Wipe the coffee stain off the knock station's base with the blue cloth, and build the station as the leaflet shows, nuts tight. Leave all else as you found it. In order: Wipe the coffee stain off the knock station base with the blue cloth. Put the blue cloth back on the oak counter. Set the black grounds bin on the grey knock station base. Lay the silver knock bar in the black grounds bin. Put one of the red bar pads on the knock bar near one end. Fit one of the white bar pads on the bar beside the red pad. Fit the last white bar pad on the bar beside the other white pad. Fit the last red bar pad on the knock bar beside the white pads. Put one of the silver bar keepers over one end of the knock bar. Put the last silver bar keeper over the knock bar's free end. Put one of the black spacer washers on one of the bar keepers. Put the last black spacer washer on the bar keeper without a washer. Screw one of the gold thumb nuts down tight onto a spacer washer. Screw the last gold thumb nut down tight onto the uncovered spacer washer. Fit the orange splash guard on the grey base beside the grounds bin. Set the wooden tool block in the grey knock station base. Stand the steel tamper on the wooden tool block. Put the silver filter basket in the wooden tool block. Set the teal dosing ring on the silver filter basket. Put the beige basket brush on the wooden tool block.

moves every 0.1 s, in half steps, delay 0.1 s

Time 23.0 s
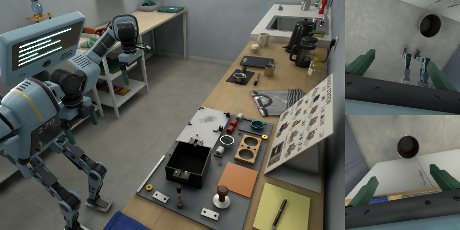C536 R407639418499600500542500591110e359595359 L445625501499600500458500409110e423584573

hold
B500502500
B500507499
B501513497
B501520496
B501525495
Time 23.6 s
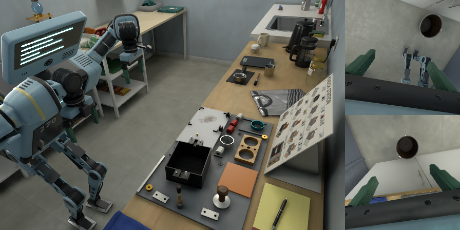C536 R409639421499600501543500590110e360595361 L447625503499600500458500409110e425584575

B502529494
B502532493
B502534493
B502534493
B502533493
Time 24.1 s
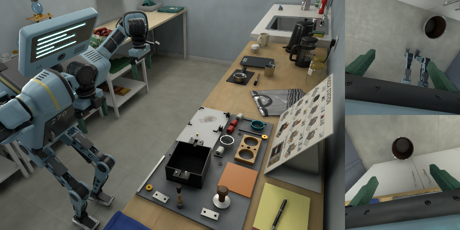C536 R415639434499600501545500589110e365595375 L455625515499600500456500410110e435584587

B501530493
B501526494
B501522496
B501516497
B501509498
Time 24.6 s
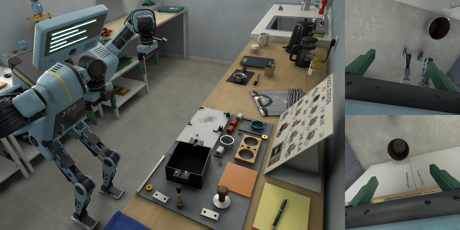C536 R421639445499600500547500588110e369595388 L463625526499600500454500411110e444584598

B501503499
B503503500
B508506500
B515511500
B521516500
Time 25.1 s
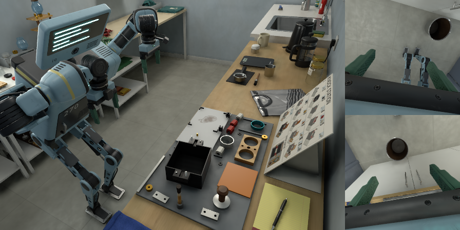C536 R424639446500600501547500588110e372595390 L466625527500600500454500411110e448584600

B525521500
B529524500
B534527500
B538530500
B540532500
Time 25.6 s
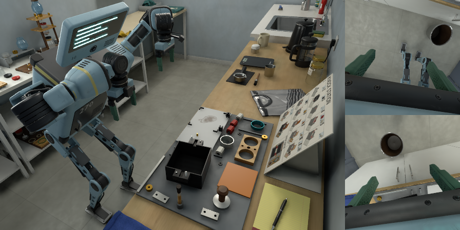C536 R444639450499600501547500588110e390595393 L486625530500600500454500411110e466584603

B543534500
B545536500
B546537500
B547537501
B548537501
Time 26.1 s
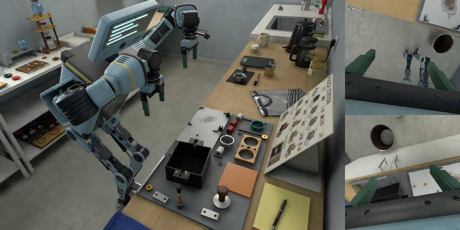C536 R475639456499600501547500588110e420595399 L517625536499600500454500411110e496584609

B547537500
B545536500
B544535500
B541533500
B538530500
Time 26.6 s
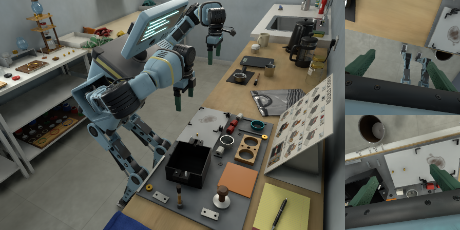C536 R506639462499600500547500588110e452595405 L548625542499600500454500411110e528584615

B535527500
B531524500
B526520500
B521516500
B515513500
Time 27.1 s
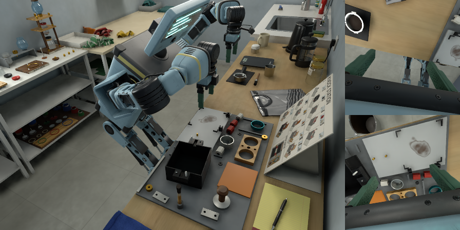C536 R528639466499600500547500588110e475595409 L570626546499600500454500411110e550584619

B510509500
B505504500
hold
hold
hold
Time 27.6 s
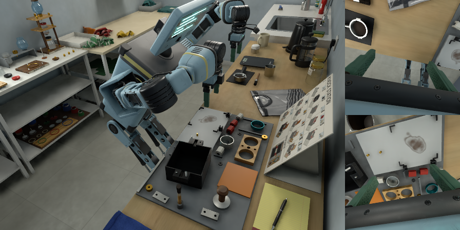C536 R532639467499600501547500588110e481595410 L574625547499600500454500411110e557584621

hold
hold
hold
hold
R479504468500524500460 L513518531500500500460
R457510434500548500460 L528536562500500500460
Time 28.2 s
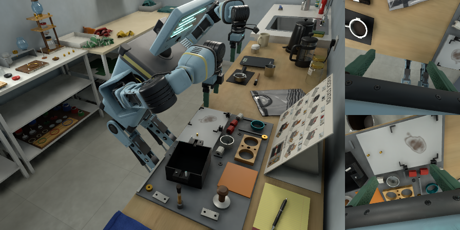C536 R532639467499600501547500588110e481595410 L574625547499600500454500411110e556584620

R444512415500560500460e411512450 L536548581500500500460
R439512409500564500471e401516453 L541552589500500498460
R439514407500566500500e395524456 L543554594500500498464
R439514407500568500500 L541552592
R439512405500568500500 L534546579
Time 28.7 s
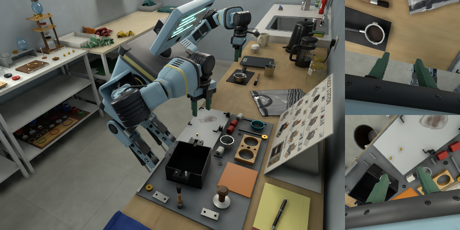C536 R518642445500600501586500551060e458600398 L584638568500600499454499411047e554599638

R437514406500566500500 L526536562
R437514406500566500500 L515520533
R439514405500568502500
R441514405500568502500 L502500500
R439514407500566500500
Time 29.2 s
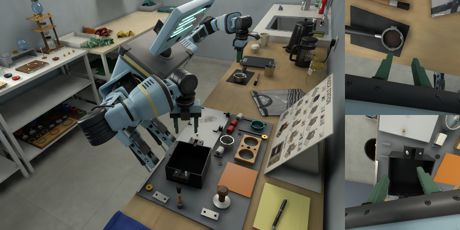C536 R501646419500600501599500489060e431612392 L589646582500600499454499411040e551610646

R439512407500566498500
R439512407500566498500
R441514407500566496500
R443514407499566494500
R441514405499566494500
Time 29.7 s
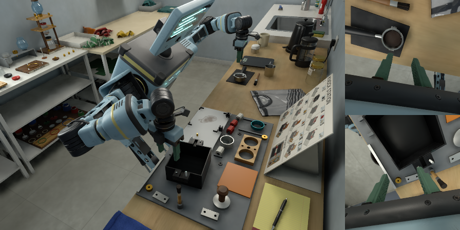C536 R485650393503600501573498432060e412624394 L589646582500600500454500411040e551610646

R439514405500566496500
R439514405500566500500
R439516405500566502500
R439516407500568502500 L500500500
R439514407502568504500
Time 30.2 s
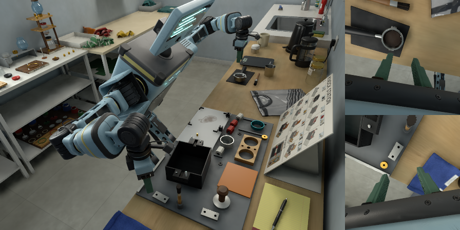C536 R468654367505600499519498402060e402630398 L589646582500600500454500411040e551610646

R441514407502566504500
R443518409502564504500
R450526420502556504500
R460536436502544504500
R478548462500526502500
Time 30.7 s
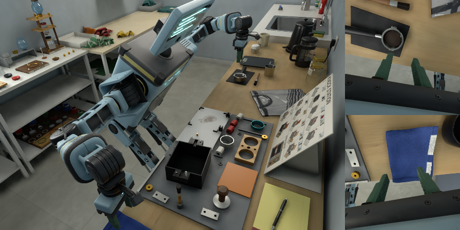C536 R452659343501600500459500409060e403630398 L589646582500600500454500411040e551610646

R497554486
R504536498
hold
hold
hold
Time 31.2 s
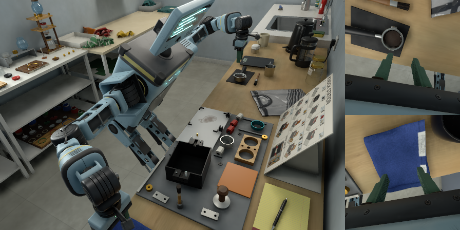C536 R449669338500600500448500414060e403630398 L589646582500600500454500411040e551610646

R502524500
R504548500
R504554498
R506546497
R504536500498500498500
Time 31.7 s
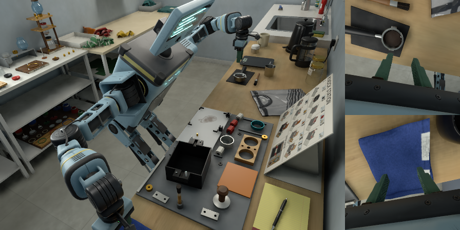C536 R450677338500600500449500414060e402631398 L589646582500600500454500411040e551610646

R502528500
R498514500
hold
R500504500
R500504500500500502490
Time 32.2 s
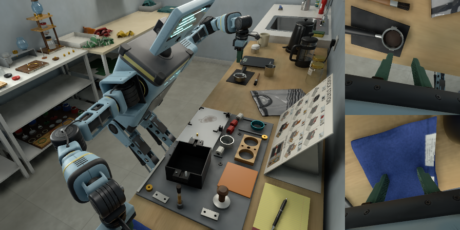C536 R450682338501600499449500414060e402631399 L589646582500600500454500411040e551610646

hold
hold
hold
R500504500500500500490
hold
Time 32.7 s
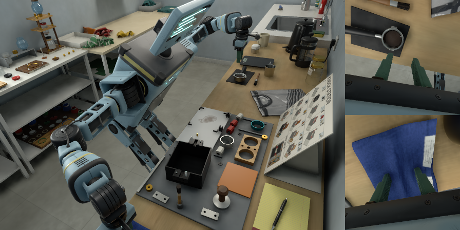C536 R450682338500600499449499414050e402631398 L589646582500600500454500411040e551610646

R498504500500500500497
hold
hold
R500504498502500500490
R498504498502500500490
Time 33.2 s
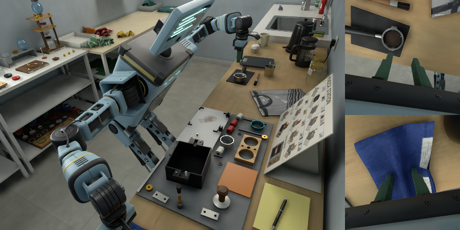C536 R450682338500600499449499414038e402631399 L589646582500600500454500411040e551610646

hold
R500504500
R500504500500500500490
R500504500500500500490
hold
hold
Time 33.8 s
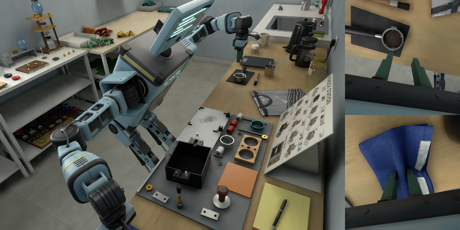C536 R450682338501600500449500414019e402631398 L589646582500600500454500411040e551610646

R498504500500500502491
hold
hold
R498506498500500500494
R498506498500500500494
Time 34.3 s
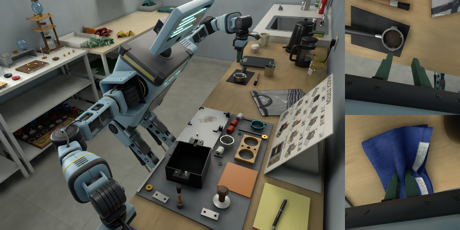C536 R450682338500600499449500414012e402631398 L589646582500600500454500411040e551610646

R498506498500500500495
R498506498500500500495
hold
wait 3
R498476498
R498448498
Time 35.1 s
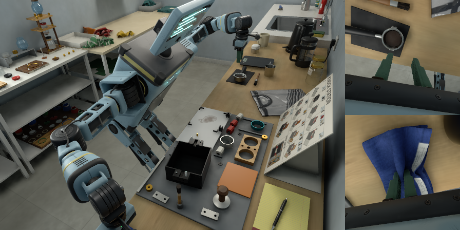C536 R450682338501600499449500414008e402631399 L589646582500600500454500411040e551610646

R500432500
R502430504
R510434517
R519442534500500498500
R536448563497500494500
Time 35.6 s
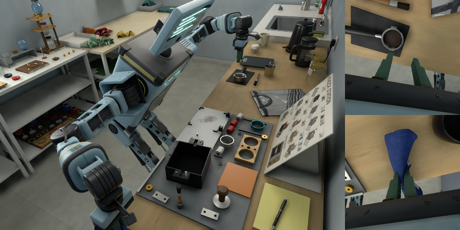C536 R452664340501600499449500414008e403630398 L589646582500600500454500411040e551610646

R550452586497500490500
R558454597497500488500e485510508 Le500498500
R560454601499500488500
R562454601499500488500
R560456601499500490500
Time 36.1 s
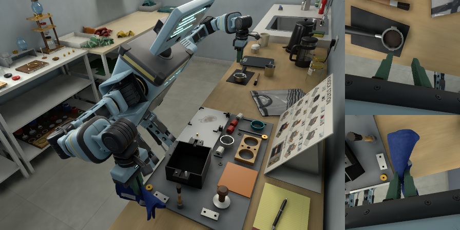C536 R466651364510599495449501414008e399631400 L589646582500600500454500411040e551609646

R560458603501500492500
R560464605505500493500
R560476607508500501500
R561486609507500509500
R561490611507500513500
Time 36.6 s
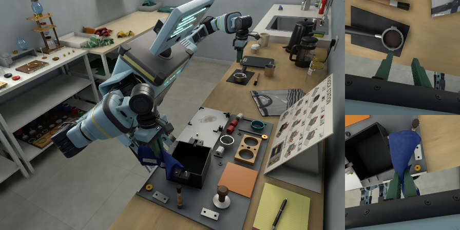C536 R481642392513599497449504414008e406627397 L589646582500600500454500411040e551609646

R559490611507498513500
R559490611503498512500e589452483
R561492609501500512500e596444491
R561494609
R561498609500500504500
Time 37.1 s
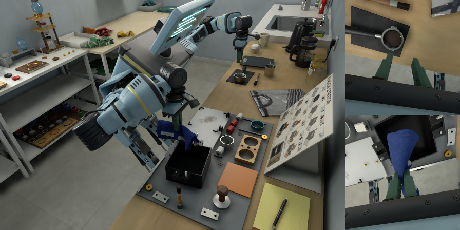C536 R497639422501600499449500414008e429615392 L589646582500600500454500411040e551609646

R560504607
R562512607502500500500e602460520
R560524605e601466528
R560532603e604476534
R560540603e607484542
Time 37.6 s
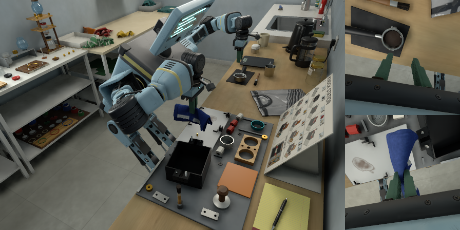C536 R513643451500600499449499414008e458604396 L589646582500600500454500411040e551609646

R560540603e605488550
R560540603e606500556
R558540599e602512560
R548542580e579514553
R536542557
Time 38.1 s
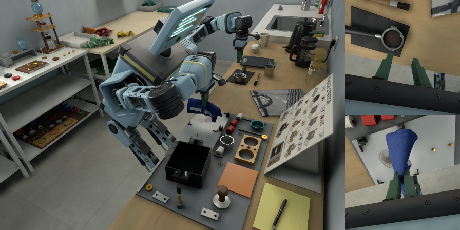C536 R528654479500600499449499414008e487602411 L589646582500600500454500411040e551609646

R519526528
R507510507
hold
hold
R500500500
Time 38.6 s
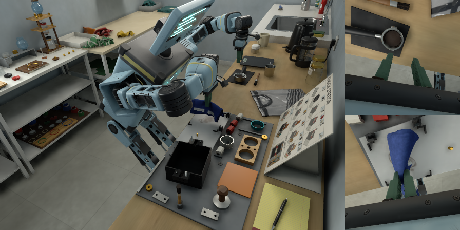C536 R531659484500600499449499414008e495604417 L589646582500600500454500411040e551609646

hold
hold
R500522500
R502544498502500500500
R502552498502500502500 L500500500
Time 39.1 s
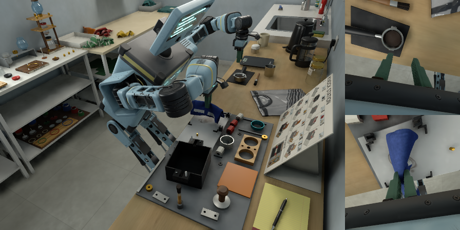C536 R531662484500600499449499414008e495605417 L589646582500600500454500411040e551609646

R502550498
R502548500
R500546500
R500538500
R500526498
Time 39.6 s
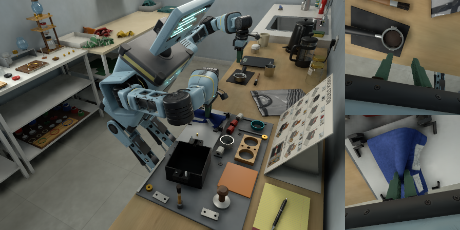C536 R532675484499600500449500414008e497613415 L589646582500600500454500411040e551609646

R503514492
R507508487
R515508491
R522506502
R520506520
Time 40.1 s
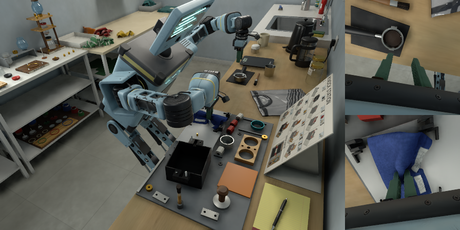C536 R534677483500600500449500414008e497615415 L589646582500600500454500411040e551609646

R509508533
R487508535e516494519
R467508529
R453508509502500502500
R450508487
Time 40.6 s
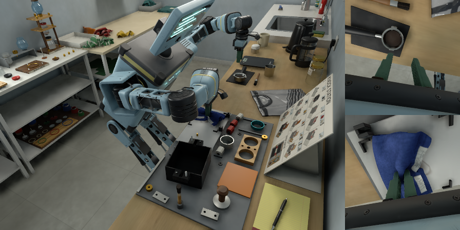C536 R532677490500600500449500414008e501613420 L589646582500600500454500411040e551609646

R465508465
R483508453
R507508451
R526506455
R542506472
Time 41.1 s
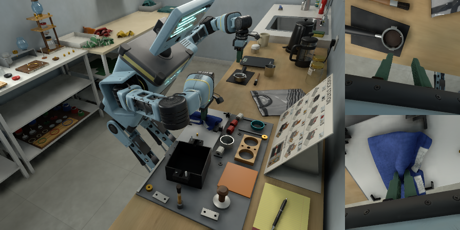C536 R527677480499600501449501414008e493615412 L589646582500600500454500411040e551609646

R552508493
R548506517
R535506535e535498535
R512508545e531494533
R491506549
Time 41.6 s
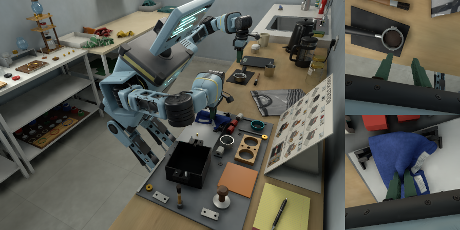C536 R538677483499600500449500414008e498615416 L589646582500600500454500411040e551609646

R468508539
R454508525
R450508503
R452508483
R466508463
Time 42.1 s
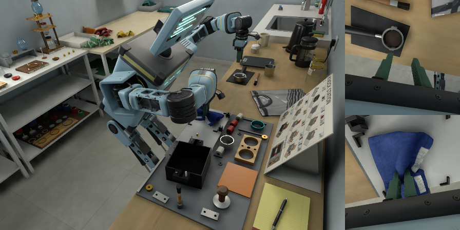C536 R529677489500600501449501414008e500614418 L589646582500600500454500411040e551609646

R485508451
R511508449
R530506457
R546506477
R552508497
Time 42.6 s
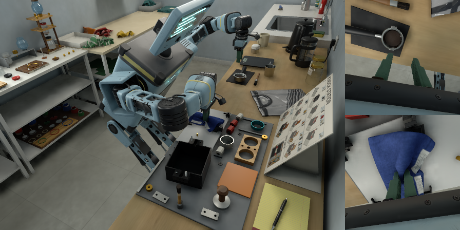C536 R530677478499600501449500414008e492615411 L589646582500600500454500411040e551609646

R544506520e531496529
R530506537
R509508547
R489508549
R465506537
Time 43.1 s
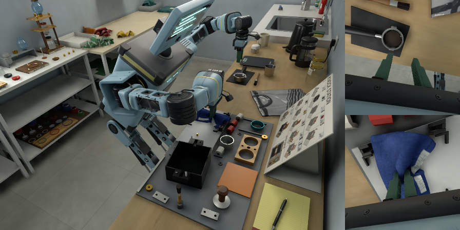C536 R537677486499600500449500414008e500615418 L589646582500600500454500411040e551609646

R452508521
R450508499
R454508480
R470508483
hold
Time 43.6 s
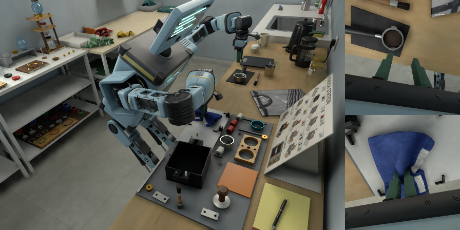C536 R526677487500600501449501414008e498614416 L589646582500600500454500411040e551609646

R498508498
hold
hold
R498490498
R498464498
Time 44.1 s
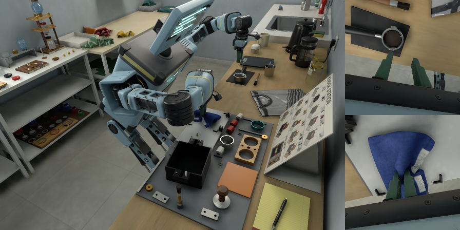C536 R526676487500600501449500414008e497614416 L589646582500600500454500411040e551609646

R500444500
R500436500
R497440488e480462496
R493446471e468472483
R486456441e448486463
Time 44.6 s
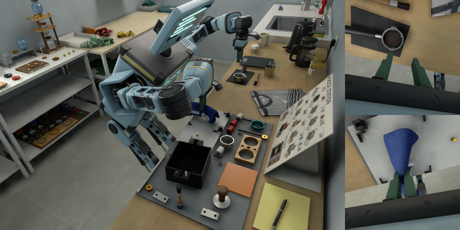C536 R525662485499600501449500414008e494606415 L589646582500600500454500411040e551609646

R479468412
R476478396
R476488392
R479498404
R482508421
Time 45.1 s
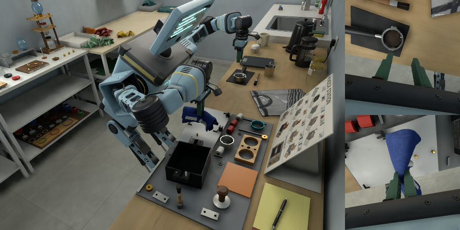C536 R520655460499600501449501414008e474608401 L589646582500600500454500411040e551609646

R487508449
R494504478
hold
hold
hold
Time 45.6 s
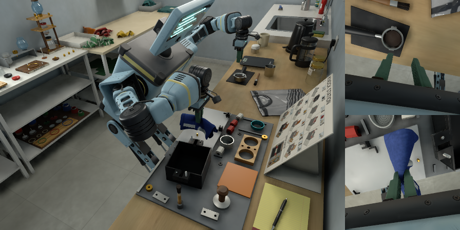C536 R518656451499600501449500414008e465611396 L589646582500600500454500411040e551609646

hold
hold
hold
hold
hold
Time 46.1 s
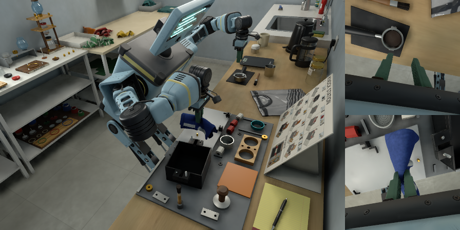C536 R518656451499600501449500414008e465611396 L589646582500600500454500411040e551609646

hold
hold
R488466479
R474434456e449474493
R462422435e431480489
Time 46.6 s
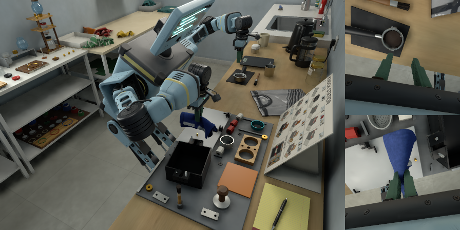C536 R516651448499600501449500414008e463611396 L590646582500600500454500411040e551609646

R452428420500500498500e420498486
R442454403e408516485
R437480391500502498500e398532486
R435494390500502496500e397540492
R437494390499500492500e400540500
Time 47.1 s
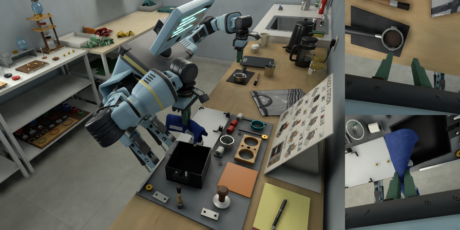C536 R502638423502600502448502415008e439612392 L589646582500600500454500411040e551609646

R439494389497500486500e400540508
R439496389496500482500
R441496387494500480500
R441494387492500481500
R441496387490502483500
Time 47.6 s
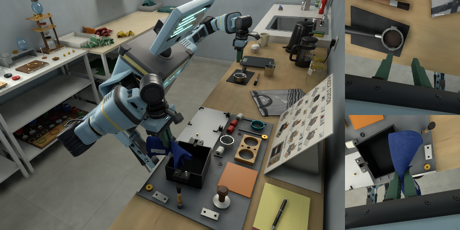C536 R485637393517599499449508414008e413623394 L589646582500600500454500411040e551609646

R439500387487502487500
R439514389488502497500
R440528393492502505500
R442552401499500512500
R445570409506500518500
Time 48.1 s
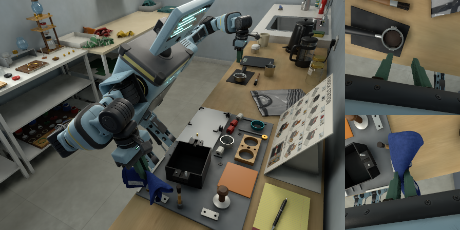C536 R469641363521597491448504415008e401629399 L589646582500600500454500411040e551609646

R445578413508500521500
R448578415508500521500
R455576424508500519500
R464570437506500518500
R480562462503500512500
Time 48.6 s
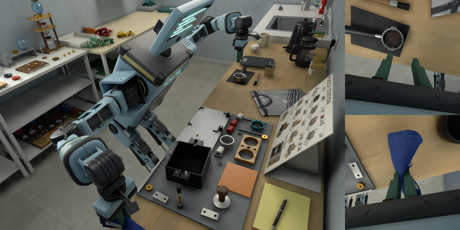C536 R454661340503600500448501415008e404629398 L589646582500600500454500411040e551609646

R494556484
R502556496
R502554500
R502554500
R502550500500500500517
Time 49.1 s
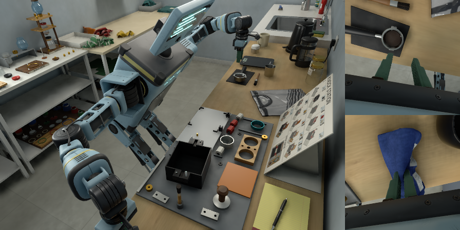C536 R452677337499600500448500415008e405630397 L589646582500600500454500411040e551609646

R502530500
R502510500
hold
R500504500500500500515
hold
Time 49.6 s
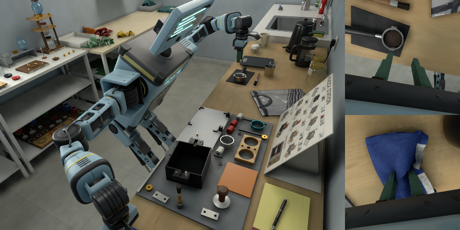C536 R452682337500600500448500415032e404630397 L589646582500600500454500411040e551609646

hold
hold
R500502500500500500515
hold
hold
hold
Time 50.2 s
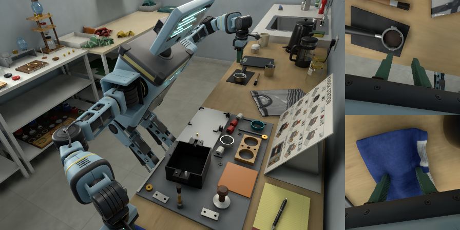C536 R452682337500600500448500415055e404630397 L589646582500600500454500411040e551609646

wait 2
R500490500500500500505
R502476502500498500500
R511458509500492500500
R526444522500482500500
R551440545498464500500
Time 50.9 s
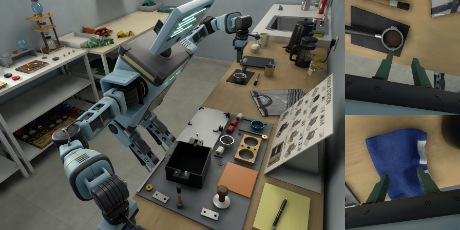C536 R454676338500600500452500412060e404630397 L589646582500600500454500411040e551609646

R573442565498448500500
R584444576500440500500
R586442578500438500470
R586442580500436500500
R586444580500436500500
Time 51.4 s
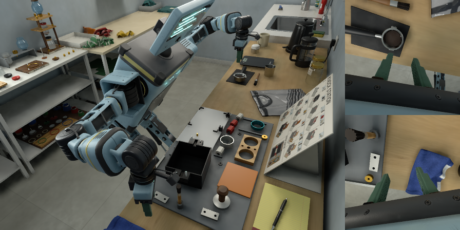C536 R474659357500600499501499400049e409628395 L589646582500600500454500411040e551609646

R588456580500436500500
R590468582500434502500e563482484 Le500500500
R593486586502432502500e567480488
R595498587502432502500
R595506587500430502500
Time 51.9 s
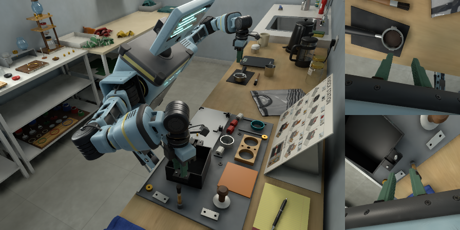C536 R498651380500600499560499420030e425624391 L589646582500600500454500411040e551609646

R595506585500432500500
R583506574500442500500
R564504558500454500500
R535502533502472498500
R511502511
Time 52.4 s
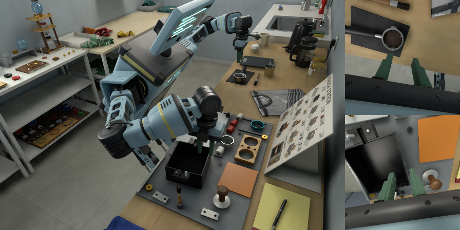C536 R520652400500600499593500462030e447623390 L589646582500600500454500411040e551609646

hold
hold
R500516498500500502500
R500534498
R500536498
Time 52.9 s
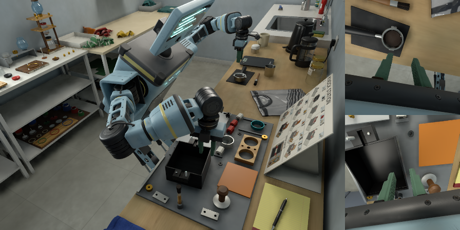C536 R520655400499600500593500464030e448624390 L589646582500600500454500411040e551609646

R500530498
R500526500
R500526500
R500528498e490500499
R500528498e490504499
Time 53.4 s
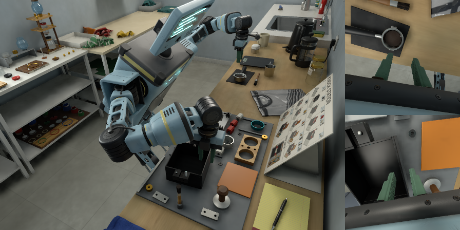C536 R520663400499600500593501464030e447627390 L589646582500600500454500411040e551609646

R500526500e494510499
R500526502e500508500
R500524500
R500524500
R500518500
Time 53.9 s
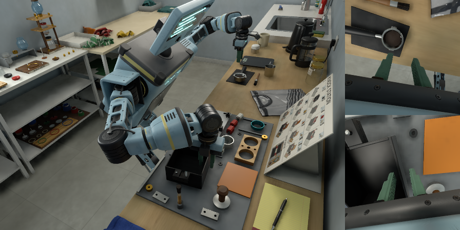C536 R520670400499600500593500464030e445628390 L589646582500600500454500411040e551609646

R500504500
hold
R500500500502500500470
hold
hold
hold
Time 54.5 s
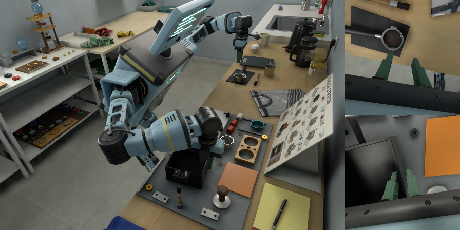C536 R520671400500600501593501464010e445629390 L589646582500600500454500411040e551609646

hold
hold
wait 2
R503474506
R506450520
R517446551500502500500
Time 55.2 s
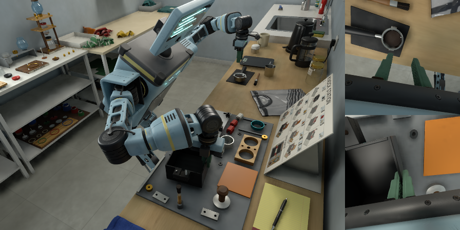C536 R520668401500600500593500464004e445629390 L589646582500600500454500411040e551609646

R530458582500504502500
R538470601500506502500
R539480609500506502500e576480517
R539484613500504502500e581480522
R541486613500504500500e581470526
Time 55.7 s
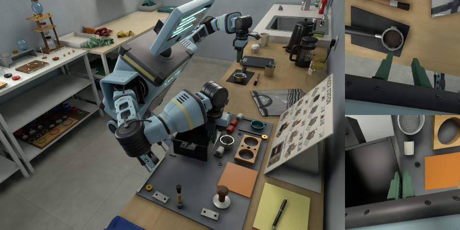C536 R529659425500600500591500459004e460624392 L589646582500600500454500411040e551609646

R541490613502504500500e578464535
R539494613502504502500e580470541
R539496613502504502500e585480548
R541498613500504500500e588488556
R541496611500504500500e582488560
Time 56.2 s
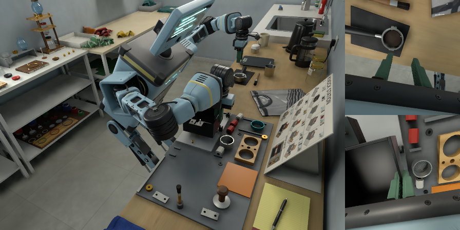C536 R540658456500600500589500455004e482617403 L589646582500600500454500411040e551610646

R536502603502504502500e572488561
R525520572502504502500
R514534537
R505528512
R500508502
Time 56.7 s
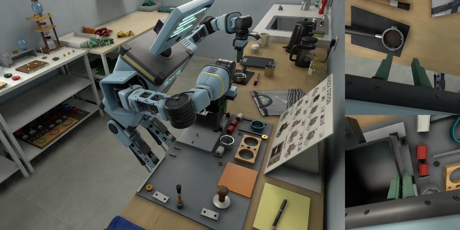C536 R547663476500600500588500452004e498617416 L589646582500600500454500411040e551609646

hold
hold
R500506500
R500514500502498502500
R500516500
R500514500
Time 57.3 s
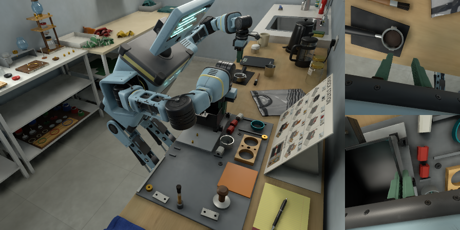C536 R547665476500600501588501453004e499618416 L589646582500600500454500411040e551609646

R500514500
R498514500
R498508500
hold
hold
R500500500
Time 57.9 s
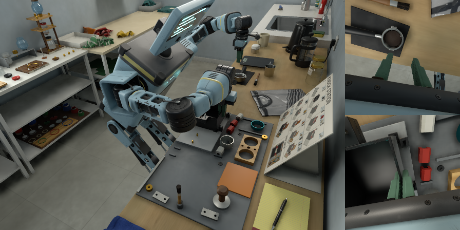C536 R547668476499600501588501453004e499620416 L589646582500600500454500411040e551609646

R500500500500500500516
hold
hold
hold
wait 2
R500496500
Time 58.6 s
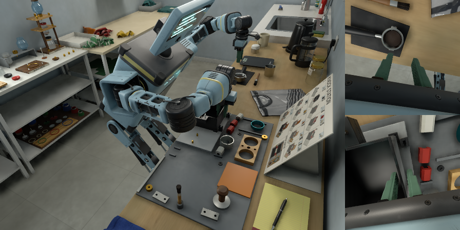C536 R547668476499600501588501453020e499620416 L589646582500600500454500411040e551609646

R500470500
R498444500
R487436489
R469440475
R445452449
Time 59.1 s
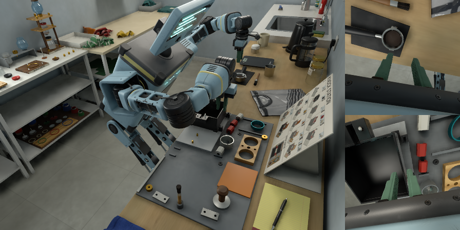C536 R545657474499600501588501453020e497616415 L589646582500600500454500411040e551609646

R421466427e420488439
R408482416e401496433
R405496415500500502505e391506436
R407514414
R407526414
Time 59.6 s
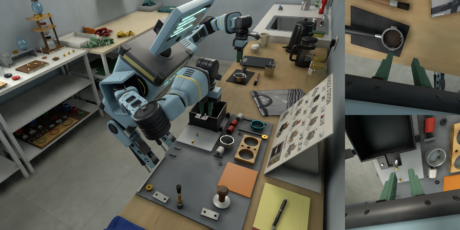C536 R523651454500600501588501453025e475614400 L589646582500600500454500411040e551609646

R405534415
R405534415498500500500
R408532416
R408532416
R410532416
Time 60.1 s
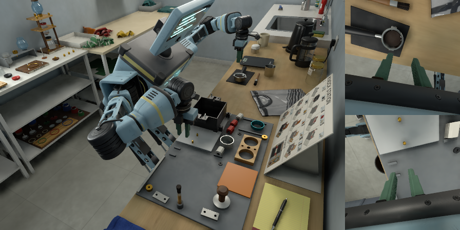C536 R498660430500600501588500453025e439624390 L589646582500600500454500411040e551609646

R410532416
R408532416
R410532418
R421528429e404512547
R438522444
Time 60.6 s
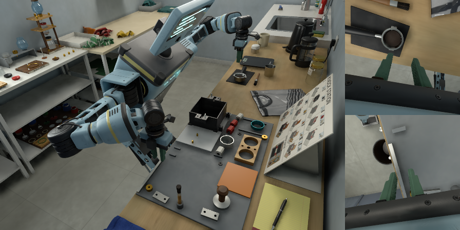C536 R473668408500600501588501453025e401629399 L589646582500600500454500411040e551609646

R467512467
R489504489
hold
hold
hold
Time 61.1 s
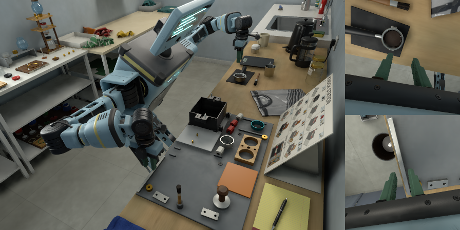C536 R467671402500600501588501453025e391630405 L589646582500600500454500411040e551609646

R500518502500500502500
R500536502
R500540500
R500534500
R500528502
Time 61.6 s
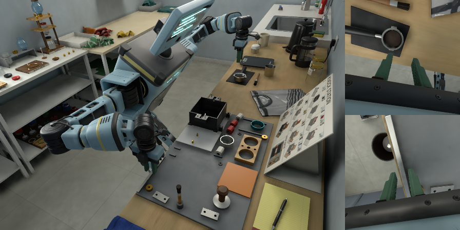C536 R467678402499600501588502453025e391630405 L589646582500600500454500411040e551609646

R500522502
R500512500
hold
hold
R500500500500500500475
hold
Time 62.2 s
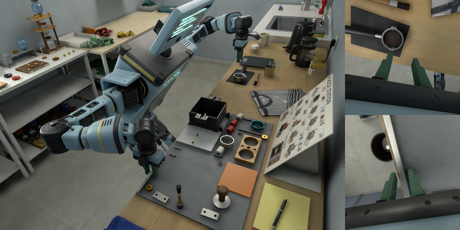C536 R467681402499600501588501453025e390630405 L589646582500600500454500411040e551609646

hold
hold
hold
hold
R507474505
R516448517
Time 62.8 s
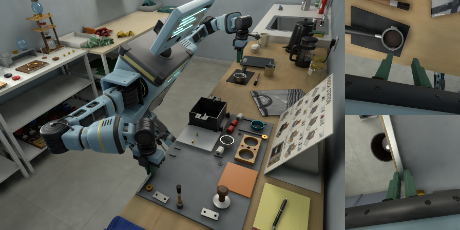C536 R467681402499600501588502453009e390630405 L589646582500600500454500411040e551609646

R540442542
R563448566
R576454579
R578454583
R576454585e627476462 Le500500500
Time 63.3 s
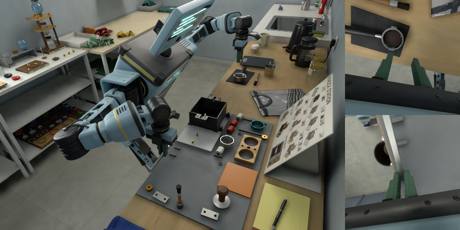C536 R481667418498600500588501453009e407629396 L589646582500600500454500411040e551609646

R575454587e630464473
R575454589
R575456589
R575464591
R575472593e635460529
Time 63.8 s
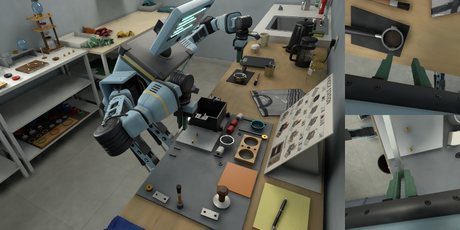C536 R502654442498600500588502453009e444620390 L589646582500600500454500411040e551609646

R576478597e628460540
R574482599e621464551
R574488599e619472563
R572494600e607476568
R567498596e595480573
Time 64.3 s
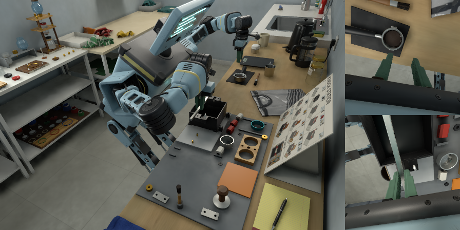C536 R522650469498600500588502453009e479611403 L589646582500600500454500411040e551609646

R560502585e577488565
R537526553e548508540
R516546519e519522510
R504536502502500500500
hold
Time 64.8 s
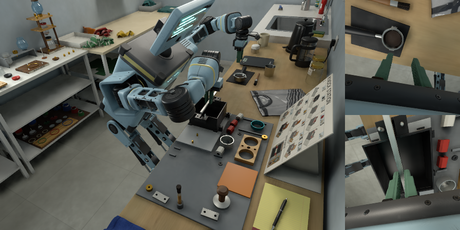C536 R532656484498600500588502453009e497610417 L589646582500600500454500411040e551609646

hold
hold
R500504498502498504500
R498508498505498510500
R498508498507500511500
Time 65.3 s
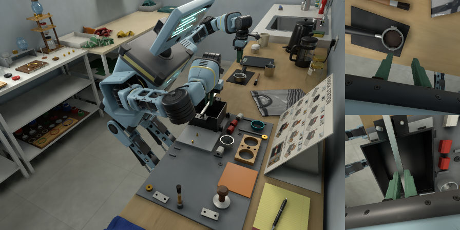C536 R532657484496600502589504454009e497612416 L589646582500600500454500411040e551610646

R500508500507500511500
R500508500
R500508500
R500506500
R502502498
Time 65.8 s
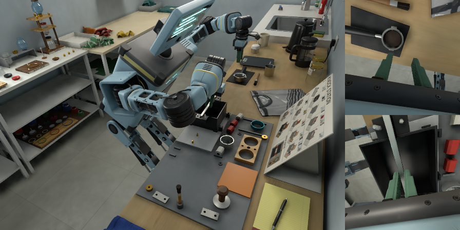C536 R532660484490599505588512454009e497615416 L589646582500600500454500411040e551610646

R504502498
hold
R500504500496500496500
R498506500493500491500
R498508500493500489500
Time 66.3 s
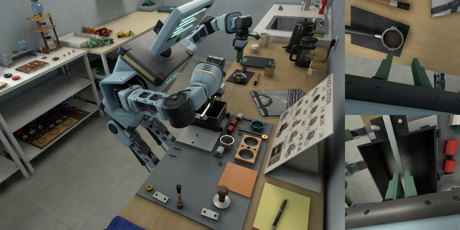C536 R532660484492600504588509454010e497615415 L589646582500600500454500411040e551610646

R498508500493500491500
R498510500493498495500
R500512500
hold
hold
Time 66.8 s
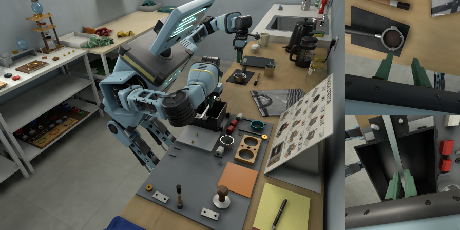C536 R532661484499600500589501454009e497614415 L589646582500600500454500411040e551610646

R498504500
R498496500
R498488500
R500480500500500500500
hold
R500494500
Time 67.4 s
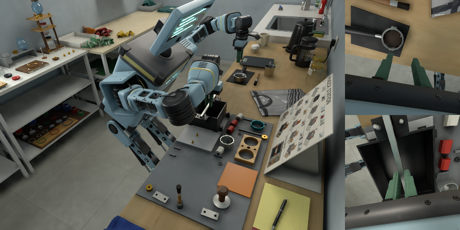C536 R532659484499600500589501454009e497613416 L589646582500600500454500411040e551610646

hold
hold
R500496500503500506500
R498496502507500511500
R498500502507500513500
R498506500505500512500
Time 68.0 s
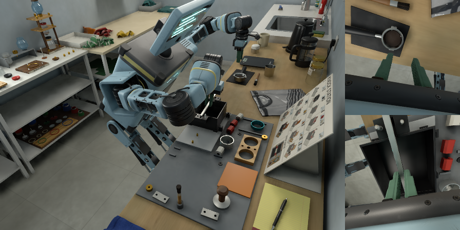C536 R532658484493600504589508454009e497613416 L589646582500600500454500411040e551610646

R500508500
R500508500
R502506500502500500500
R504504498
R506504497
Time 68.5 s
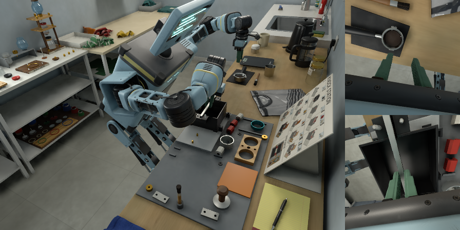C536 R532660484489599505588512454010e498615416 L589646582500600500454500411040e551610646

R506504497500500498500
R502504500497500494500
R500504500493500491500e498486502
R498506500493500489500
R498508500493500489500
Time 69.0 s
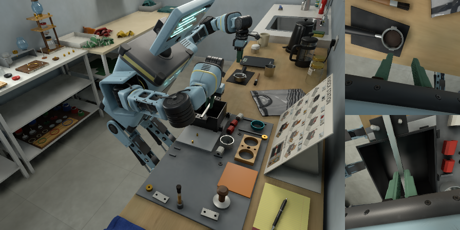C536 R532660484494600503588507454010e497615415 L589646582500600500454500411040e551609646

R498512500
R498512500
R498512500498500502500
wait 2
R498504500
R498496500
R498488500
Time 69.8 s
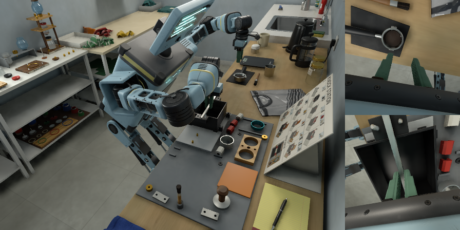C536 R532661484499600501588501453009e497614415 L589646582500600500454500411040e551609646

R500482500
R500486500
hold
R500498500
hold
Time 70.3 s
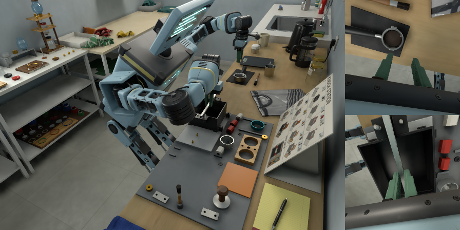C536 R532659484498600500589502454009e497612416 L589646582500600500454500411040e551609646

hold
R498496500503500506500
R498494502505500510500
R498500502507500511500
R498506502507498511500
R500508500
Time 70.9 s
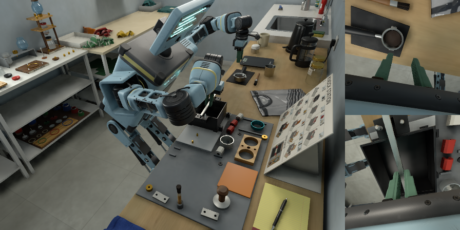C536 R532658484492600504588508454009e497613416 L589646582500600500454500411040e551609646

R500508500500500502500
R502506498
R506504497502500500500
R508504495
hold
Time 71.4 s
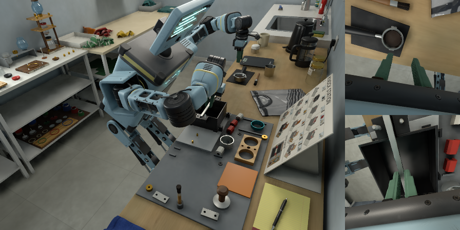C536 R532660484489599505588512454010e498615416 L589646582500600500454500411040e551609646

R502502498497500494500
R500504500495500488500
R500508500493500487500
R498508500493500491500
R498510500493500495500
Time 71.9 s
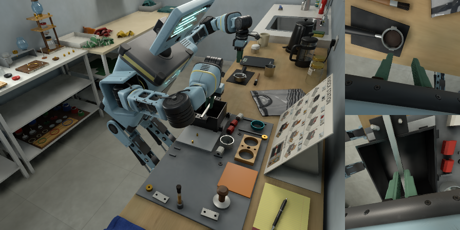C536 R532661484496600503588505454010e497615415 L589646582500600500454500411040e551609646

R498512500
hold
hold
R498508500
R498504498
R498502496
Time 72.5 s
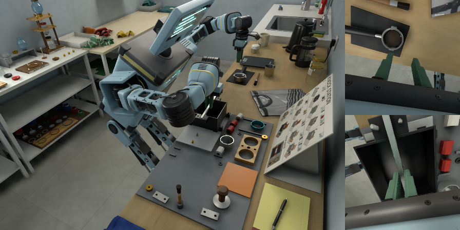C536 R532661484500600501588501453009e497614415 L589646582500600500454500411040e551609646

R496502496
R496502496
R498504496
R498506496
hold
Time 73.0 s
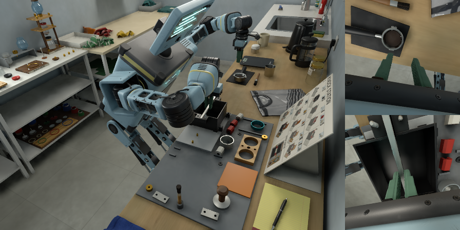C536 R532661483499600501589501454009e496614415 L589646582500600500454500411040e551609646

R500510498
hold
R500504502
hold
hold
R500502500502500500510
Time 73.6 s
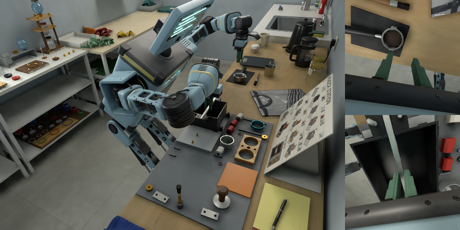C536 R532662483498600500589501454009e497615415 L589646582500600500454500411040e551609646

R500500500
hold
R502494500
R506476499e496482500
R514458497500502500500e496472504
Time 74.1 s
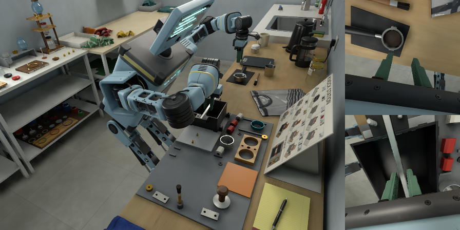C536 R532662483498600500589502454019e496615415 L589646582500600500454500411040e551609646

R541464486500506500500e503482508
R568482477500512500515e513496515
R588494471500516500500e520502520
R593506469500516498500e522506522
R584530472500514498500
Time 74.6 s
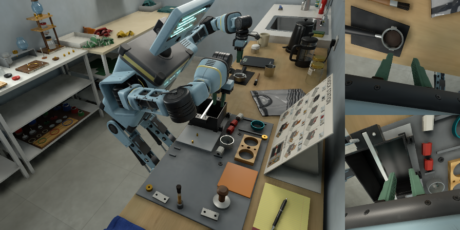C536 R545655478498600501585502447034e499611418 L589646582500600500454500411040e551609646

R566556478500510498500
R545568486500506498500
R527560491500504498500
R512536497
R504512500
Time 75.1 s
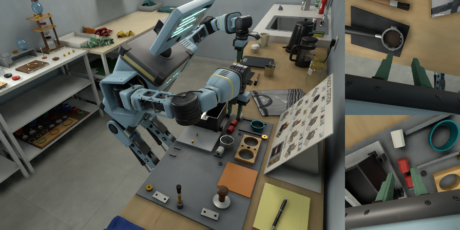C536 R561668473499600501580501439034e504619422 L589646582500600500454500411040e551609646

hold
hold
R498518500498502500500
R498538500
R500540500
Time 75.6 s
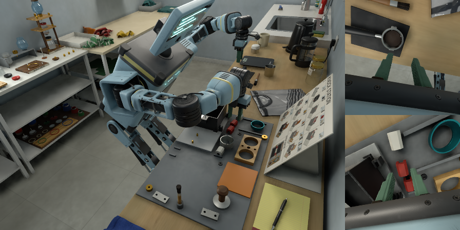C536 R561673473499600500579500439034e504620422 L589646582500600500454500411040e551609646

R502532500
R500530500
R498528500
R500516498
hold
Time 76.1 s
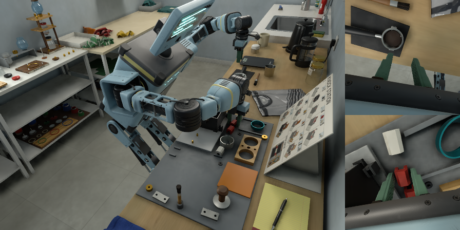C536 R561681473499600500579501439034e504625421 L589646582500600500454500411040e551609646

R500500500
R500500502500500500466
hold
R500500500
hold
hold
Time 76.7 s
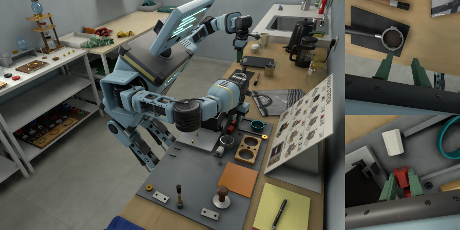C536 R562681473499600500579500439024e504625421 L589646582500600500454500411040e551609646

hold
R498472502
R496442504
R489420511500498498500
R478412518500496500500
R467412531500492500500e495446509
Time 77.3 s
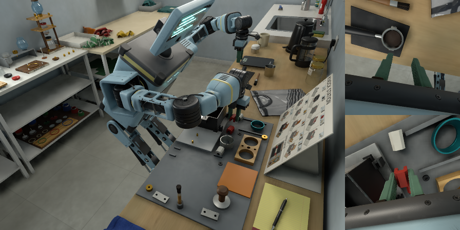C536 R560671474500600500579500439024e504620422 L589646582500600500454500411040e551609646

R454422545500490500500
R436450562500486502500
R423480574500484502500
R428496567500484500500
R443498554500488500500
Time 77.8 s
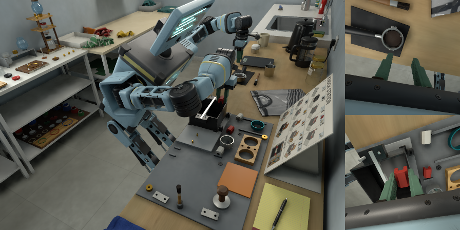C536 R546654488500600500585500448024e503610424 L589646582500600500454500411040e551610646

R467498529500494502500
R489500509
hold
hold
R504508502
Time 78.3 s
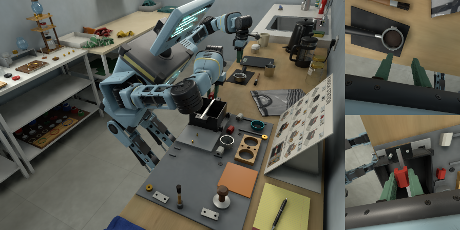C536 R538654495500600500588500453024e504609426 L589646582500600500454500411040e551610646

R506516501500498500500
R504518502
R500516500
R500516500
R500518500
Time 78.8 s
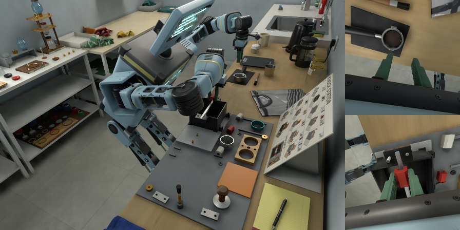C536 R538657495499600500589500454024e505611426 L589646582500600500454500411040e551610646

R500518500
R500518500
R500518500
R500520500
R502520500
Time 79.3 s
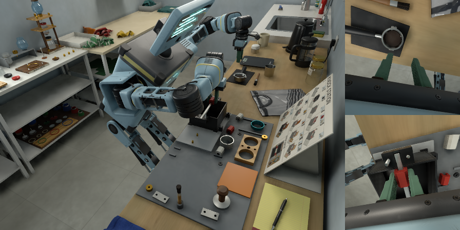C536 R538662495500600500589500454024e506613426 L589646582500600500454500411040e551610646

R502520500
hold
R500518498
hold
hold
R500510500
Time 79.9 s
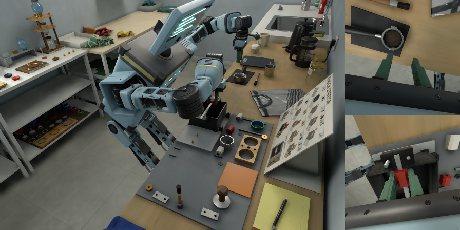C536 R538663495500600500589500454024e506614426 L589646582500600500454500411040e551610646

R500502500500500502510
R500500500e498494498
hold
hold
hold
hold
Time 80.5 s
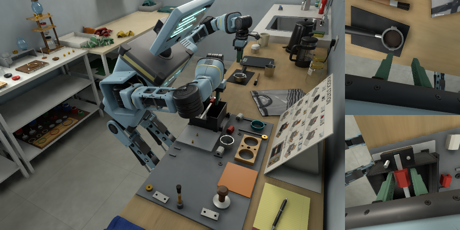C536 R538663495499600500589501454034e506613426 L589646582500600500454500411040e551609646

R502496500
R502472500
R506450497
R527452491500504500500
R555470485500510500506
R584492476500514500500
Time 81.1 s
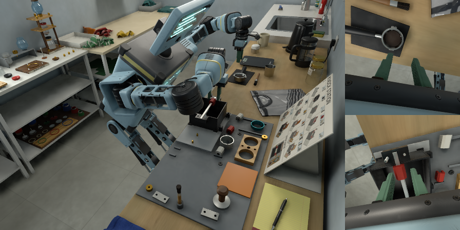C536 R541655494499600500588501453034e505609427 L589646582500600500454500411040e551609646

R600512470500516500500
R600538470500516500500
R590558473500514498500
R570564479500512498500
R547556485500508498500
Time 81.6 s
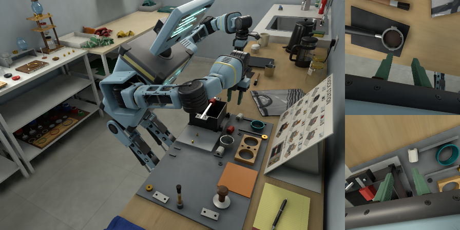C536 R565661487498600500581501441040e511614434 L589646582500600500454500411040e551609646

R524534494
R508512497
hold
hold
R500522500
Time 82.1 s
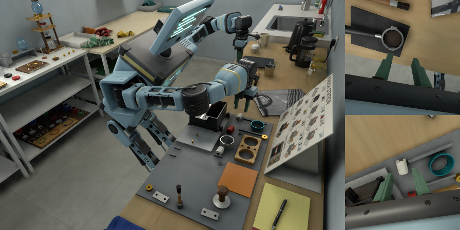C536 R572668485499600500579501438040e513619436 L589646582500600500454500411040e551609646

R498542500
R498542500502502500500
R500532500
R500528500e500506498
R500526500e498506496
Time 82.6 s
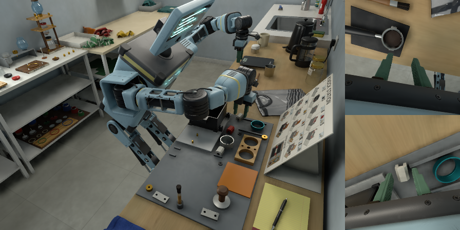C536 R572677485499600501578501438040e513623435 L589646582500600500454500411040e551609646

R500514500
hold
R500500500
R500500500500500500460
hold
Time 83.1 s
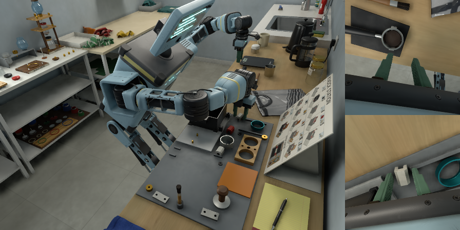C536 R572680485500600501578501438040e513624435 L589646582500600500454500411040e551610646

hold
hold
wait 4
R496472500500498500500
R488440501
R470418501500496500500
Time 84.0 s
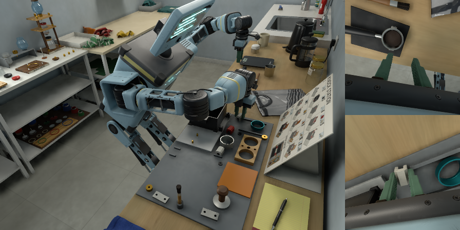C536 R571678486499600501578501438024e513623435 L589646582500600500454500411040e551610646

R450412503500492500500
R430412505500490500500
R412420504500488500500
R394444506500486502500
R386472507500484502500
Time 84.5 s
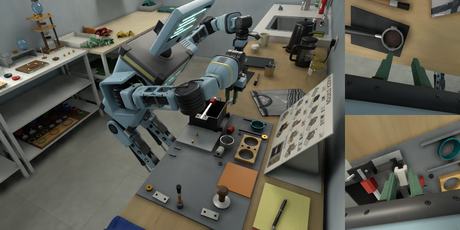C536 R556655486501600501583500444024e506611428 L589646582500600500454500411040e551610646

R402496505500486502500
R428508503500490502500e475496472
R462508502
R486504501
hold
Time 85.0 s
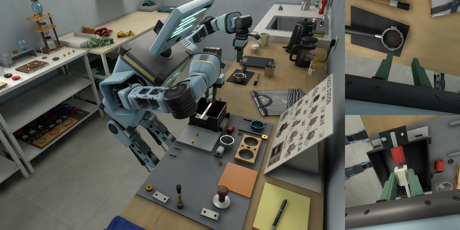C536 R534652487500600501588500453024e499608419 L589646582500600500454500411040e551609646

hold
R504506500
R504514500
R502518502
R500518502
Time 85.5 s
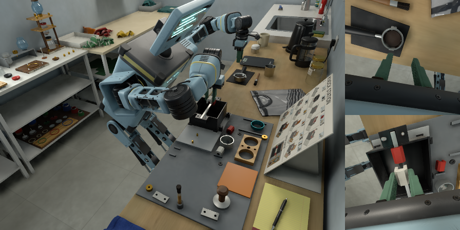C536 R534654487499600501588501453024e499609419 L589646582500600500454500411040e551610646

R500516500
R500516500
R500518500
R500518500
R500516500
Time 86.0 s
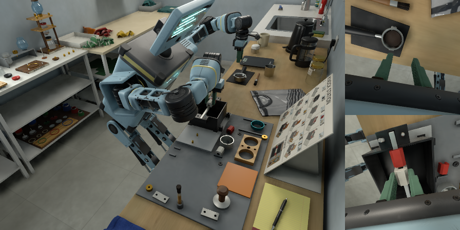C536 R534659487499600501588501453024e499612419 L589646582500600500454500411040e551610646

R502520498
R502522498
R500522498
hold
hold
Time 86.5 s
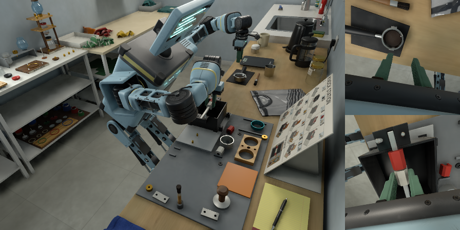C536 R534661487500600501588501453024e500614418 L589646582500600500454500411040e551609646

R500510500
R500502500500500502510
R500500500
hold
hold
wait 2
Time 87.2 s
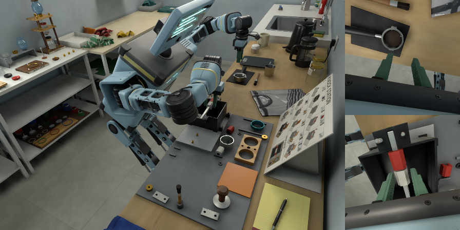C536 R534662487499600501588502453034e500614418 L589646582500600500454500411040e551610646

R500494498
R502470496
R501450486
R501460452498502500500
R506482413500504500500
R507500387500504500500e434512438
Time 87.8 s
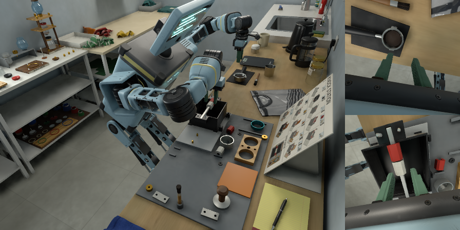C536 R535654483499600501588501452034e497611416 L589646582500600500454500411040e551610646

R506514377500504500500e430518440
R506526377498506500500
R507538381498506500500
R507548383500506500500
R505554389500504500500
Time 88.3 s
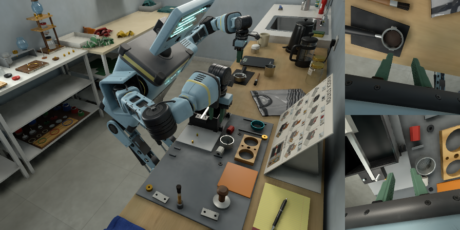C536 R537659450499600501586501448034e479617401 L589646582500600500454500411040e551609646

R505548403498504500500
R505538423
R502522458
R501508486
hold
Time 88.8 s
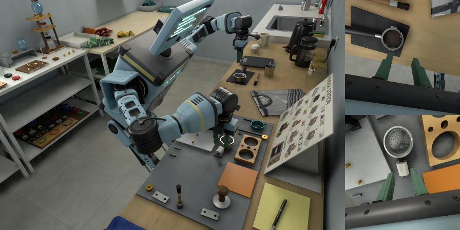C536 R538670428499600501584501446034e469625395 L589646582500600500454500411040e551609646

hold
hold
hold
R500518502500502498500e496500498
R498536502
R498538500
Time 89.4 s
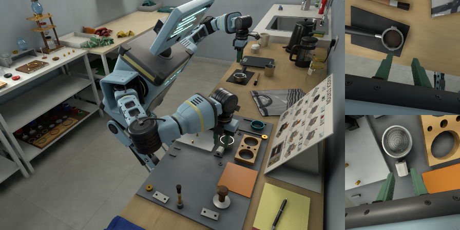C536 R538671428500600500584500445034e469625395 L589646582500600500454500411040e551609646

R500534500
R500530502
R500526500
R500516500
R500506500
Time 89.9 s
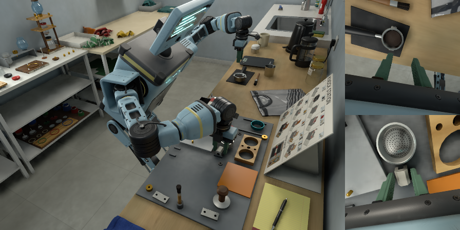C536 R538680428500600500584500445034e468628395 L589646582500600500454500411040e551609646

hold
R500500500500500500466
hold
hold
hold
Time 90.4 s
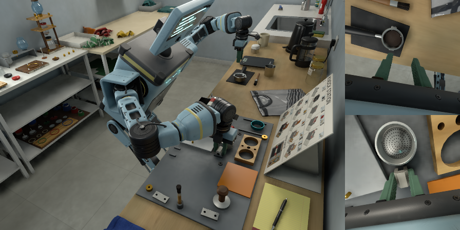C536 R538681428500600500584500445025e468629395 L589646582500600500454500411040e551609646

hold
hold
R500470502
R499440510
R493424537500498500500
R490424565
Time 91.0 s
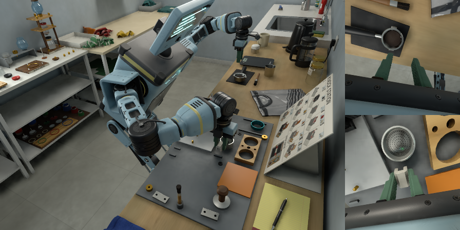C536 R538673430500600500584500445024e468626395 L589646582500600500454500411040e551609646

R488426588500496500500e534456519 Le500502500
R485430600500494500500e543454526
R484432604500494500500e547454532
R486438606502496500500e552454539
R485466612502494502500e556466543
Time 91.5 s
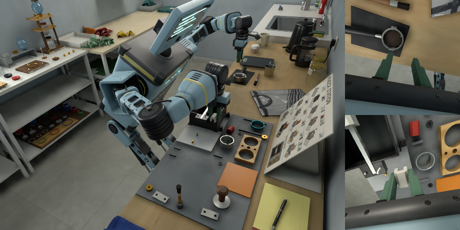C536 R534653455501600500586499449024e478615401 L589646582500600500454500411040e551609646

R483496616500494502500
R487514598500496500500
R491520571502496500500
R495516537502498500500
hold
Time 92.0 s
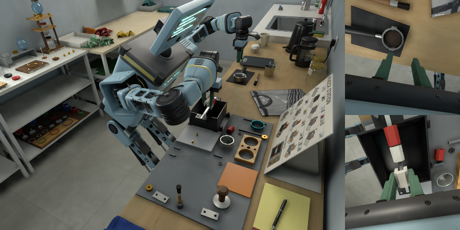C536 R530653480500600500588500453024e492610412 L589646582500600500454500411040e551609646

R500502500
hold
hold
R500508500500498500500
R502514500
R502518500
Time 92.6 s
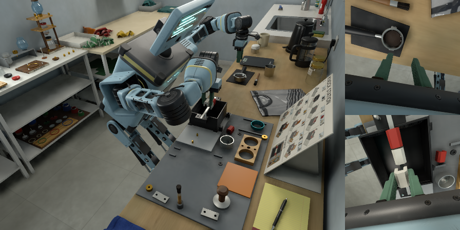C536 R530654480500600500588500453024e493610413 L589646582500600500454500411040e551609646

R500518500
R500518500
R500516500
R500516500
R500516500
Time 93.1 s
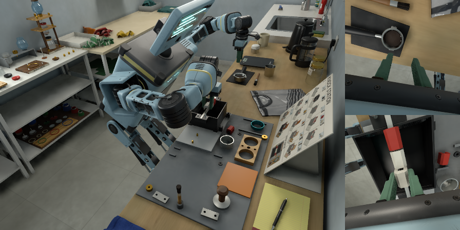C536 R530659480500600500588500453024e494613413 L589646582500600500454500411040e551609646

R500518500
R500520500
R500522498
R500522498
hold
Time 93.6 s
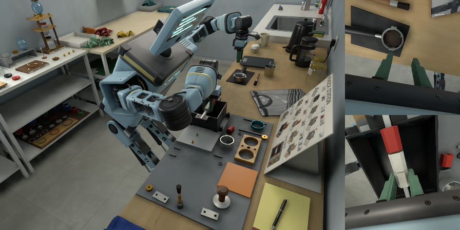C536 R530663480500600501588500453024e494615412 L589646582500600500454500411040e551609646

hold
hold
R500510498
R500502498498500502510
R500500500
R500500500
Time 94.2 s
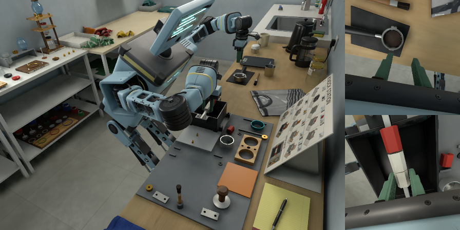C536 R530663480499600500588500453034e494615412 L589646582500600500454500411040e551610646

hold
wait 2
R500496500
R500472500e496478502
R504450498e494470503
R521452484500504500500e494476503
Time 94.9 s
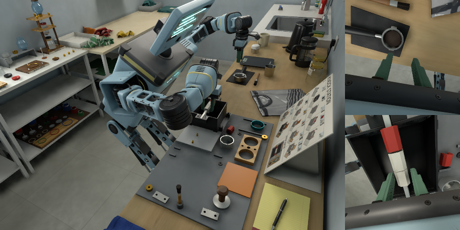C536 R530660480499600500588500453034e494613413 L589646582500600500454500411040e551609646

R543470468502508500500e496490500
R569490449500512500500e500504498
R582512438500514500500e506512501
R581540442500514500500
R568560451500512500500
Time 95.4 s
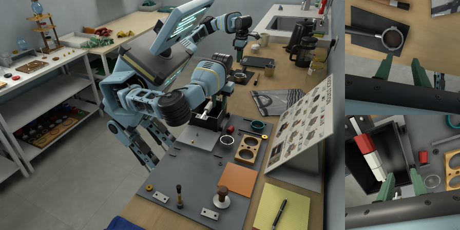C536 R544655470499600500584501446034e494612413 L589646582500600500454500411040e551609646

R547570465500508500500
R528566479500504498500
R513542491
hold
hold
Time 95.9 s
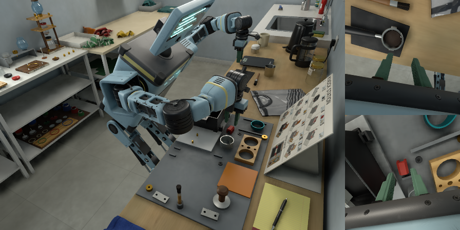C536 R555670462499600501580501441034e496620413 L589646582500600500454500411040e551609646

hold
R498520502500502500500
R498538502
R500540500
R500532498
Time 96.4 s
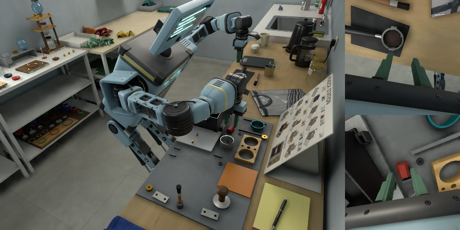C536 R555674462499600501580501440034e496623413 L589646582500600500454500411040e551609646

R500530500
R500528500
R500518500
hold
hold
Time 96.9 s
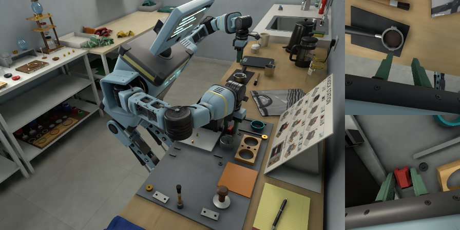C536 R555681462499600501580501440034e496627412 L589646582500600500454500411040e551609646

R500500500498500500466
hold
hold
hold
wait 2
R498472500
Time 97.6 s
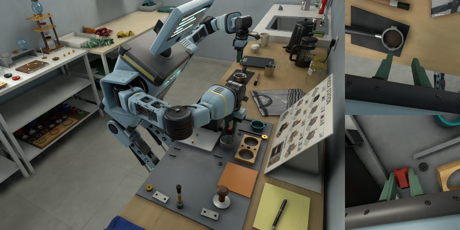C536 R555681462499600500580500440024e496626412 L589646582500600500454500411040e551609646

R494442503
R484418506500498500500
R473408511500496500500e488448497 Le500500500
R455410516500494500500e481450494
R436420522500490500500e477454492
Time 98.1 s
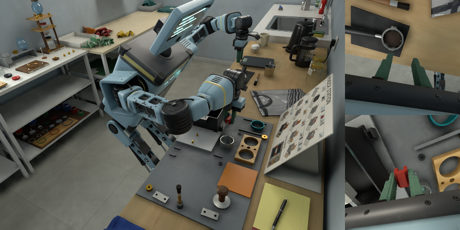C536 R552665463500600500581500441024e495618412 L589646582500600500454500411040e551609646

R415446530500486502500
R401474536500484502500
R413496533500488502500
R436508524500490502500
R465510513
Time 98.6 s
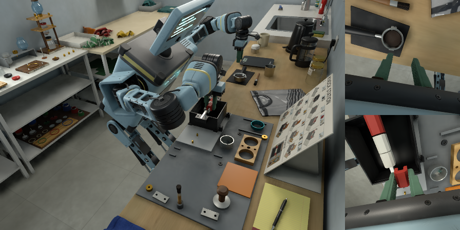C536 R530653471500600499587500451024e487611408 L589646582500600500454500411040e551609646

hold
R500500500500500500500
hold
hold
R502506500
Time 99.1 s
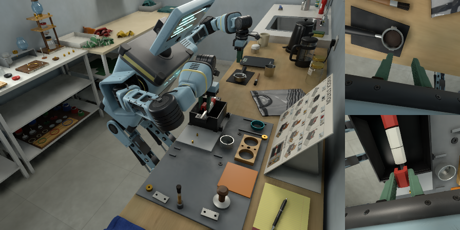C536 R526654472499600499588500453024e487611407 L589646582500600500454500411040e551609646

R502514498500498500500
R502518498
R500516500
R500516500
R500518500
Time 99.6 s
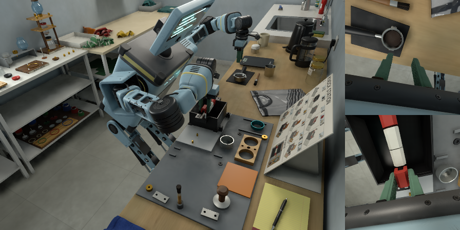C536 R526658472499600499589500454024e487613407 L589646582500600500454500411040e551609646

R500518500
R500518500
R502516500e500502500
R500518500
R500522500
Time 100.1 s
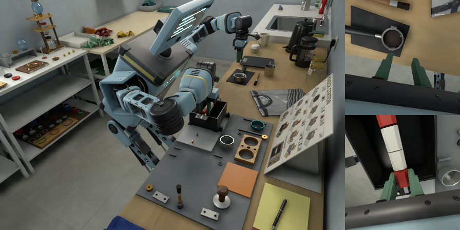C536 R526662472499600499589500454024e487615407 L589646582500600500454500411040e551609646

R500522498
hold
R500518498
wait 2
R500508498
R500502498500500500510
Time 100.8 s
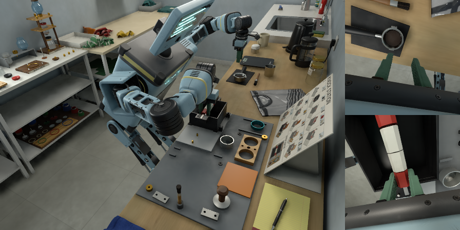C536 R526663472500600499589500454024e487616406 L589646582500600500454500411040e551609646

R500500498
R500500500500500500500
hold
hold
hold
R500494498
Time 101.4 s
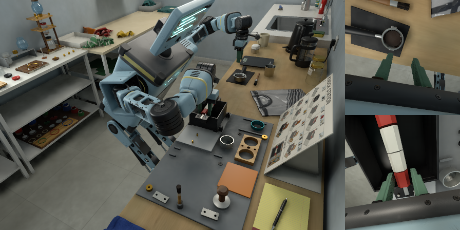C536 R526663472499600499589500454034e487616406 L589646582500600500454500411040e551609646

R500472500
R500448496
R498442476
R495450448500500500537
R494472414500498500500e438498464
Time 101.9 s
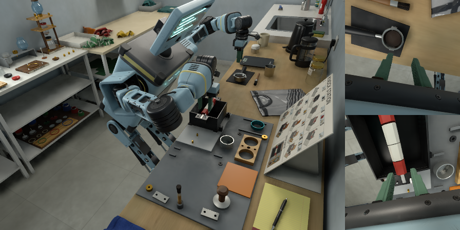C536 R526653468500600499589500454034e485612406 L589646582500600500454500411040e551609646

R491492390e424510457
R491506380
R490510378500498500500
R490512378
R491512380
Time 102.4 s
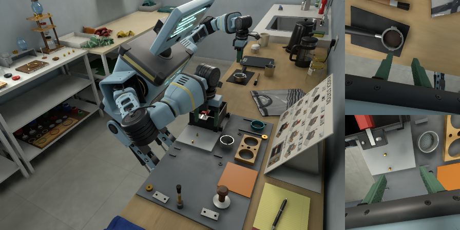C536 R524652438500600500589500455071e465616395 L589646582500600500454500411040e551609646

R491512380498498500500
R492510380e449512489
R492510380500498500500e455508492
R491510380500498500500e467506495
R491510380
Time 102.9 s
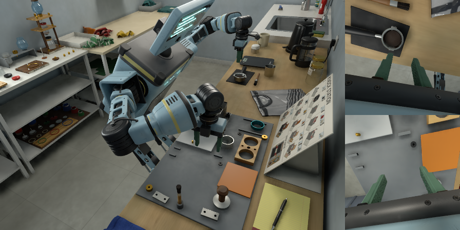C536 R522655405500600501590501457071e450621391 L589646582500600500454500411040e551609646

R492510380498498500500
R492512380
R492514380500498500500
R493526386
R494540398498498500500
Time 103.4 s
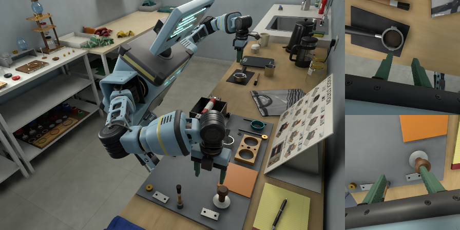C536 R519658372499600501591501458071e447623390 L589646582500600500454500411040e551609646

R497554426
R502558454
R504538478
R503514494
hold
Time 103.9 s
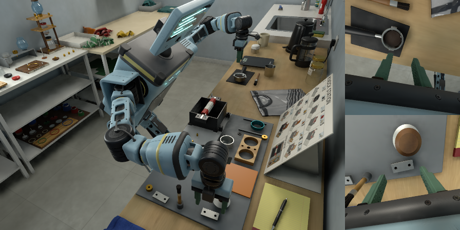C536 R518670357499600500591501459071e450627391 L589646582500600500454500411040e551609646

hold
R500518500
R500536500
R500542502500498498500
R500536502e490506499
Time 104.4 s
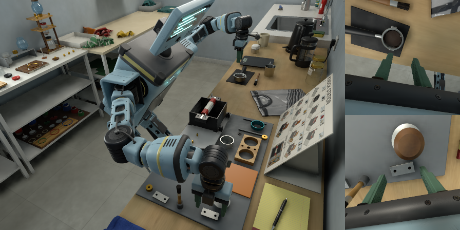C536 R518675358499600500591501459071e450629390 L589646582500600500454500411040e551609646

R500530500500500500500
R500524500
R500514500
R500504500
hold
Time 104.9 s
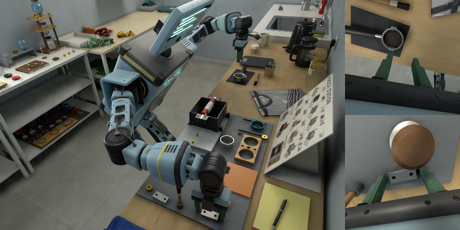C536 R518682358500600500591500459071e449630390 L589646582500600500454500411040e551609646

R500500500500500500460
R500500500500500500460
R500500500500500500460
R500500500500500500490
R500500500500500500490
R500500500500500500490
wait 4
R500470504
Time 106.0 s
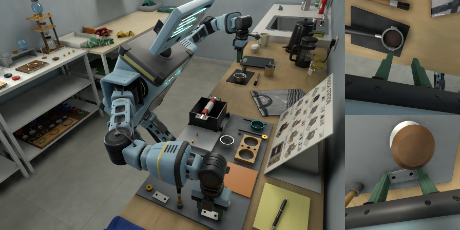C536 R518682358500600500591500459056e449630390 L589646582500600500454500411040e551609646

R501438510
R504410522
R508402539
R513418569
R515446597500502500500
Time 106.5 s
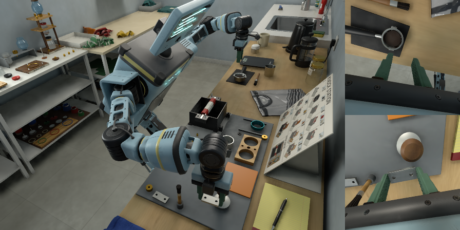C536 R519664362500600500591500459056e449625390 L589646582500600500454500411040e551609646

R519470613
R522484620e506488503
R522490624
R522490624502502500500
R522490624
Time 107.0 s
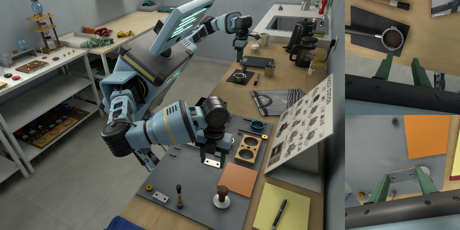C536 R524656392500600499591500458056e450622391 L589646582500600500454500411040e551610646

R522490624
R522490626502502500500e551484513
R522490624e560480518
R522488624e567478524
R522488622
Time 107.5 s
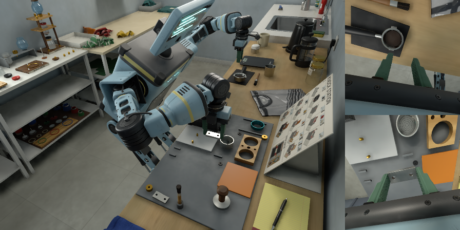C536 R530653426500600500590500457056e463618394 L589646582500600500454500411040e551609646

R522490622500502500500
R522490624
R522494624
R522496622502502500500e576474557
R522498622
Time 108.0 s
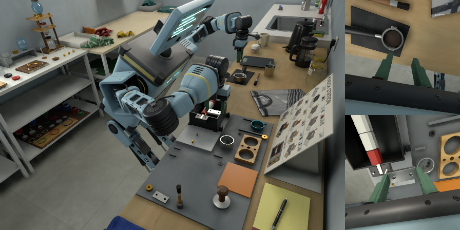C536 R535650460500600499590500456056e484613405 L589646582500600500454500411040e551609646

R522500622
R522500622
R522500620
R516504599500502500500
R511510571
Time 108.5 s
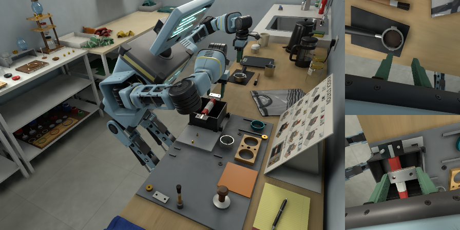C536 R541650494500600500589500455056e505607427 L589646582500600500454500411040e551609646

R508508537
hold
hold
hold
hold
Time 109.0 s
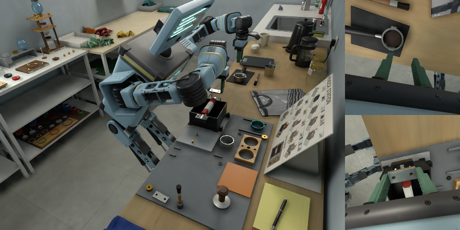C536 R543651504500600500589500454056e509607435 L589646582500600500454500411040e551609646

hold
R500506500502500500500
R500512500
R500516498
R502516498
R500516500
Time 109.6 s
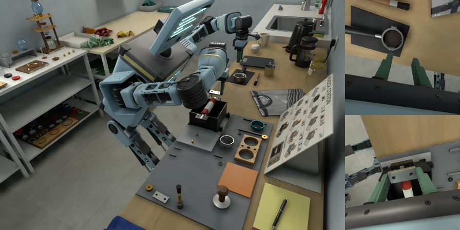C536 R543654503500600501589500454056e509609434 L589646582500600500454500411040e551609646

R500516500e500500500
R500516500
R500514500
R500516500
R500514500
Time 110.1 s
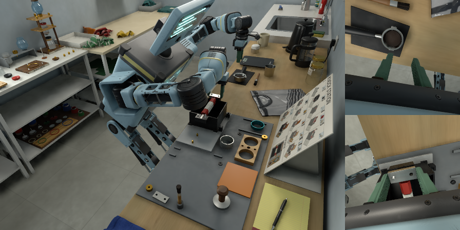C536 R543658503500600501589500454056e510610434 L589646582500600500454500411040e551609646

R500508500
hold
hold
R500502500500502500510
R500500500
hold
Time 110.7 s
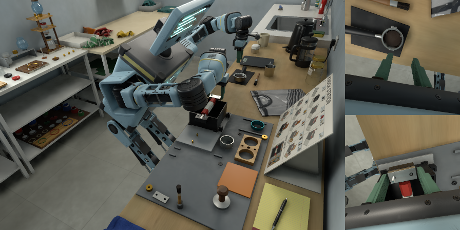C536 R543660503500600501588500453066e510611434 L589646582500600500454500411040e551609646

R500494500
R500470500
R498446496
R483454467
R465478433
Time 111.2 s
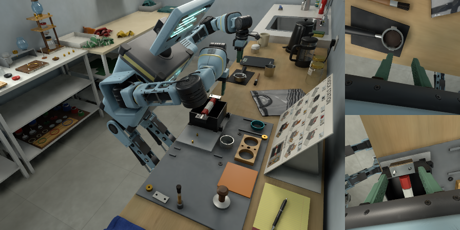C536 R542652502500600501589500453066e509608434 L589646582500600500454500411040e551609646

R451498406500502500500
R443508391
R441510387500502500500e411516406
R441512387
R441512387498502502500
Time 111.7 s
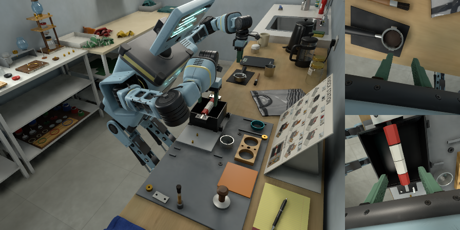C536 R528652475501600501588500452066e492610412 L589646582500600500454500411040e551609646

R441514385498502502500
R441516385500502500500
R441520387500502500500e377528454
R441522389498502502500e378526466
R443522389498504502500e377528476
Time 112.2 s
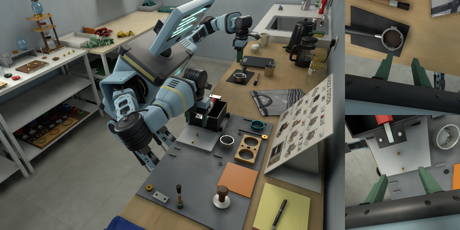C536 R512657444501600501587500451066e460618393 L589646582500600500454500411040e551609646

R443522387e378528488
R441522387e381526497
R441522387500502500500e390524507
R443520389e401518514
R443522387498502500500
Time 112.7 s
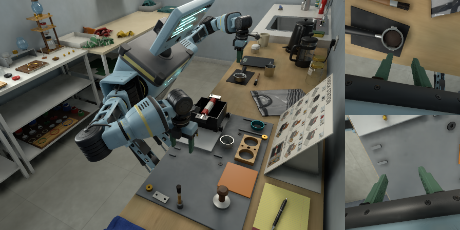C536 R497663413500600501586500449066e428626391 L589646582500600500454500411040e551610646

R443522387498504502500
R441522389
R443522391
R451518404
R462514423498502500500
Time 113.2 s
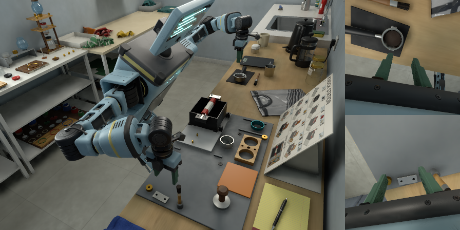C536 R481669383499600501585501447066e408629396 L589646582500600500454500411040e551609646

R480508458
R495502486
hold
R502500502500500500500
R502504500
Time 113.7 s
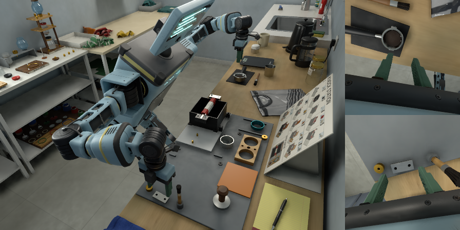C536 R477670375499600500584501446066e405629397 L589646582500600500454500411040e551609646

R502518500
R500534502
R500540502
R500536500
R500530500
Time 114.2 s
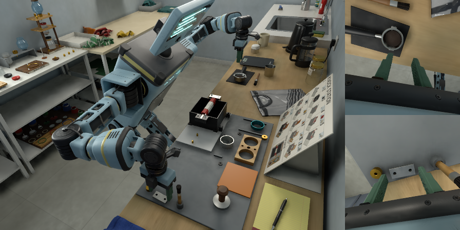C536 R477677375499600501584501446066e404630397 L589646582500600500454500411040e551609646

R500524502
R500514500
hold
R500500500
R500500500500500500460
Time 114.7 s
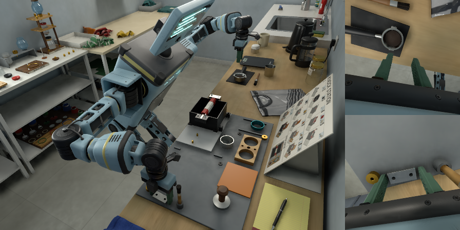C536 R477682375499600501584501446066e404630397 L589646582500600500454500411040e551609646

R500500500500500500460
R500500500500500500460
R500498500500500500490
R500498500500500500490
R500500500500500500490
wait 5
R502470502
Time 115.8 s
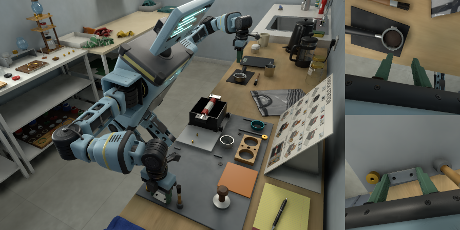C536 R477682375499600501584501446056e404630397 L589646582500600500454500411040e551609646

R505442510
R517440534
R532454565500498500500
R547464590500496500500
R554468603
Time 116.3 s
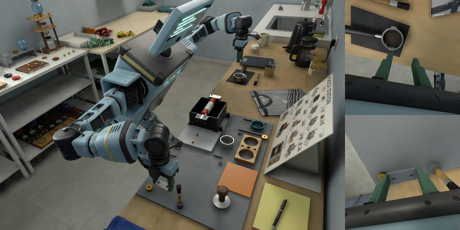C536 R481670383500600500585500447056e407629396 L589646582500600500454500411040e551609646

R557470611500498500500e560488480 Le500502500
R557472611502496500500
R557470611
R557470611502498500500
R557470611500498500500
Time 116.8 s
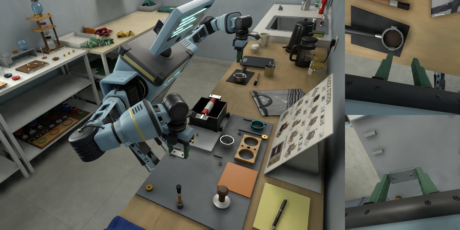C536 R496662412500600500586501449056e424626391 L589646582500600500454500411040e551610646

R557470611500496500500e612468499
R557470611e615462509
R557470611502498500500e623462522
R557472611502498500500e622464533
R557472607502496500500e617464543
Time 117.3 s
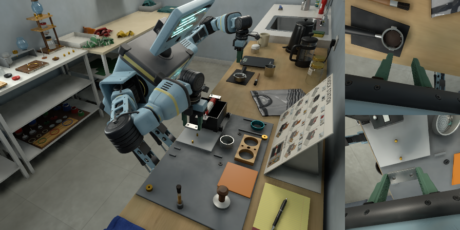C536 R511654443499600500587501451056e456618393 L589646582500600500454500411040e551609646

R545488590e592472541
R532502565e566486534
R517506534
hold
hold
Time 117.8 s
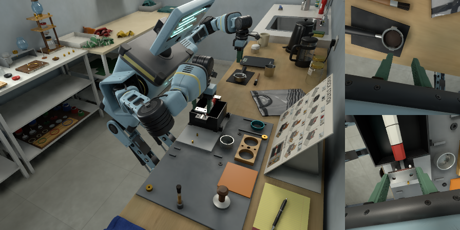C536 R522651464499600500588501453056e478612402 L589646582500600500454500411040e551609646

hold
R502506500500498498500
R502514500
R500518498
R500516498
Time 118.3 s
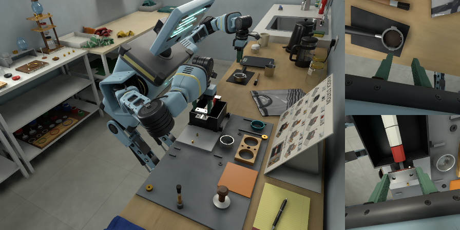C536 R522653464500600501589500454056e478613402 L589646582500600500454500411040e551610646

R502514500
R500516500
R500516500
R500516500
R500514500
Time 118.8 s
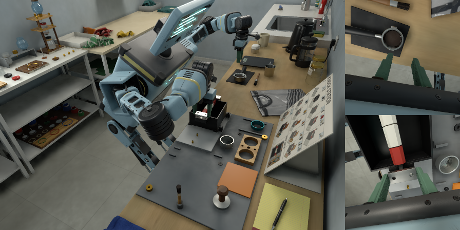C536 R522657464500600501589500454056e478616401 L589646582500600500454500411040e551610646

R500514500
hold
R500502500
hold
hold
R500502500500500500510
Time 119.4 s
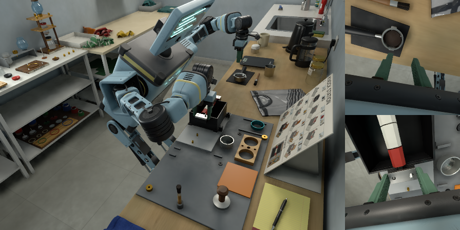C536 R522660464500600501589501454056e478617401 L589646582500600500454500411040e551610646

R500500500
hold
R500494500
R500472500
R506452499500498500500
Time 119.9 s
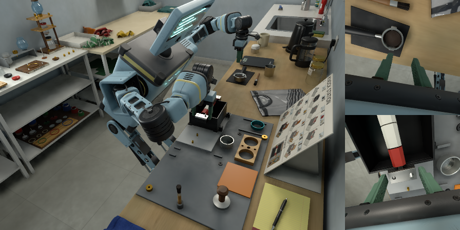C536 R522659464500600501589501454066e478617401 L589646582500600500454500411040e551610646

R528454495500496500500
R553468491500492500467
R581490486498488500500e536494523
R601508482498484500500e549504531
R607524482500484500500e551512533
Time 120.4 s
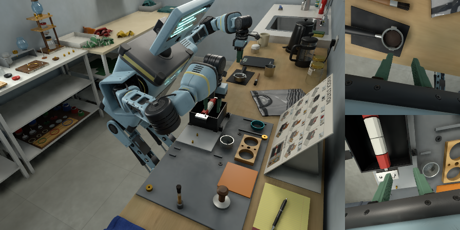C536 R536651461500600500592501460038e484613405 L589646582500600500454500411040e551609646

R603542482500484500500
R593558483500486498500
R581572486500488498500
R565568488498490498500
R547556491498494498500
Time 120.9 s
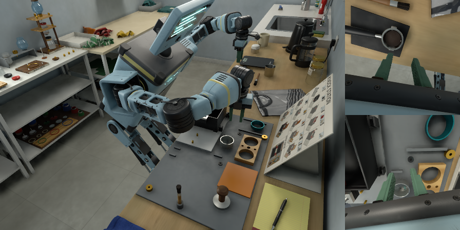C536 R561665457499600501596501473033e497619414 L589646582500600500454500411040e551609646

R526532496500496498500
hold
R500500500
hold
R500504500
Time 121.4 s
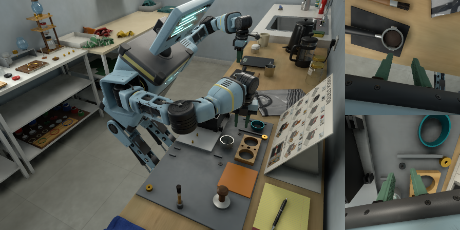C536 R565670456500600500597500475033e500623416 L589646582500600500454500411040e551609646

R500520500500502500500
R500536500
R500540500
R498538500
R498532500
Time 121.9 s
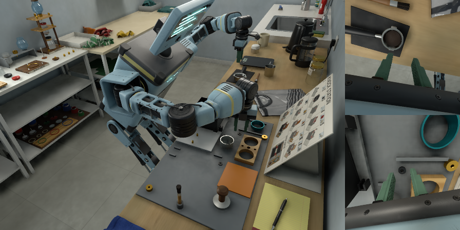C536 R565677457500600500597500474033e500626416 L589646582500600500454500411040e551609646

R500526500
R502514500
hold
hold
R498500500500500500467
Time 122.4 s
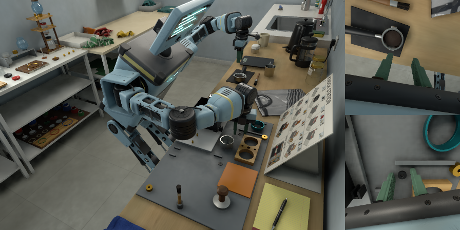C536 R565682457500600500597500474033e500629416 L589646582500600500454500411040e551609646

hold
R500500500
hold
hold
hold
R500474502
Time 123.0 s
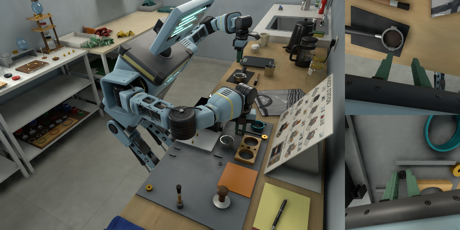C536 R565682457500600500597500474017e500629416 L589646582500600500454500411040e551609646

R496448504
R490436519
R480438538
R469436557
R461434572
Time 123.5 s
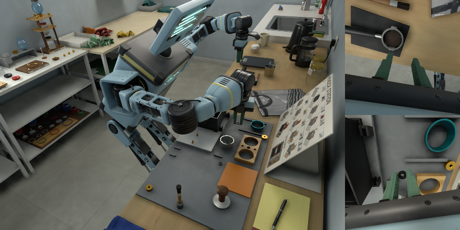C536 R562668462500600500597500474017e500623417 L589646582500600500454500411040e551609646

R458436580e512456525
R454446585
R452462591
R451472595
R449480595
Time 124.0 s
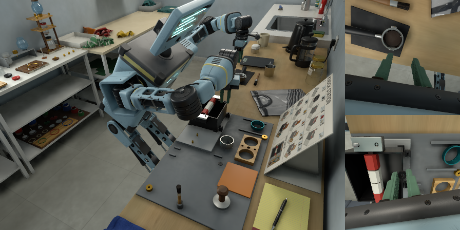C536 R550654485500600500597500474017e504613423 L589646582500600500454500411040e551610646

R451482593
R459494576
R471506553
R485508528
hold
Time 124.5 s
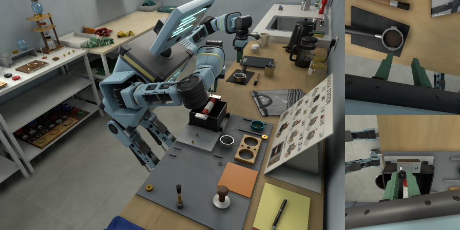C536 R539652505500600500597500474017e510609434 L589646582500600500454500411040e551610646

hold
hold
R502506500
R504514500
R502516500
R500516500
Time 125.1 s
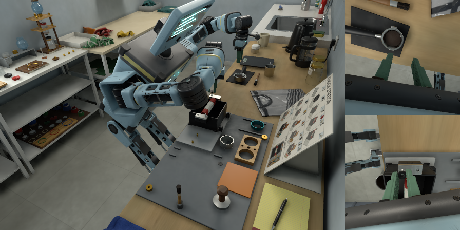C536 R539653506500600500597500474017e510610435 L589646582500600500454500411040e551610646

R500516500
R500516500
R502516500
R502514500
R500508500
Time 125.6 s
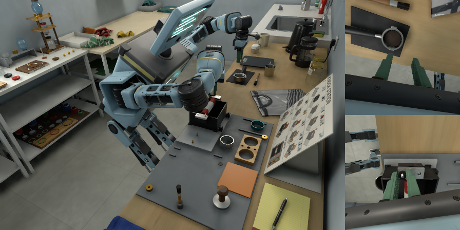C536 R539657506500600500597500474017e511613434 L589646582500600500454500411040e551610646

hold
hold
R500502500
R500500500500500502510
hold
hold
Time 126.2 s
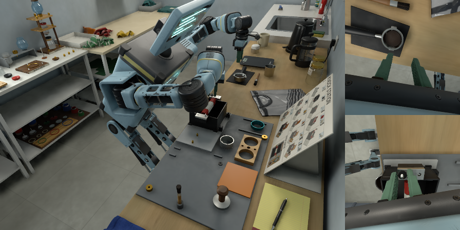C536 R539658506499600500597501474027e511613434 L589646582500600500454500411040e551610646

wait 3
R500494500
R500472500
R499452492500498500500
R498462460500488498500e477478472
R497486422500476500506
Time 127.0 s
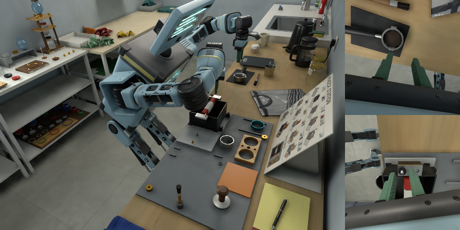C536 R539652505499600500597501475027e510610435 L589646582500600500454500411040e551610646

R496504396500466500500e449502427
R495510386500464500500e436502420
R495508384500462500500e432512422
R495510382498462500500
R497514382498462500500
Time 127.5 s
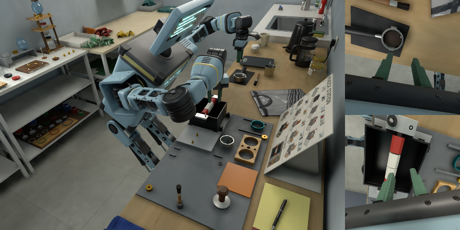C536 R538652478500600501600500504033e496611415 L589646582500600500454500411040e551610646

R497518384498462502500
R495526386498462502500
R495534388500464500500
R495538390500464500500e438530464
R497540390498464500500e441524470
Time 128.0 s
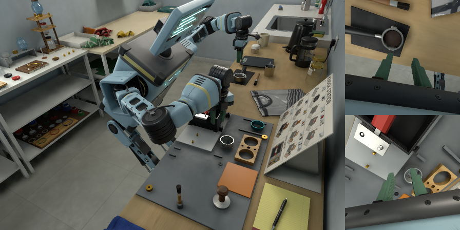C536 R537658446499600500592501539033e478621400 L589646582500600500454500411040e551610646

R497540390498464500500e445524475
R496538392498464500500e452520481
R497532406498468500500
R497526426500474500500
R498514460500486500500
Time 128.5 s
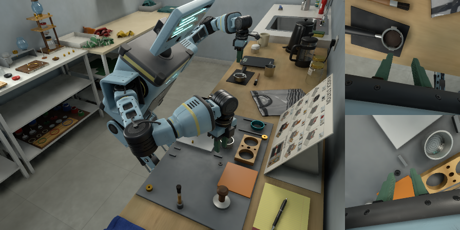C536 R536669417499600500575501566033e464627394 L589646582500600500454500411040e551610646

hold
hold
hold
hold
hold
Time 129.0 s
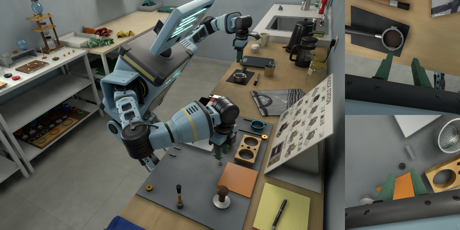C536 R536671412499600500571501571033e463628393 L589646582500600500454500411040e551610646

R500518500
R500536498500498498500
R500542498
R500538498
R500532500
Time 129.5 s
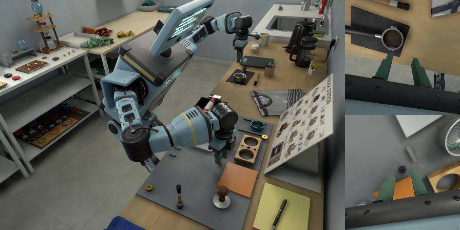C536 R536677412500600500570500571033e462630393 L589646582500600500454500411040e551610646

R500524500
R500514500
hold
hold
R500500500500500500467
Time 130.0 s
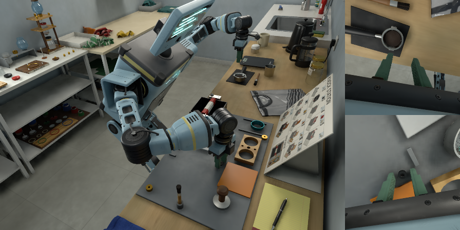C536 R536682412500600500570500571033e461633393 L589646582500600500454500411040e551610646

hold
hold
hold
hold
hold
R497474510500506500500
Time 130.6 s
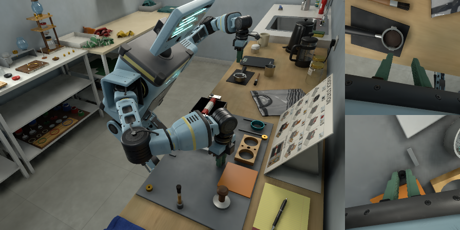C536 R536682412500600500570500571016e461633393 L589646582500600500454500411040e551610646

R494448525502516500500
R491438551502536500500
R485442576500554500500e519472506
R481444590500564500500e521466508
R481444594502566500500
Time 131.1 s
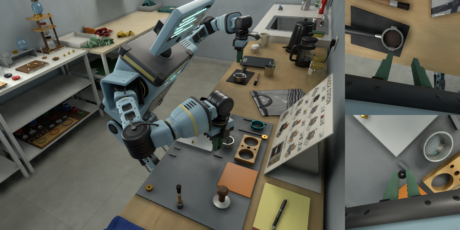C536 R533669425500600500589500546016e463628393 L589646582500600500454500411040e551610646

R481444592502568500500
R481446592502568502500
R481446594502568502500
R481450592502566500500e539450526
R483472578502556500500
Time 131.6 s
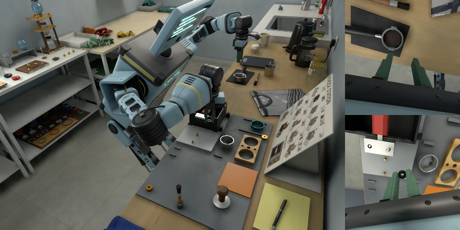C536 R528653450500600500599500485016e473618398 L589646582500600500454500411040e551610646

R488496561502546500500
R493506535500526500500
R499504510500508500500
hold
hold
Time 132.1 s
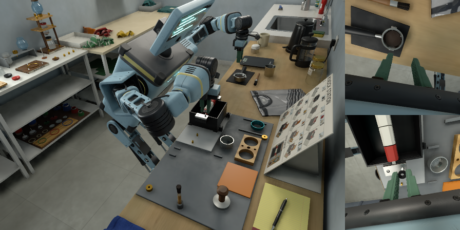C536 R526652461500600500591500459016e479612402 L589646582500600500454500411040e551610646

R500506500
R500512500500500502500
R502516498
R502516500
R500516500
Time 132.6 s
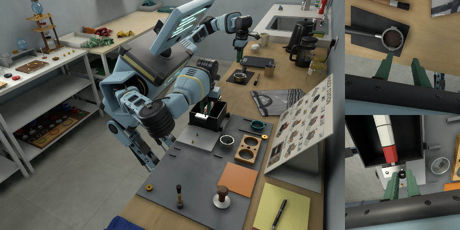C536 R526654461499600500591501459016e479614402 L589646582500600500454500411040e551610646

R500514500
R500514500
R500514500
R500510500
hold
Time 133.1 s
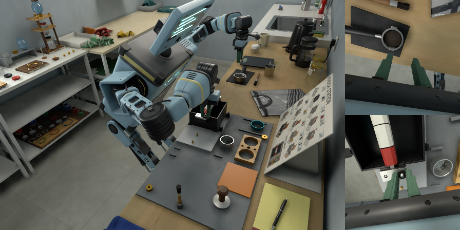C536 R526658461499600500591501459016e479616401 L589646582500600500454500411040e551610646

hold
R500502500
R500500500498500500511
hold
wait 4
R500494500
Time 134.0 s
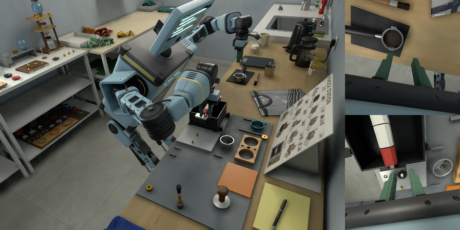C536 R526658461499600499591501459027e479616402 L589646582500600500454500411040e551610646

R504474500
R514454497500498500500
R543464490502494500500
R575488483502488500513
R596514479500486500500e547510528
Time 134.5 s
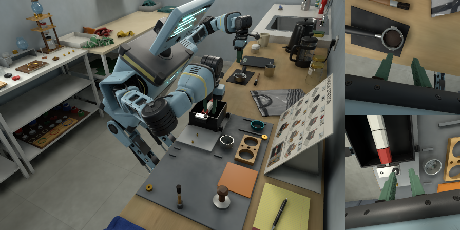C536 R532651460499600500592501462027e481613403 L589646582500600500454500411040e551610646

R604532478498484500500e549512531
R606538476500484500500e554516537
R608540476500484500500
R608540476500484498500
R608540476500484498500
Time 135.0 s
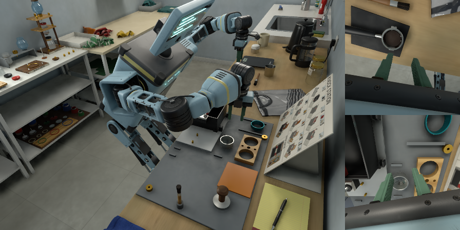C536 R561659454498600500597502476040e495617413 L589646582500600500454500411040e551610646

R602536476500484498500
R596534479500484498500
R587532482500486498500
R575528485498490498500
R549518489498494498500
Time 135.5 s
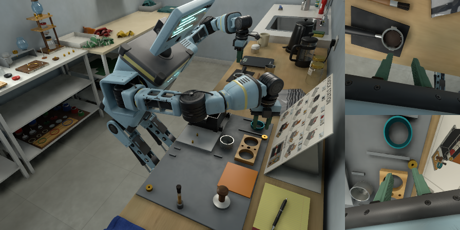C536 R586668448498600501599502489040e510622431 L589646582500600500454500411040e551610646

hold
R504502498500498498500
hold
hold
R502520500
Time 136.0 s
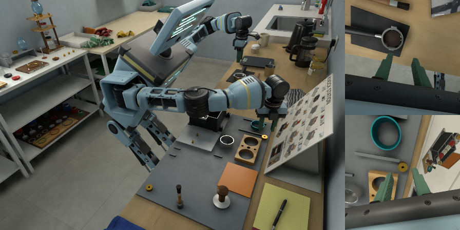C536 R590670447499600501600501492040e515622439 L589646582500600500454500411040e551610646

R500540500498500498500
R500544500
R502534500
R502530500
R500524500
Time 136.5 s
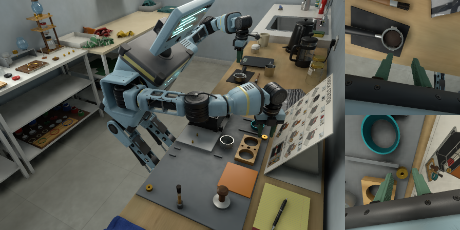C536 R591679447500600500600500492040e514627437 L589646582500600500454500411040e551610646

R498514500
R500506500
hold
R500500500500500500460
hold
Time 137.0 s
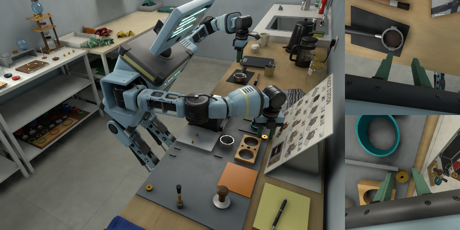C536 R591682447500600500600500492040e514629437 L589646582500600500454500411040e551610646

hold
hold
hold
hold
R498470502500498500500
R493444509500492500500
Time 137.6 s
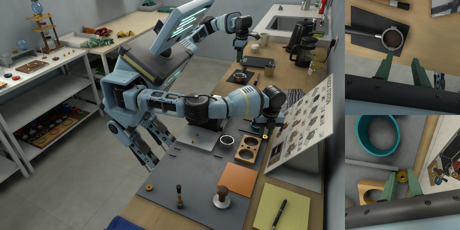C536 R590682447500600500600500492022e514629437 L589646582500600500454500411040e551610646

R475442529500474500500
R457454550500454500500
R446462561500442500500
R438464568500436500500
R437466572500434502500
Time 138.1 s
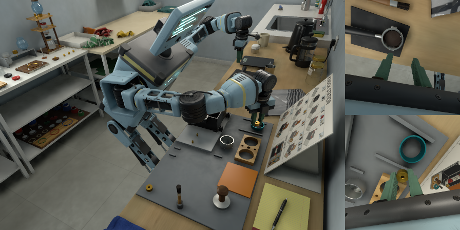C536 R581668458501600499596499528022e510622430 L589646582500600500454500411040e551610646

R437466572500432502500
R437468572500432502500
R437468572500432502500
R437468572500432502500e498480504
R439468572500432500500e501472510
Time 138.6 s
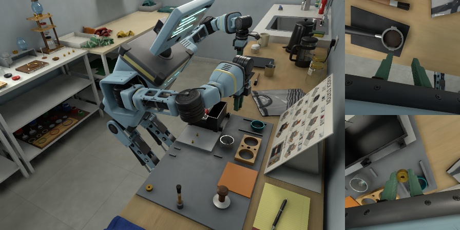C536 R563659478500600500560500580022e507618427 L589646582500600500454500411040e551610646

R439472572500434500500e499462512
R437476572500434502500e504464520
R437476572500432502500
R438482568500434502500
R449492559500444502500
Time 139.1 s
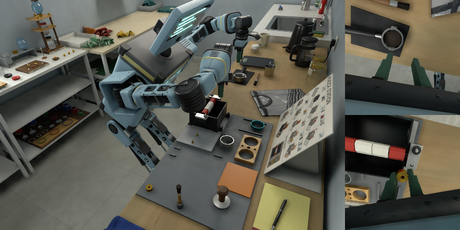C536 R546651497501600500501500600022e508610431 L589646582500600500454500411040e551609646

R460504548500456500500
R476506526500476500500
R493502509
hold
R502500500500500500500
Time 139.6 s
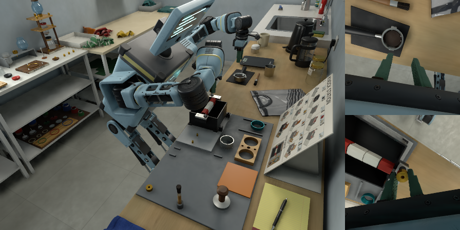C536 R539652506500600500474500597022e511611435 L589646582500600500454500411040e551609646

hold
hold
R500506500
R500514500502500502500
R500516500
R500512498
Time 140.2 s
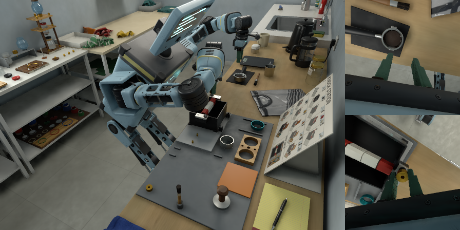C536 R539654506500600501474499597022e511612435 L589646582500600500454500411040e551609646

R500510500
R500510500
R500506500
hold
hold
R500504500500546500500
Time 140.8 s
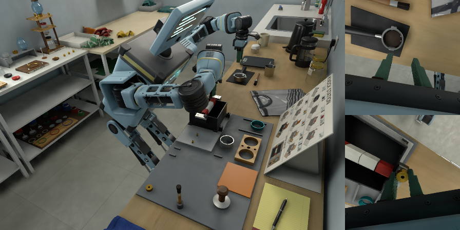C536 R539655506500600501474499597022e511613434 L589646582500600500454500411040e551609646

R500504500500592500500e494480499
R500504500500610500500
R500504500502612500500
R500504500502612500500e492474501
R500504500502612500500
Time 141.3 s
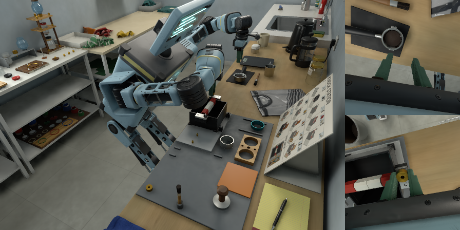C536 R539656506500600501555499583022e510609434 L589646582500600500454500411040e551610646

R500504500502612500500
R500502500502612500500
R500502500500612498500e490470505
R500502500500612498500
R500502500502612500500e489468507
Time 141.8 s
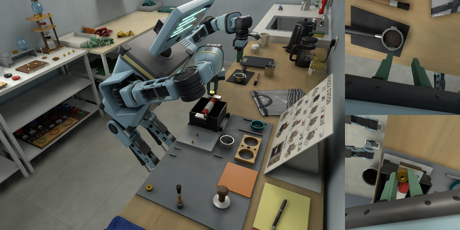C536 R539656505500600500600500494022e507602435 L589646582500600500454500411040e551609646

R500502500502610498500
R500502500500610498500
R500502500500610500500
R500502500500612500500e487464513
R500502500500612500500
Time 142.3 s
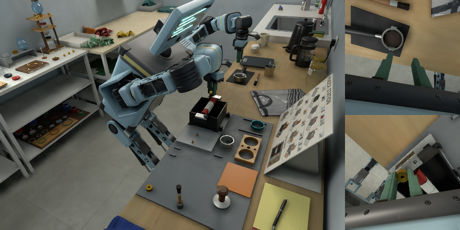C536 R539656505500600500545499411022e504594437 L589646582500600500454500411040e551610646

R500502500500610500500
R500502500500610500500e484464518
R500502500500610498500
R500502500500610498500
R500502500502610500500
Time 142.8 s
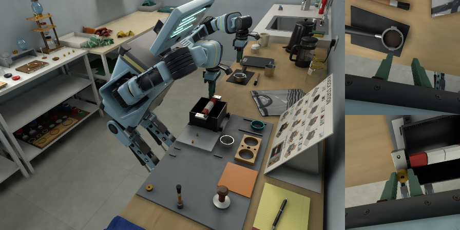C536 R539656505500600499446499416022e500584441 L589646582500600500454500411040e551610646

R500502500502610500500
R500502500500610500500e479460530
R500502500500604500500
R500502500500564500500
R500502500500522500500
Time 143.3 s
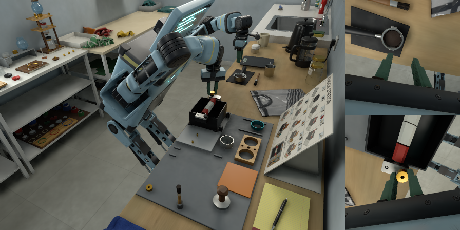C536 R539656505499600500400499498022e495574448 L589646582500600500454500411040e551609646

hold
hold
R500502500500498500512
hold
hold
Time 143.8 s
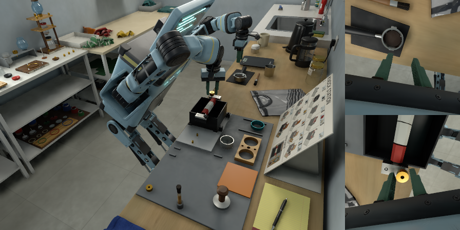C536 R539656505499600500400499502035e494573449 L589646582500600500454500411040e551609646

hold
R500500500500492500500
R498500500500456500500e525544463
R498500500500418500500e548592435
R504500498500400498500e550604439
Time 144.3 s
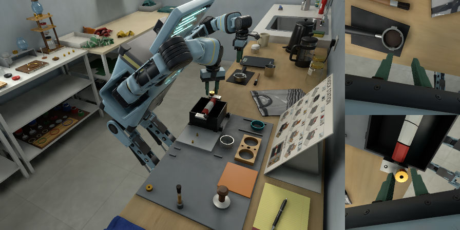C536 R538656506499600500402499479034e497577446 L589646582500600500454500411040e551609646

R504500498500398498500
R500500500500396500500
R500500500498396500500
R502500500498396500500
R500500500500396500500
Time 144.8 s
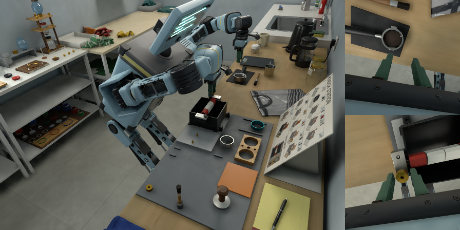C536 R539656505500600499462499407034e505595436 L589646582500600500454500411040e551609646

R500500500500396500500
R500500500500396500500
R500500502500398500500e504512498
R500500502500396500500
R500500500498396500500e506518497
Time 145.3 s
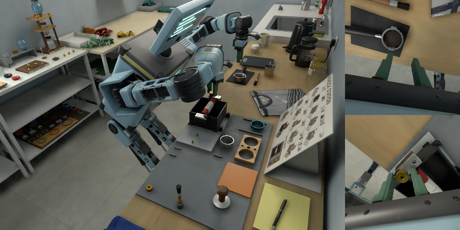C536 R539656505501600500556500417034e507602435 L589646582500600500454500411040e551609646

R500502500498396500500
R500500500500396500500
R500500500500396500500e503520494
R500500500500396500500
R500500500500396500500
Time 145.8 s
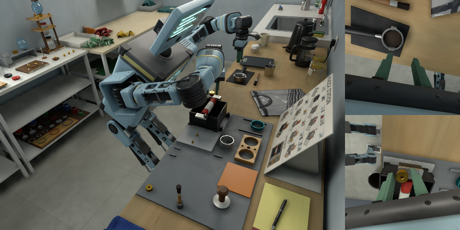C536 R539656505501600501600499500034e509608434 L589646582500600500454500411040e551610646

R500500500500396500500
R500500500498396500500
R500500500498396500500
R500502500500396500500e504514502
R500502500500396500500e498494498
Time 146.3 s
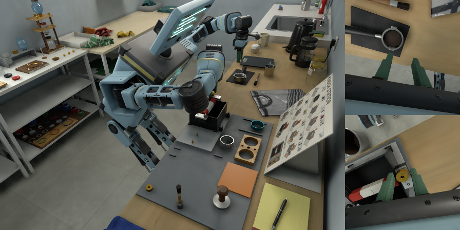C536 R539656506500600501555499583034e511614434 L589646582500600500454500411040e551610646

R500500500500404500500e496486498
R500498500500440500500
R500500500500478500500
hold
hold
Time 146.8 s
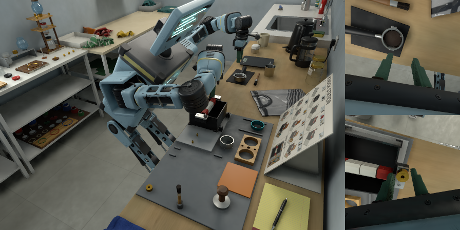C536 R539656505499600501502499600034e511614434 L589646582500600500454500411040e551610646

R498500500498500500466
R498498502
R498498502498500500500
R500498500498508500500
R500498500500544500500
R500498500500582500500
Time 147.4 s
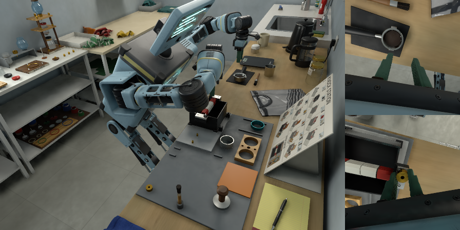C536 R539656506499600500504500600022e511613435 L589646582500600500454500411040e551610646

R500498500500600500500e492472499
R500498500500604500500
R500498500500606500500
R500498500500606498500
R500498500500604498500
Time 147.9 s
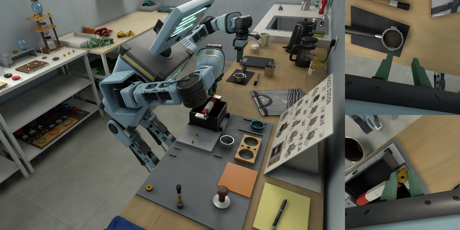C536 R539656506499600500580501560022e509608435 L589646582500600500454500411040e551609646

R500498500502604500500e490476499
R500498500502604498500
R500498500500604498500
R500498500502604500500e488468505
R500498500502604498500
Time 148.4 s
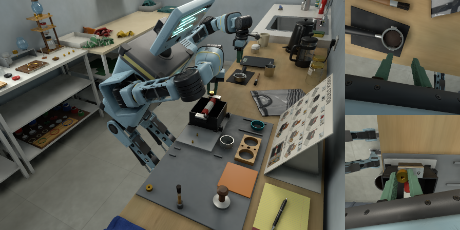C536 R539656506500600500594501467022e507601435 L589646582500600500454500411040e551610646

R500498500500604498500
R500498500500604500500
R500498500500604500500
R500498500500604500500e485464511
R500498500500606498500
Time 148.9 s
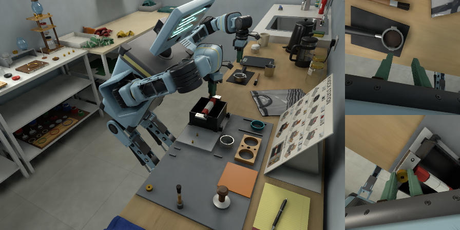C536 R539656506500600500525500403022e504593437 L589646582500600500454500411040e551610646

R500498500500606498500
R498498500502604500500
R498498502502604500500
R500498502500602498500e491478511
R500498500500600498500
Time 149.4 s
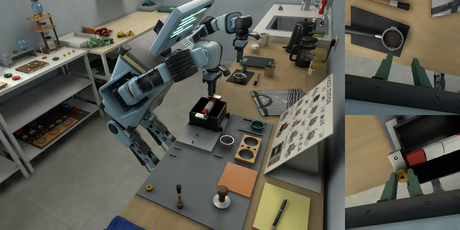C536 R539656505500600500433500426022e500584441 L589646582500600500454500411040e551610646

R500498500502602498500
R500498502502598498500
R500498502500564498500
R500498502500524500500
hold
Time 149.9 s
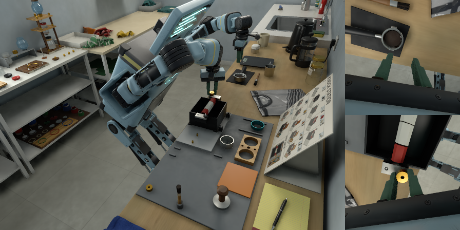C536 R539656505500600499400500501022e497578445 L589646582500600500454500411040e551609646

hold
R500498500500500498512
hold
hold
hold
hold
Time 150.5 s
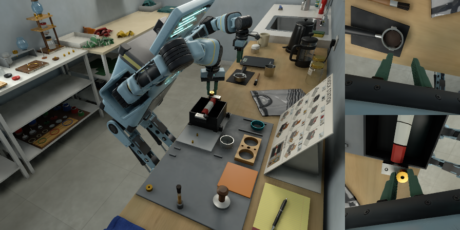C536 R539656505500600499400500503022e497578445 L589646582500600500454500411040e551609646

hold
hold
hold
R500500500500480500500e512526483
R500500500500438502500e532566461
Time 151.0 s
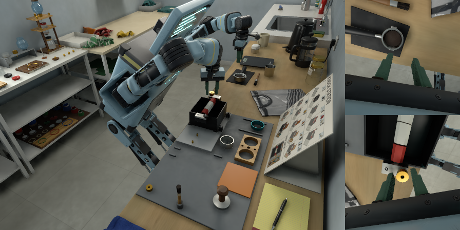C536 R539656506501600499400501501034e497578445 L589646582500600500454500411040e551609646

R502502500500408502500
R502500498500398500500
R500500500500396500500
R498500500500396500500
R500500500500396500500
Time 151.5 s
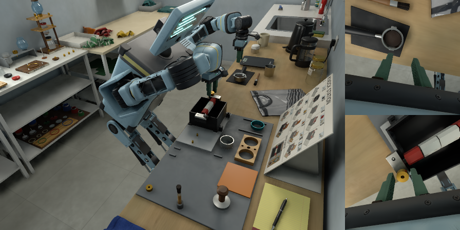C536 R539656506500600500435500424034e503591437 L589646582500600500454500411040e551609646

R500500500498396500500
R500500500498396500500
R500500502500396500500
R500502500500398500500
R500502500500396500500e504512498
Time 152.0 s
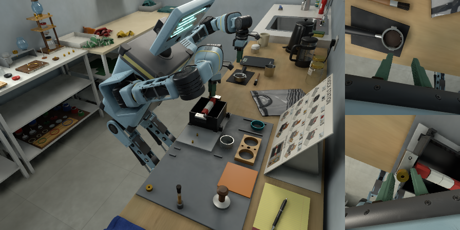C536 R539656506500600500527500404034e507600435 L589646582500600500454500411040e551609646

R500500500500396500500
R500500500498396500500
R500500500498396500500
R500500500500396500500e506520497
R500500500500396500500
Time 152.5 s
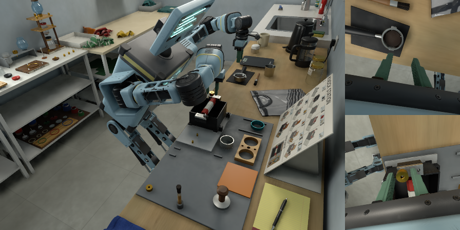C536 R539656506500600501595500469034e509606435 L589646582500600500454500411040e551610646

R500500500498396500500
R500500500498396500500
R500500500500396502500
R500500500500396500500
R500500500500396500500e504514502
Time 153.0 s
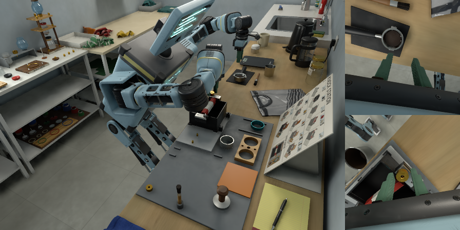C536 R539656506499600501579500562034e511612435 L589646582500600500454500411040e551610646

R500500500498396500500e500494504
R500500500498396500500e498488502
R500500500498396500500
R500500500500396500500e502508500
R500502500500396500500e500500500
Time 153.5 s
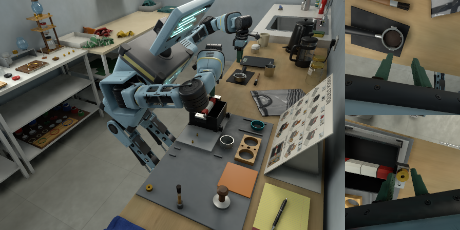C536 R539656506499600500493500600034e511613435 L589646582500600500454500411040e551609646

R500500500498396500500
R500500500498416500500
R500500500500456500500
hold
hold
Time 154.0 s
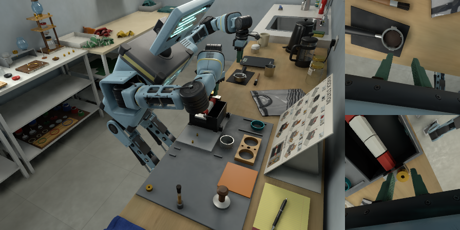C536 R539656506500600500431500572034e512615435 L589646582500600500454500411040e551609646

hold
R500502500500500500466
R502502500
hold
R500500500500508500500
R500500500500544500500
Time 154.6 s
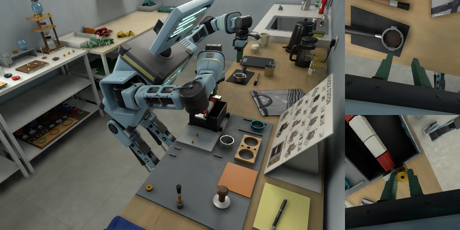C536 R539656506500600500431500572023e512615435 L589646582500600500454500411040e551609646

R500500500500582500500
R500500500500600500500e494478499
R500500500502604500500
R500500500502604500500
R500500500502604500500e494478501
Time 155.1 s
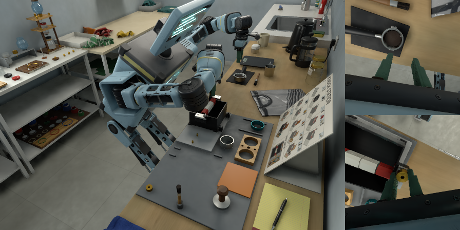C536 R539656506499600499495501600022e511612435 L589646582500600500454500411040e551610646

R500500500502602500500
R500500500502604500500
R500500500502604498500e490476497
R500500502502604498500
R500500502502604500500
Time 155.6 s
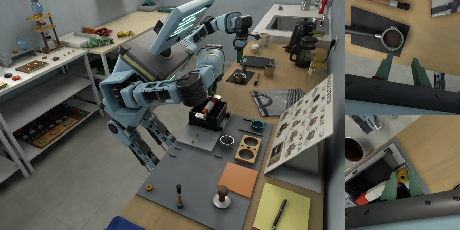C536 R539656506499600500580501560022e509606435 L589646582500600500454500411040e551609646

R500500500502604500500e490474501
R500500500502604498500
R500500500500604498500
R500500502500604498500e488470505
R500500502500604498500
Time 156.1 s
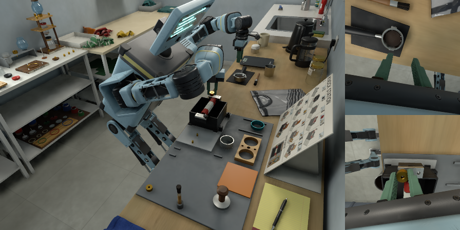C536 R539656506500600501594501467022e506599435 L589646582500600500454500411040e551609646

R500500502500602498500
R500500500500602498500e485464509
R500500500502604498500
R500500500500604498500
R500500500500604500500
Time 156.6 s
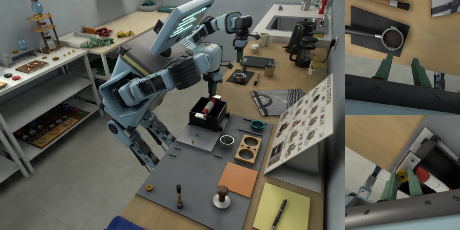C536 R539656506500600500526500403022e503590438 L589646582500600500454500411040e551609646

R500500500502604500500e484464518
R500500500500602500500e487474513
R500500500500600500500e495488507
R500500500500598500500e502502500
R500500500500598498500
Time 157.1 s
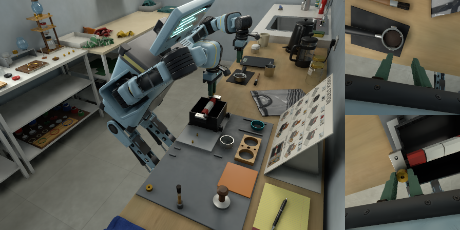C536 R539656506500600500435500424022e500583441 L589646582500600500454500411040e551610646

R500500500502600498500
R500500500502600498500
R500500500500568500500
R500498500500528500500
hold
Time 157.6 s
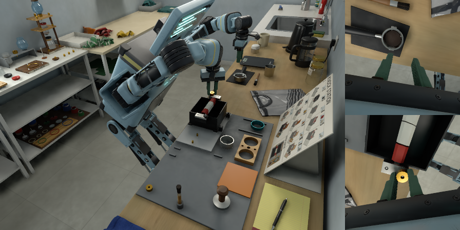C536 R539656506500600499400500498022e498579444 L589646582500600500454500411040e551609646

hold
hold
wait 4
R500498500500500500512
hold
hold
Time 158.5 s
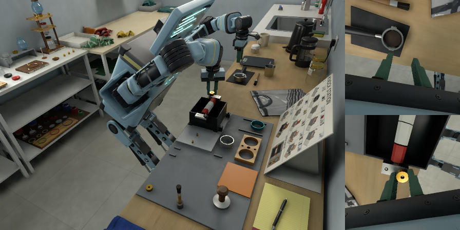C536 R539656506500600499400500501030e497578445 L589646582500600500454500411040e551609646

hold
R500500500500484500500e511522485
R500500500500442500500e531562463
R500500500500410500500e532570461
R502500498500398500500
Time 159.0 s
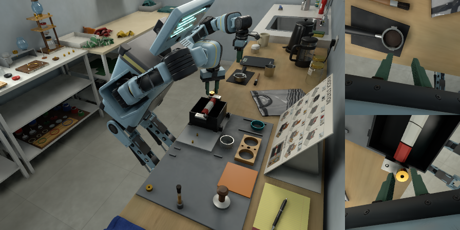C536 R539656506500600500404500472034e500584441 L589646582500600500454500411040e551610646

R500500500498396500500
R500500502498396500500
R500500502500396500500
R500500500500396500500
R500502498500396500500
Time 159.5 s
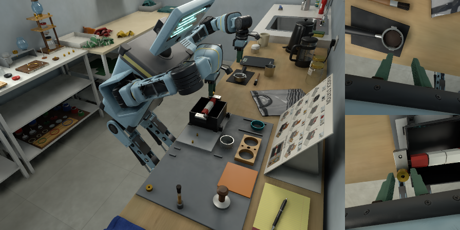C536 R539656506501600500469500405034e505596436 L589646582500600500454500411040e551609646

R500502500500398500500
R500500500498396500500e508520497
R500500500498396500500e502506498
R500500502500396500500
R500500500500396500500
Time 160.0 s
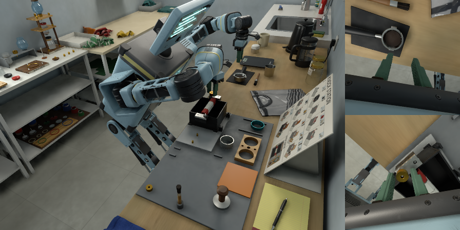C536 R539656506500600500562500421034e507602435 L589646582500600500454500411040e551609646

R500500500498396500500
R500500500498396500500e506518499
R500500500500396500500
R500500498500396500500
R500500500498396500500
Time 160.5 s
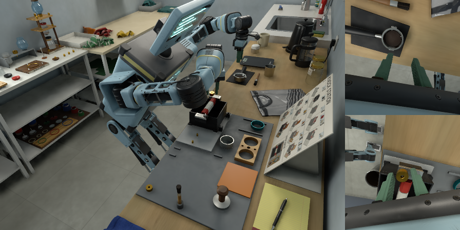C536 R539656506500600501600500508034e509608434 L589646582500600500454500411040e551610646

R500500500498396500500
R500500500498396500500
R500500500498396502500e504512502
R500500500498396502500e498488502
R500500500500396500500
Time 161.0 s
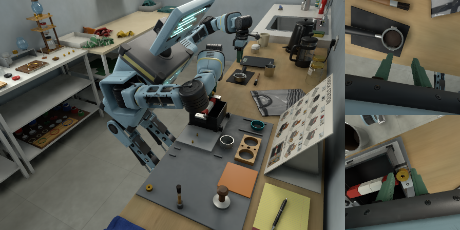C536 R539656506499600500549501587034e511614435 L589646582500600500454500411040e551609646

R498500500500396500500e502506502
R500500500500396500500e502508500
R500500500498396500500e502502504
R500502500498396500500
R500500500500412500500
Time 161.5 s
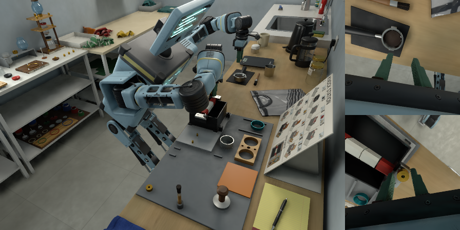C536 R539656505500600499455501589034e511614435 L589646582500600500454500411040e551610646

R500500500500452500500
hold
R500500500500498500500
hold
hold
hold
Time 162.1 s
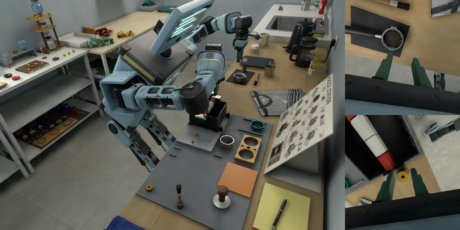C536 R539656506500600500429500571034e512616435 L589646582500600500454500411040e551610646

hold
R500502500
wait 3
R502500502500500500466
R502502502
hold
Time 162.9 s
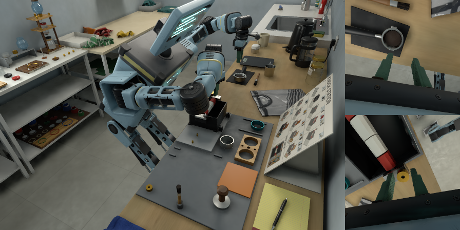C536 R539656506500600500430500571031e512616435 L589646582500600500454500411040e551610646

R500502500500508500500e498490500
R500502500500544500500
R500502500500582500500
R500502500500600500500
R500502500500604500500
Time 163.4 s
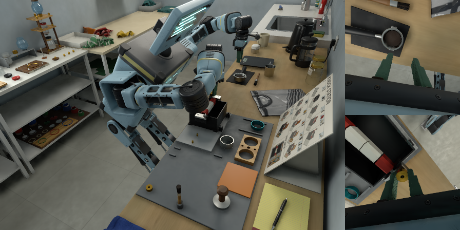C536 R539656506500600500455500589022e512614435 L589646582500600500454500411040e551609646

R500502500502604500500e494478501
R500502500502604500500
R500502502502604500500
R500502502502604500500
R500500502502604498500e490474497
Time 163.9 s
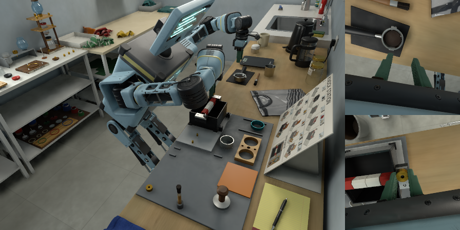C536 R539656505499600500549501587022e510609435 L589646582500600500454500411040e551610646

R500500502502606498500
R500500502502604498500
R500500502502604498500
R500500502502604498500e488470501
R500500502502604498500
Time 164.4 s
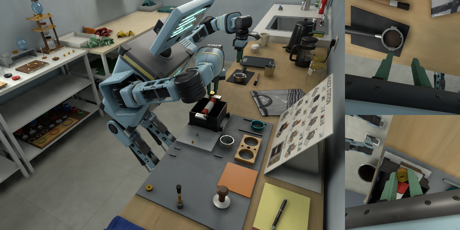C536 R539656505499600500600501507022e508603435 L589646582500600500454500411040e551609646

R500500502502604498500
R502500502502604498500
R502500502500604498500e487466509
R502500502500604500500
R502500502502604498500
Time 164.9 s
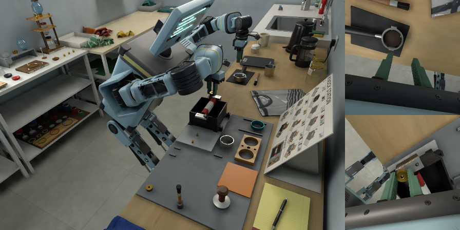C536 R539656505500600500561500421022e505595436 L589646582500600500454500411040e551610646

R502500502500604498500e485464513
R502500502500604500500
R502500502500604500500
R502500502500602498500
R502500502500600498500e491480511
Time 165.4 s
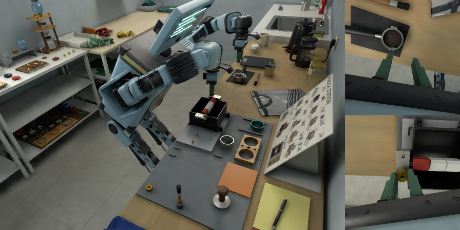C536 R539656506500600500469500405022e501586440 L589646582500600500454500411040e551610646

R502500500502600498500e495488507
R502500500502600498500e500500500
R502500500502600500500
R502500500502600500500
R500500500500570498500
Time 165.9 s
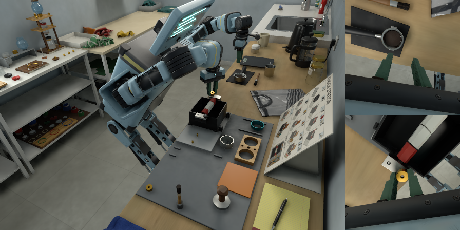C536 R539656506500600500405500470022e500582442 L589646582500600500454500411040e551610646

hold
R500500500500504500500
hold
R500500500500500500512
hold
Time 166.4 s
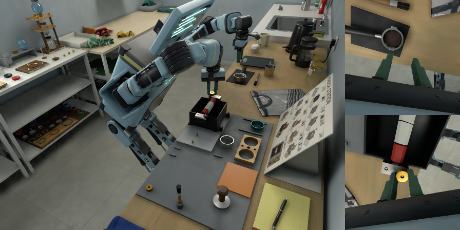C536 R539656506500600499400500500022e498580444 L589646582500600500454500411040e551610646

hold
hold
R500500500500496500500
R500500500500464500500e516532480
R500500500500424500500e532570461
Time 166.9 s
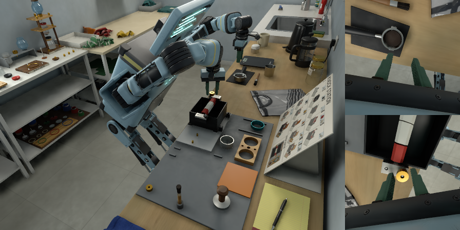C536 R539656506500600499400500496034e498580444 L589646582500600500454500411040e551610646

R502500498500402500500
R502500498500398500500
R500500502498396500500
R500502502498396500500
R500500500500396500500
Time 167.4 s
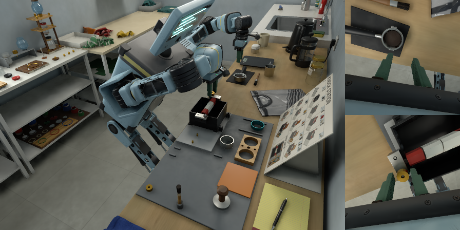C536 R539656506500600500443500418034e504594437 L589646582500600500454500411040e551610646

R500500498500396500500
R500500500500396500500
R500500500500396500500
R500500500498396500500e504510498
R500502500498396500500
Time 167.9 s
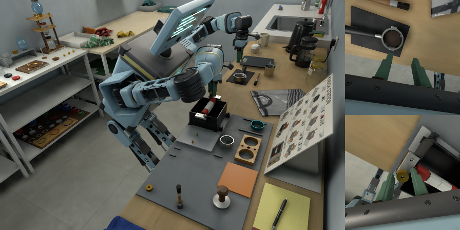C536 R539656506500600501537501407034e508603435 L589646582500600500454500411040e551610646

R500500500500396500500
R500500500500396500500e506520497
R500500500500396500500
R500500500498396500500
R500500500498396500500
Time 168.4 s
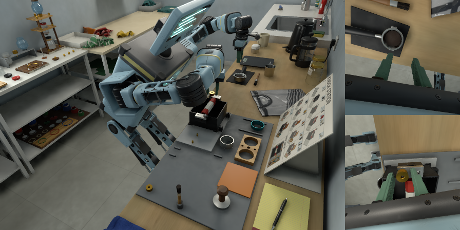C536 R539656506500600501598500479034e509607434 L589646582500600500454500411040e551610646

R500500500500396500500
R500500500500396500500
R500500500498396500500e507514505
R500502500498396500500
R500502500500396502500e502506502
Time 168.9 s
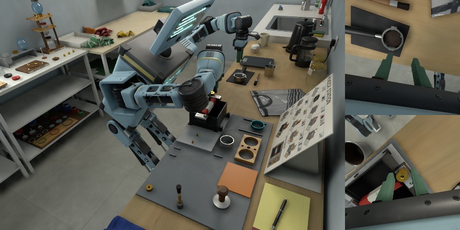C536 R539656506500600500572500569034e511613435 L589646582500600500454500411040e551609646

R500500500498396502500e498488502
R500498500498396500500
R498500500500396500500
R500502500500396500500e500504498
R500500500500396500500
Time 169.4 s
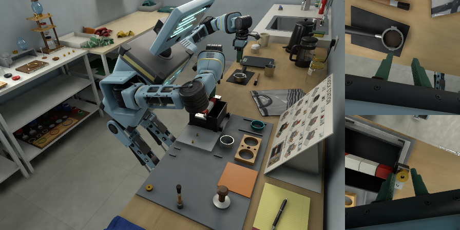C536 R539656506499600500483500598034e512615435 L589646582500600500454500411040e551609646

R500498500498398500500
R500500500500430500500
R500500500500472500500
hold
R500500500
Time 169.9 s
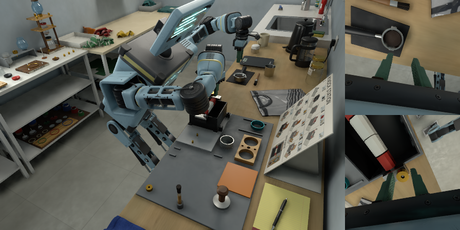C536 R539656506500600500429500571034e512617435 L589646582500600500454500411040e551610646

R500500500500502500466
R500502500
hold
hold
R500502500500502500500
R500502500500534500500e496488496
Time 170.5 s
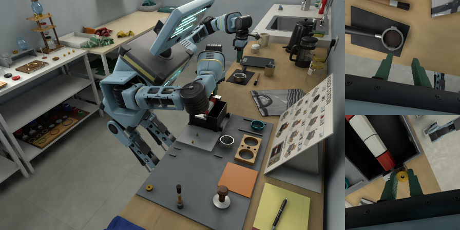C536 R539656506500600500430500571022e512616435 L589646582500600500454500411040e551610646

R500502500500576500500
R500502500500600500500
R500502500500604500500
R500502500502604500500
R500502500502606500500e492476497
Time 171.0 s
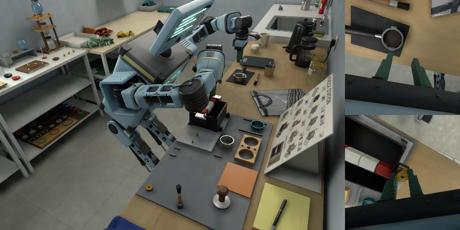C536 R539656506499600499489501599022e511613435 L589646582500600500454500411040e551610646

R500502500502604500500
R500502500500604498500
R500502500500604498500
R500502500502604500500
R500502500502604500500e490474499
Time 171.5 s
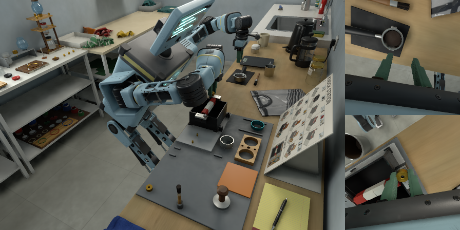C536 R539656506499600500577501564022e509607435 L589646582500600500454500411040e551610646

R500502500502604498500
R500502502500604498500
R500502502500604500500
R500502502502606500500e488470505
R500502500500606498500
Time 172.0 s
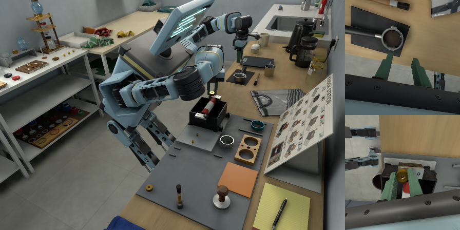C536 R539656506500600501596501472022e507600435 L589646582500600500454500411040e551610646

R500502500500604498500
R500502502500604500500
R500502502500604500500e487466511
R500502502502604498500
R500500500500604498500
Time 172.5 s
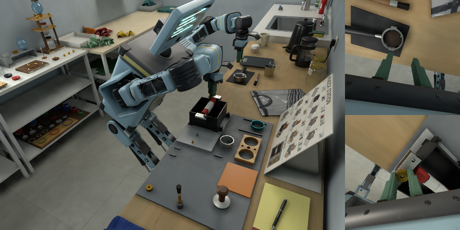C536 R539656506500600500529500404022e503592438 L589646582500600500454500411040e551610646

R500500500500604500500
R500500500500602500500e484464520
R500500500502600500500
R500500500500600500500e495488507
R500500500500602500500e502502500
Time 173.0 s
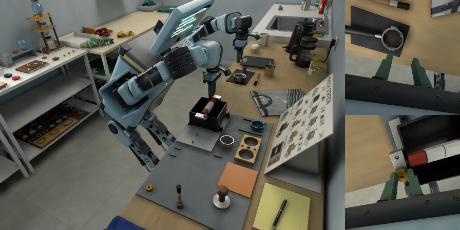C536 R539656506500600500439500421022e499583442 L589646582500600500454500411040e551610646

R500500502500604498500e500498502
R500500500500606498500
R500500500500578500500
R500500500502536500500
hold
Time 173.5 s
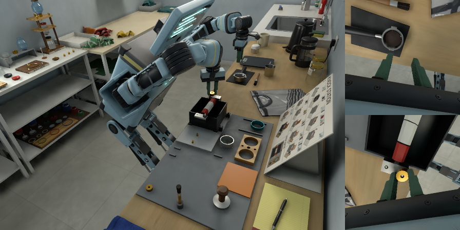C536 R539656506500600499400500497023e499580444 L589646582500600500454500411040e551609646

hold
R498500498500502500511
hold
hold
hold
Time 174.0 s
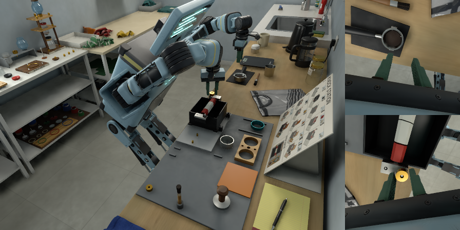C536 R539656506500600500400500501034e498580443 L589646582500600500454500411040e551609646

R502500500500490500500e506510495
R502500500500452500500e520538478
R500500500498414500500e533568465
R500502500498398500500
R502502500500398500500
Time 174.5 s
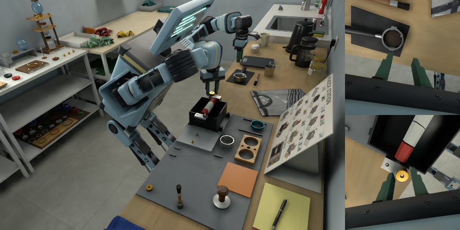C536 R539656506501600499405500467034e502588439 L589646582500600500454500411040e551609646

R500498500500398500500
R500500500498396500500
R500502500498396500500
R500500500500406500500
R500500500500444500500
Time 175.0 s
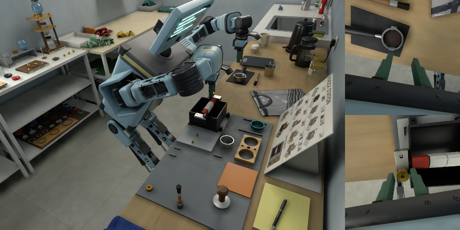C536 R539656506501600500474500403034e506598436 L589646582500600500454500411040e551609646

R500500500500480500500
hold
hold
R500500500500502500466
hold
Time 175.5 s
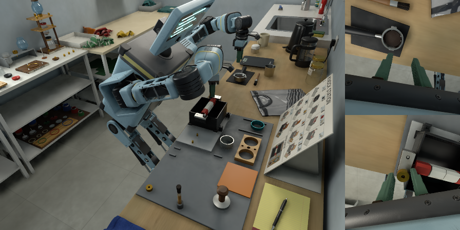C536 R539656506501600500499500400034e507600435 L589646582500600500454500411040e551609646

R500502500
hold
hold
hold
R500502502500510500500
R500502502500548500500
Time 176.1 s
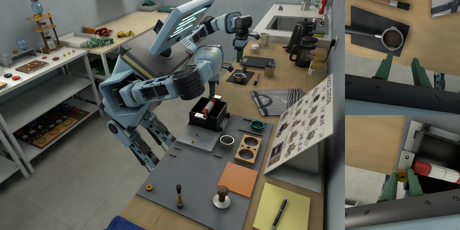C536 R539656506501600500498500400023e507600435 L589646582500600500454500411040e551609646

R500502502502586500500
R500502502502602500500e489468509
R498500502502606500500
R500500502500606500500
R500500500500594500500
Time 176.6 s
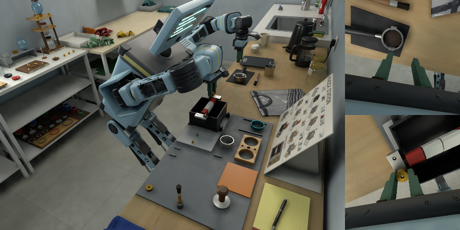C536 R539657506501600500426500432024e505594437 L589646582500600500454500411040e551609646

R500500500502558500500
hold
hold
R500500500500500500511
hold
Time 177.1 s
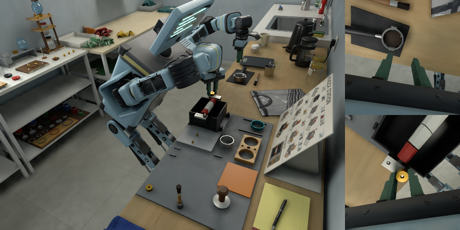C536 R539657506500600500408500462026e503591438 L589646582500600500454500411040e551609646

hold
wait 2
R497482494500498500500
R493458487500492500500
R476458462500474500500
R457480432500452500505
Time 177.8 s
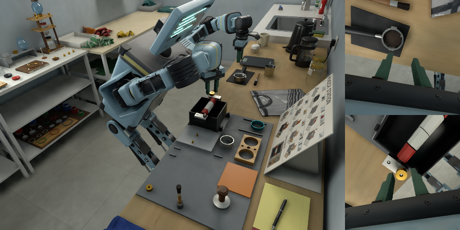C536 R538652504500600500409500459035e502589437 L589646582500600500454500411040e551609646

R445500407500438500500
R440508399498434500500e433530406
R436510398498432500500e423536409
R436510400498430502500e415542412
R438512399498430502500e408544420
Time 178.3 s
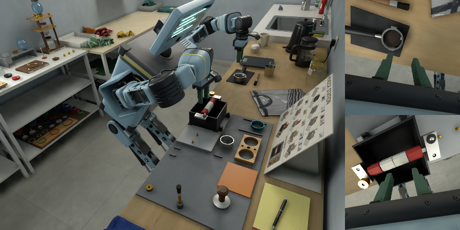C536 R524651481501600500444501417040e485596413 L589646582500600500454500411040e551610646

R438514397498430500500
R438516397498430500500
R438518397498430502500
R438522399498430502500
R438524399498430502500e375552474
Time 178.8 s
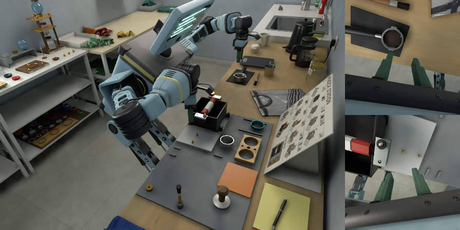C536 R507655453501600501506501400040e457610394 L589646582500600500454500411040e551610646

R438522399498432502500e372548486
R440522401498432500500e377546500
R440522403498432500500e383540511
R440522403498434502500e391532520
R440522403498434502500
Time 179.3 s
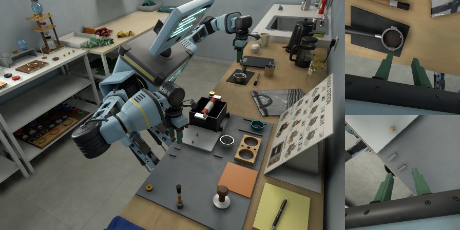C536 R491661425501600501565500424040e423624392 L589646582500600500454500411040e551610646

R443522405500432500500
R440522403500432500500
R440522403498432500500
R443520407498434500500
R450518418498442500500
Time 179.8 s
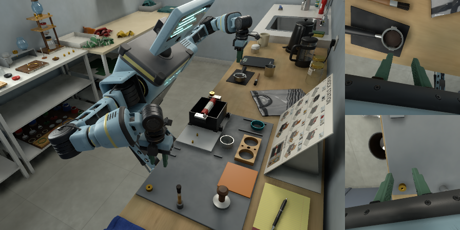C536 R474667399500600501597500476040e399631400 L589646582500600500454500411040e551610646

R462514435498456500500
R481508466498476502500
hold
R502498500498498500500
hold
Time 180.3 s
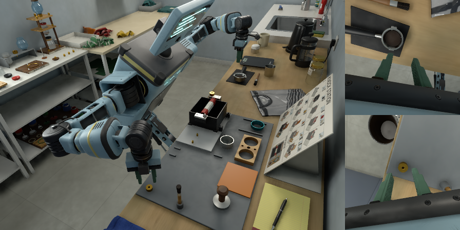C536 R466670385499600501600501508040e393632403 L589646582500600500454500411040e551609646

hold
R502520500
R504538502
R502540500e498508502 Le500500500
R502532500
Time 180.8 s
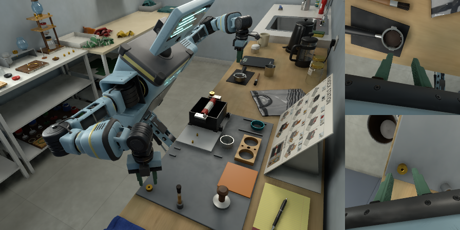C536 R466674385499600500600501509040e393632404 L589646582500600500454500411040e551609646

R500528500
R500524500
R500514500
hold
hold
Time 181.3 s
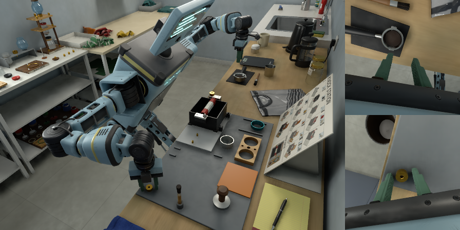C536 R466681385500600500600500509040e392633404 L589646582500600500454500411040e551609646

R500500500500500500460
hold
hold
hold
hold
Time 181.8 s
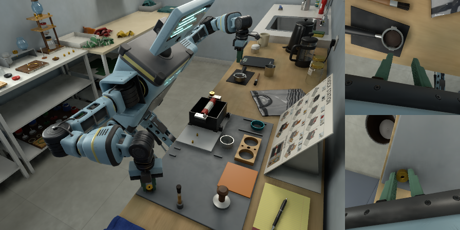C536 R466681385500600500600500509024e392633404 L589646582500600500454500411040e551609646

hold
R509474511500490500500
R521450526500478500500
R541450552500460500500
R559462575500442500500
R569468586500432502500
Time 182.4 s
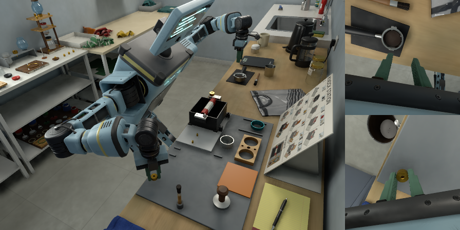C536 R473673393500600500595500531024e396632402 L589646582500600500454500411040e551609646

R569468588500430502500
R569468590500430500500
R571468590502430500500e594472471
R571468588502430500500e606464478
R571468586500430500500e611466483
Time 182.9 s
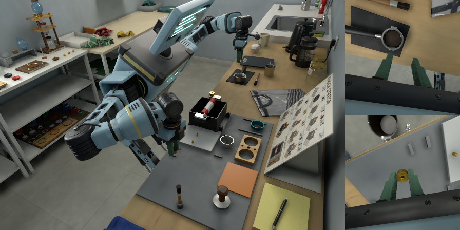C536 R492664418499600500555501583024e418626392 L589646582500600500454500411040e551609646

R569468588500432500500e618468493
R569466588500432500500e619464503
R571468588500430500500e620464513
R571468588500430500500e619466523
R569468588502432500500e616470533
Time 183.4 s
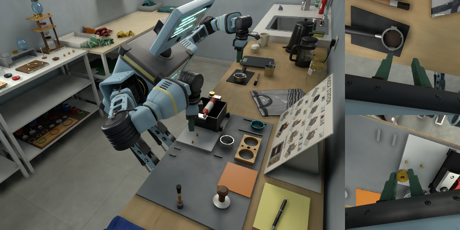C536 R511655442499600499492501600024e451616392 L589646582500600500454500411040e551610646

R567472586502434500500e608476540
R557486573500442500500e590488538
R544500556500456498500e565494532
R525504530500476498500
hold
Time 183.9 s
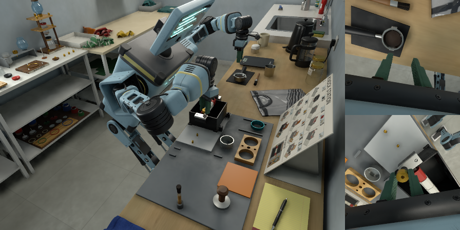C536 R526651461500600499443500582024e478611402 L589646582500600500454500411040e551609646

hold
R500500500500500500500
R500500500
R500502500
R496508500502500500500
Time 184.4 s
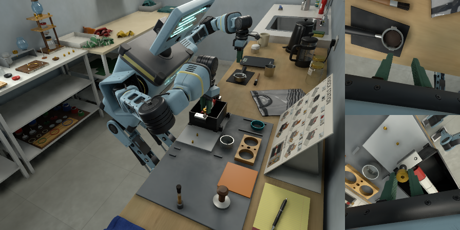C536 R526651462500600499442501582024e479610403 L589646582500600500454500411040e551609646

R494514501502500502500
R498516500
R500514500
R500514500
R500512500
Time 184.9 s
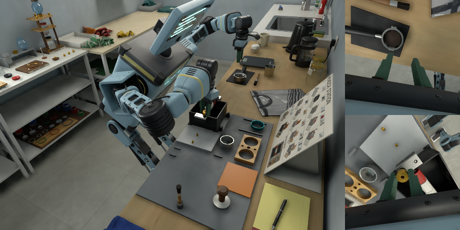C536 R525655462499600500442499582024e479613402 L589646582500600500454500411040e551609646

R500508500
hold
hold
R500504502502544500500
R500504502502590500500e492486499
R500504502502606500500
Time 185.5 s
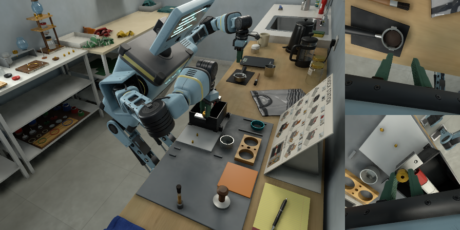C536 R525655462499600500453499588024e479613402 L589646582500600500454500411040e551609646

R500504502502608500500
R500504502502608500500e492484501
R500504502502608498500
R502504502502608498500e490480501
R502504502502608500500
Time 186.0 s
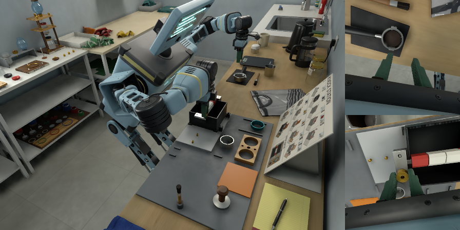C536 R525656462500600501549500587024e476608402 L589646582500600500454500411040e551609646

R502504502502608500500
R502504502502608498500e490478503
R502504502502608498500
R502504500502608498500
R502504500502608498500e493478507
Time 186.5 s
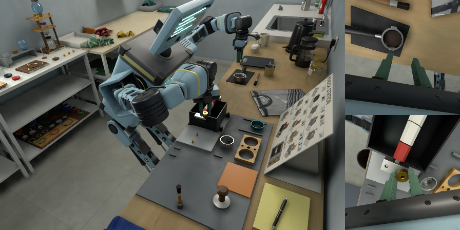C536 R525656462500600500600500506024e475602403 L589646582500600500454500411040e551609646

R502504500502608498500
R502504500500608498500
R502504500500608498500e495474511
R502504500500610498500
R500502500500608498500
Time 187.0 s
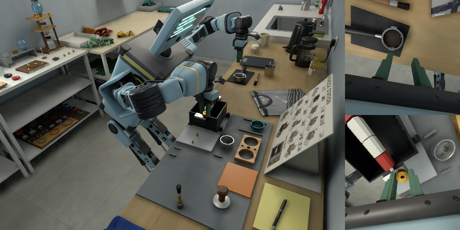C536 R525656462501600500559499419024e473596405 L589646582500600500454500411040e551610646

R500502500502606500500e493476511
R500502500502604500500e498490504
R500502500500602500500
R500502500500602500500e504506498
R500502500500602500500
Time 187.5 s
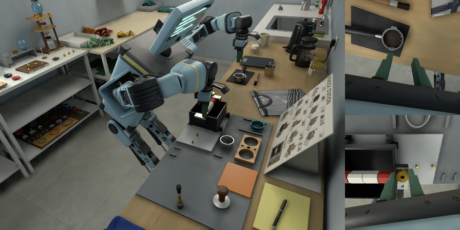C536 R525656462500600499464499407024e472592407 L589646582500600500454500411040e551609646

R500502500500602500500e500500500
R500502500500602498500e502506498
R500502500500602498500
R500502502502602500500
R500502502502604500500
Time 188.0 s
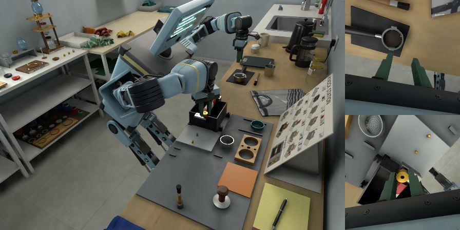C536 R525656462499600499403499476024e472593407 L589646582500600500454500411040e551609646

R500502502502578500500
R500502502500536500500
hold
hold
R500502502502500500510
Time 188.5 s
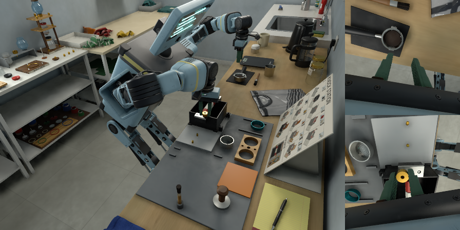C536 R525656462499600499405499530024e472590408 L589646582500600500454500411040e551609646

hold
hold
R500500500
R500500500500488500500
R500500500498452500500e509528487
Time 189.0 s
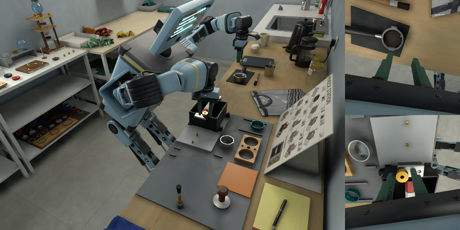C536 R525656462499600500405499531034e471590408 L589646582500600500454500411040e551609646

R500500500498416500500e516552478
R500500498500398500500
R500500498500396500500
R500500500500396500500
R500500500498396500500
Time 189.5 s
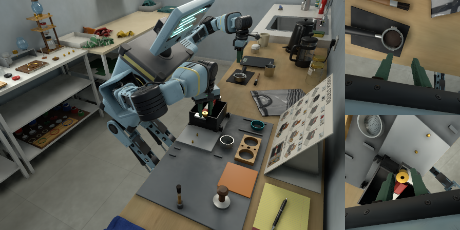C536 R525656462499600500409499459034e474600404 L589646582500600500454500411040e551609646

R500500500498396500500
R500500500500396500500
R500500500500396500500e502514496
R500500500498396500500e500504498
R500500500498396500500
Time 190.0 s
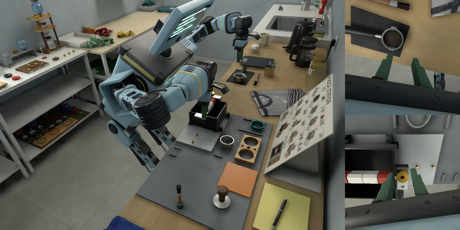C536 R525656462500600499484499401034e476606403 L589646582500600500454500411040e551609646

R500502500500396502500e506518497
R502502500500396502500
R502500500500396500500e504514498
R500500500500396500500
R498500500498396500500
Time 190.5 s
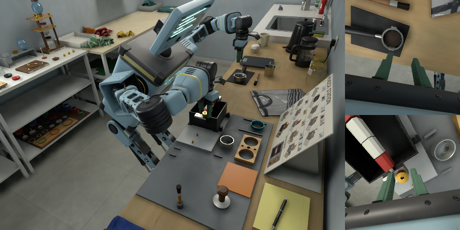C536 R526656462501600500573500431034e477609402 L589646582500600500454500411040e551609646

R500500500498396500500
R500500500500396500500e504514500
R500500500500396500500
R500498500500396500500
R500500500498396500500
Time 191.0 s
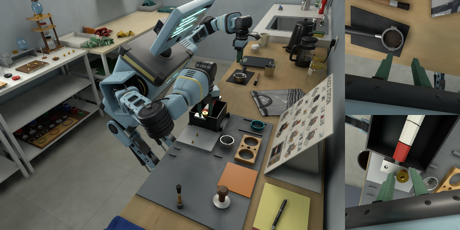C536 R525656462501600501597499522034e478614401 L589646582500600500454500411040e551610646

R500502500498396500500e508512503
R500502502498394502500
R500500500500394502500e504506502
R500500500500396500500e496490500
R500498500500398500500
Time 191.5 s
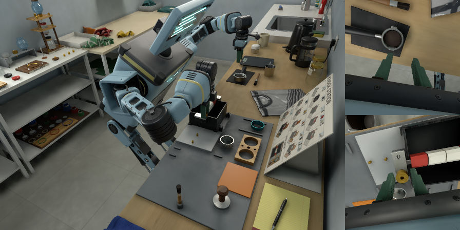C536 R525656462499600501535499594034e480618402 L589646582500600500454500411040e551609646

R498500500498396500500e504510500
R500500500498406500500
R500502500500444500500
R500502500500480500500
hold
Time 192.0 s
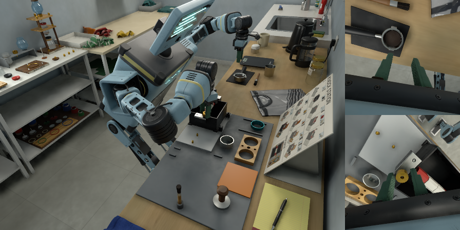C536 R525656462499600501455499589034e481620402 L589646582500600500454500411040e551609646

hold
R500496498500502500466
hold
hold
R500498500500506500500
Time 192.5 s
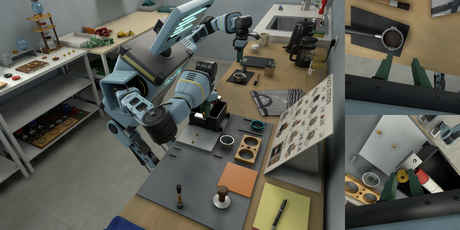C536 R525656462499600501454499589024e481620402 L589646582500600500454500411040e551609646

R500498500500544500500
R500498500500582500500e494480501
R500498500500600500500
R500498500502604500500
R500498500502604500500e492480501
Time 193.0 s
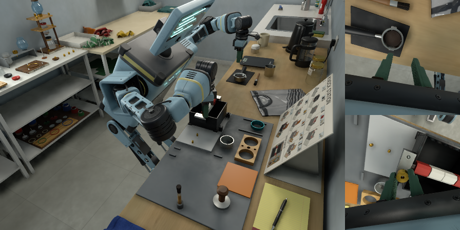C536 R525656462499600500503500600024e480617402 L589646582500600500454500411040e551610646

R500498500502604500500
R500498500502604500500
R500498500502604500500
R500498500500604498500e490478499
R500498500500604498500
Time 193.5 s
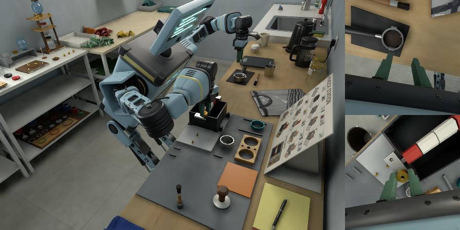C536 R525656462500600501585500553024e478613402 L589646582500600500454500411040e551610646

R500498500502604498500
R502498500502604498500e492476505
R500498500500602498500
R500498500500604498500
R500498500502604498500
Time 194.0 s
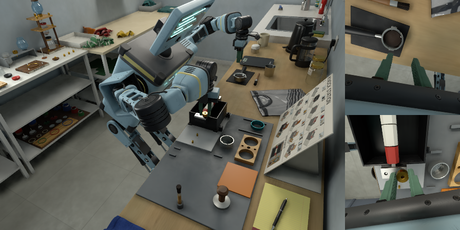C536 R525656462501600500591500459024e476607402 L589646582500600500454500411040e551610646

R500498500502604498500e492478505
R500498500500604500500
R500498500500604500500
R500498500500604500500e493474507
R500498500500604500500
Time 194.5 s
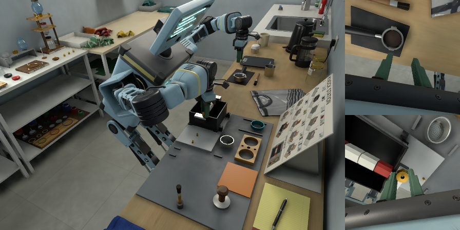C536 R525656462501600500517499401024e475602403 L589646582500600500454500411040e551609646

R500498500500602500500
R500498500502604500500
R500498500502604498500e498494502
R500498500500604498500
R500498502500604500500e498492502
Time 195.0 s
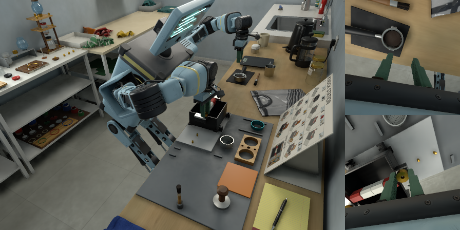C536 R525656461500600499428499431024e473597405 L589646582500600500454500411040e551609646

R500498502502604500500e502504500
R500498502502604500500
R500498502502596500500
R500496502500560500500
R500496500500522500500
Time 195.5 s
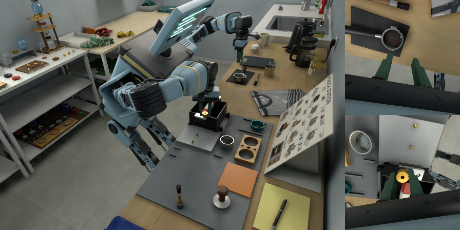C536 R525656462499600499402499519024e473596405 L589646582500600500454500411040e551609646

R500498500
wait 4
R500496500
hold
hold
R498496500500500498510
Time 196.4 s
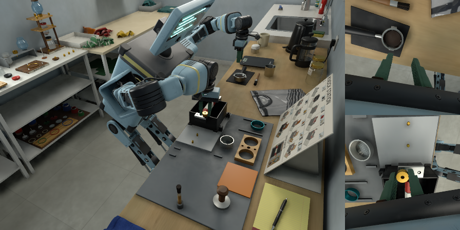C536 R525656462499600499404499528024e473595406 L589646582500600500454500411040e551609646

hold
hold
hold
R500502500500492502500
R500500500500456502500
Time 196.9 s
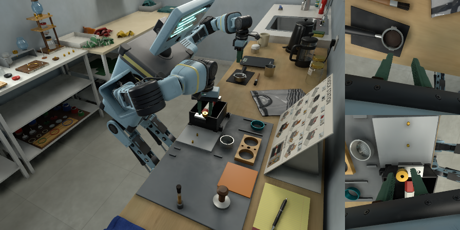C536 R525655462499600499404500528034e473595406 L589646582500600500454500411040e551609646

R500500500500418500500
R500500500500400500500
R500502500498396500500e506516495
R502500500498396500500
R502500500500396500500
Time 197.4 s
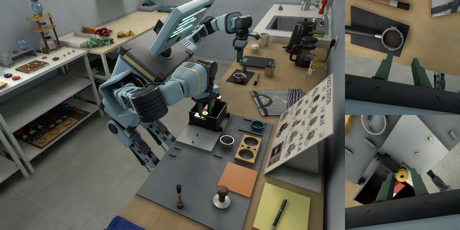C536 R525655462500600499413499450034e474600404 L589646582500600500454500411040e551609646

R500500500500396500500
R498500500498396500500e506518495
R500500500498396500500
R502500500500396500500
R500502500500396502500e504518496
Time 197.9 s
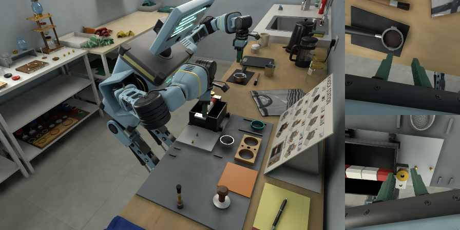C536 R525655462501600499493499400034e476605403 L589646582500600500454500411040e551609646

R500500500498396500500
R500500500498396500500
R500500500498396500500
R500500500500396500500e504514500
R500500500500396502500
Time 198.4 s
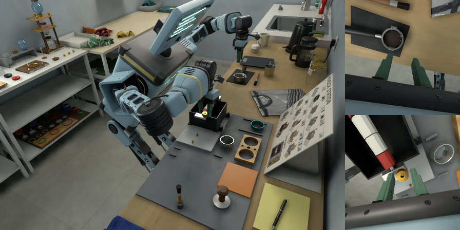C536 R525655462501600500579499439034e478611402 L589646582500600500454500411040e551609646

R500500500500396502500
R500500502500396500500e506516499
R500500500498396500500
R500500500498396500500
R500502500500396500500
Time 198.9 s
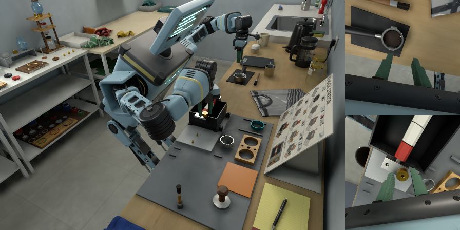C536 R525655462500600501595499532034e479615401 L589646582500600500454500411040e551609646

R500500500500396500500e498496500
R500500500498396500500e498486502
R498498500498396500500
R498500500498396502500e504508500
R500502500500396502500e498486502
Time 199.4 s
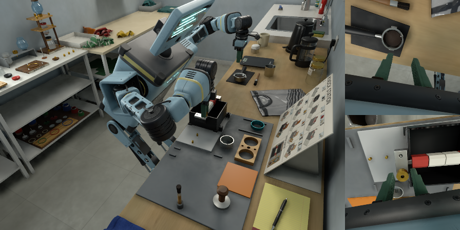C536 R525655462500600501526499597034e480617402 L589646582500600500454500411040e551610646

R500500500500396500500
R500500500500402500500
R500502500500438500500
hold
hold
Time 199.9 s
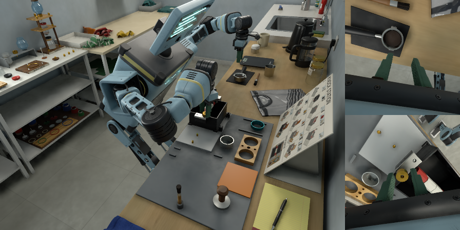C536 R525655462499600501452499588034e480618402 L589646582500600500454500411040e551609646

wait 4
R500502498
hold
hold
hold
R502500502500500500466
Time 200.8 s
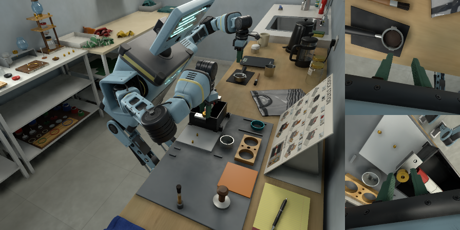C536 R525656462499600501452499588034e480618401 L589646582500600500454500411040e551609646

R502502504
hold
R500502502500506500500e496492498
R500502502500542500500e494486499
R500502502500582500500
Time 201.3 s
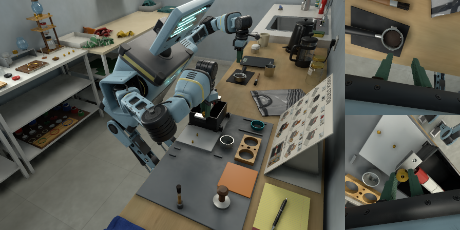C536 R525656462499600501458499591024e480618402 L589646582500600500454500411040e551609646

R500502502500602500500
R500502502500606500500e494482501
R500502502502604500500
R500502502502604498500
R500502502502604498500e492484501
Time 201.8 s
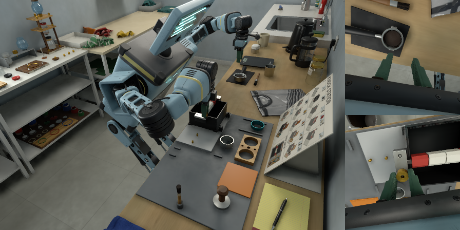C536 R525656462499600501548500588024e479613402 L589646582500600500454500411040e551609646

R500502504502604500500
R500502504502604500500e492480501
R502502504502604498500
R502502502502604498500
R502502502502604498500e492480503
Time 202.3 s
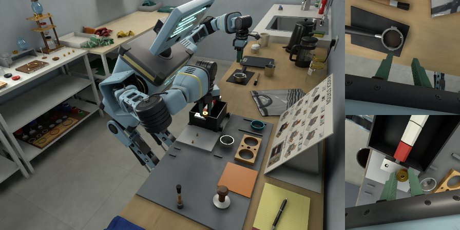C536 R525656462500600500600500508024e477608402 L589646582500600500454500411040e551609646

R502502502502604498500
R502502502502604498500
R502502502502604498500e492482503
R502502502502604498500
R502502502500604498500e495476507
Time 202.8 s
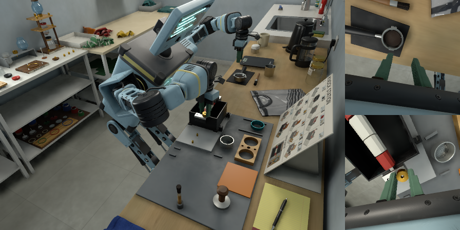C536 R525656462501600500563500422024e475603403 L589646582500600500454500411040e551609646

R502502502500604498500
R502500502500604498500
R500500502500604500500e495476509
R500500502502604500500
R500500502502604498500e500498502
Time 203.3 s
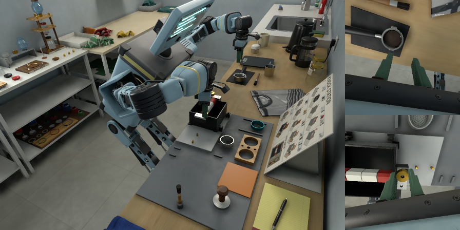C536 R525656462500600499470499405024e474597405 L589646582500600500454500411040e551609646

R500500502500604498500
R500500502502604500500e504506500
R500500502502604500500
R500500502502604500500
R500500502502604498500
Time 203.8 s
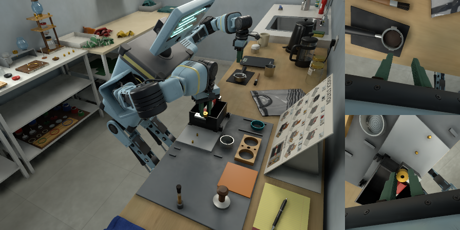C536 R525656462499600499404499472024e474597405 L589646582500600500454500411040e551609646

R500500502502598498500
R500500502500562500500
R500500502500522500500
hold
hold
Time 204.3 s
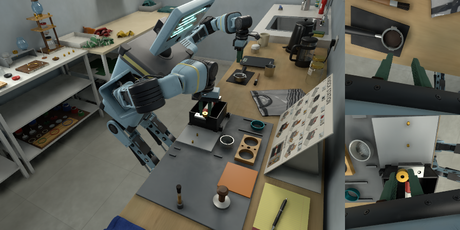C536 R525656462499600499404499529024e473593406 L589646582500600500454500411040e551609646

R500500502500498500510
hold
hold
hold
R500500500500476500500
R500500500500436500500
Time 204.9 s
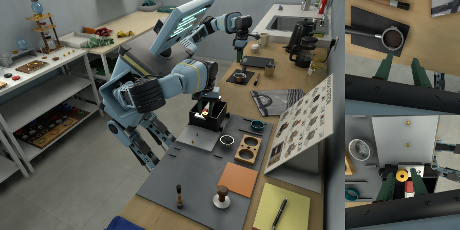C536 R525656462499600499404499528034e473593407 L589646582500600500454500411040e551609646

R500500500500406500500
R500500498500396500500e503520492
R500500498500396500500
R500500500498396500500
R502500500498396500500
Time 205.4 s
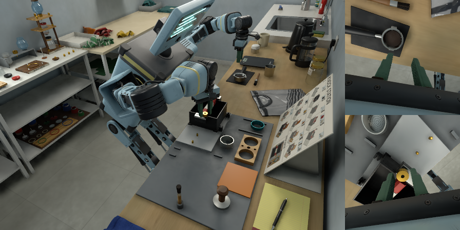C536 R525656462500600499413500450034e474599404 L589646582500600500454500411040e551609646

R500500500498396500500e506518495
R500500500500396500500
R500500500500396500500
R500502500498396502500e506518495
R500502500498396502500
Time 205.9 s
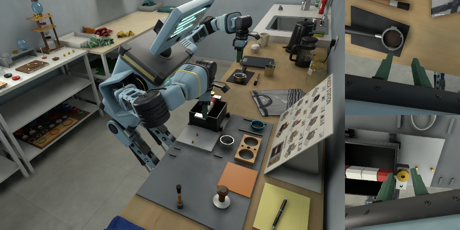C536 R525656462501600500493500400034e476605403 L589646582500600500454500411040e551609646

R502500502500396500500
R500500500500396500500e504516498
R500500500500396500500
R500500500500396500500
R500500500498396500500e506514499
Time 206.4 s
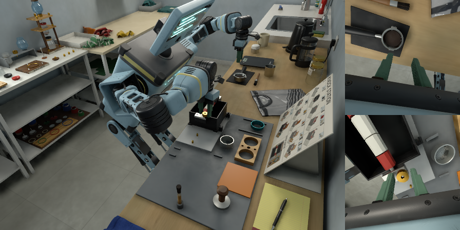C536 R525656462501600500579500439034e477610402 L589646582500600500454500411040e551610646

R500500500498396500500
R500500500500396500500
R500502500500396502500
R500500500498396500500e508516501
R500500500498396500500
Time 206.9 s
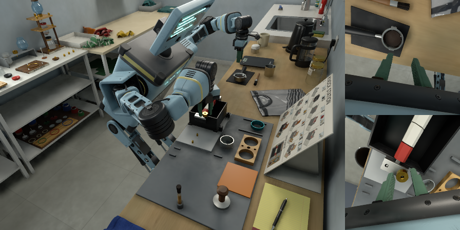C536 R525656462500600501595499532034e479615401 L589646582500600500454500411040e551609646

R498500500500396500500e504510502
R500500500500396500500
R500500500498396500500e502492504
R500500500498396500500
R500500500500396500500e502502502
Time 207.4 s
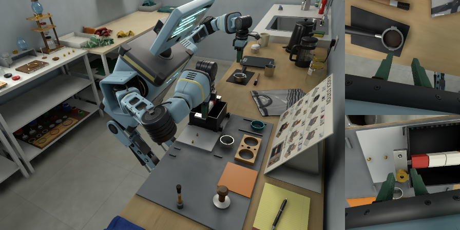C536 R525656462500600501526499597034e480617402 L589646582500600500454500411040e551609646

R500502500500396502500
R500500500498418500500
R500500500498460500500
hold
hold
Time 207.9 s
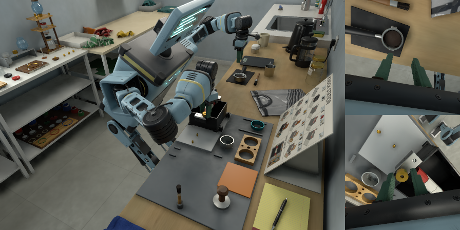C536 R525656462499600500452499588034e481619402 L589646582500600500454500411040e551609646

R498500498500502500466
hold
hold
R500500500500506500500
R500500500502542500500
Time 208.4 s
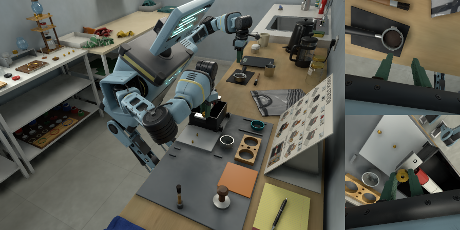C536 R525656462499600500452500588024e481619402 L589646582500600500454500411040e551609646

R500500500502582500500e492484499
R500500500500602500500
R500500500500604500500
R500500500502604500500e490480499
R500500500502604498500
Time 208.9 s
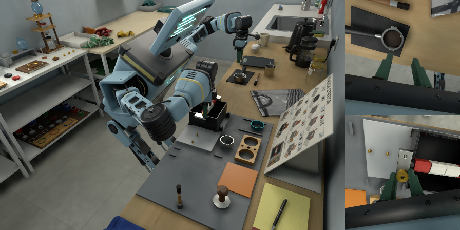C536 R525656462499600501521500598024e480616402 L589646582500600500454500411040e551609646

R500500500500604498500
R500500500502604500500
R500500500502604500500e492482501
R500500500502606498500
R500500500500604498500
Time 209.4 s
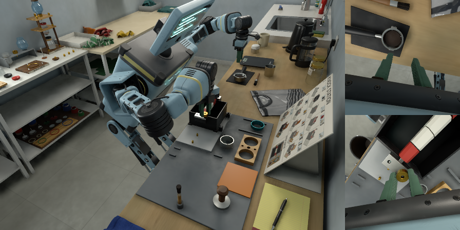C536 R525656462500600501593500537024e477612402 L589646582500600500454500411040e551610646

R500500500500604500500e494480503
R500500500502604498500
R500500500502604498500
R500500500500604500500e494478505
R500500500500604500500
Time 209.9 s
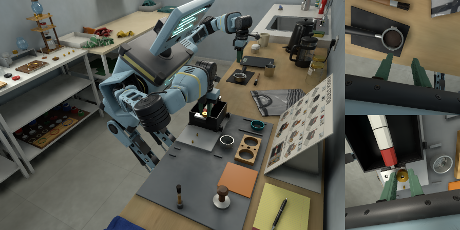C536 R525656462501600500582499443024e476607402 L589646582500600500454500411040e551610646

R500500500500606500500
R500500500500604500500e494478505
R500500500502604500500
R500500500502604498500e493476507
R498500500500604500500
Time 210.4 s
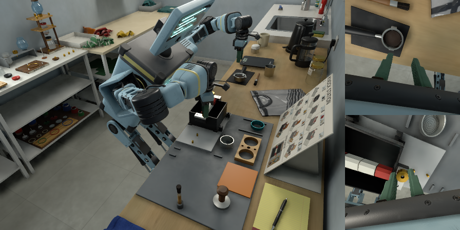C536 R525656462500600499499499400024e474601404 L589646582500600500454500411040e551609646

R498500500500604500500
R498500500500604500500
R498500500502604500500e500498502
R498498500502604500500
R498498500502604500500e502506500
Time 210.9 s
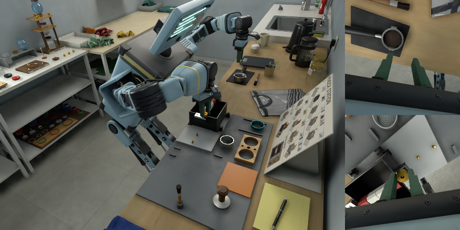C536 R525656462500600499416499445024e473597405 L589646582500600500454500411040e551609646

R498498502500606500500
R500498502500598500500
R500498502500560498500
R500498500500522498500
hold
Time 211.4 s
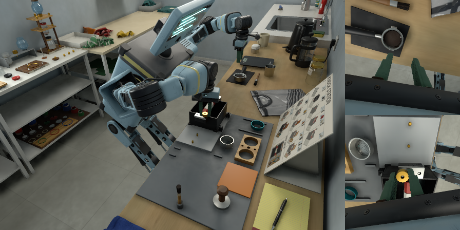C536 R525656462499600499404499527024e473596406 L589646582500600500454500411040e551610646

hold
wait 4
R498496502
hold
hold
R500498500
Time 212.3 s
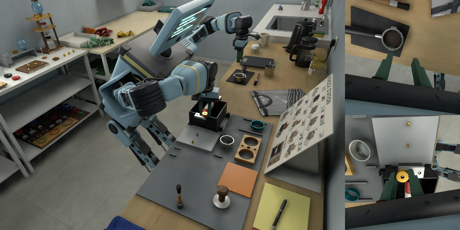C536 R525656462499600499404500528024e473595406 L589646582500600500454500411040e551610646

R500498500502500500510
hold
hold
hold
R500500500500476500500
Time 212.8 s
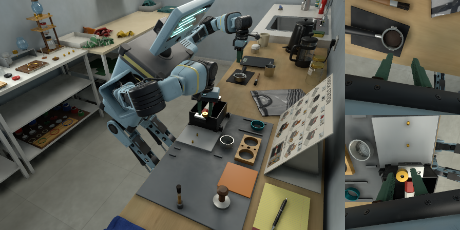C536 R525656462500600500404500528034e473596405 L589646582500600500454500411040e551610646

R500500500498434500500
R500502500498406502500
R500500500498398502500
R500500500500396500500e506518495
R500500500500396500500
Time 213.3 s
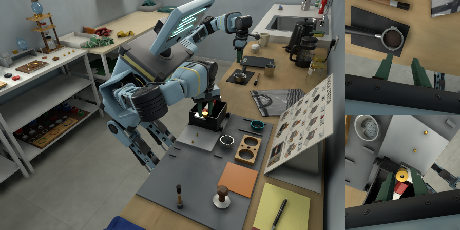C536 R525656462499600499405499468034e475600404 L589646582500600500454500411040e551610646

R500500500500396500500
R500500500500396500500
R500500500498396500500e504516496
R500500500498396500500
R500500500500396500500
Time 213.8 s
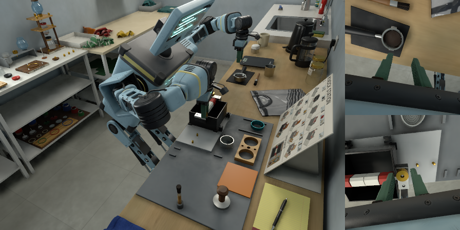C536 R525656462501600499474499403034e476605403 L589646582500600500454500411040e551610646

R502500500500396500500e504518496
R502502500498396500500
R500500500498396500500
R498500500500394502500e504516498
R500500500500396502500
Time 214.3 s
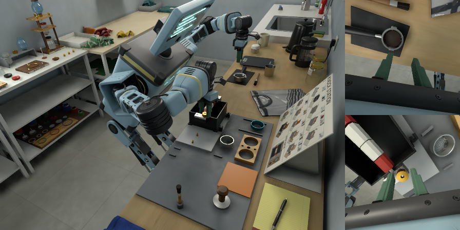C536 R525656462501600500566499425034e477611402 L589646582500600500454500411040e551609646

R500500500498396500500
R500502500498396500500
R500500500500396500500e504514500
R500500500500396500500
R500500500500396500500
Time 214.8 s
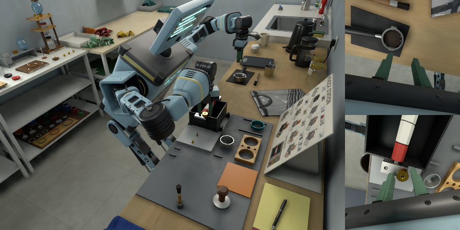C536 R525656462501600501599499513034e479616401 L589646582500600500454500411040e551609646

R500500502498396500500
R500500500498396500500e502494504
R500500500498396502500e498484502
R500500500500396500500
R498500500500394500500e500502500
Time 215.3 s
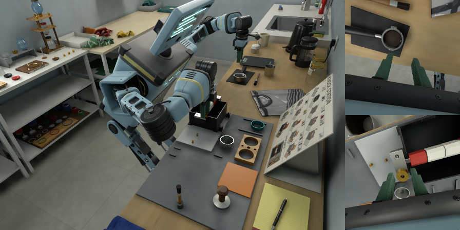C536 R525656462500600501545500590034e480617401 L589646582500600500454500411040e551609646

R500500498498396500500e496486500
R500500500498396500500
R500500500500420502500
R500500500500462502500
R500500500500490500500
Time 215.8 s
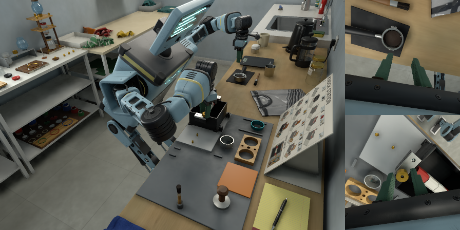C536 R525656462499600501456499590034e480618402 L589646582500600500454500411040e551609646

hold
hold
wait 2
R500502500
hold
hold
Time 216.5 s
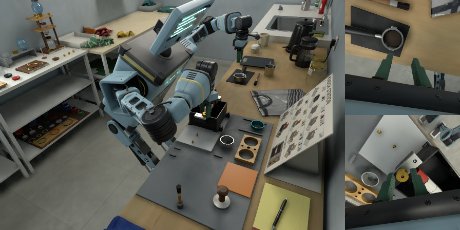C536 R525656462499600501452499588034e480618402 L589646582500600500454500411040e551609646

hold
R500502500500500500466
hold
hold
R500502500500508500500
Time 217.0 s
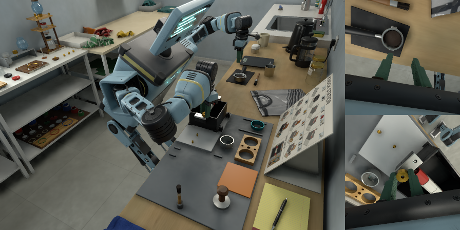C536 R525656462499600500452499588024e480618402 L589646582500600500454500411040e551609646

R500502500500544500500e496488500
R500500500500582500500
R500500500500602500500
R500500500500606500500e492482499
R500500500502606498500
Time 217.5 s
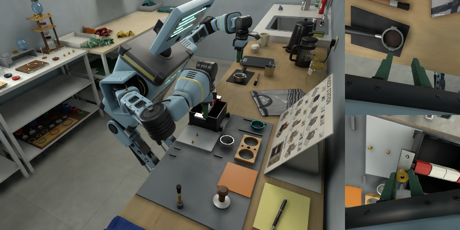C536 R525656462499600501512500599024e479616402 L589646582500600500454500411040e551609646

R500500500502604498500
R500500500502604500500e492482501
R500500500502606500500
R500500500502606500500
R500500500502606498500e492480503
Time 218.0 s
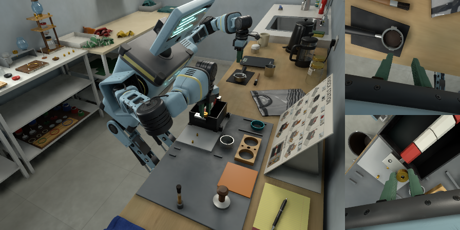C536 R525656462500600501590500545024e477611402 L589646582500600500454500411040e551610646

R500500500502606498500
R500500500500606498500e492478503
R500500500500606500500
R500500500500604498500e492476505
R500500500500604498500
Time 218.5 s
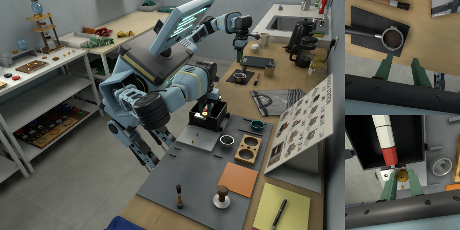C536 R525656462501600500586500449024e476606402 L589646582500600500454500411040e551609646

R500500500502606498500
R500500500502606500500e492478505
R500500500500606500500
R500500500500606500500
R500500500500606500500
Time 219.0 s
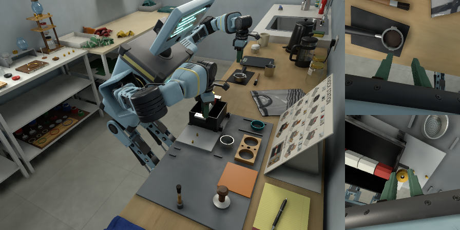C536 R525656462500600500505500400023e474600404 L589646582500600500454500411040e551609646

R500500500500608500500e495474511
R500500500500602498500
R500498500500564500500
R500498500500524500500
hold
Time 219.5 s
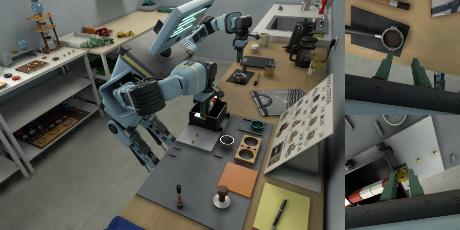C536 R525656462500600499434499425023e473595406 L589646582500600500454500411040e551610646

hold
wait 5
R500496500500528500500e504508498
R500496500500552500500
R500498500500540500500
hold
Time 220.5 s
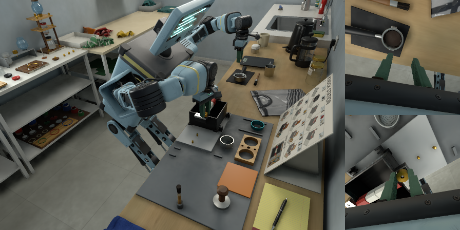C536 R525656462500600499421499439023e473596405 L589646582500600500454500411040e551609646

hold
hold
R500498500500532500500e505518493
R500498500500556500500
R500498500500542500500
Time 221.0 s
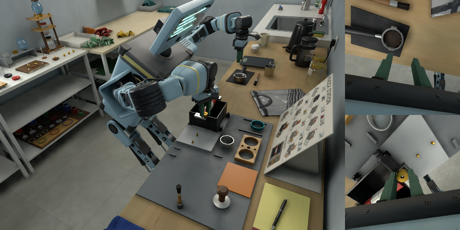C536 R525656462500600499413499452024e474597405 L589646582500600500454500411040e551609646

hold
hold
hold
R500498500500500500511
hold
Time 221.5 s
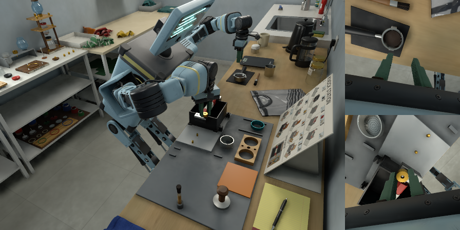C536 R525656462499600499405499468024e474597405 L589646582500600500454500411040e551609646

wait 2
R500500500
hold
R502486498
R503460492500498500500
R517460468500492500500
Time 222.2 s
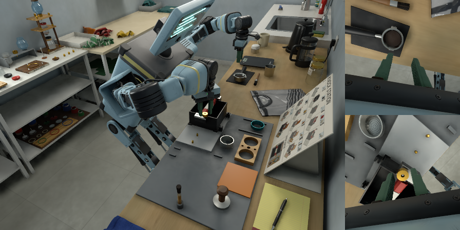C536 R526654461499600499405499468035e474597405 L589646582500600500454500411040e551609646

R534488432500482500500
R547516407500474500535
R554526394500472500500
R556530392500470500500
R554530394500470500500e503532490
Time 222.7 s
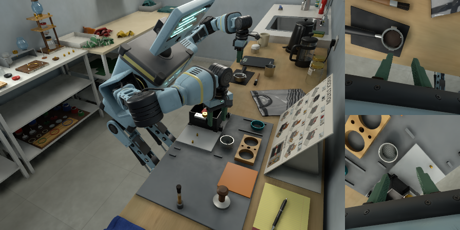C536 R537654440499600499414499450065e471602401 L589646582500600500454500411040e551609646

R554532394498470498500e508524495
R556532392498470498500
R556532392498470500500
R556532394498470500500
R556530396500472498500
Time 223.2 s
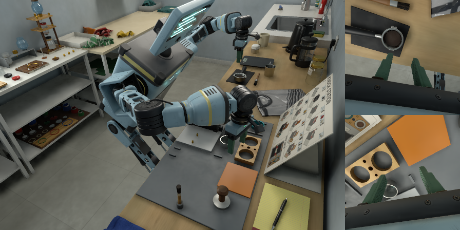C536 R552662411499600499431499427070e474610400 L589646582500600500454500411040e551610646

R553528402500474498500
R548526411498476498500
R543522424498478498500
R536518438498482498500
R523510466498490498500
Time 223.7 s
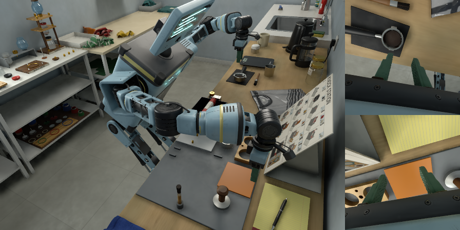C536 R564669387500600500449500414070e488617407 L589646582500600500454500411040e551609646

R509504489
hold
hold
hold
hold
hold
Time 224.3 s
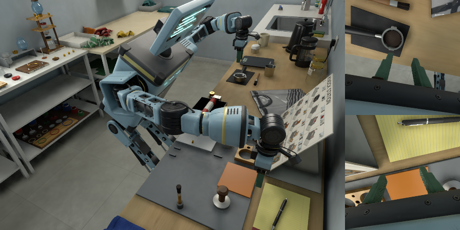C536 R566670384500600499452499412070e493619411 L589646582500600500454500411040e551609646

hold
R502500502
hold
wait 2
R498528498502498502500
R498552498
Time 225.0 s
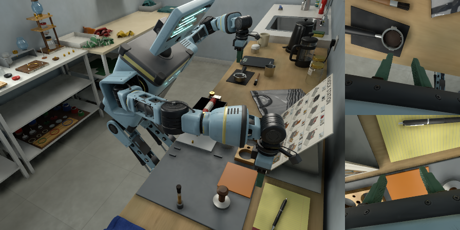C536 R566670384500600499452499412070e493619411 L589646582500600500454500411040e551609646

R500558498
R498546498
R488528505
R479508512
R469500517
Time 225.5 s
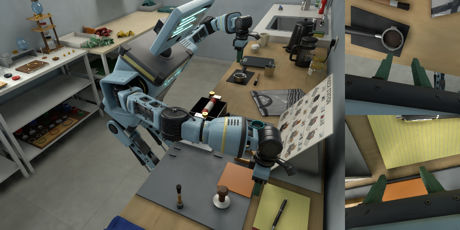C536 R565682384500600500452500412070e492625409 L589646582500600500454500411040e551610646

R464500520
R460500522e453484470
R458502522
R460500522
R460500522
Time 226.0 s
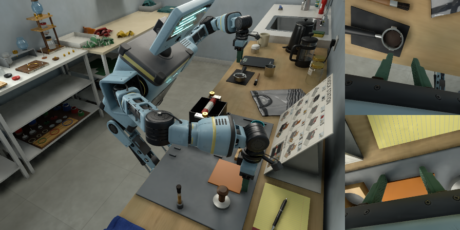C536 R555682389500600500452500412070e479622400 L589646582500600500454500411040e551609646

R460500522
R462500522
R462500522
R464500520
R477500512
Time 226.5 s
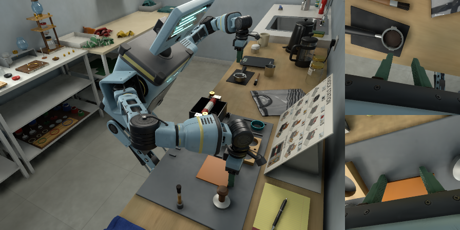C536 R545682395500600500452500412070e468621395 L589646582500600500454500411040e551609646

R492500505
hold
hold
R502498498
R502492498
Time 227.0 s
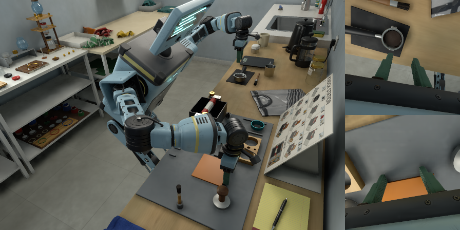C536 R542682397500600500452500412070e465621394 L589646582500600500454500411040e551609646

R492474497502498500500
R474458497504498498500
R439460494508500495500
R413472490511500493470
R411482491513500493500
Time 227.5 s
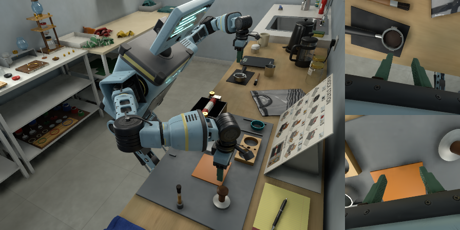C536 R533674396502600504453505412070e457619392 L589646582500600500454500411040e551609646

R429484493512500495500
R462490498
R488498499
hold
hold
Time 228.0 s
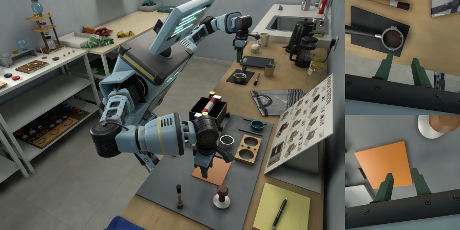C536 R520672394505599511453512412040e440621390 L589646582500600500454500411040e551609646

hold
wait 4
R500500498
hold
hold
hold
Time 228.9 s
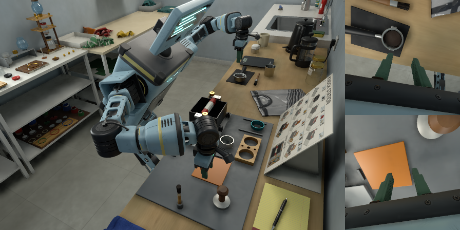C536 R520672394505599511453512412040e440621390 L589646582500600500454500411040e551609646

R500520502
R500540504502502500500
R502544502e498508500
R502536502e500504500
R502522502
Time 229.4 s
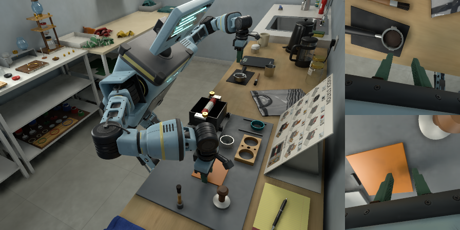C536 R520679394505599512452513413040e440623390 L589646582500600500454500411040e551609646

R500510502
R502504504
R505502510
R507502513
R507502513
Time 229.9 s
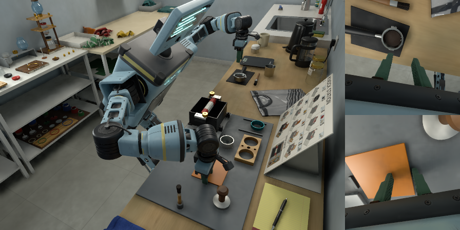C536 R521681396505599511452512413040e441624390 L589646582500600500454500411040e551609646

R507502513500498500500
R507502513
R505502510
R505502508
hold
hold
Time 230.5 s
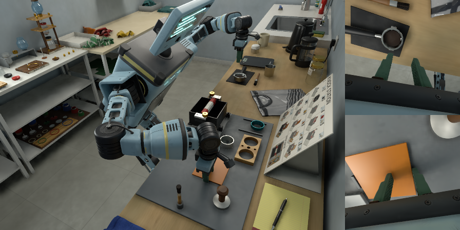C536 R522681397505599510453511413042e442623390 L589646582500600500454500411040e551609646

R503494506496500502500
R503484506490500505500
R505474508485500508500
R505468512481500510500
R507464513477500512500
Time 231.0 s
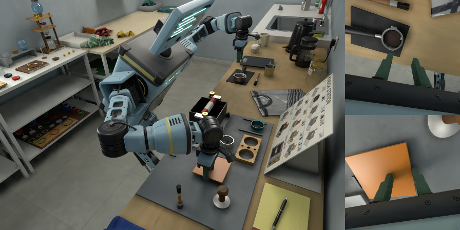C536 R522678398499600500452500412042e445622390 L589646582500600500454500411040e551609646

R508462515475500514500
R510460521471500517500e548460514
R512458525471500517500e552458517
R515458531479500512500
R517460534487500507500
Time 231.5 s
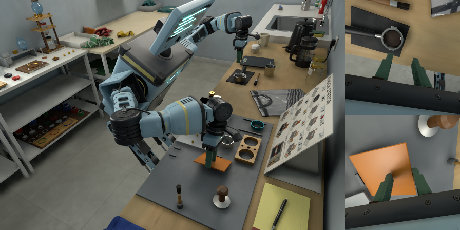C536 R524667401485595474454470416042e456613393 L589646582500600500454500411040e551609646

R520460540
R525462546
R527468552
R527474554502498500493
R527482550500498502500
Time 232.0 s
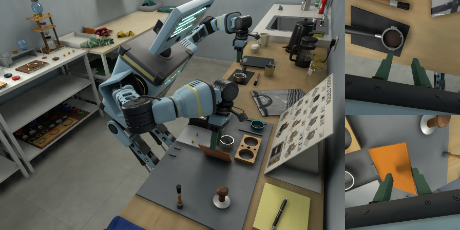C536 R529655411483593469455464418042e466606398 L589646582500600500454500411040e551609646

R524490542496500504487e539474526
R519498534496500502500e533476525
R515504529498500502493
R512506523498500502500
R512508521498500502500
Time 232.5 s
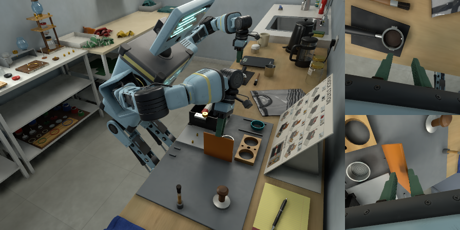C536 R534651421480591464457459420024e476600405 L589646582500600500454500411040e551610646

R510510519498500502500
R510510517498500502500e515488515
R505510510
R502510504
hold
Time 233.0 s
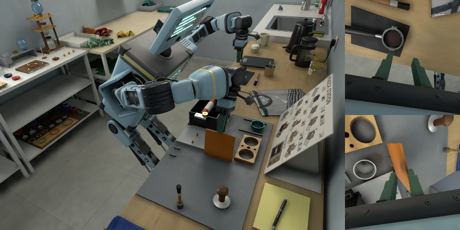C536 R537651425479589461458455421024e481597409 L589646582500600500454500411040e551609646

hold
R500502498
R498496498
R498496496
hold
R497498494
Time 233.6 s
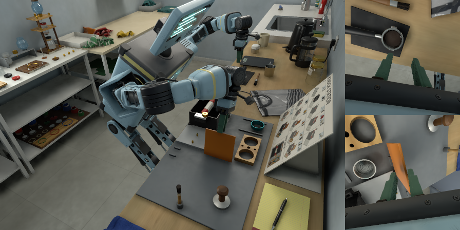C536 R536651425479590462458456421023e480597409 L589646582500600500454500411040e551609646

R495500490
hold
hold
hold
R500506498515500491500
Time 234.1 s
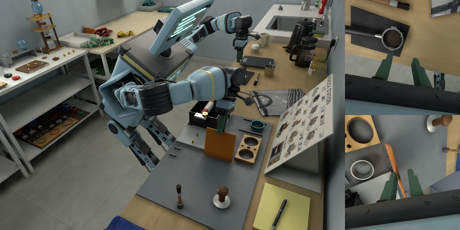C536 R536651424479590462458456421023e479598408 L589646582500600500454500411040e551609646

R499514494533500483500
R503518488538500480500
R509520485536500480500
R514520481534500481500
R518518476529500483477
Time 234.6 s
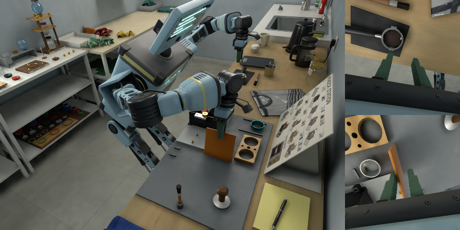C536 R537654422492599486453484413023e470604400 L589646582500600500454500411040e551609646

R512510483517500490500
hold
hold
hold
hold
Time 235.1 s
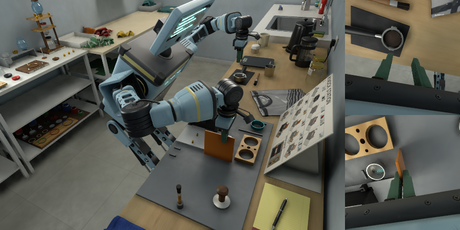C536 R539656418500600500453500412005e465609397 L589646582500600500454500411040e551609646

R501474506500496500500
R504450518502488500500
R513448547502466500500e524472518
R521460572504446502500e539474524
R524466584504438502500
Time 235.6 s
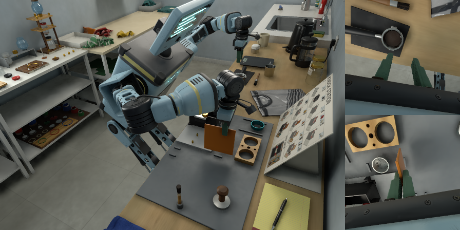C536 R540649423500600501464501407005e468605399 L589646582500600500454500411040e551609646

R524468584504436502500
R522468584504434502500
R522468586504434502500
R524468586504436502500
R524470584504436504500
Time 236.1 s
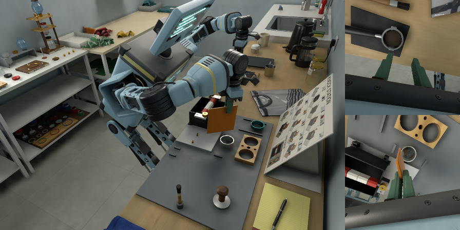C536 R547640446497600504524505403005e482601408 L589646582500600500454500411040e551609646

R524470584502436504500e556482557
R522476584502436504500e554486559
R520504578502440504500e551502551
R521536570502446504500e546518542
R517556551502458502500e537528527
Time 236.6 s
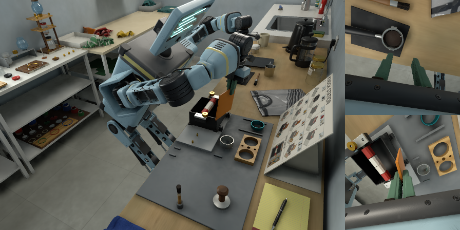C536 R553634469491600503575509434005e497598423 L589646582500600500454500411040e551609646

R509558533500472502500e523528514
R504538516500486500500
hold
hold
hold
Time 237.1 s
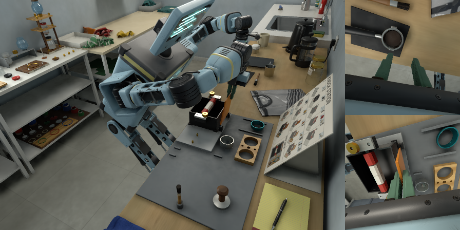C536 R555645477489599502588510453005e503603427 L589646582500600500454500411040e551609646

R502506500500502502500
R502512500
R502512500
R500508500
R502506502500504500500
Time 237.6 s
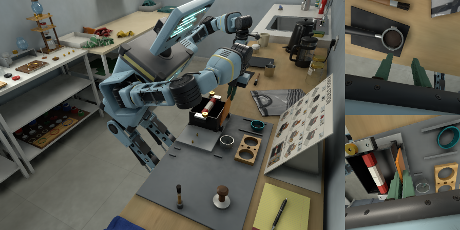C536 R555647477488599502587511452005e504604427 L589646582500600500454500411040e551609646

R506504503500506500500
R508504503500508502500
R508502503500506500500
R502502500502502498500
R500504498503498494500
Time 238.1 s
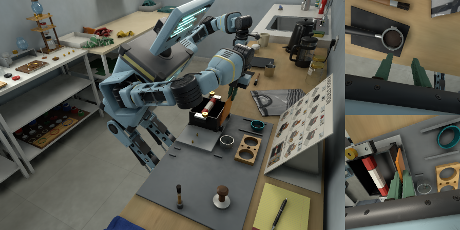C536 R556648478487599503585513449005e504605428 L589646582500600500454500411040e551609646

R500504496504496496500
R502502498502494498500
R502504498500490496500
R498504498499492494500
R492504499499498490500
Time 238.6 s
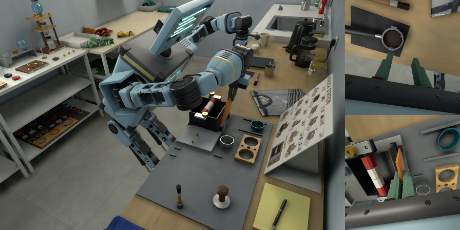C536 R556648478489599503587511453005e504605427 L589646582500600500454500411040e551609646

R488504501497502488500
R488504503495502488500
R490504505495502490500
hold
R498500500
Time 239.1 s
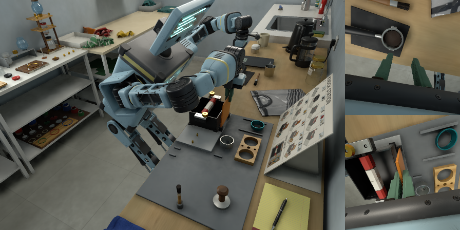C536 R554650478499600501588502452005e501605423 L589646582500600500454500411040e551609646

hold
hold
R498506502
R498512502
R500516500
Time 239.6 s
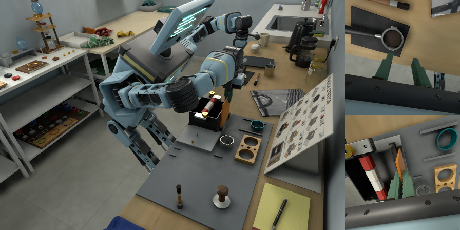C536 R553651478499600500588501452005e501605423 L589646582500600500454500411040e551609646

R500516500
R500512500
R500508500
hold
hold
hold
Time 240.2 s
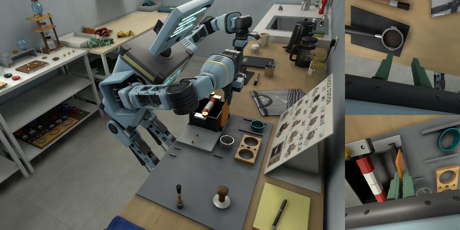C536 R553653478499600501588501452005e501607422 L589646582500600500454500411040e551609646

R500502500
R500500500498500500514
hold
hold
hold
hold
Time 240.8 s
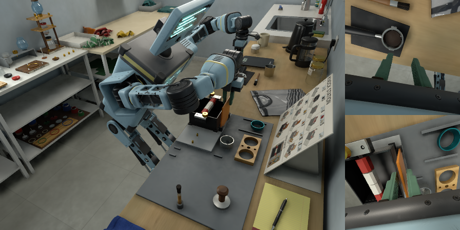C536 R553653478499600500588501452019e501607423 L589646582500600500454500411040e551609646

hold
R500494500
R500472500
R502448496
R510446479
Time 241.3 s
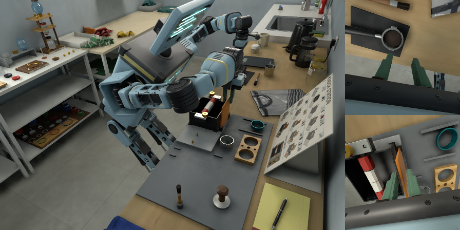C536 R553649478499600500588501452019e501605423 L589646582500600500454500411040e551609646

R522462454
R537486424
R547512405500500500540e490512483
R547544405500500500540
R542568414500500500540
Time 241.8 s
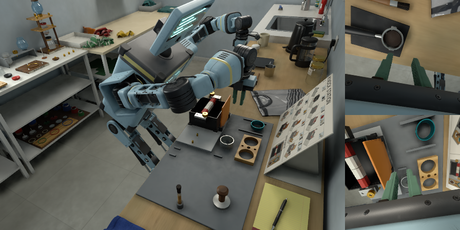C536 R562645460499600500588501452027e498604421 L589646582500600500454500411040e551610646

R539584422500500500540
R537586426500500498540
R532574437500500498528
R525556449
R513532473498500500500
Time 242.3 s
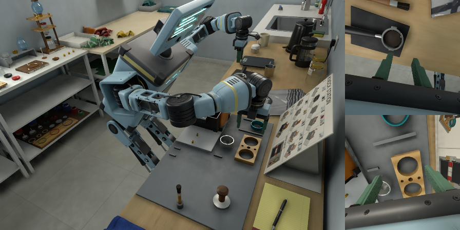C536 R572666441499600501588501452091e499616417 L589646582500600500454500411040e551610646

hold
R502500500
hold
R500500500
R500504502
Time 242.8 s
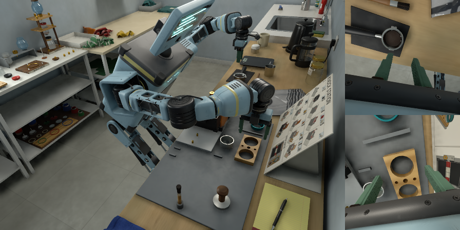C536 R573669439499600500588501452091e500618417 L589646582500600500454500411040e551610646

R500518502
R498536502
R498540500500500498500
R500536500
R500530500
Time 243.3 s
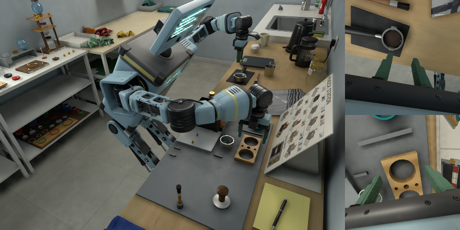C536 R573676439500600500588500453091e499621416 L589646582500600500454500411040e551610646

R500524500
R500514500
hold
hold
R500500500500498500460
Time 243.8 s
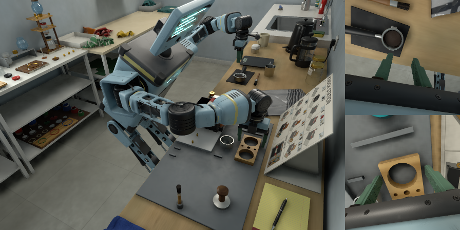C536 R573680439500600500588500452091e499624416 L589646582500600500454500411040e551610646

R500500500500498500460
R500500500500500500460
R500500500500500500490
R500500500500500500490
R500500500500500500490
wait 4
R494468501500504500500
R486440501500512500500
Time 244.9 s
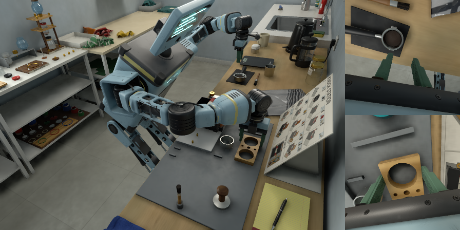C536 R573680439500600500588500453075e499624416 L589646582500600500454500411040e551610646

R462436504500534500500e472458481 Le500498500
R438450506500554500500
R426466505502566500500
R422480505502570500500
R420486506500572502500
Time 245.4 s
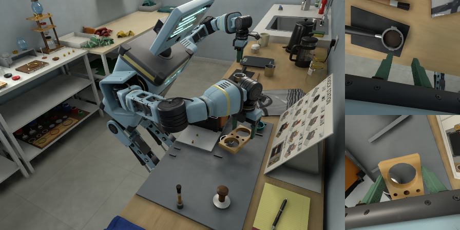C536 R561666440500600500565500424075e490616409 L589646582500600500454500411040e551609646

R420484508500572502500
R420486508502570500500e439482470
R420486506500570500500
R418486506500572502500
R420488508500570502500
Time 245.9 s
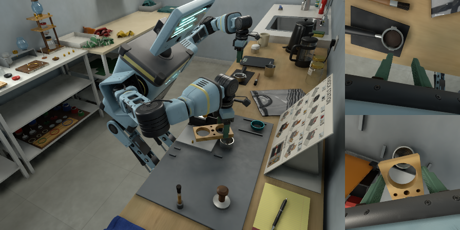C536 R540663441501600500504500400075e474612400 L589646582500600500454500411040e551610646

R428502507502564500500
R440520506502554500500
R466542503500532502500
R488554501500512502500e498516496
R500538500
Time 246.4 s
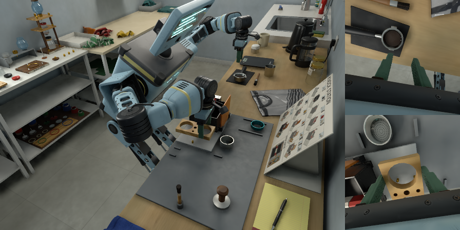C536 R523666443500600500454500411075e462613395 L589646582500600500454500411040e551610646

hold
R500500500
hold
R500500500
R500506500
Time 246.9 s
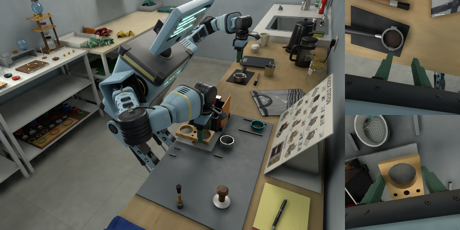C536 R522671443500600500453500412075e462614395 L589646582500600500454500411040e551609646

R500512498498498502500
R500514498
R500514500500500502500
R500516500
R500516500
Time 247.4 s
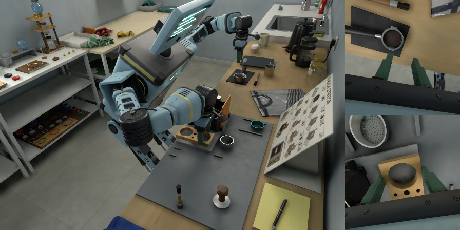C536 R522674443499600500453499411075e463615395 L589646582500600500454500411040e551609646

R500514500
R500512500
R500508500
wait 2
R500502500
R500500500500500500510
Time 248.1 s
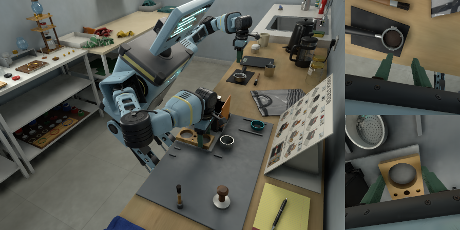C536 R522677443499600500453499412075e463617394 L589646582500600500454500411040e551609646

hold
hold
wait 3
R500494500
R500470500
R500446500
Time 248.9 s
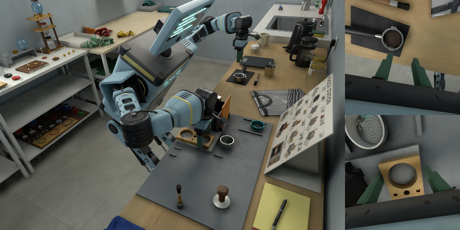C536 R522676443499600500453499412085e463617394 L589646582500600500454500411040e551609646

R500432500
R498432500e497464508
R500432496
R500438484500500500468
R505462451
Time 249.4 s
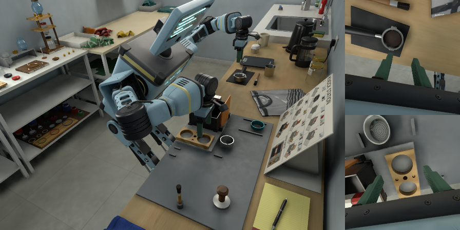C536 R522659442499600500453499412085e461609396 L589646582500600500454500411040e551609646

R508486415500498500500
R510500391
R509506383500498500500
R511508380500498500500e473512493
R510508378498496500500
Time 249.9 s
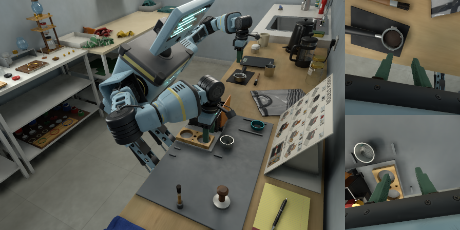C536 R525655420499600500455500411053e454612393 L589646582500600500454500411040e551609646

R512506378
R510508376
R512506378500498498500
R513506382500496498500
R510506397
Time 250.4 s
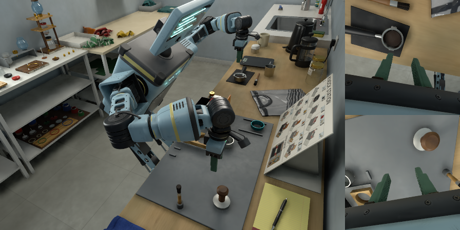C536 R528657386499600501457500410053e452615392 L589646582500600500454500411040e551610646

R508506419498498500500
R506502455
hold
R502500500
hold
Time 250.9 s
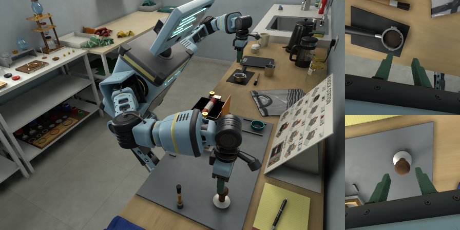C536 R529658369499600500458500409053e458616393 L589646582500600500454500411040e551609646

R502504500
R502520500e496498500
R504536498e500508498
R502536498e500516496
R502532500e496510498
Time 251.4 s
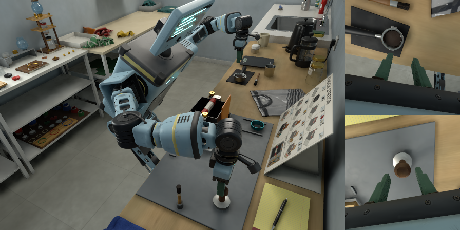C536 R530662369499600500458500409053e457617393 L589646582500600500454500411040e551610646

R500532500e494508499
R500528500e496510498
R500514500e498506498
hold
hold
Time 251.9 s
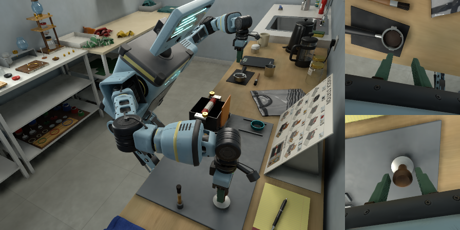C536 R530669368499600500458500409053e457619392 L589646582500600500454500411040e551610646

R500500500500500500460
R500500500500500500460
R500500500500500500460
R500500500500500500490
R500500500500500500490
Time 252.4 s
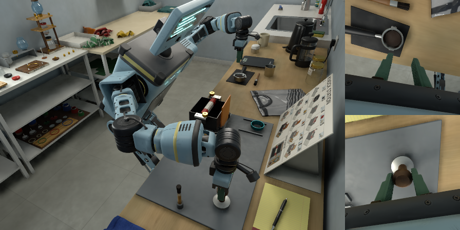C536 R530669368499600500458500409037e457619392 L589646582500600500454500411040e551609646

R500500500500500500490
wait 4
R497478512500494500500
R491458531500486500500
R482458564500470498500
R471474595500456500500
R466482610500448500500
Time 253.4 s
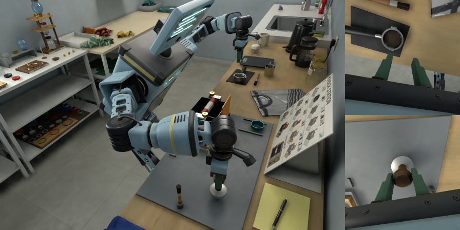C536 R527663378500600500474500404037e453617392 L589646582500600500454500411040e551609646

R465486614500446500500
R467486616500446500500
R467484616500444502500e486488501
R465484616500444502500
R465486616500446500500
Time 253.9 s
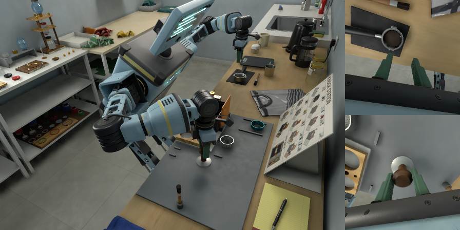C536 R517659409500600499524499403037e444617391 L589646582500600500454500411040e551609646

R465490616500444500500
R467494616500444502500
R467496618502444502500e533480507
R469498614502446502500e539476508
R473504593500456500500e541480510
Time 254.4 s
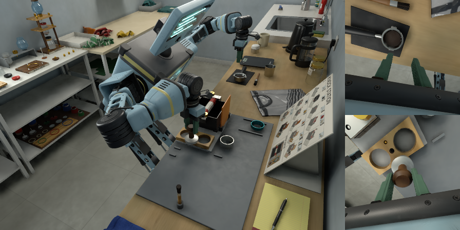C536 R508657440500600499569499428037e447613392 L589646582500600500454500411040e551609646

R480510566500468500500
R489506535
R497502512502494502500
hold
R500498500500500500500
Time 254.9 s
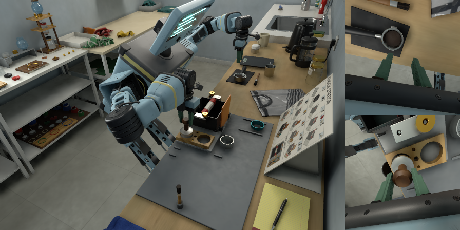C536 R504659452500600500582500443037e454611394 L589646582500600500454500411040e551609646

hold
hold
R502502502
R502508504502500500500
R500514504
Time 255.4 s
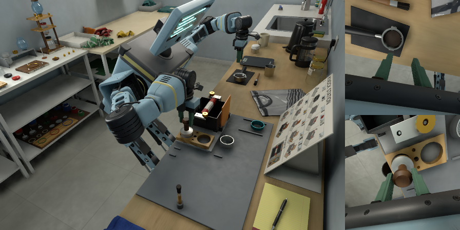C536 R504659453500600500582500443037e455611394 L589646582500600500454500411040e551609646

R500516500
R500516500
R500516500
R500516500
R500514500
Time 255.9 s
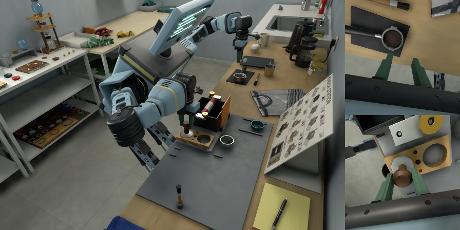C536 R504664453500600500582500443037e455613393 L589646582500600500454500411040e551609646

R500508500
R500502500
hold
hold
R500500500500500500510
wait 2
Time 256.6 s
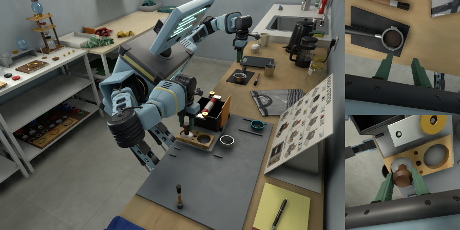C536 R504666453500600500582500443044e455614393 L589646582500600500454500411040e551609646

R500494500
R500470500
R508446497500502500500e501470508
R535450489500508500500e515472511
R568470479500516500526e535484513
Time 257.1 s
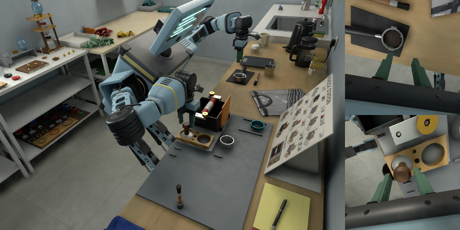C536 R505660453500600500582500442047e455611394 L589646582500600500454500411040e551609646

R598494471500522502500e553498513
R615510465500526500500e564502518
R619526464500528500500e568508522
R615536465500528500500e569514524
R599538468500524498500e558514523
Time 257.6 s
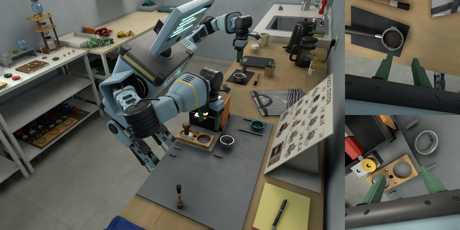C536 R531658445499600501568501427073e470610398 L589646582500600500454500411040e551610646

R576534477500518498500e546514520
R541522488500510498500
R514508495
hold
hold
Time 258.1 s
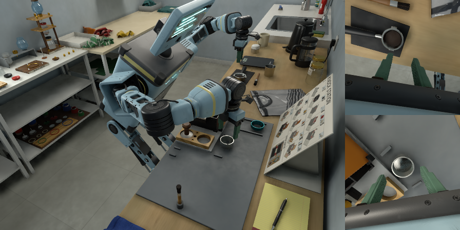C536 R547665440499600501557501418073e480613402 L589646582500600500454500411040e551610646

R500520500
R500540500498500500500
R498544500
R500536500
R500530498
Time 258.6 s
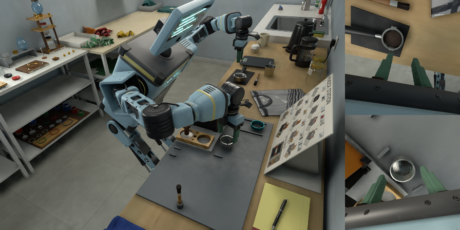C536 R547672440499600500557500418073e480616402 L589646582500600500454500411040e551610646

R500526500500498500500
R500514500
hold
hold
R500500500500500500460
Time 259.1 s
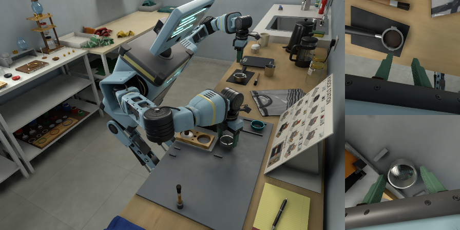C536 R547677440500600500558500419073e480619402 L589646582500600500454500411040e551610646

R500500500500500500460
R500500500500500500460
R500500500500500500460
R500500500500500500490
R500500500500500500490
R500500500500500500490
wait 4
R494476501
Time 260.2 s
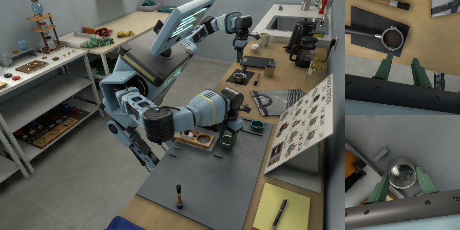C536 R547677440500600500558500419056e480619401 L589646582500600500454500411040e551610646

R486454501500498500500
R464444505500494500500
R441450510500488500500
R419470510500484500500e442482477
R411490511500482502500
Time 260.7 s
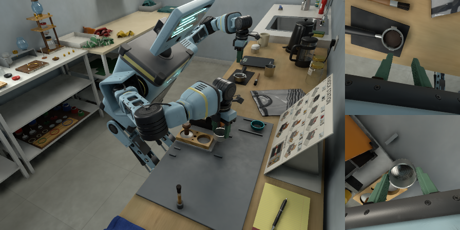C536 R537666441500600500563500422056e474614399 L589646582500600500454500411040e551610646

R423504509500484502500
R446512507500488502500
R472510505
hold
R500500500
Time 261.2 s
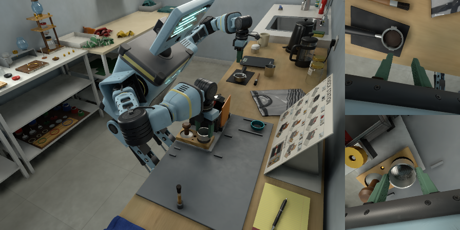C536 R522667443500600500571500430056e462615395 L589646582500600500454500411040e551609646

hold
hold
R500506498
R502514498502500498500
R502518500
R500518500
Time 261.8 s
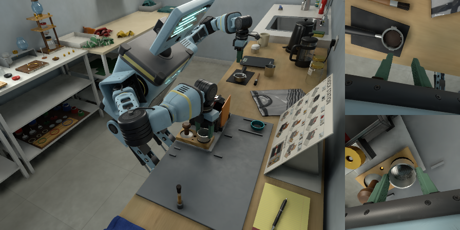C536 R522668443500600500571500429056e462615394 L589646582500600500454500411040e551609646

R500518500
R500518500
R500518500
R500516500
R500510500
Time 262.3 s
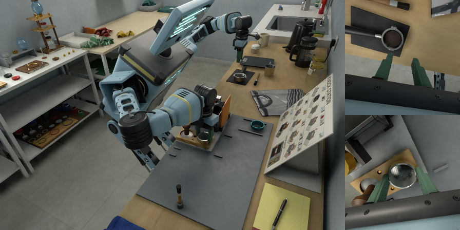C536 R522673443500600501571500430056e462618394 L589646582500600500454500411040e551609646

hold
hold
R500502500
R500500500500500500511
hold
hold
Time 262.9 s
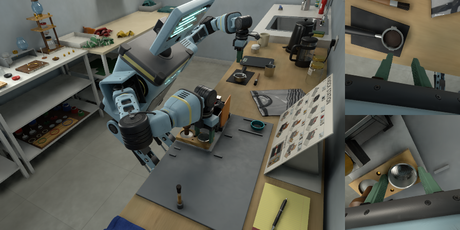C536 R522674443500600501571500430067e462618394 L589646582500600500454500411040e551609646

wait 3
R500496500
R502472502
R508442503e505466508
R523418508
R540408514500500500508
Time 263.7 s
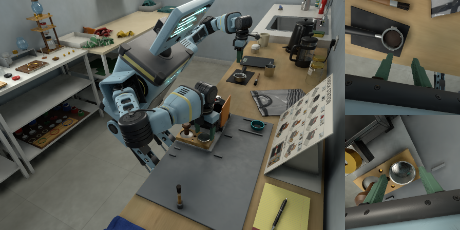C536 R523668443500600501571500429067e462615395 L589646582500600500454500411040e551609646

R558408523
R577414531
R596434537
R606458540e591466568
R610492540
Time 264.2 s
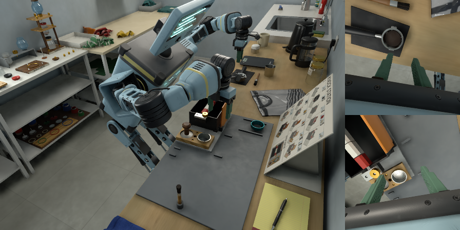C536 R541645450500600501571501429075e479604405 L589646582500600500454500411040e551609646

R608524538500500500500
R602556534
R598574533
R596582533
R594582533
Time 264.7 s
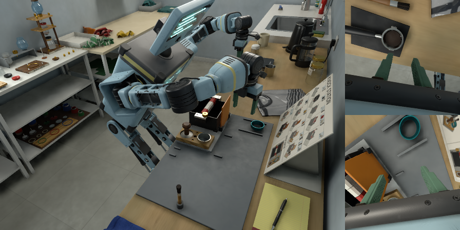C536 R569652460499600501571502430075e502606424 L589646582500600500454500411040e551609646

R581572528
R564558522
R537534510
R512514501
hold
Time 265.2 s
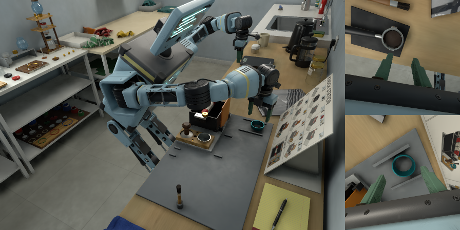C536 R588668468499600501571501430075e515617442 L589646582500600500454500411040e551609646

hold
R502522500
R502540500498500500500
R500544500
R500536500
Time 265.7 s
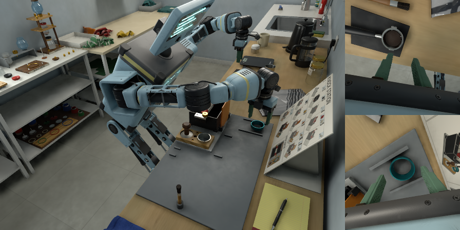C536 R588673467500600500571500430075e515619442 L589646582500600500454500411040e551609646

R500528498
R500524500
R500516500
hold
hold
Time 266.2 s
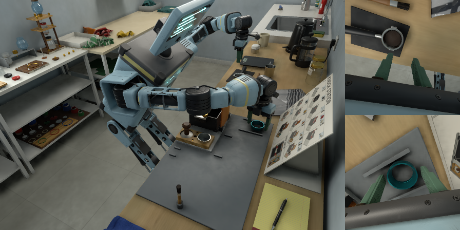C536 R588680467500600500571500430075e516623441 L589646582500600500454500411040e551609646

R500500500500500500460
R500500500500500500460
R500500500500500500460
R500500500500500500460
R500500500500500500490
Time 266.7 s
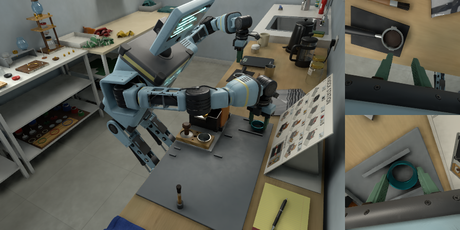C536 R588680467500600500571500430059e516623441 L589646582500600500454500411040e551609646

R500500500500500500490
R500500500500500500490
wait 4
R494470499
R481440494
R456424484
R429424475
R415420468e441444425
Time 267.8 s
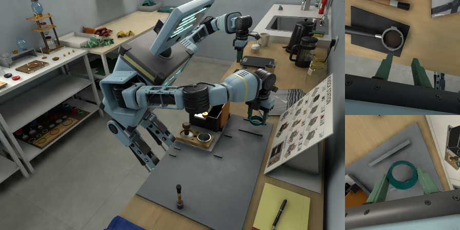C536 R584670466500600500571500430059e512617436 L589646582500600500454500411040e551609646

R408416467
R406416467
R404420465
R400432463
R396454462
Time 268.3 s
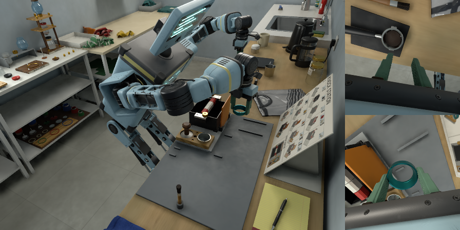C536 R560648456500600500571500429059e494604416 L589646582500600500454500411040e551610646

R402508463
R408562465e422528441
R412588466
R417590470
R433580476
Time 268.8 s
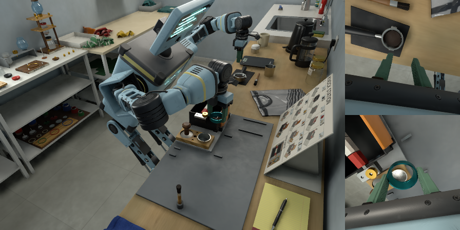C536 R534653446500600500571500429059e472607400 L589646582500600500454500411040e551609646

R452564483
R475536490
hold
R500500500
hold
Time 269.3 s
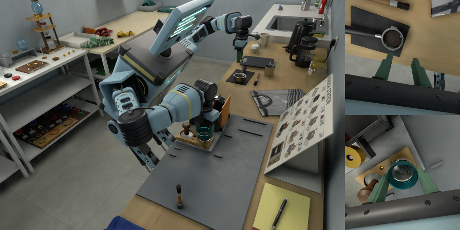C536 R522667442500600500571500429059e462615394 L589646582500600500454500411040e551609646

R500500500
R500506500498500500500
R500512500
R500514502
R500512500
R500512500
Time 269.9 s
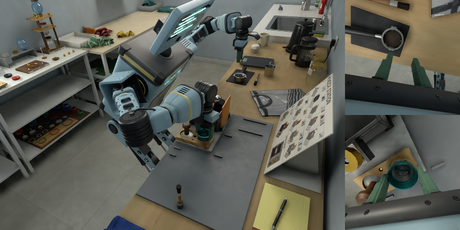C536 R522669443499600499571500430059e463616394 L589646582500600500454500411040e551609646

R500512500
R500508500
hold
hold
R500502500500500500510
R500500500
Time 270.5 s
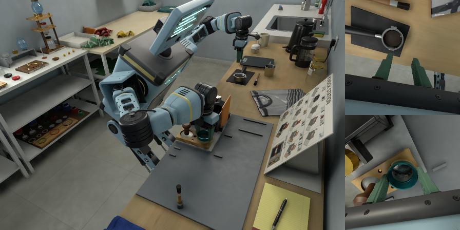C536 R522671443499600499571500430059e463617394 L589646582500600500454500411040e551609646

hold
R500494500
R498472496e492482501
R495452488500502500500
R484454459500508500500
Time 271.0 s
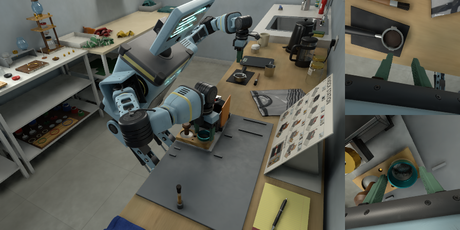C536 R522669442499600500571500430069e462615394 L589646582500600500454500411040e551609646

R473466430500514500461
R465476407500518500500
R460480397500520500500
R458480394500522500500e421508494
R458478394500522500500
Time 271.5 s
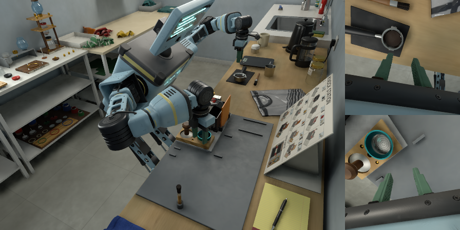C536 R515660423500600500561500421036e446616391 L589646582500600500454500411040e551609646

R458478394500522500500
R460480393500520502500
R460482393498520502500
R460482393498522500500
R460480393500522500500
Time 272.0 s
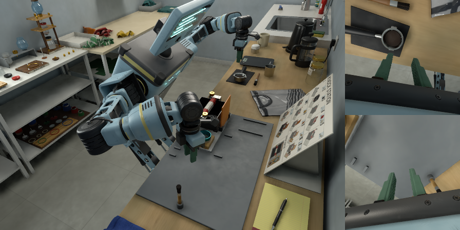C536 R504654393499600501544501410030e430619391 L589646582500600500454500411040e551610646

R460480397500520500500e482496504
R467486413498518500500
R475490432498514500500
R486496463
R497498488
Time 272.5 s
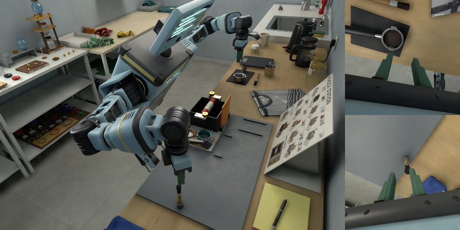C536 R494650368499600501527501404030e426620392 L589646582500600500454500411040e551610646

hold
hold
hold
hold
R502520500500502500500
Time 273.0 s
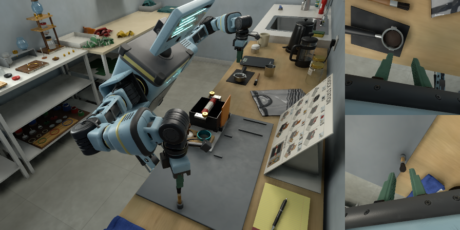C536 R494649367499600500527501404030e426620392 L589646582500600500454500411040e551610646

R502538498
R502540498
R500534500
R500530500
R500530500
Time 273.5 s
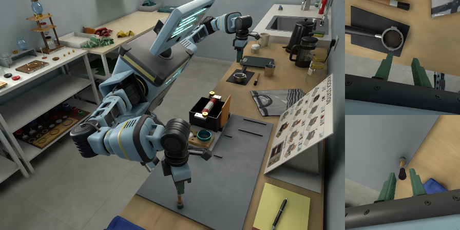C536 R494658366499600500526501403030e424622391 L589646582500600500454500411040e551610646

R500530500
R500526500
R500516500
hold
hold
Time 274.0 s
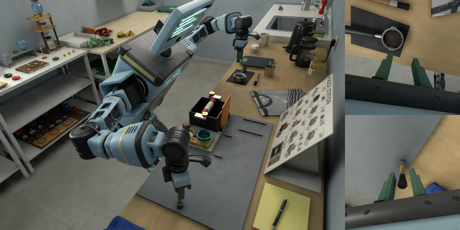C536 R494664367499600500526501403030e423624392 L589646582500600500454500411040e551610646

R500500500500500500471
hold
hold
hold
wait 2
R500472500
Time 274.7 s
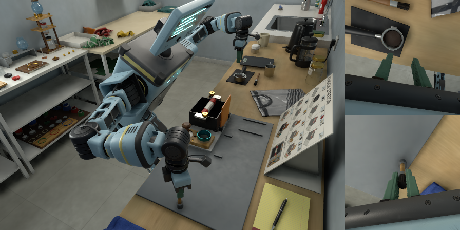C536 R494664367499600500526501403015e423624392 L589646582500600500454500411040e551610646

R503446506
R507446531
R514462559
R520476586e502484502
R526484606
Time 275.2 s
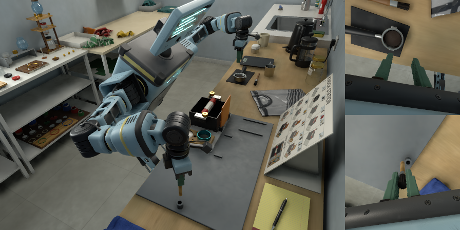C536 R496654373499600500526500403015e425622391 L589646582500600500454500411040e551610646

R529486616
R529488616
R529488616
R529488616
R527488616e548470501
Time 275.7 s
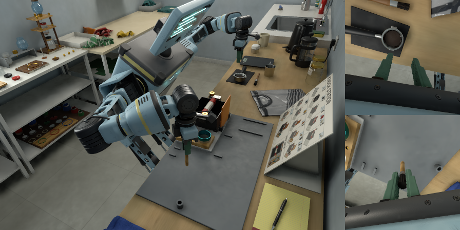C536 R503650403499600500526500403015e430617391 L589646582500600500454500411040e551609646

R527488616e559462506
R529486618e569460509
R529488614e576460515
R526498606
R523510590
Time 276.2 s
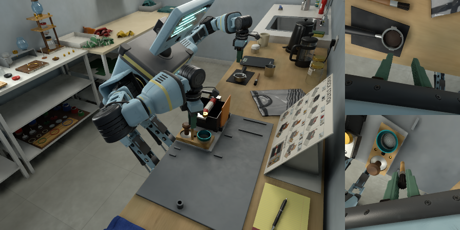C536 R510646435499600500526500403015e447608393 L589646582500600500454500411040e551609646

R515530555
R506546520
R500534502
hold
R502500500
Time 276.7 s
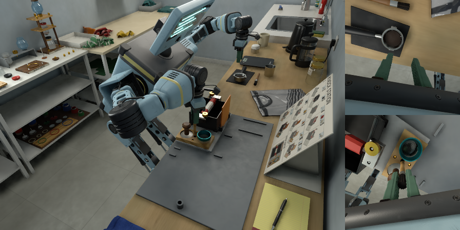C536 R513654447499600501526501403015e457607395 L589646582500600500454500411040e551609646

R502500500
hold
hold
R500506500
R500514500
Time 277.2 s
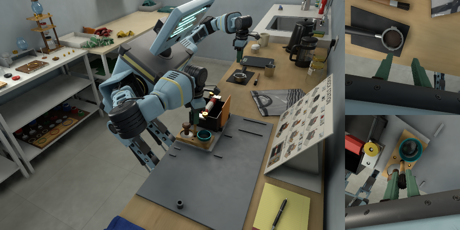C536 R513654447499600500526501403015e457607395 L589646582500600500454500411040e551609646

R500518500
R500518500
R500518500500500498500
R500518500
R500518500e498500500
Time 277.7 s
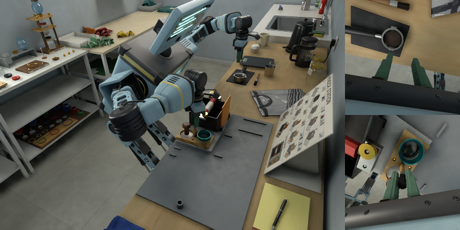C536 R513659447500600500526500403015e457610395 L589646582500600500454500411040e551609646

R500516500
R500510500
hold
hold
R500502500500500502510
R500500500500500502508
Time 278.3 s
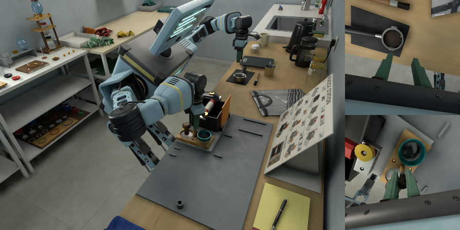C536 R513661447500600500526500403015e457610394 L589646582500600500454500411040e551610646

hold
R500496500
R500474500
R500450498
R497440494
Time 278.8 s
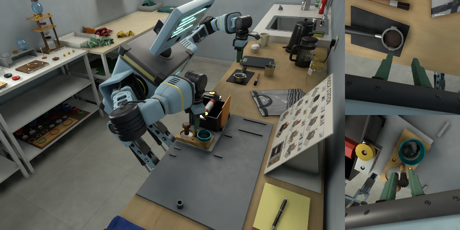C536 R513659447499600500526501403025e457609395 L589646582500600500454500411040e551610646

R492444485
R480462456
R469480427500500500540
R461490407500500500540e420524486
R459494404500500500540e419526490
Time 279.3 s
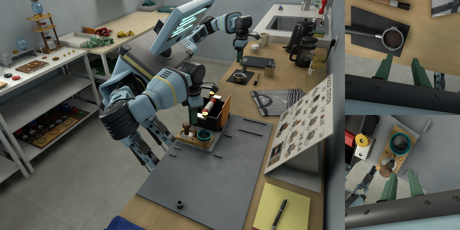C536 R509647438499600501526501403030e449608393 L589646582500600500454500411040e551610646

R464496417e435526494
R472496434e456520498
R486498463
R497500488
R500500500
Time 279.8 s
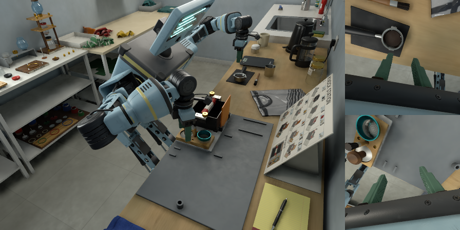C536 R501646419500600501526501403070e433614392 L589646582500600500454500411040e551610646

hold
hold
hold
hold
hold
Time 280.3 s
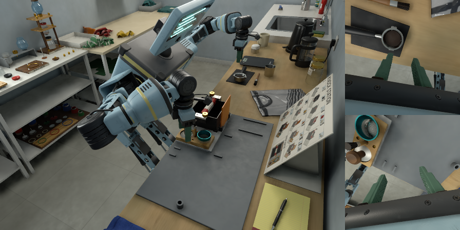C536 R501646418499600501526501403070e433614392 L589646582500600500454500411040e551609646

hold
hold
hold
hold
hold
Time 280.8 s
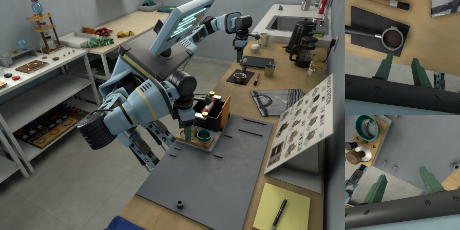C536 R501646418499600501526501403070e433614392 L589646582500600500454500411040e551609646

done
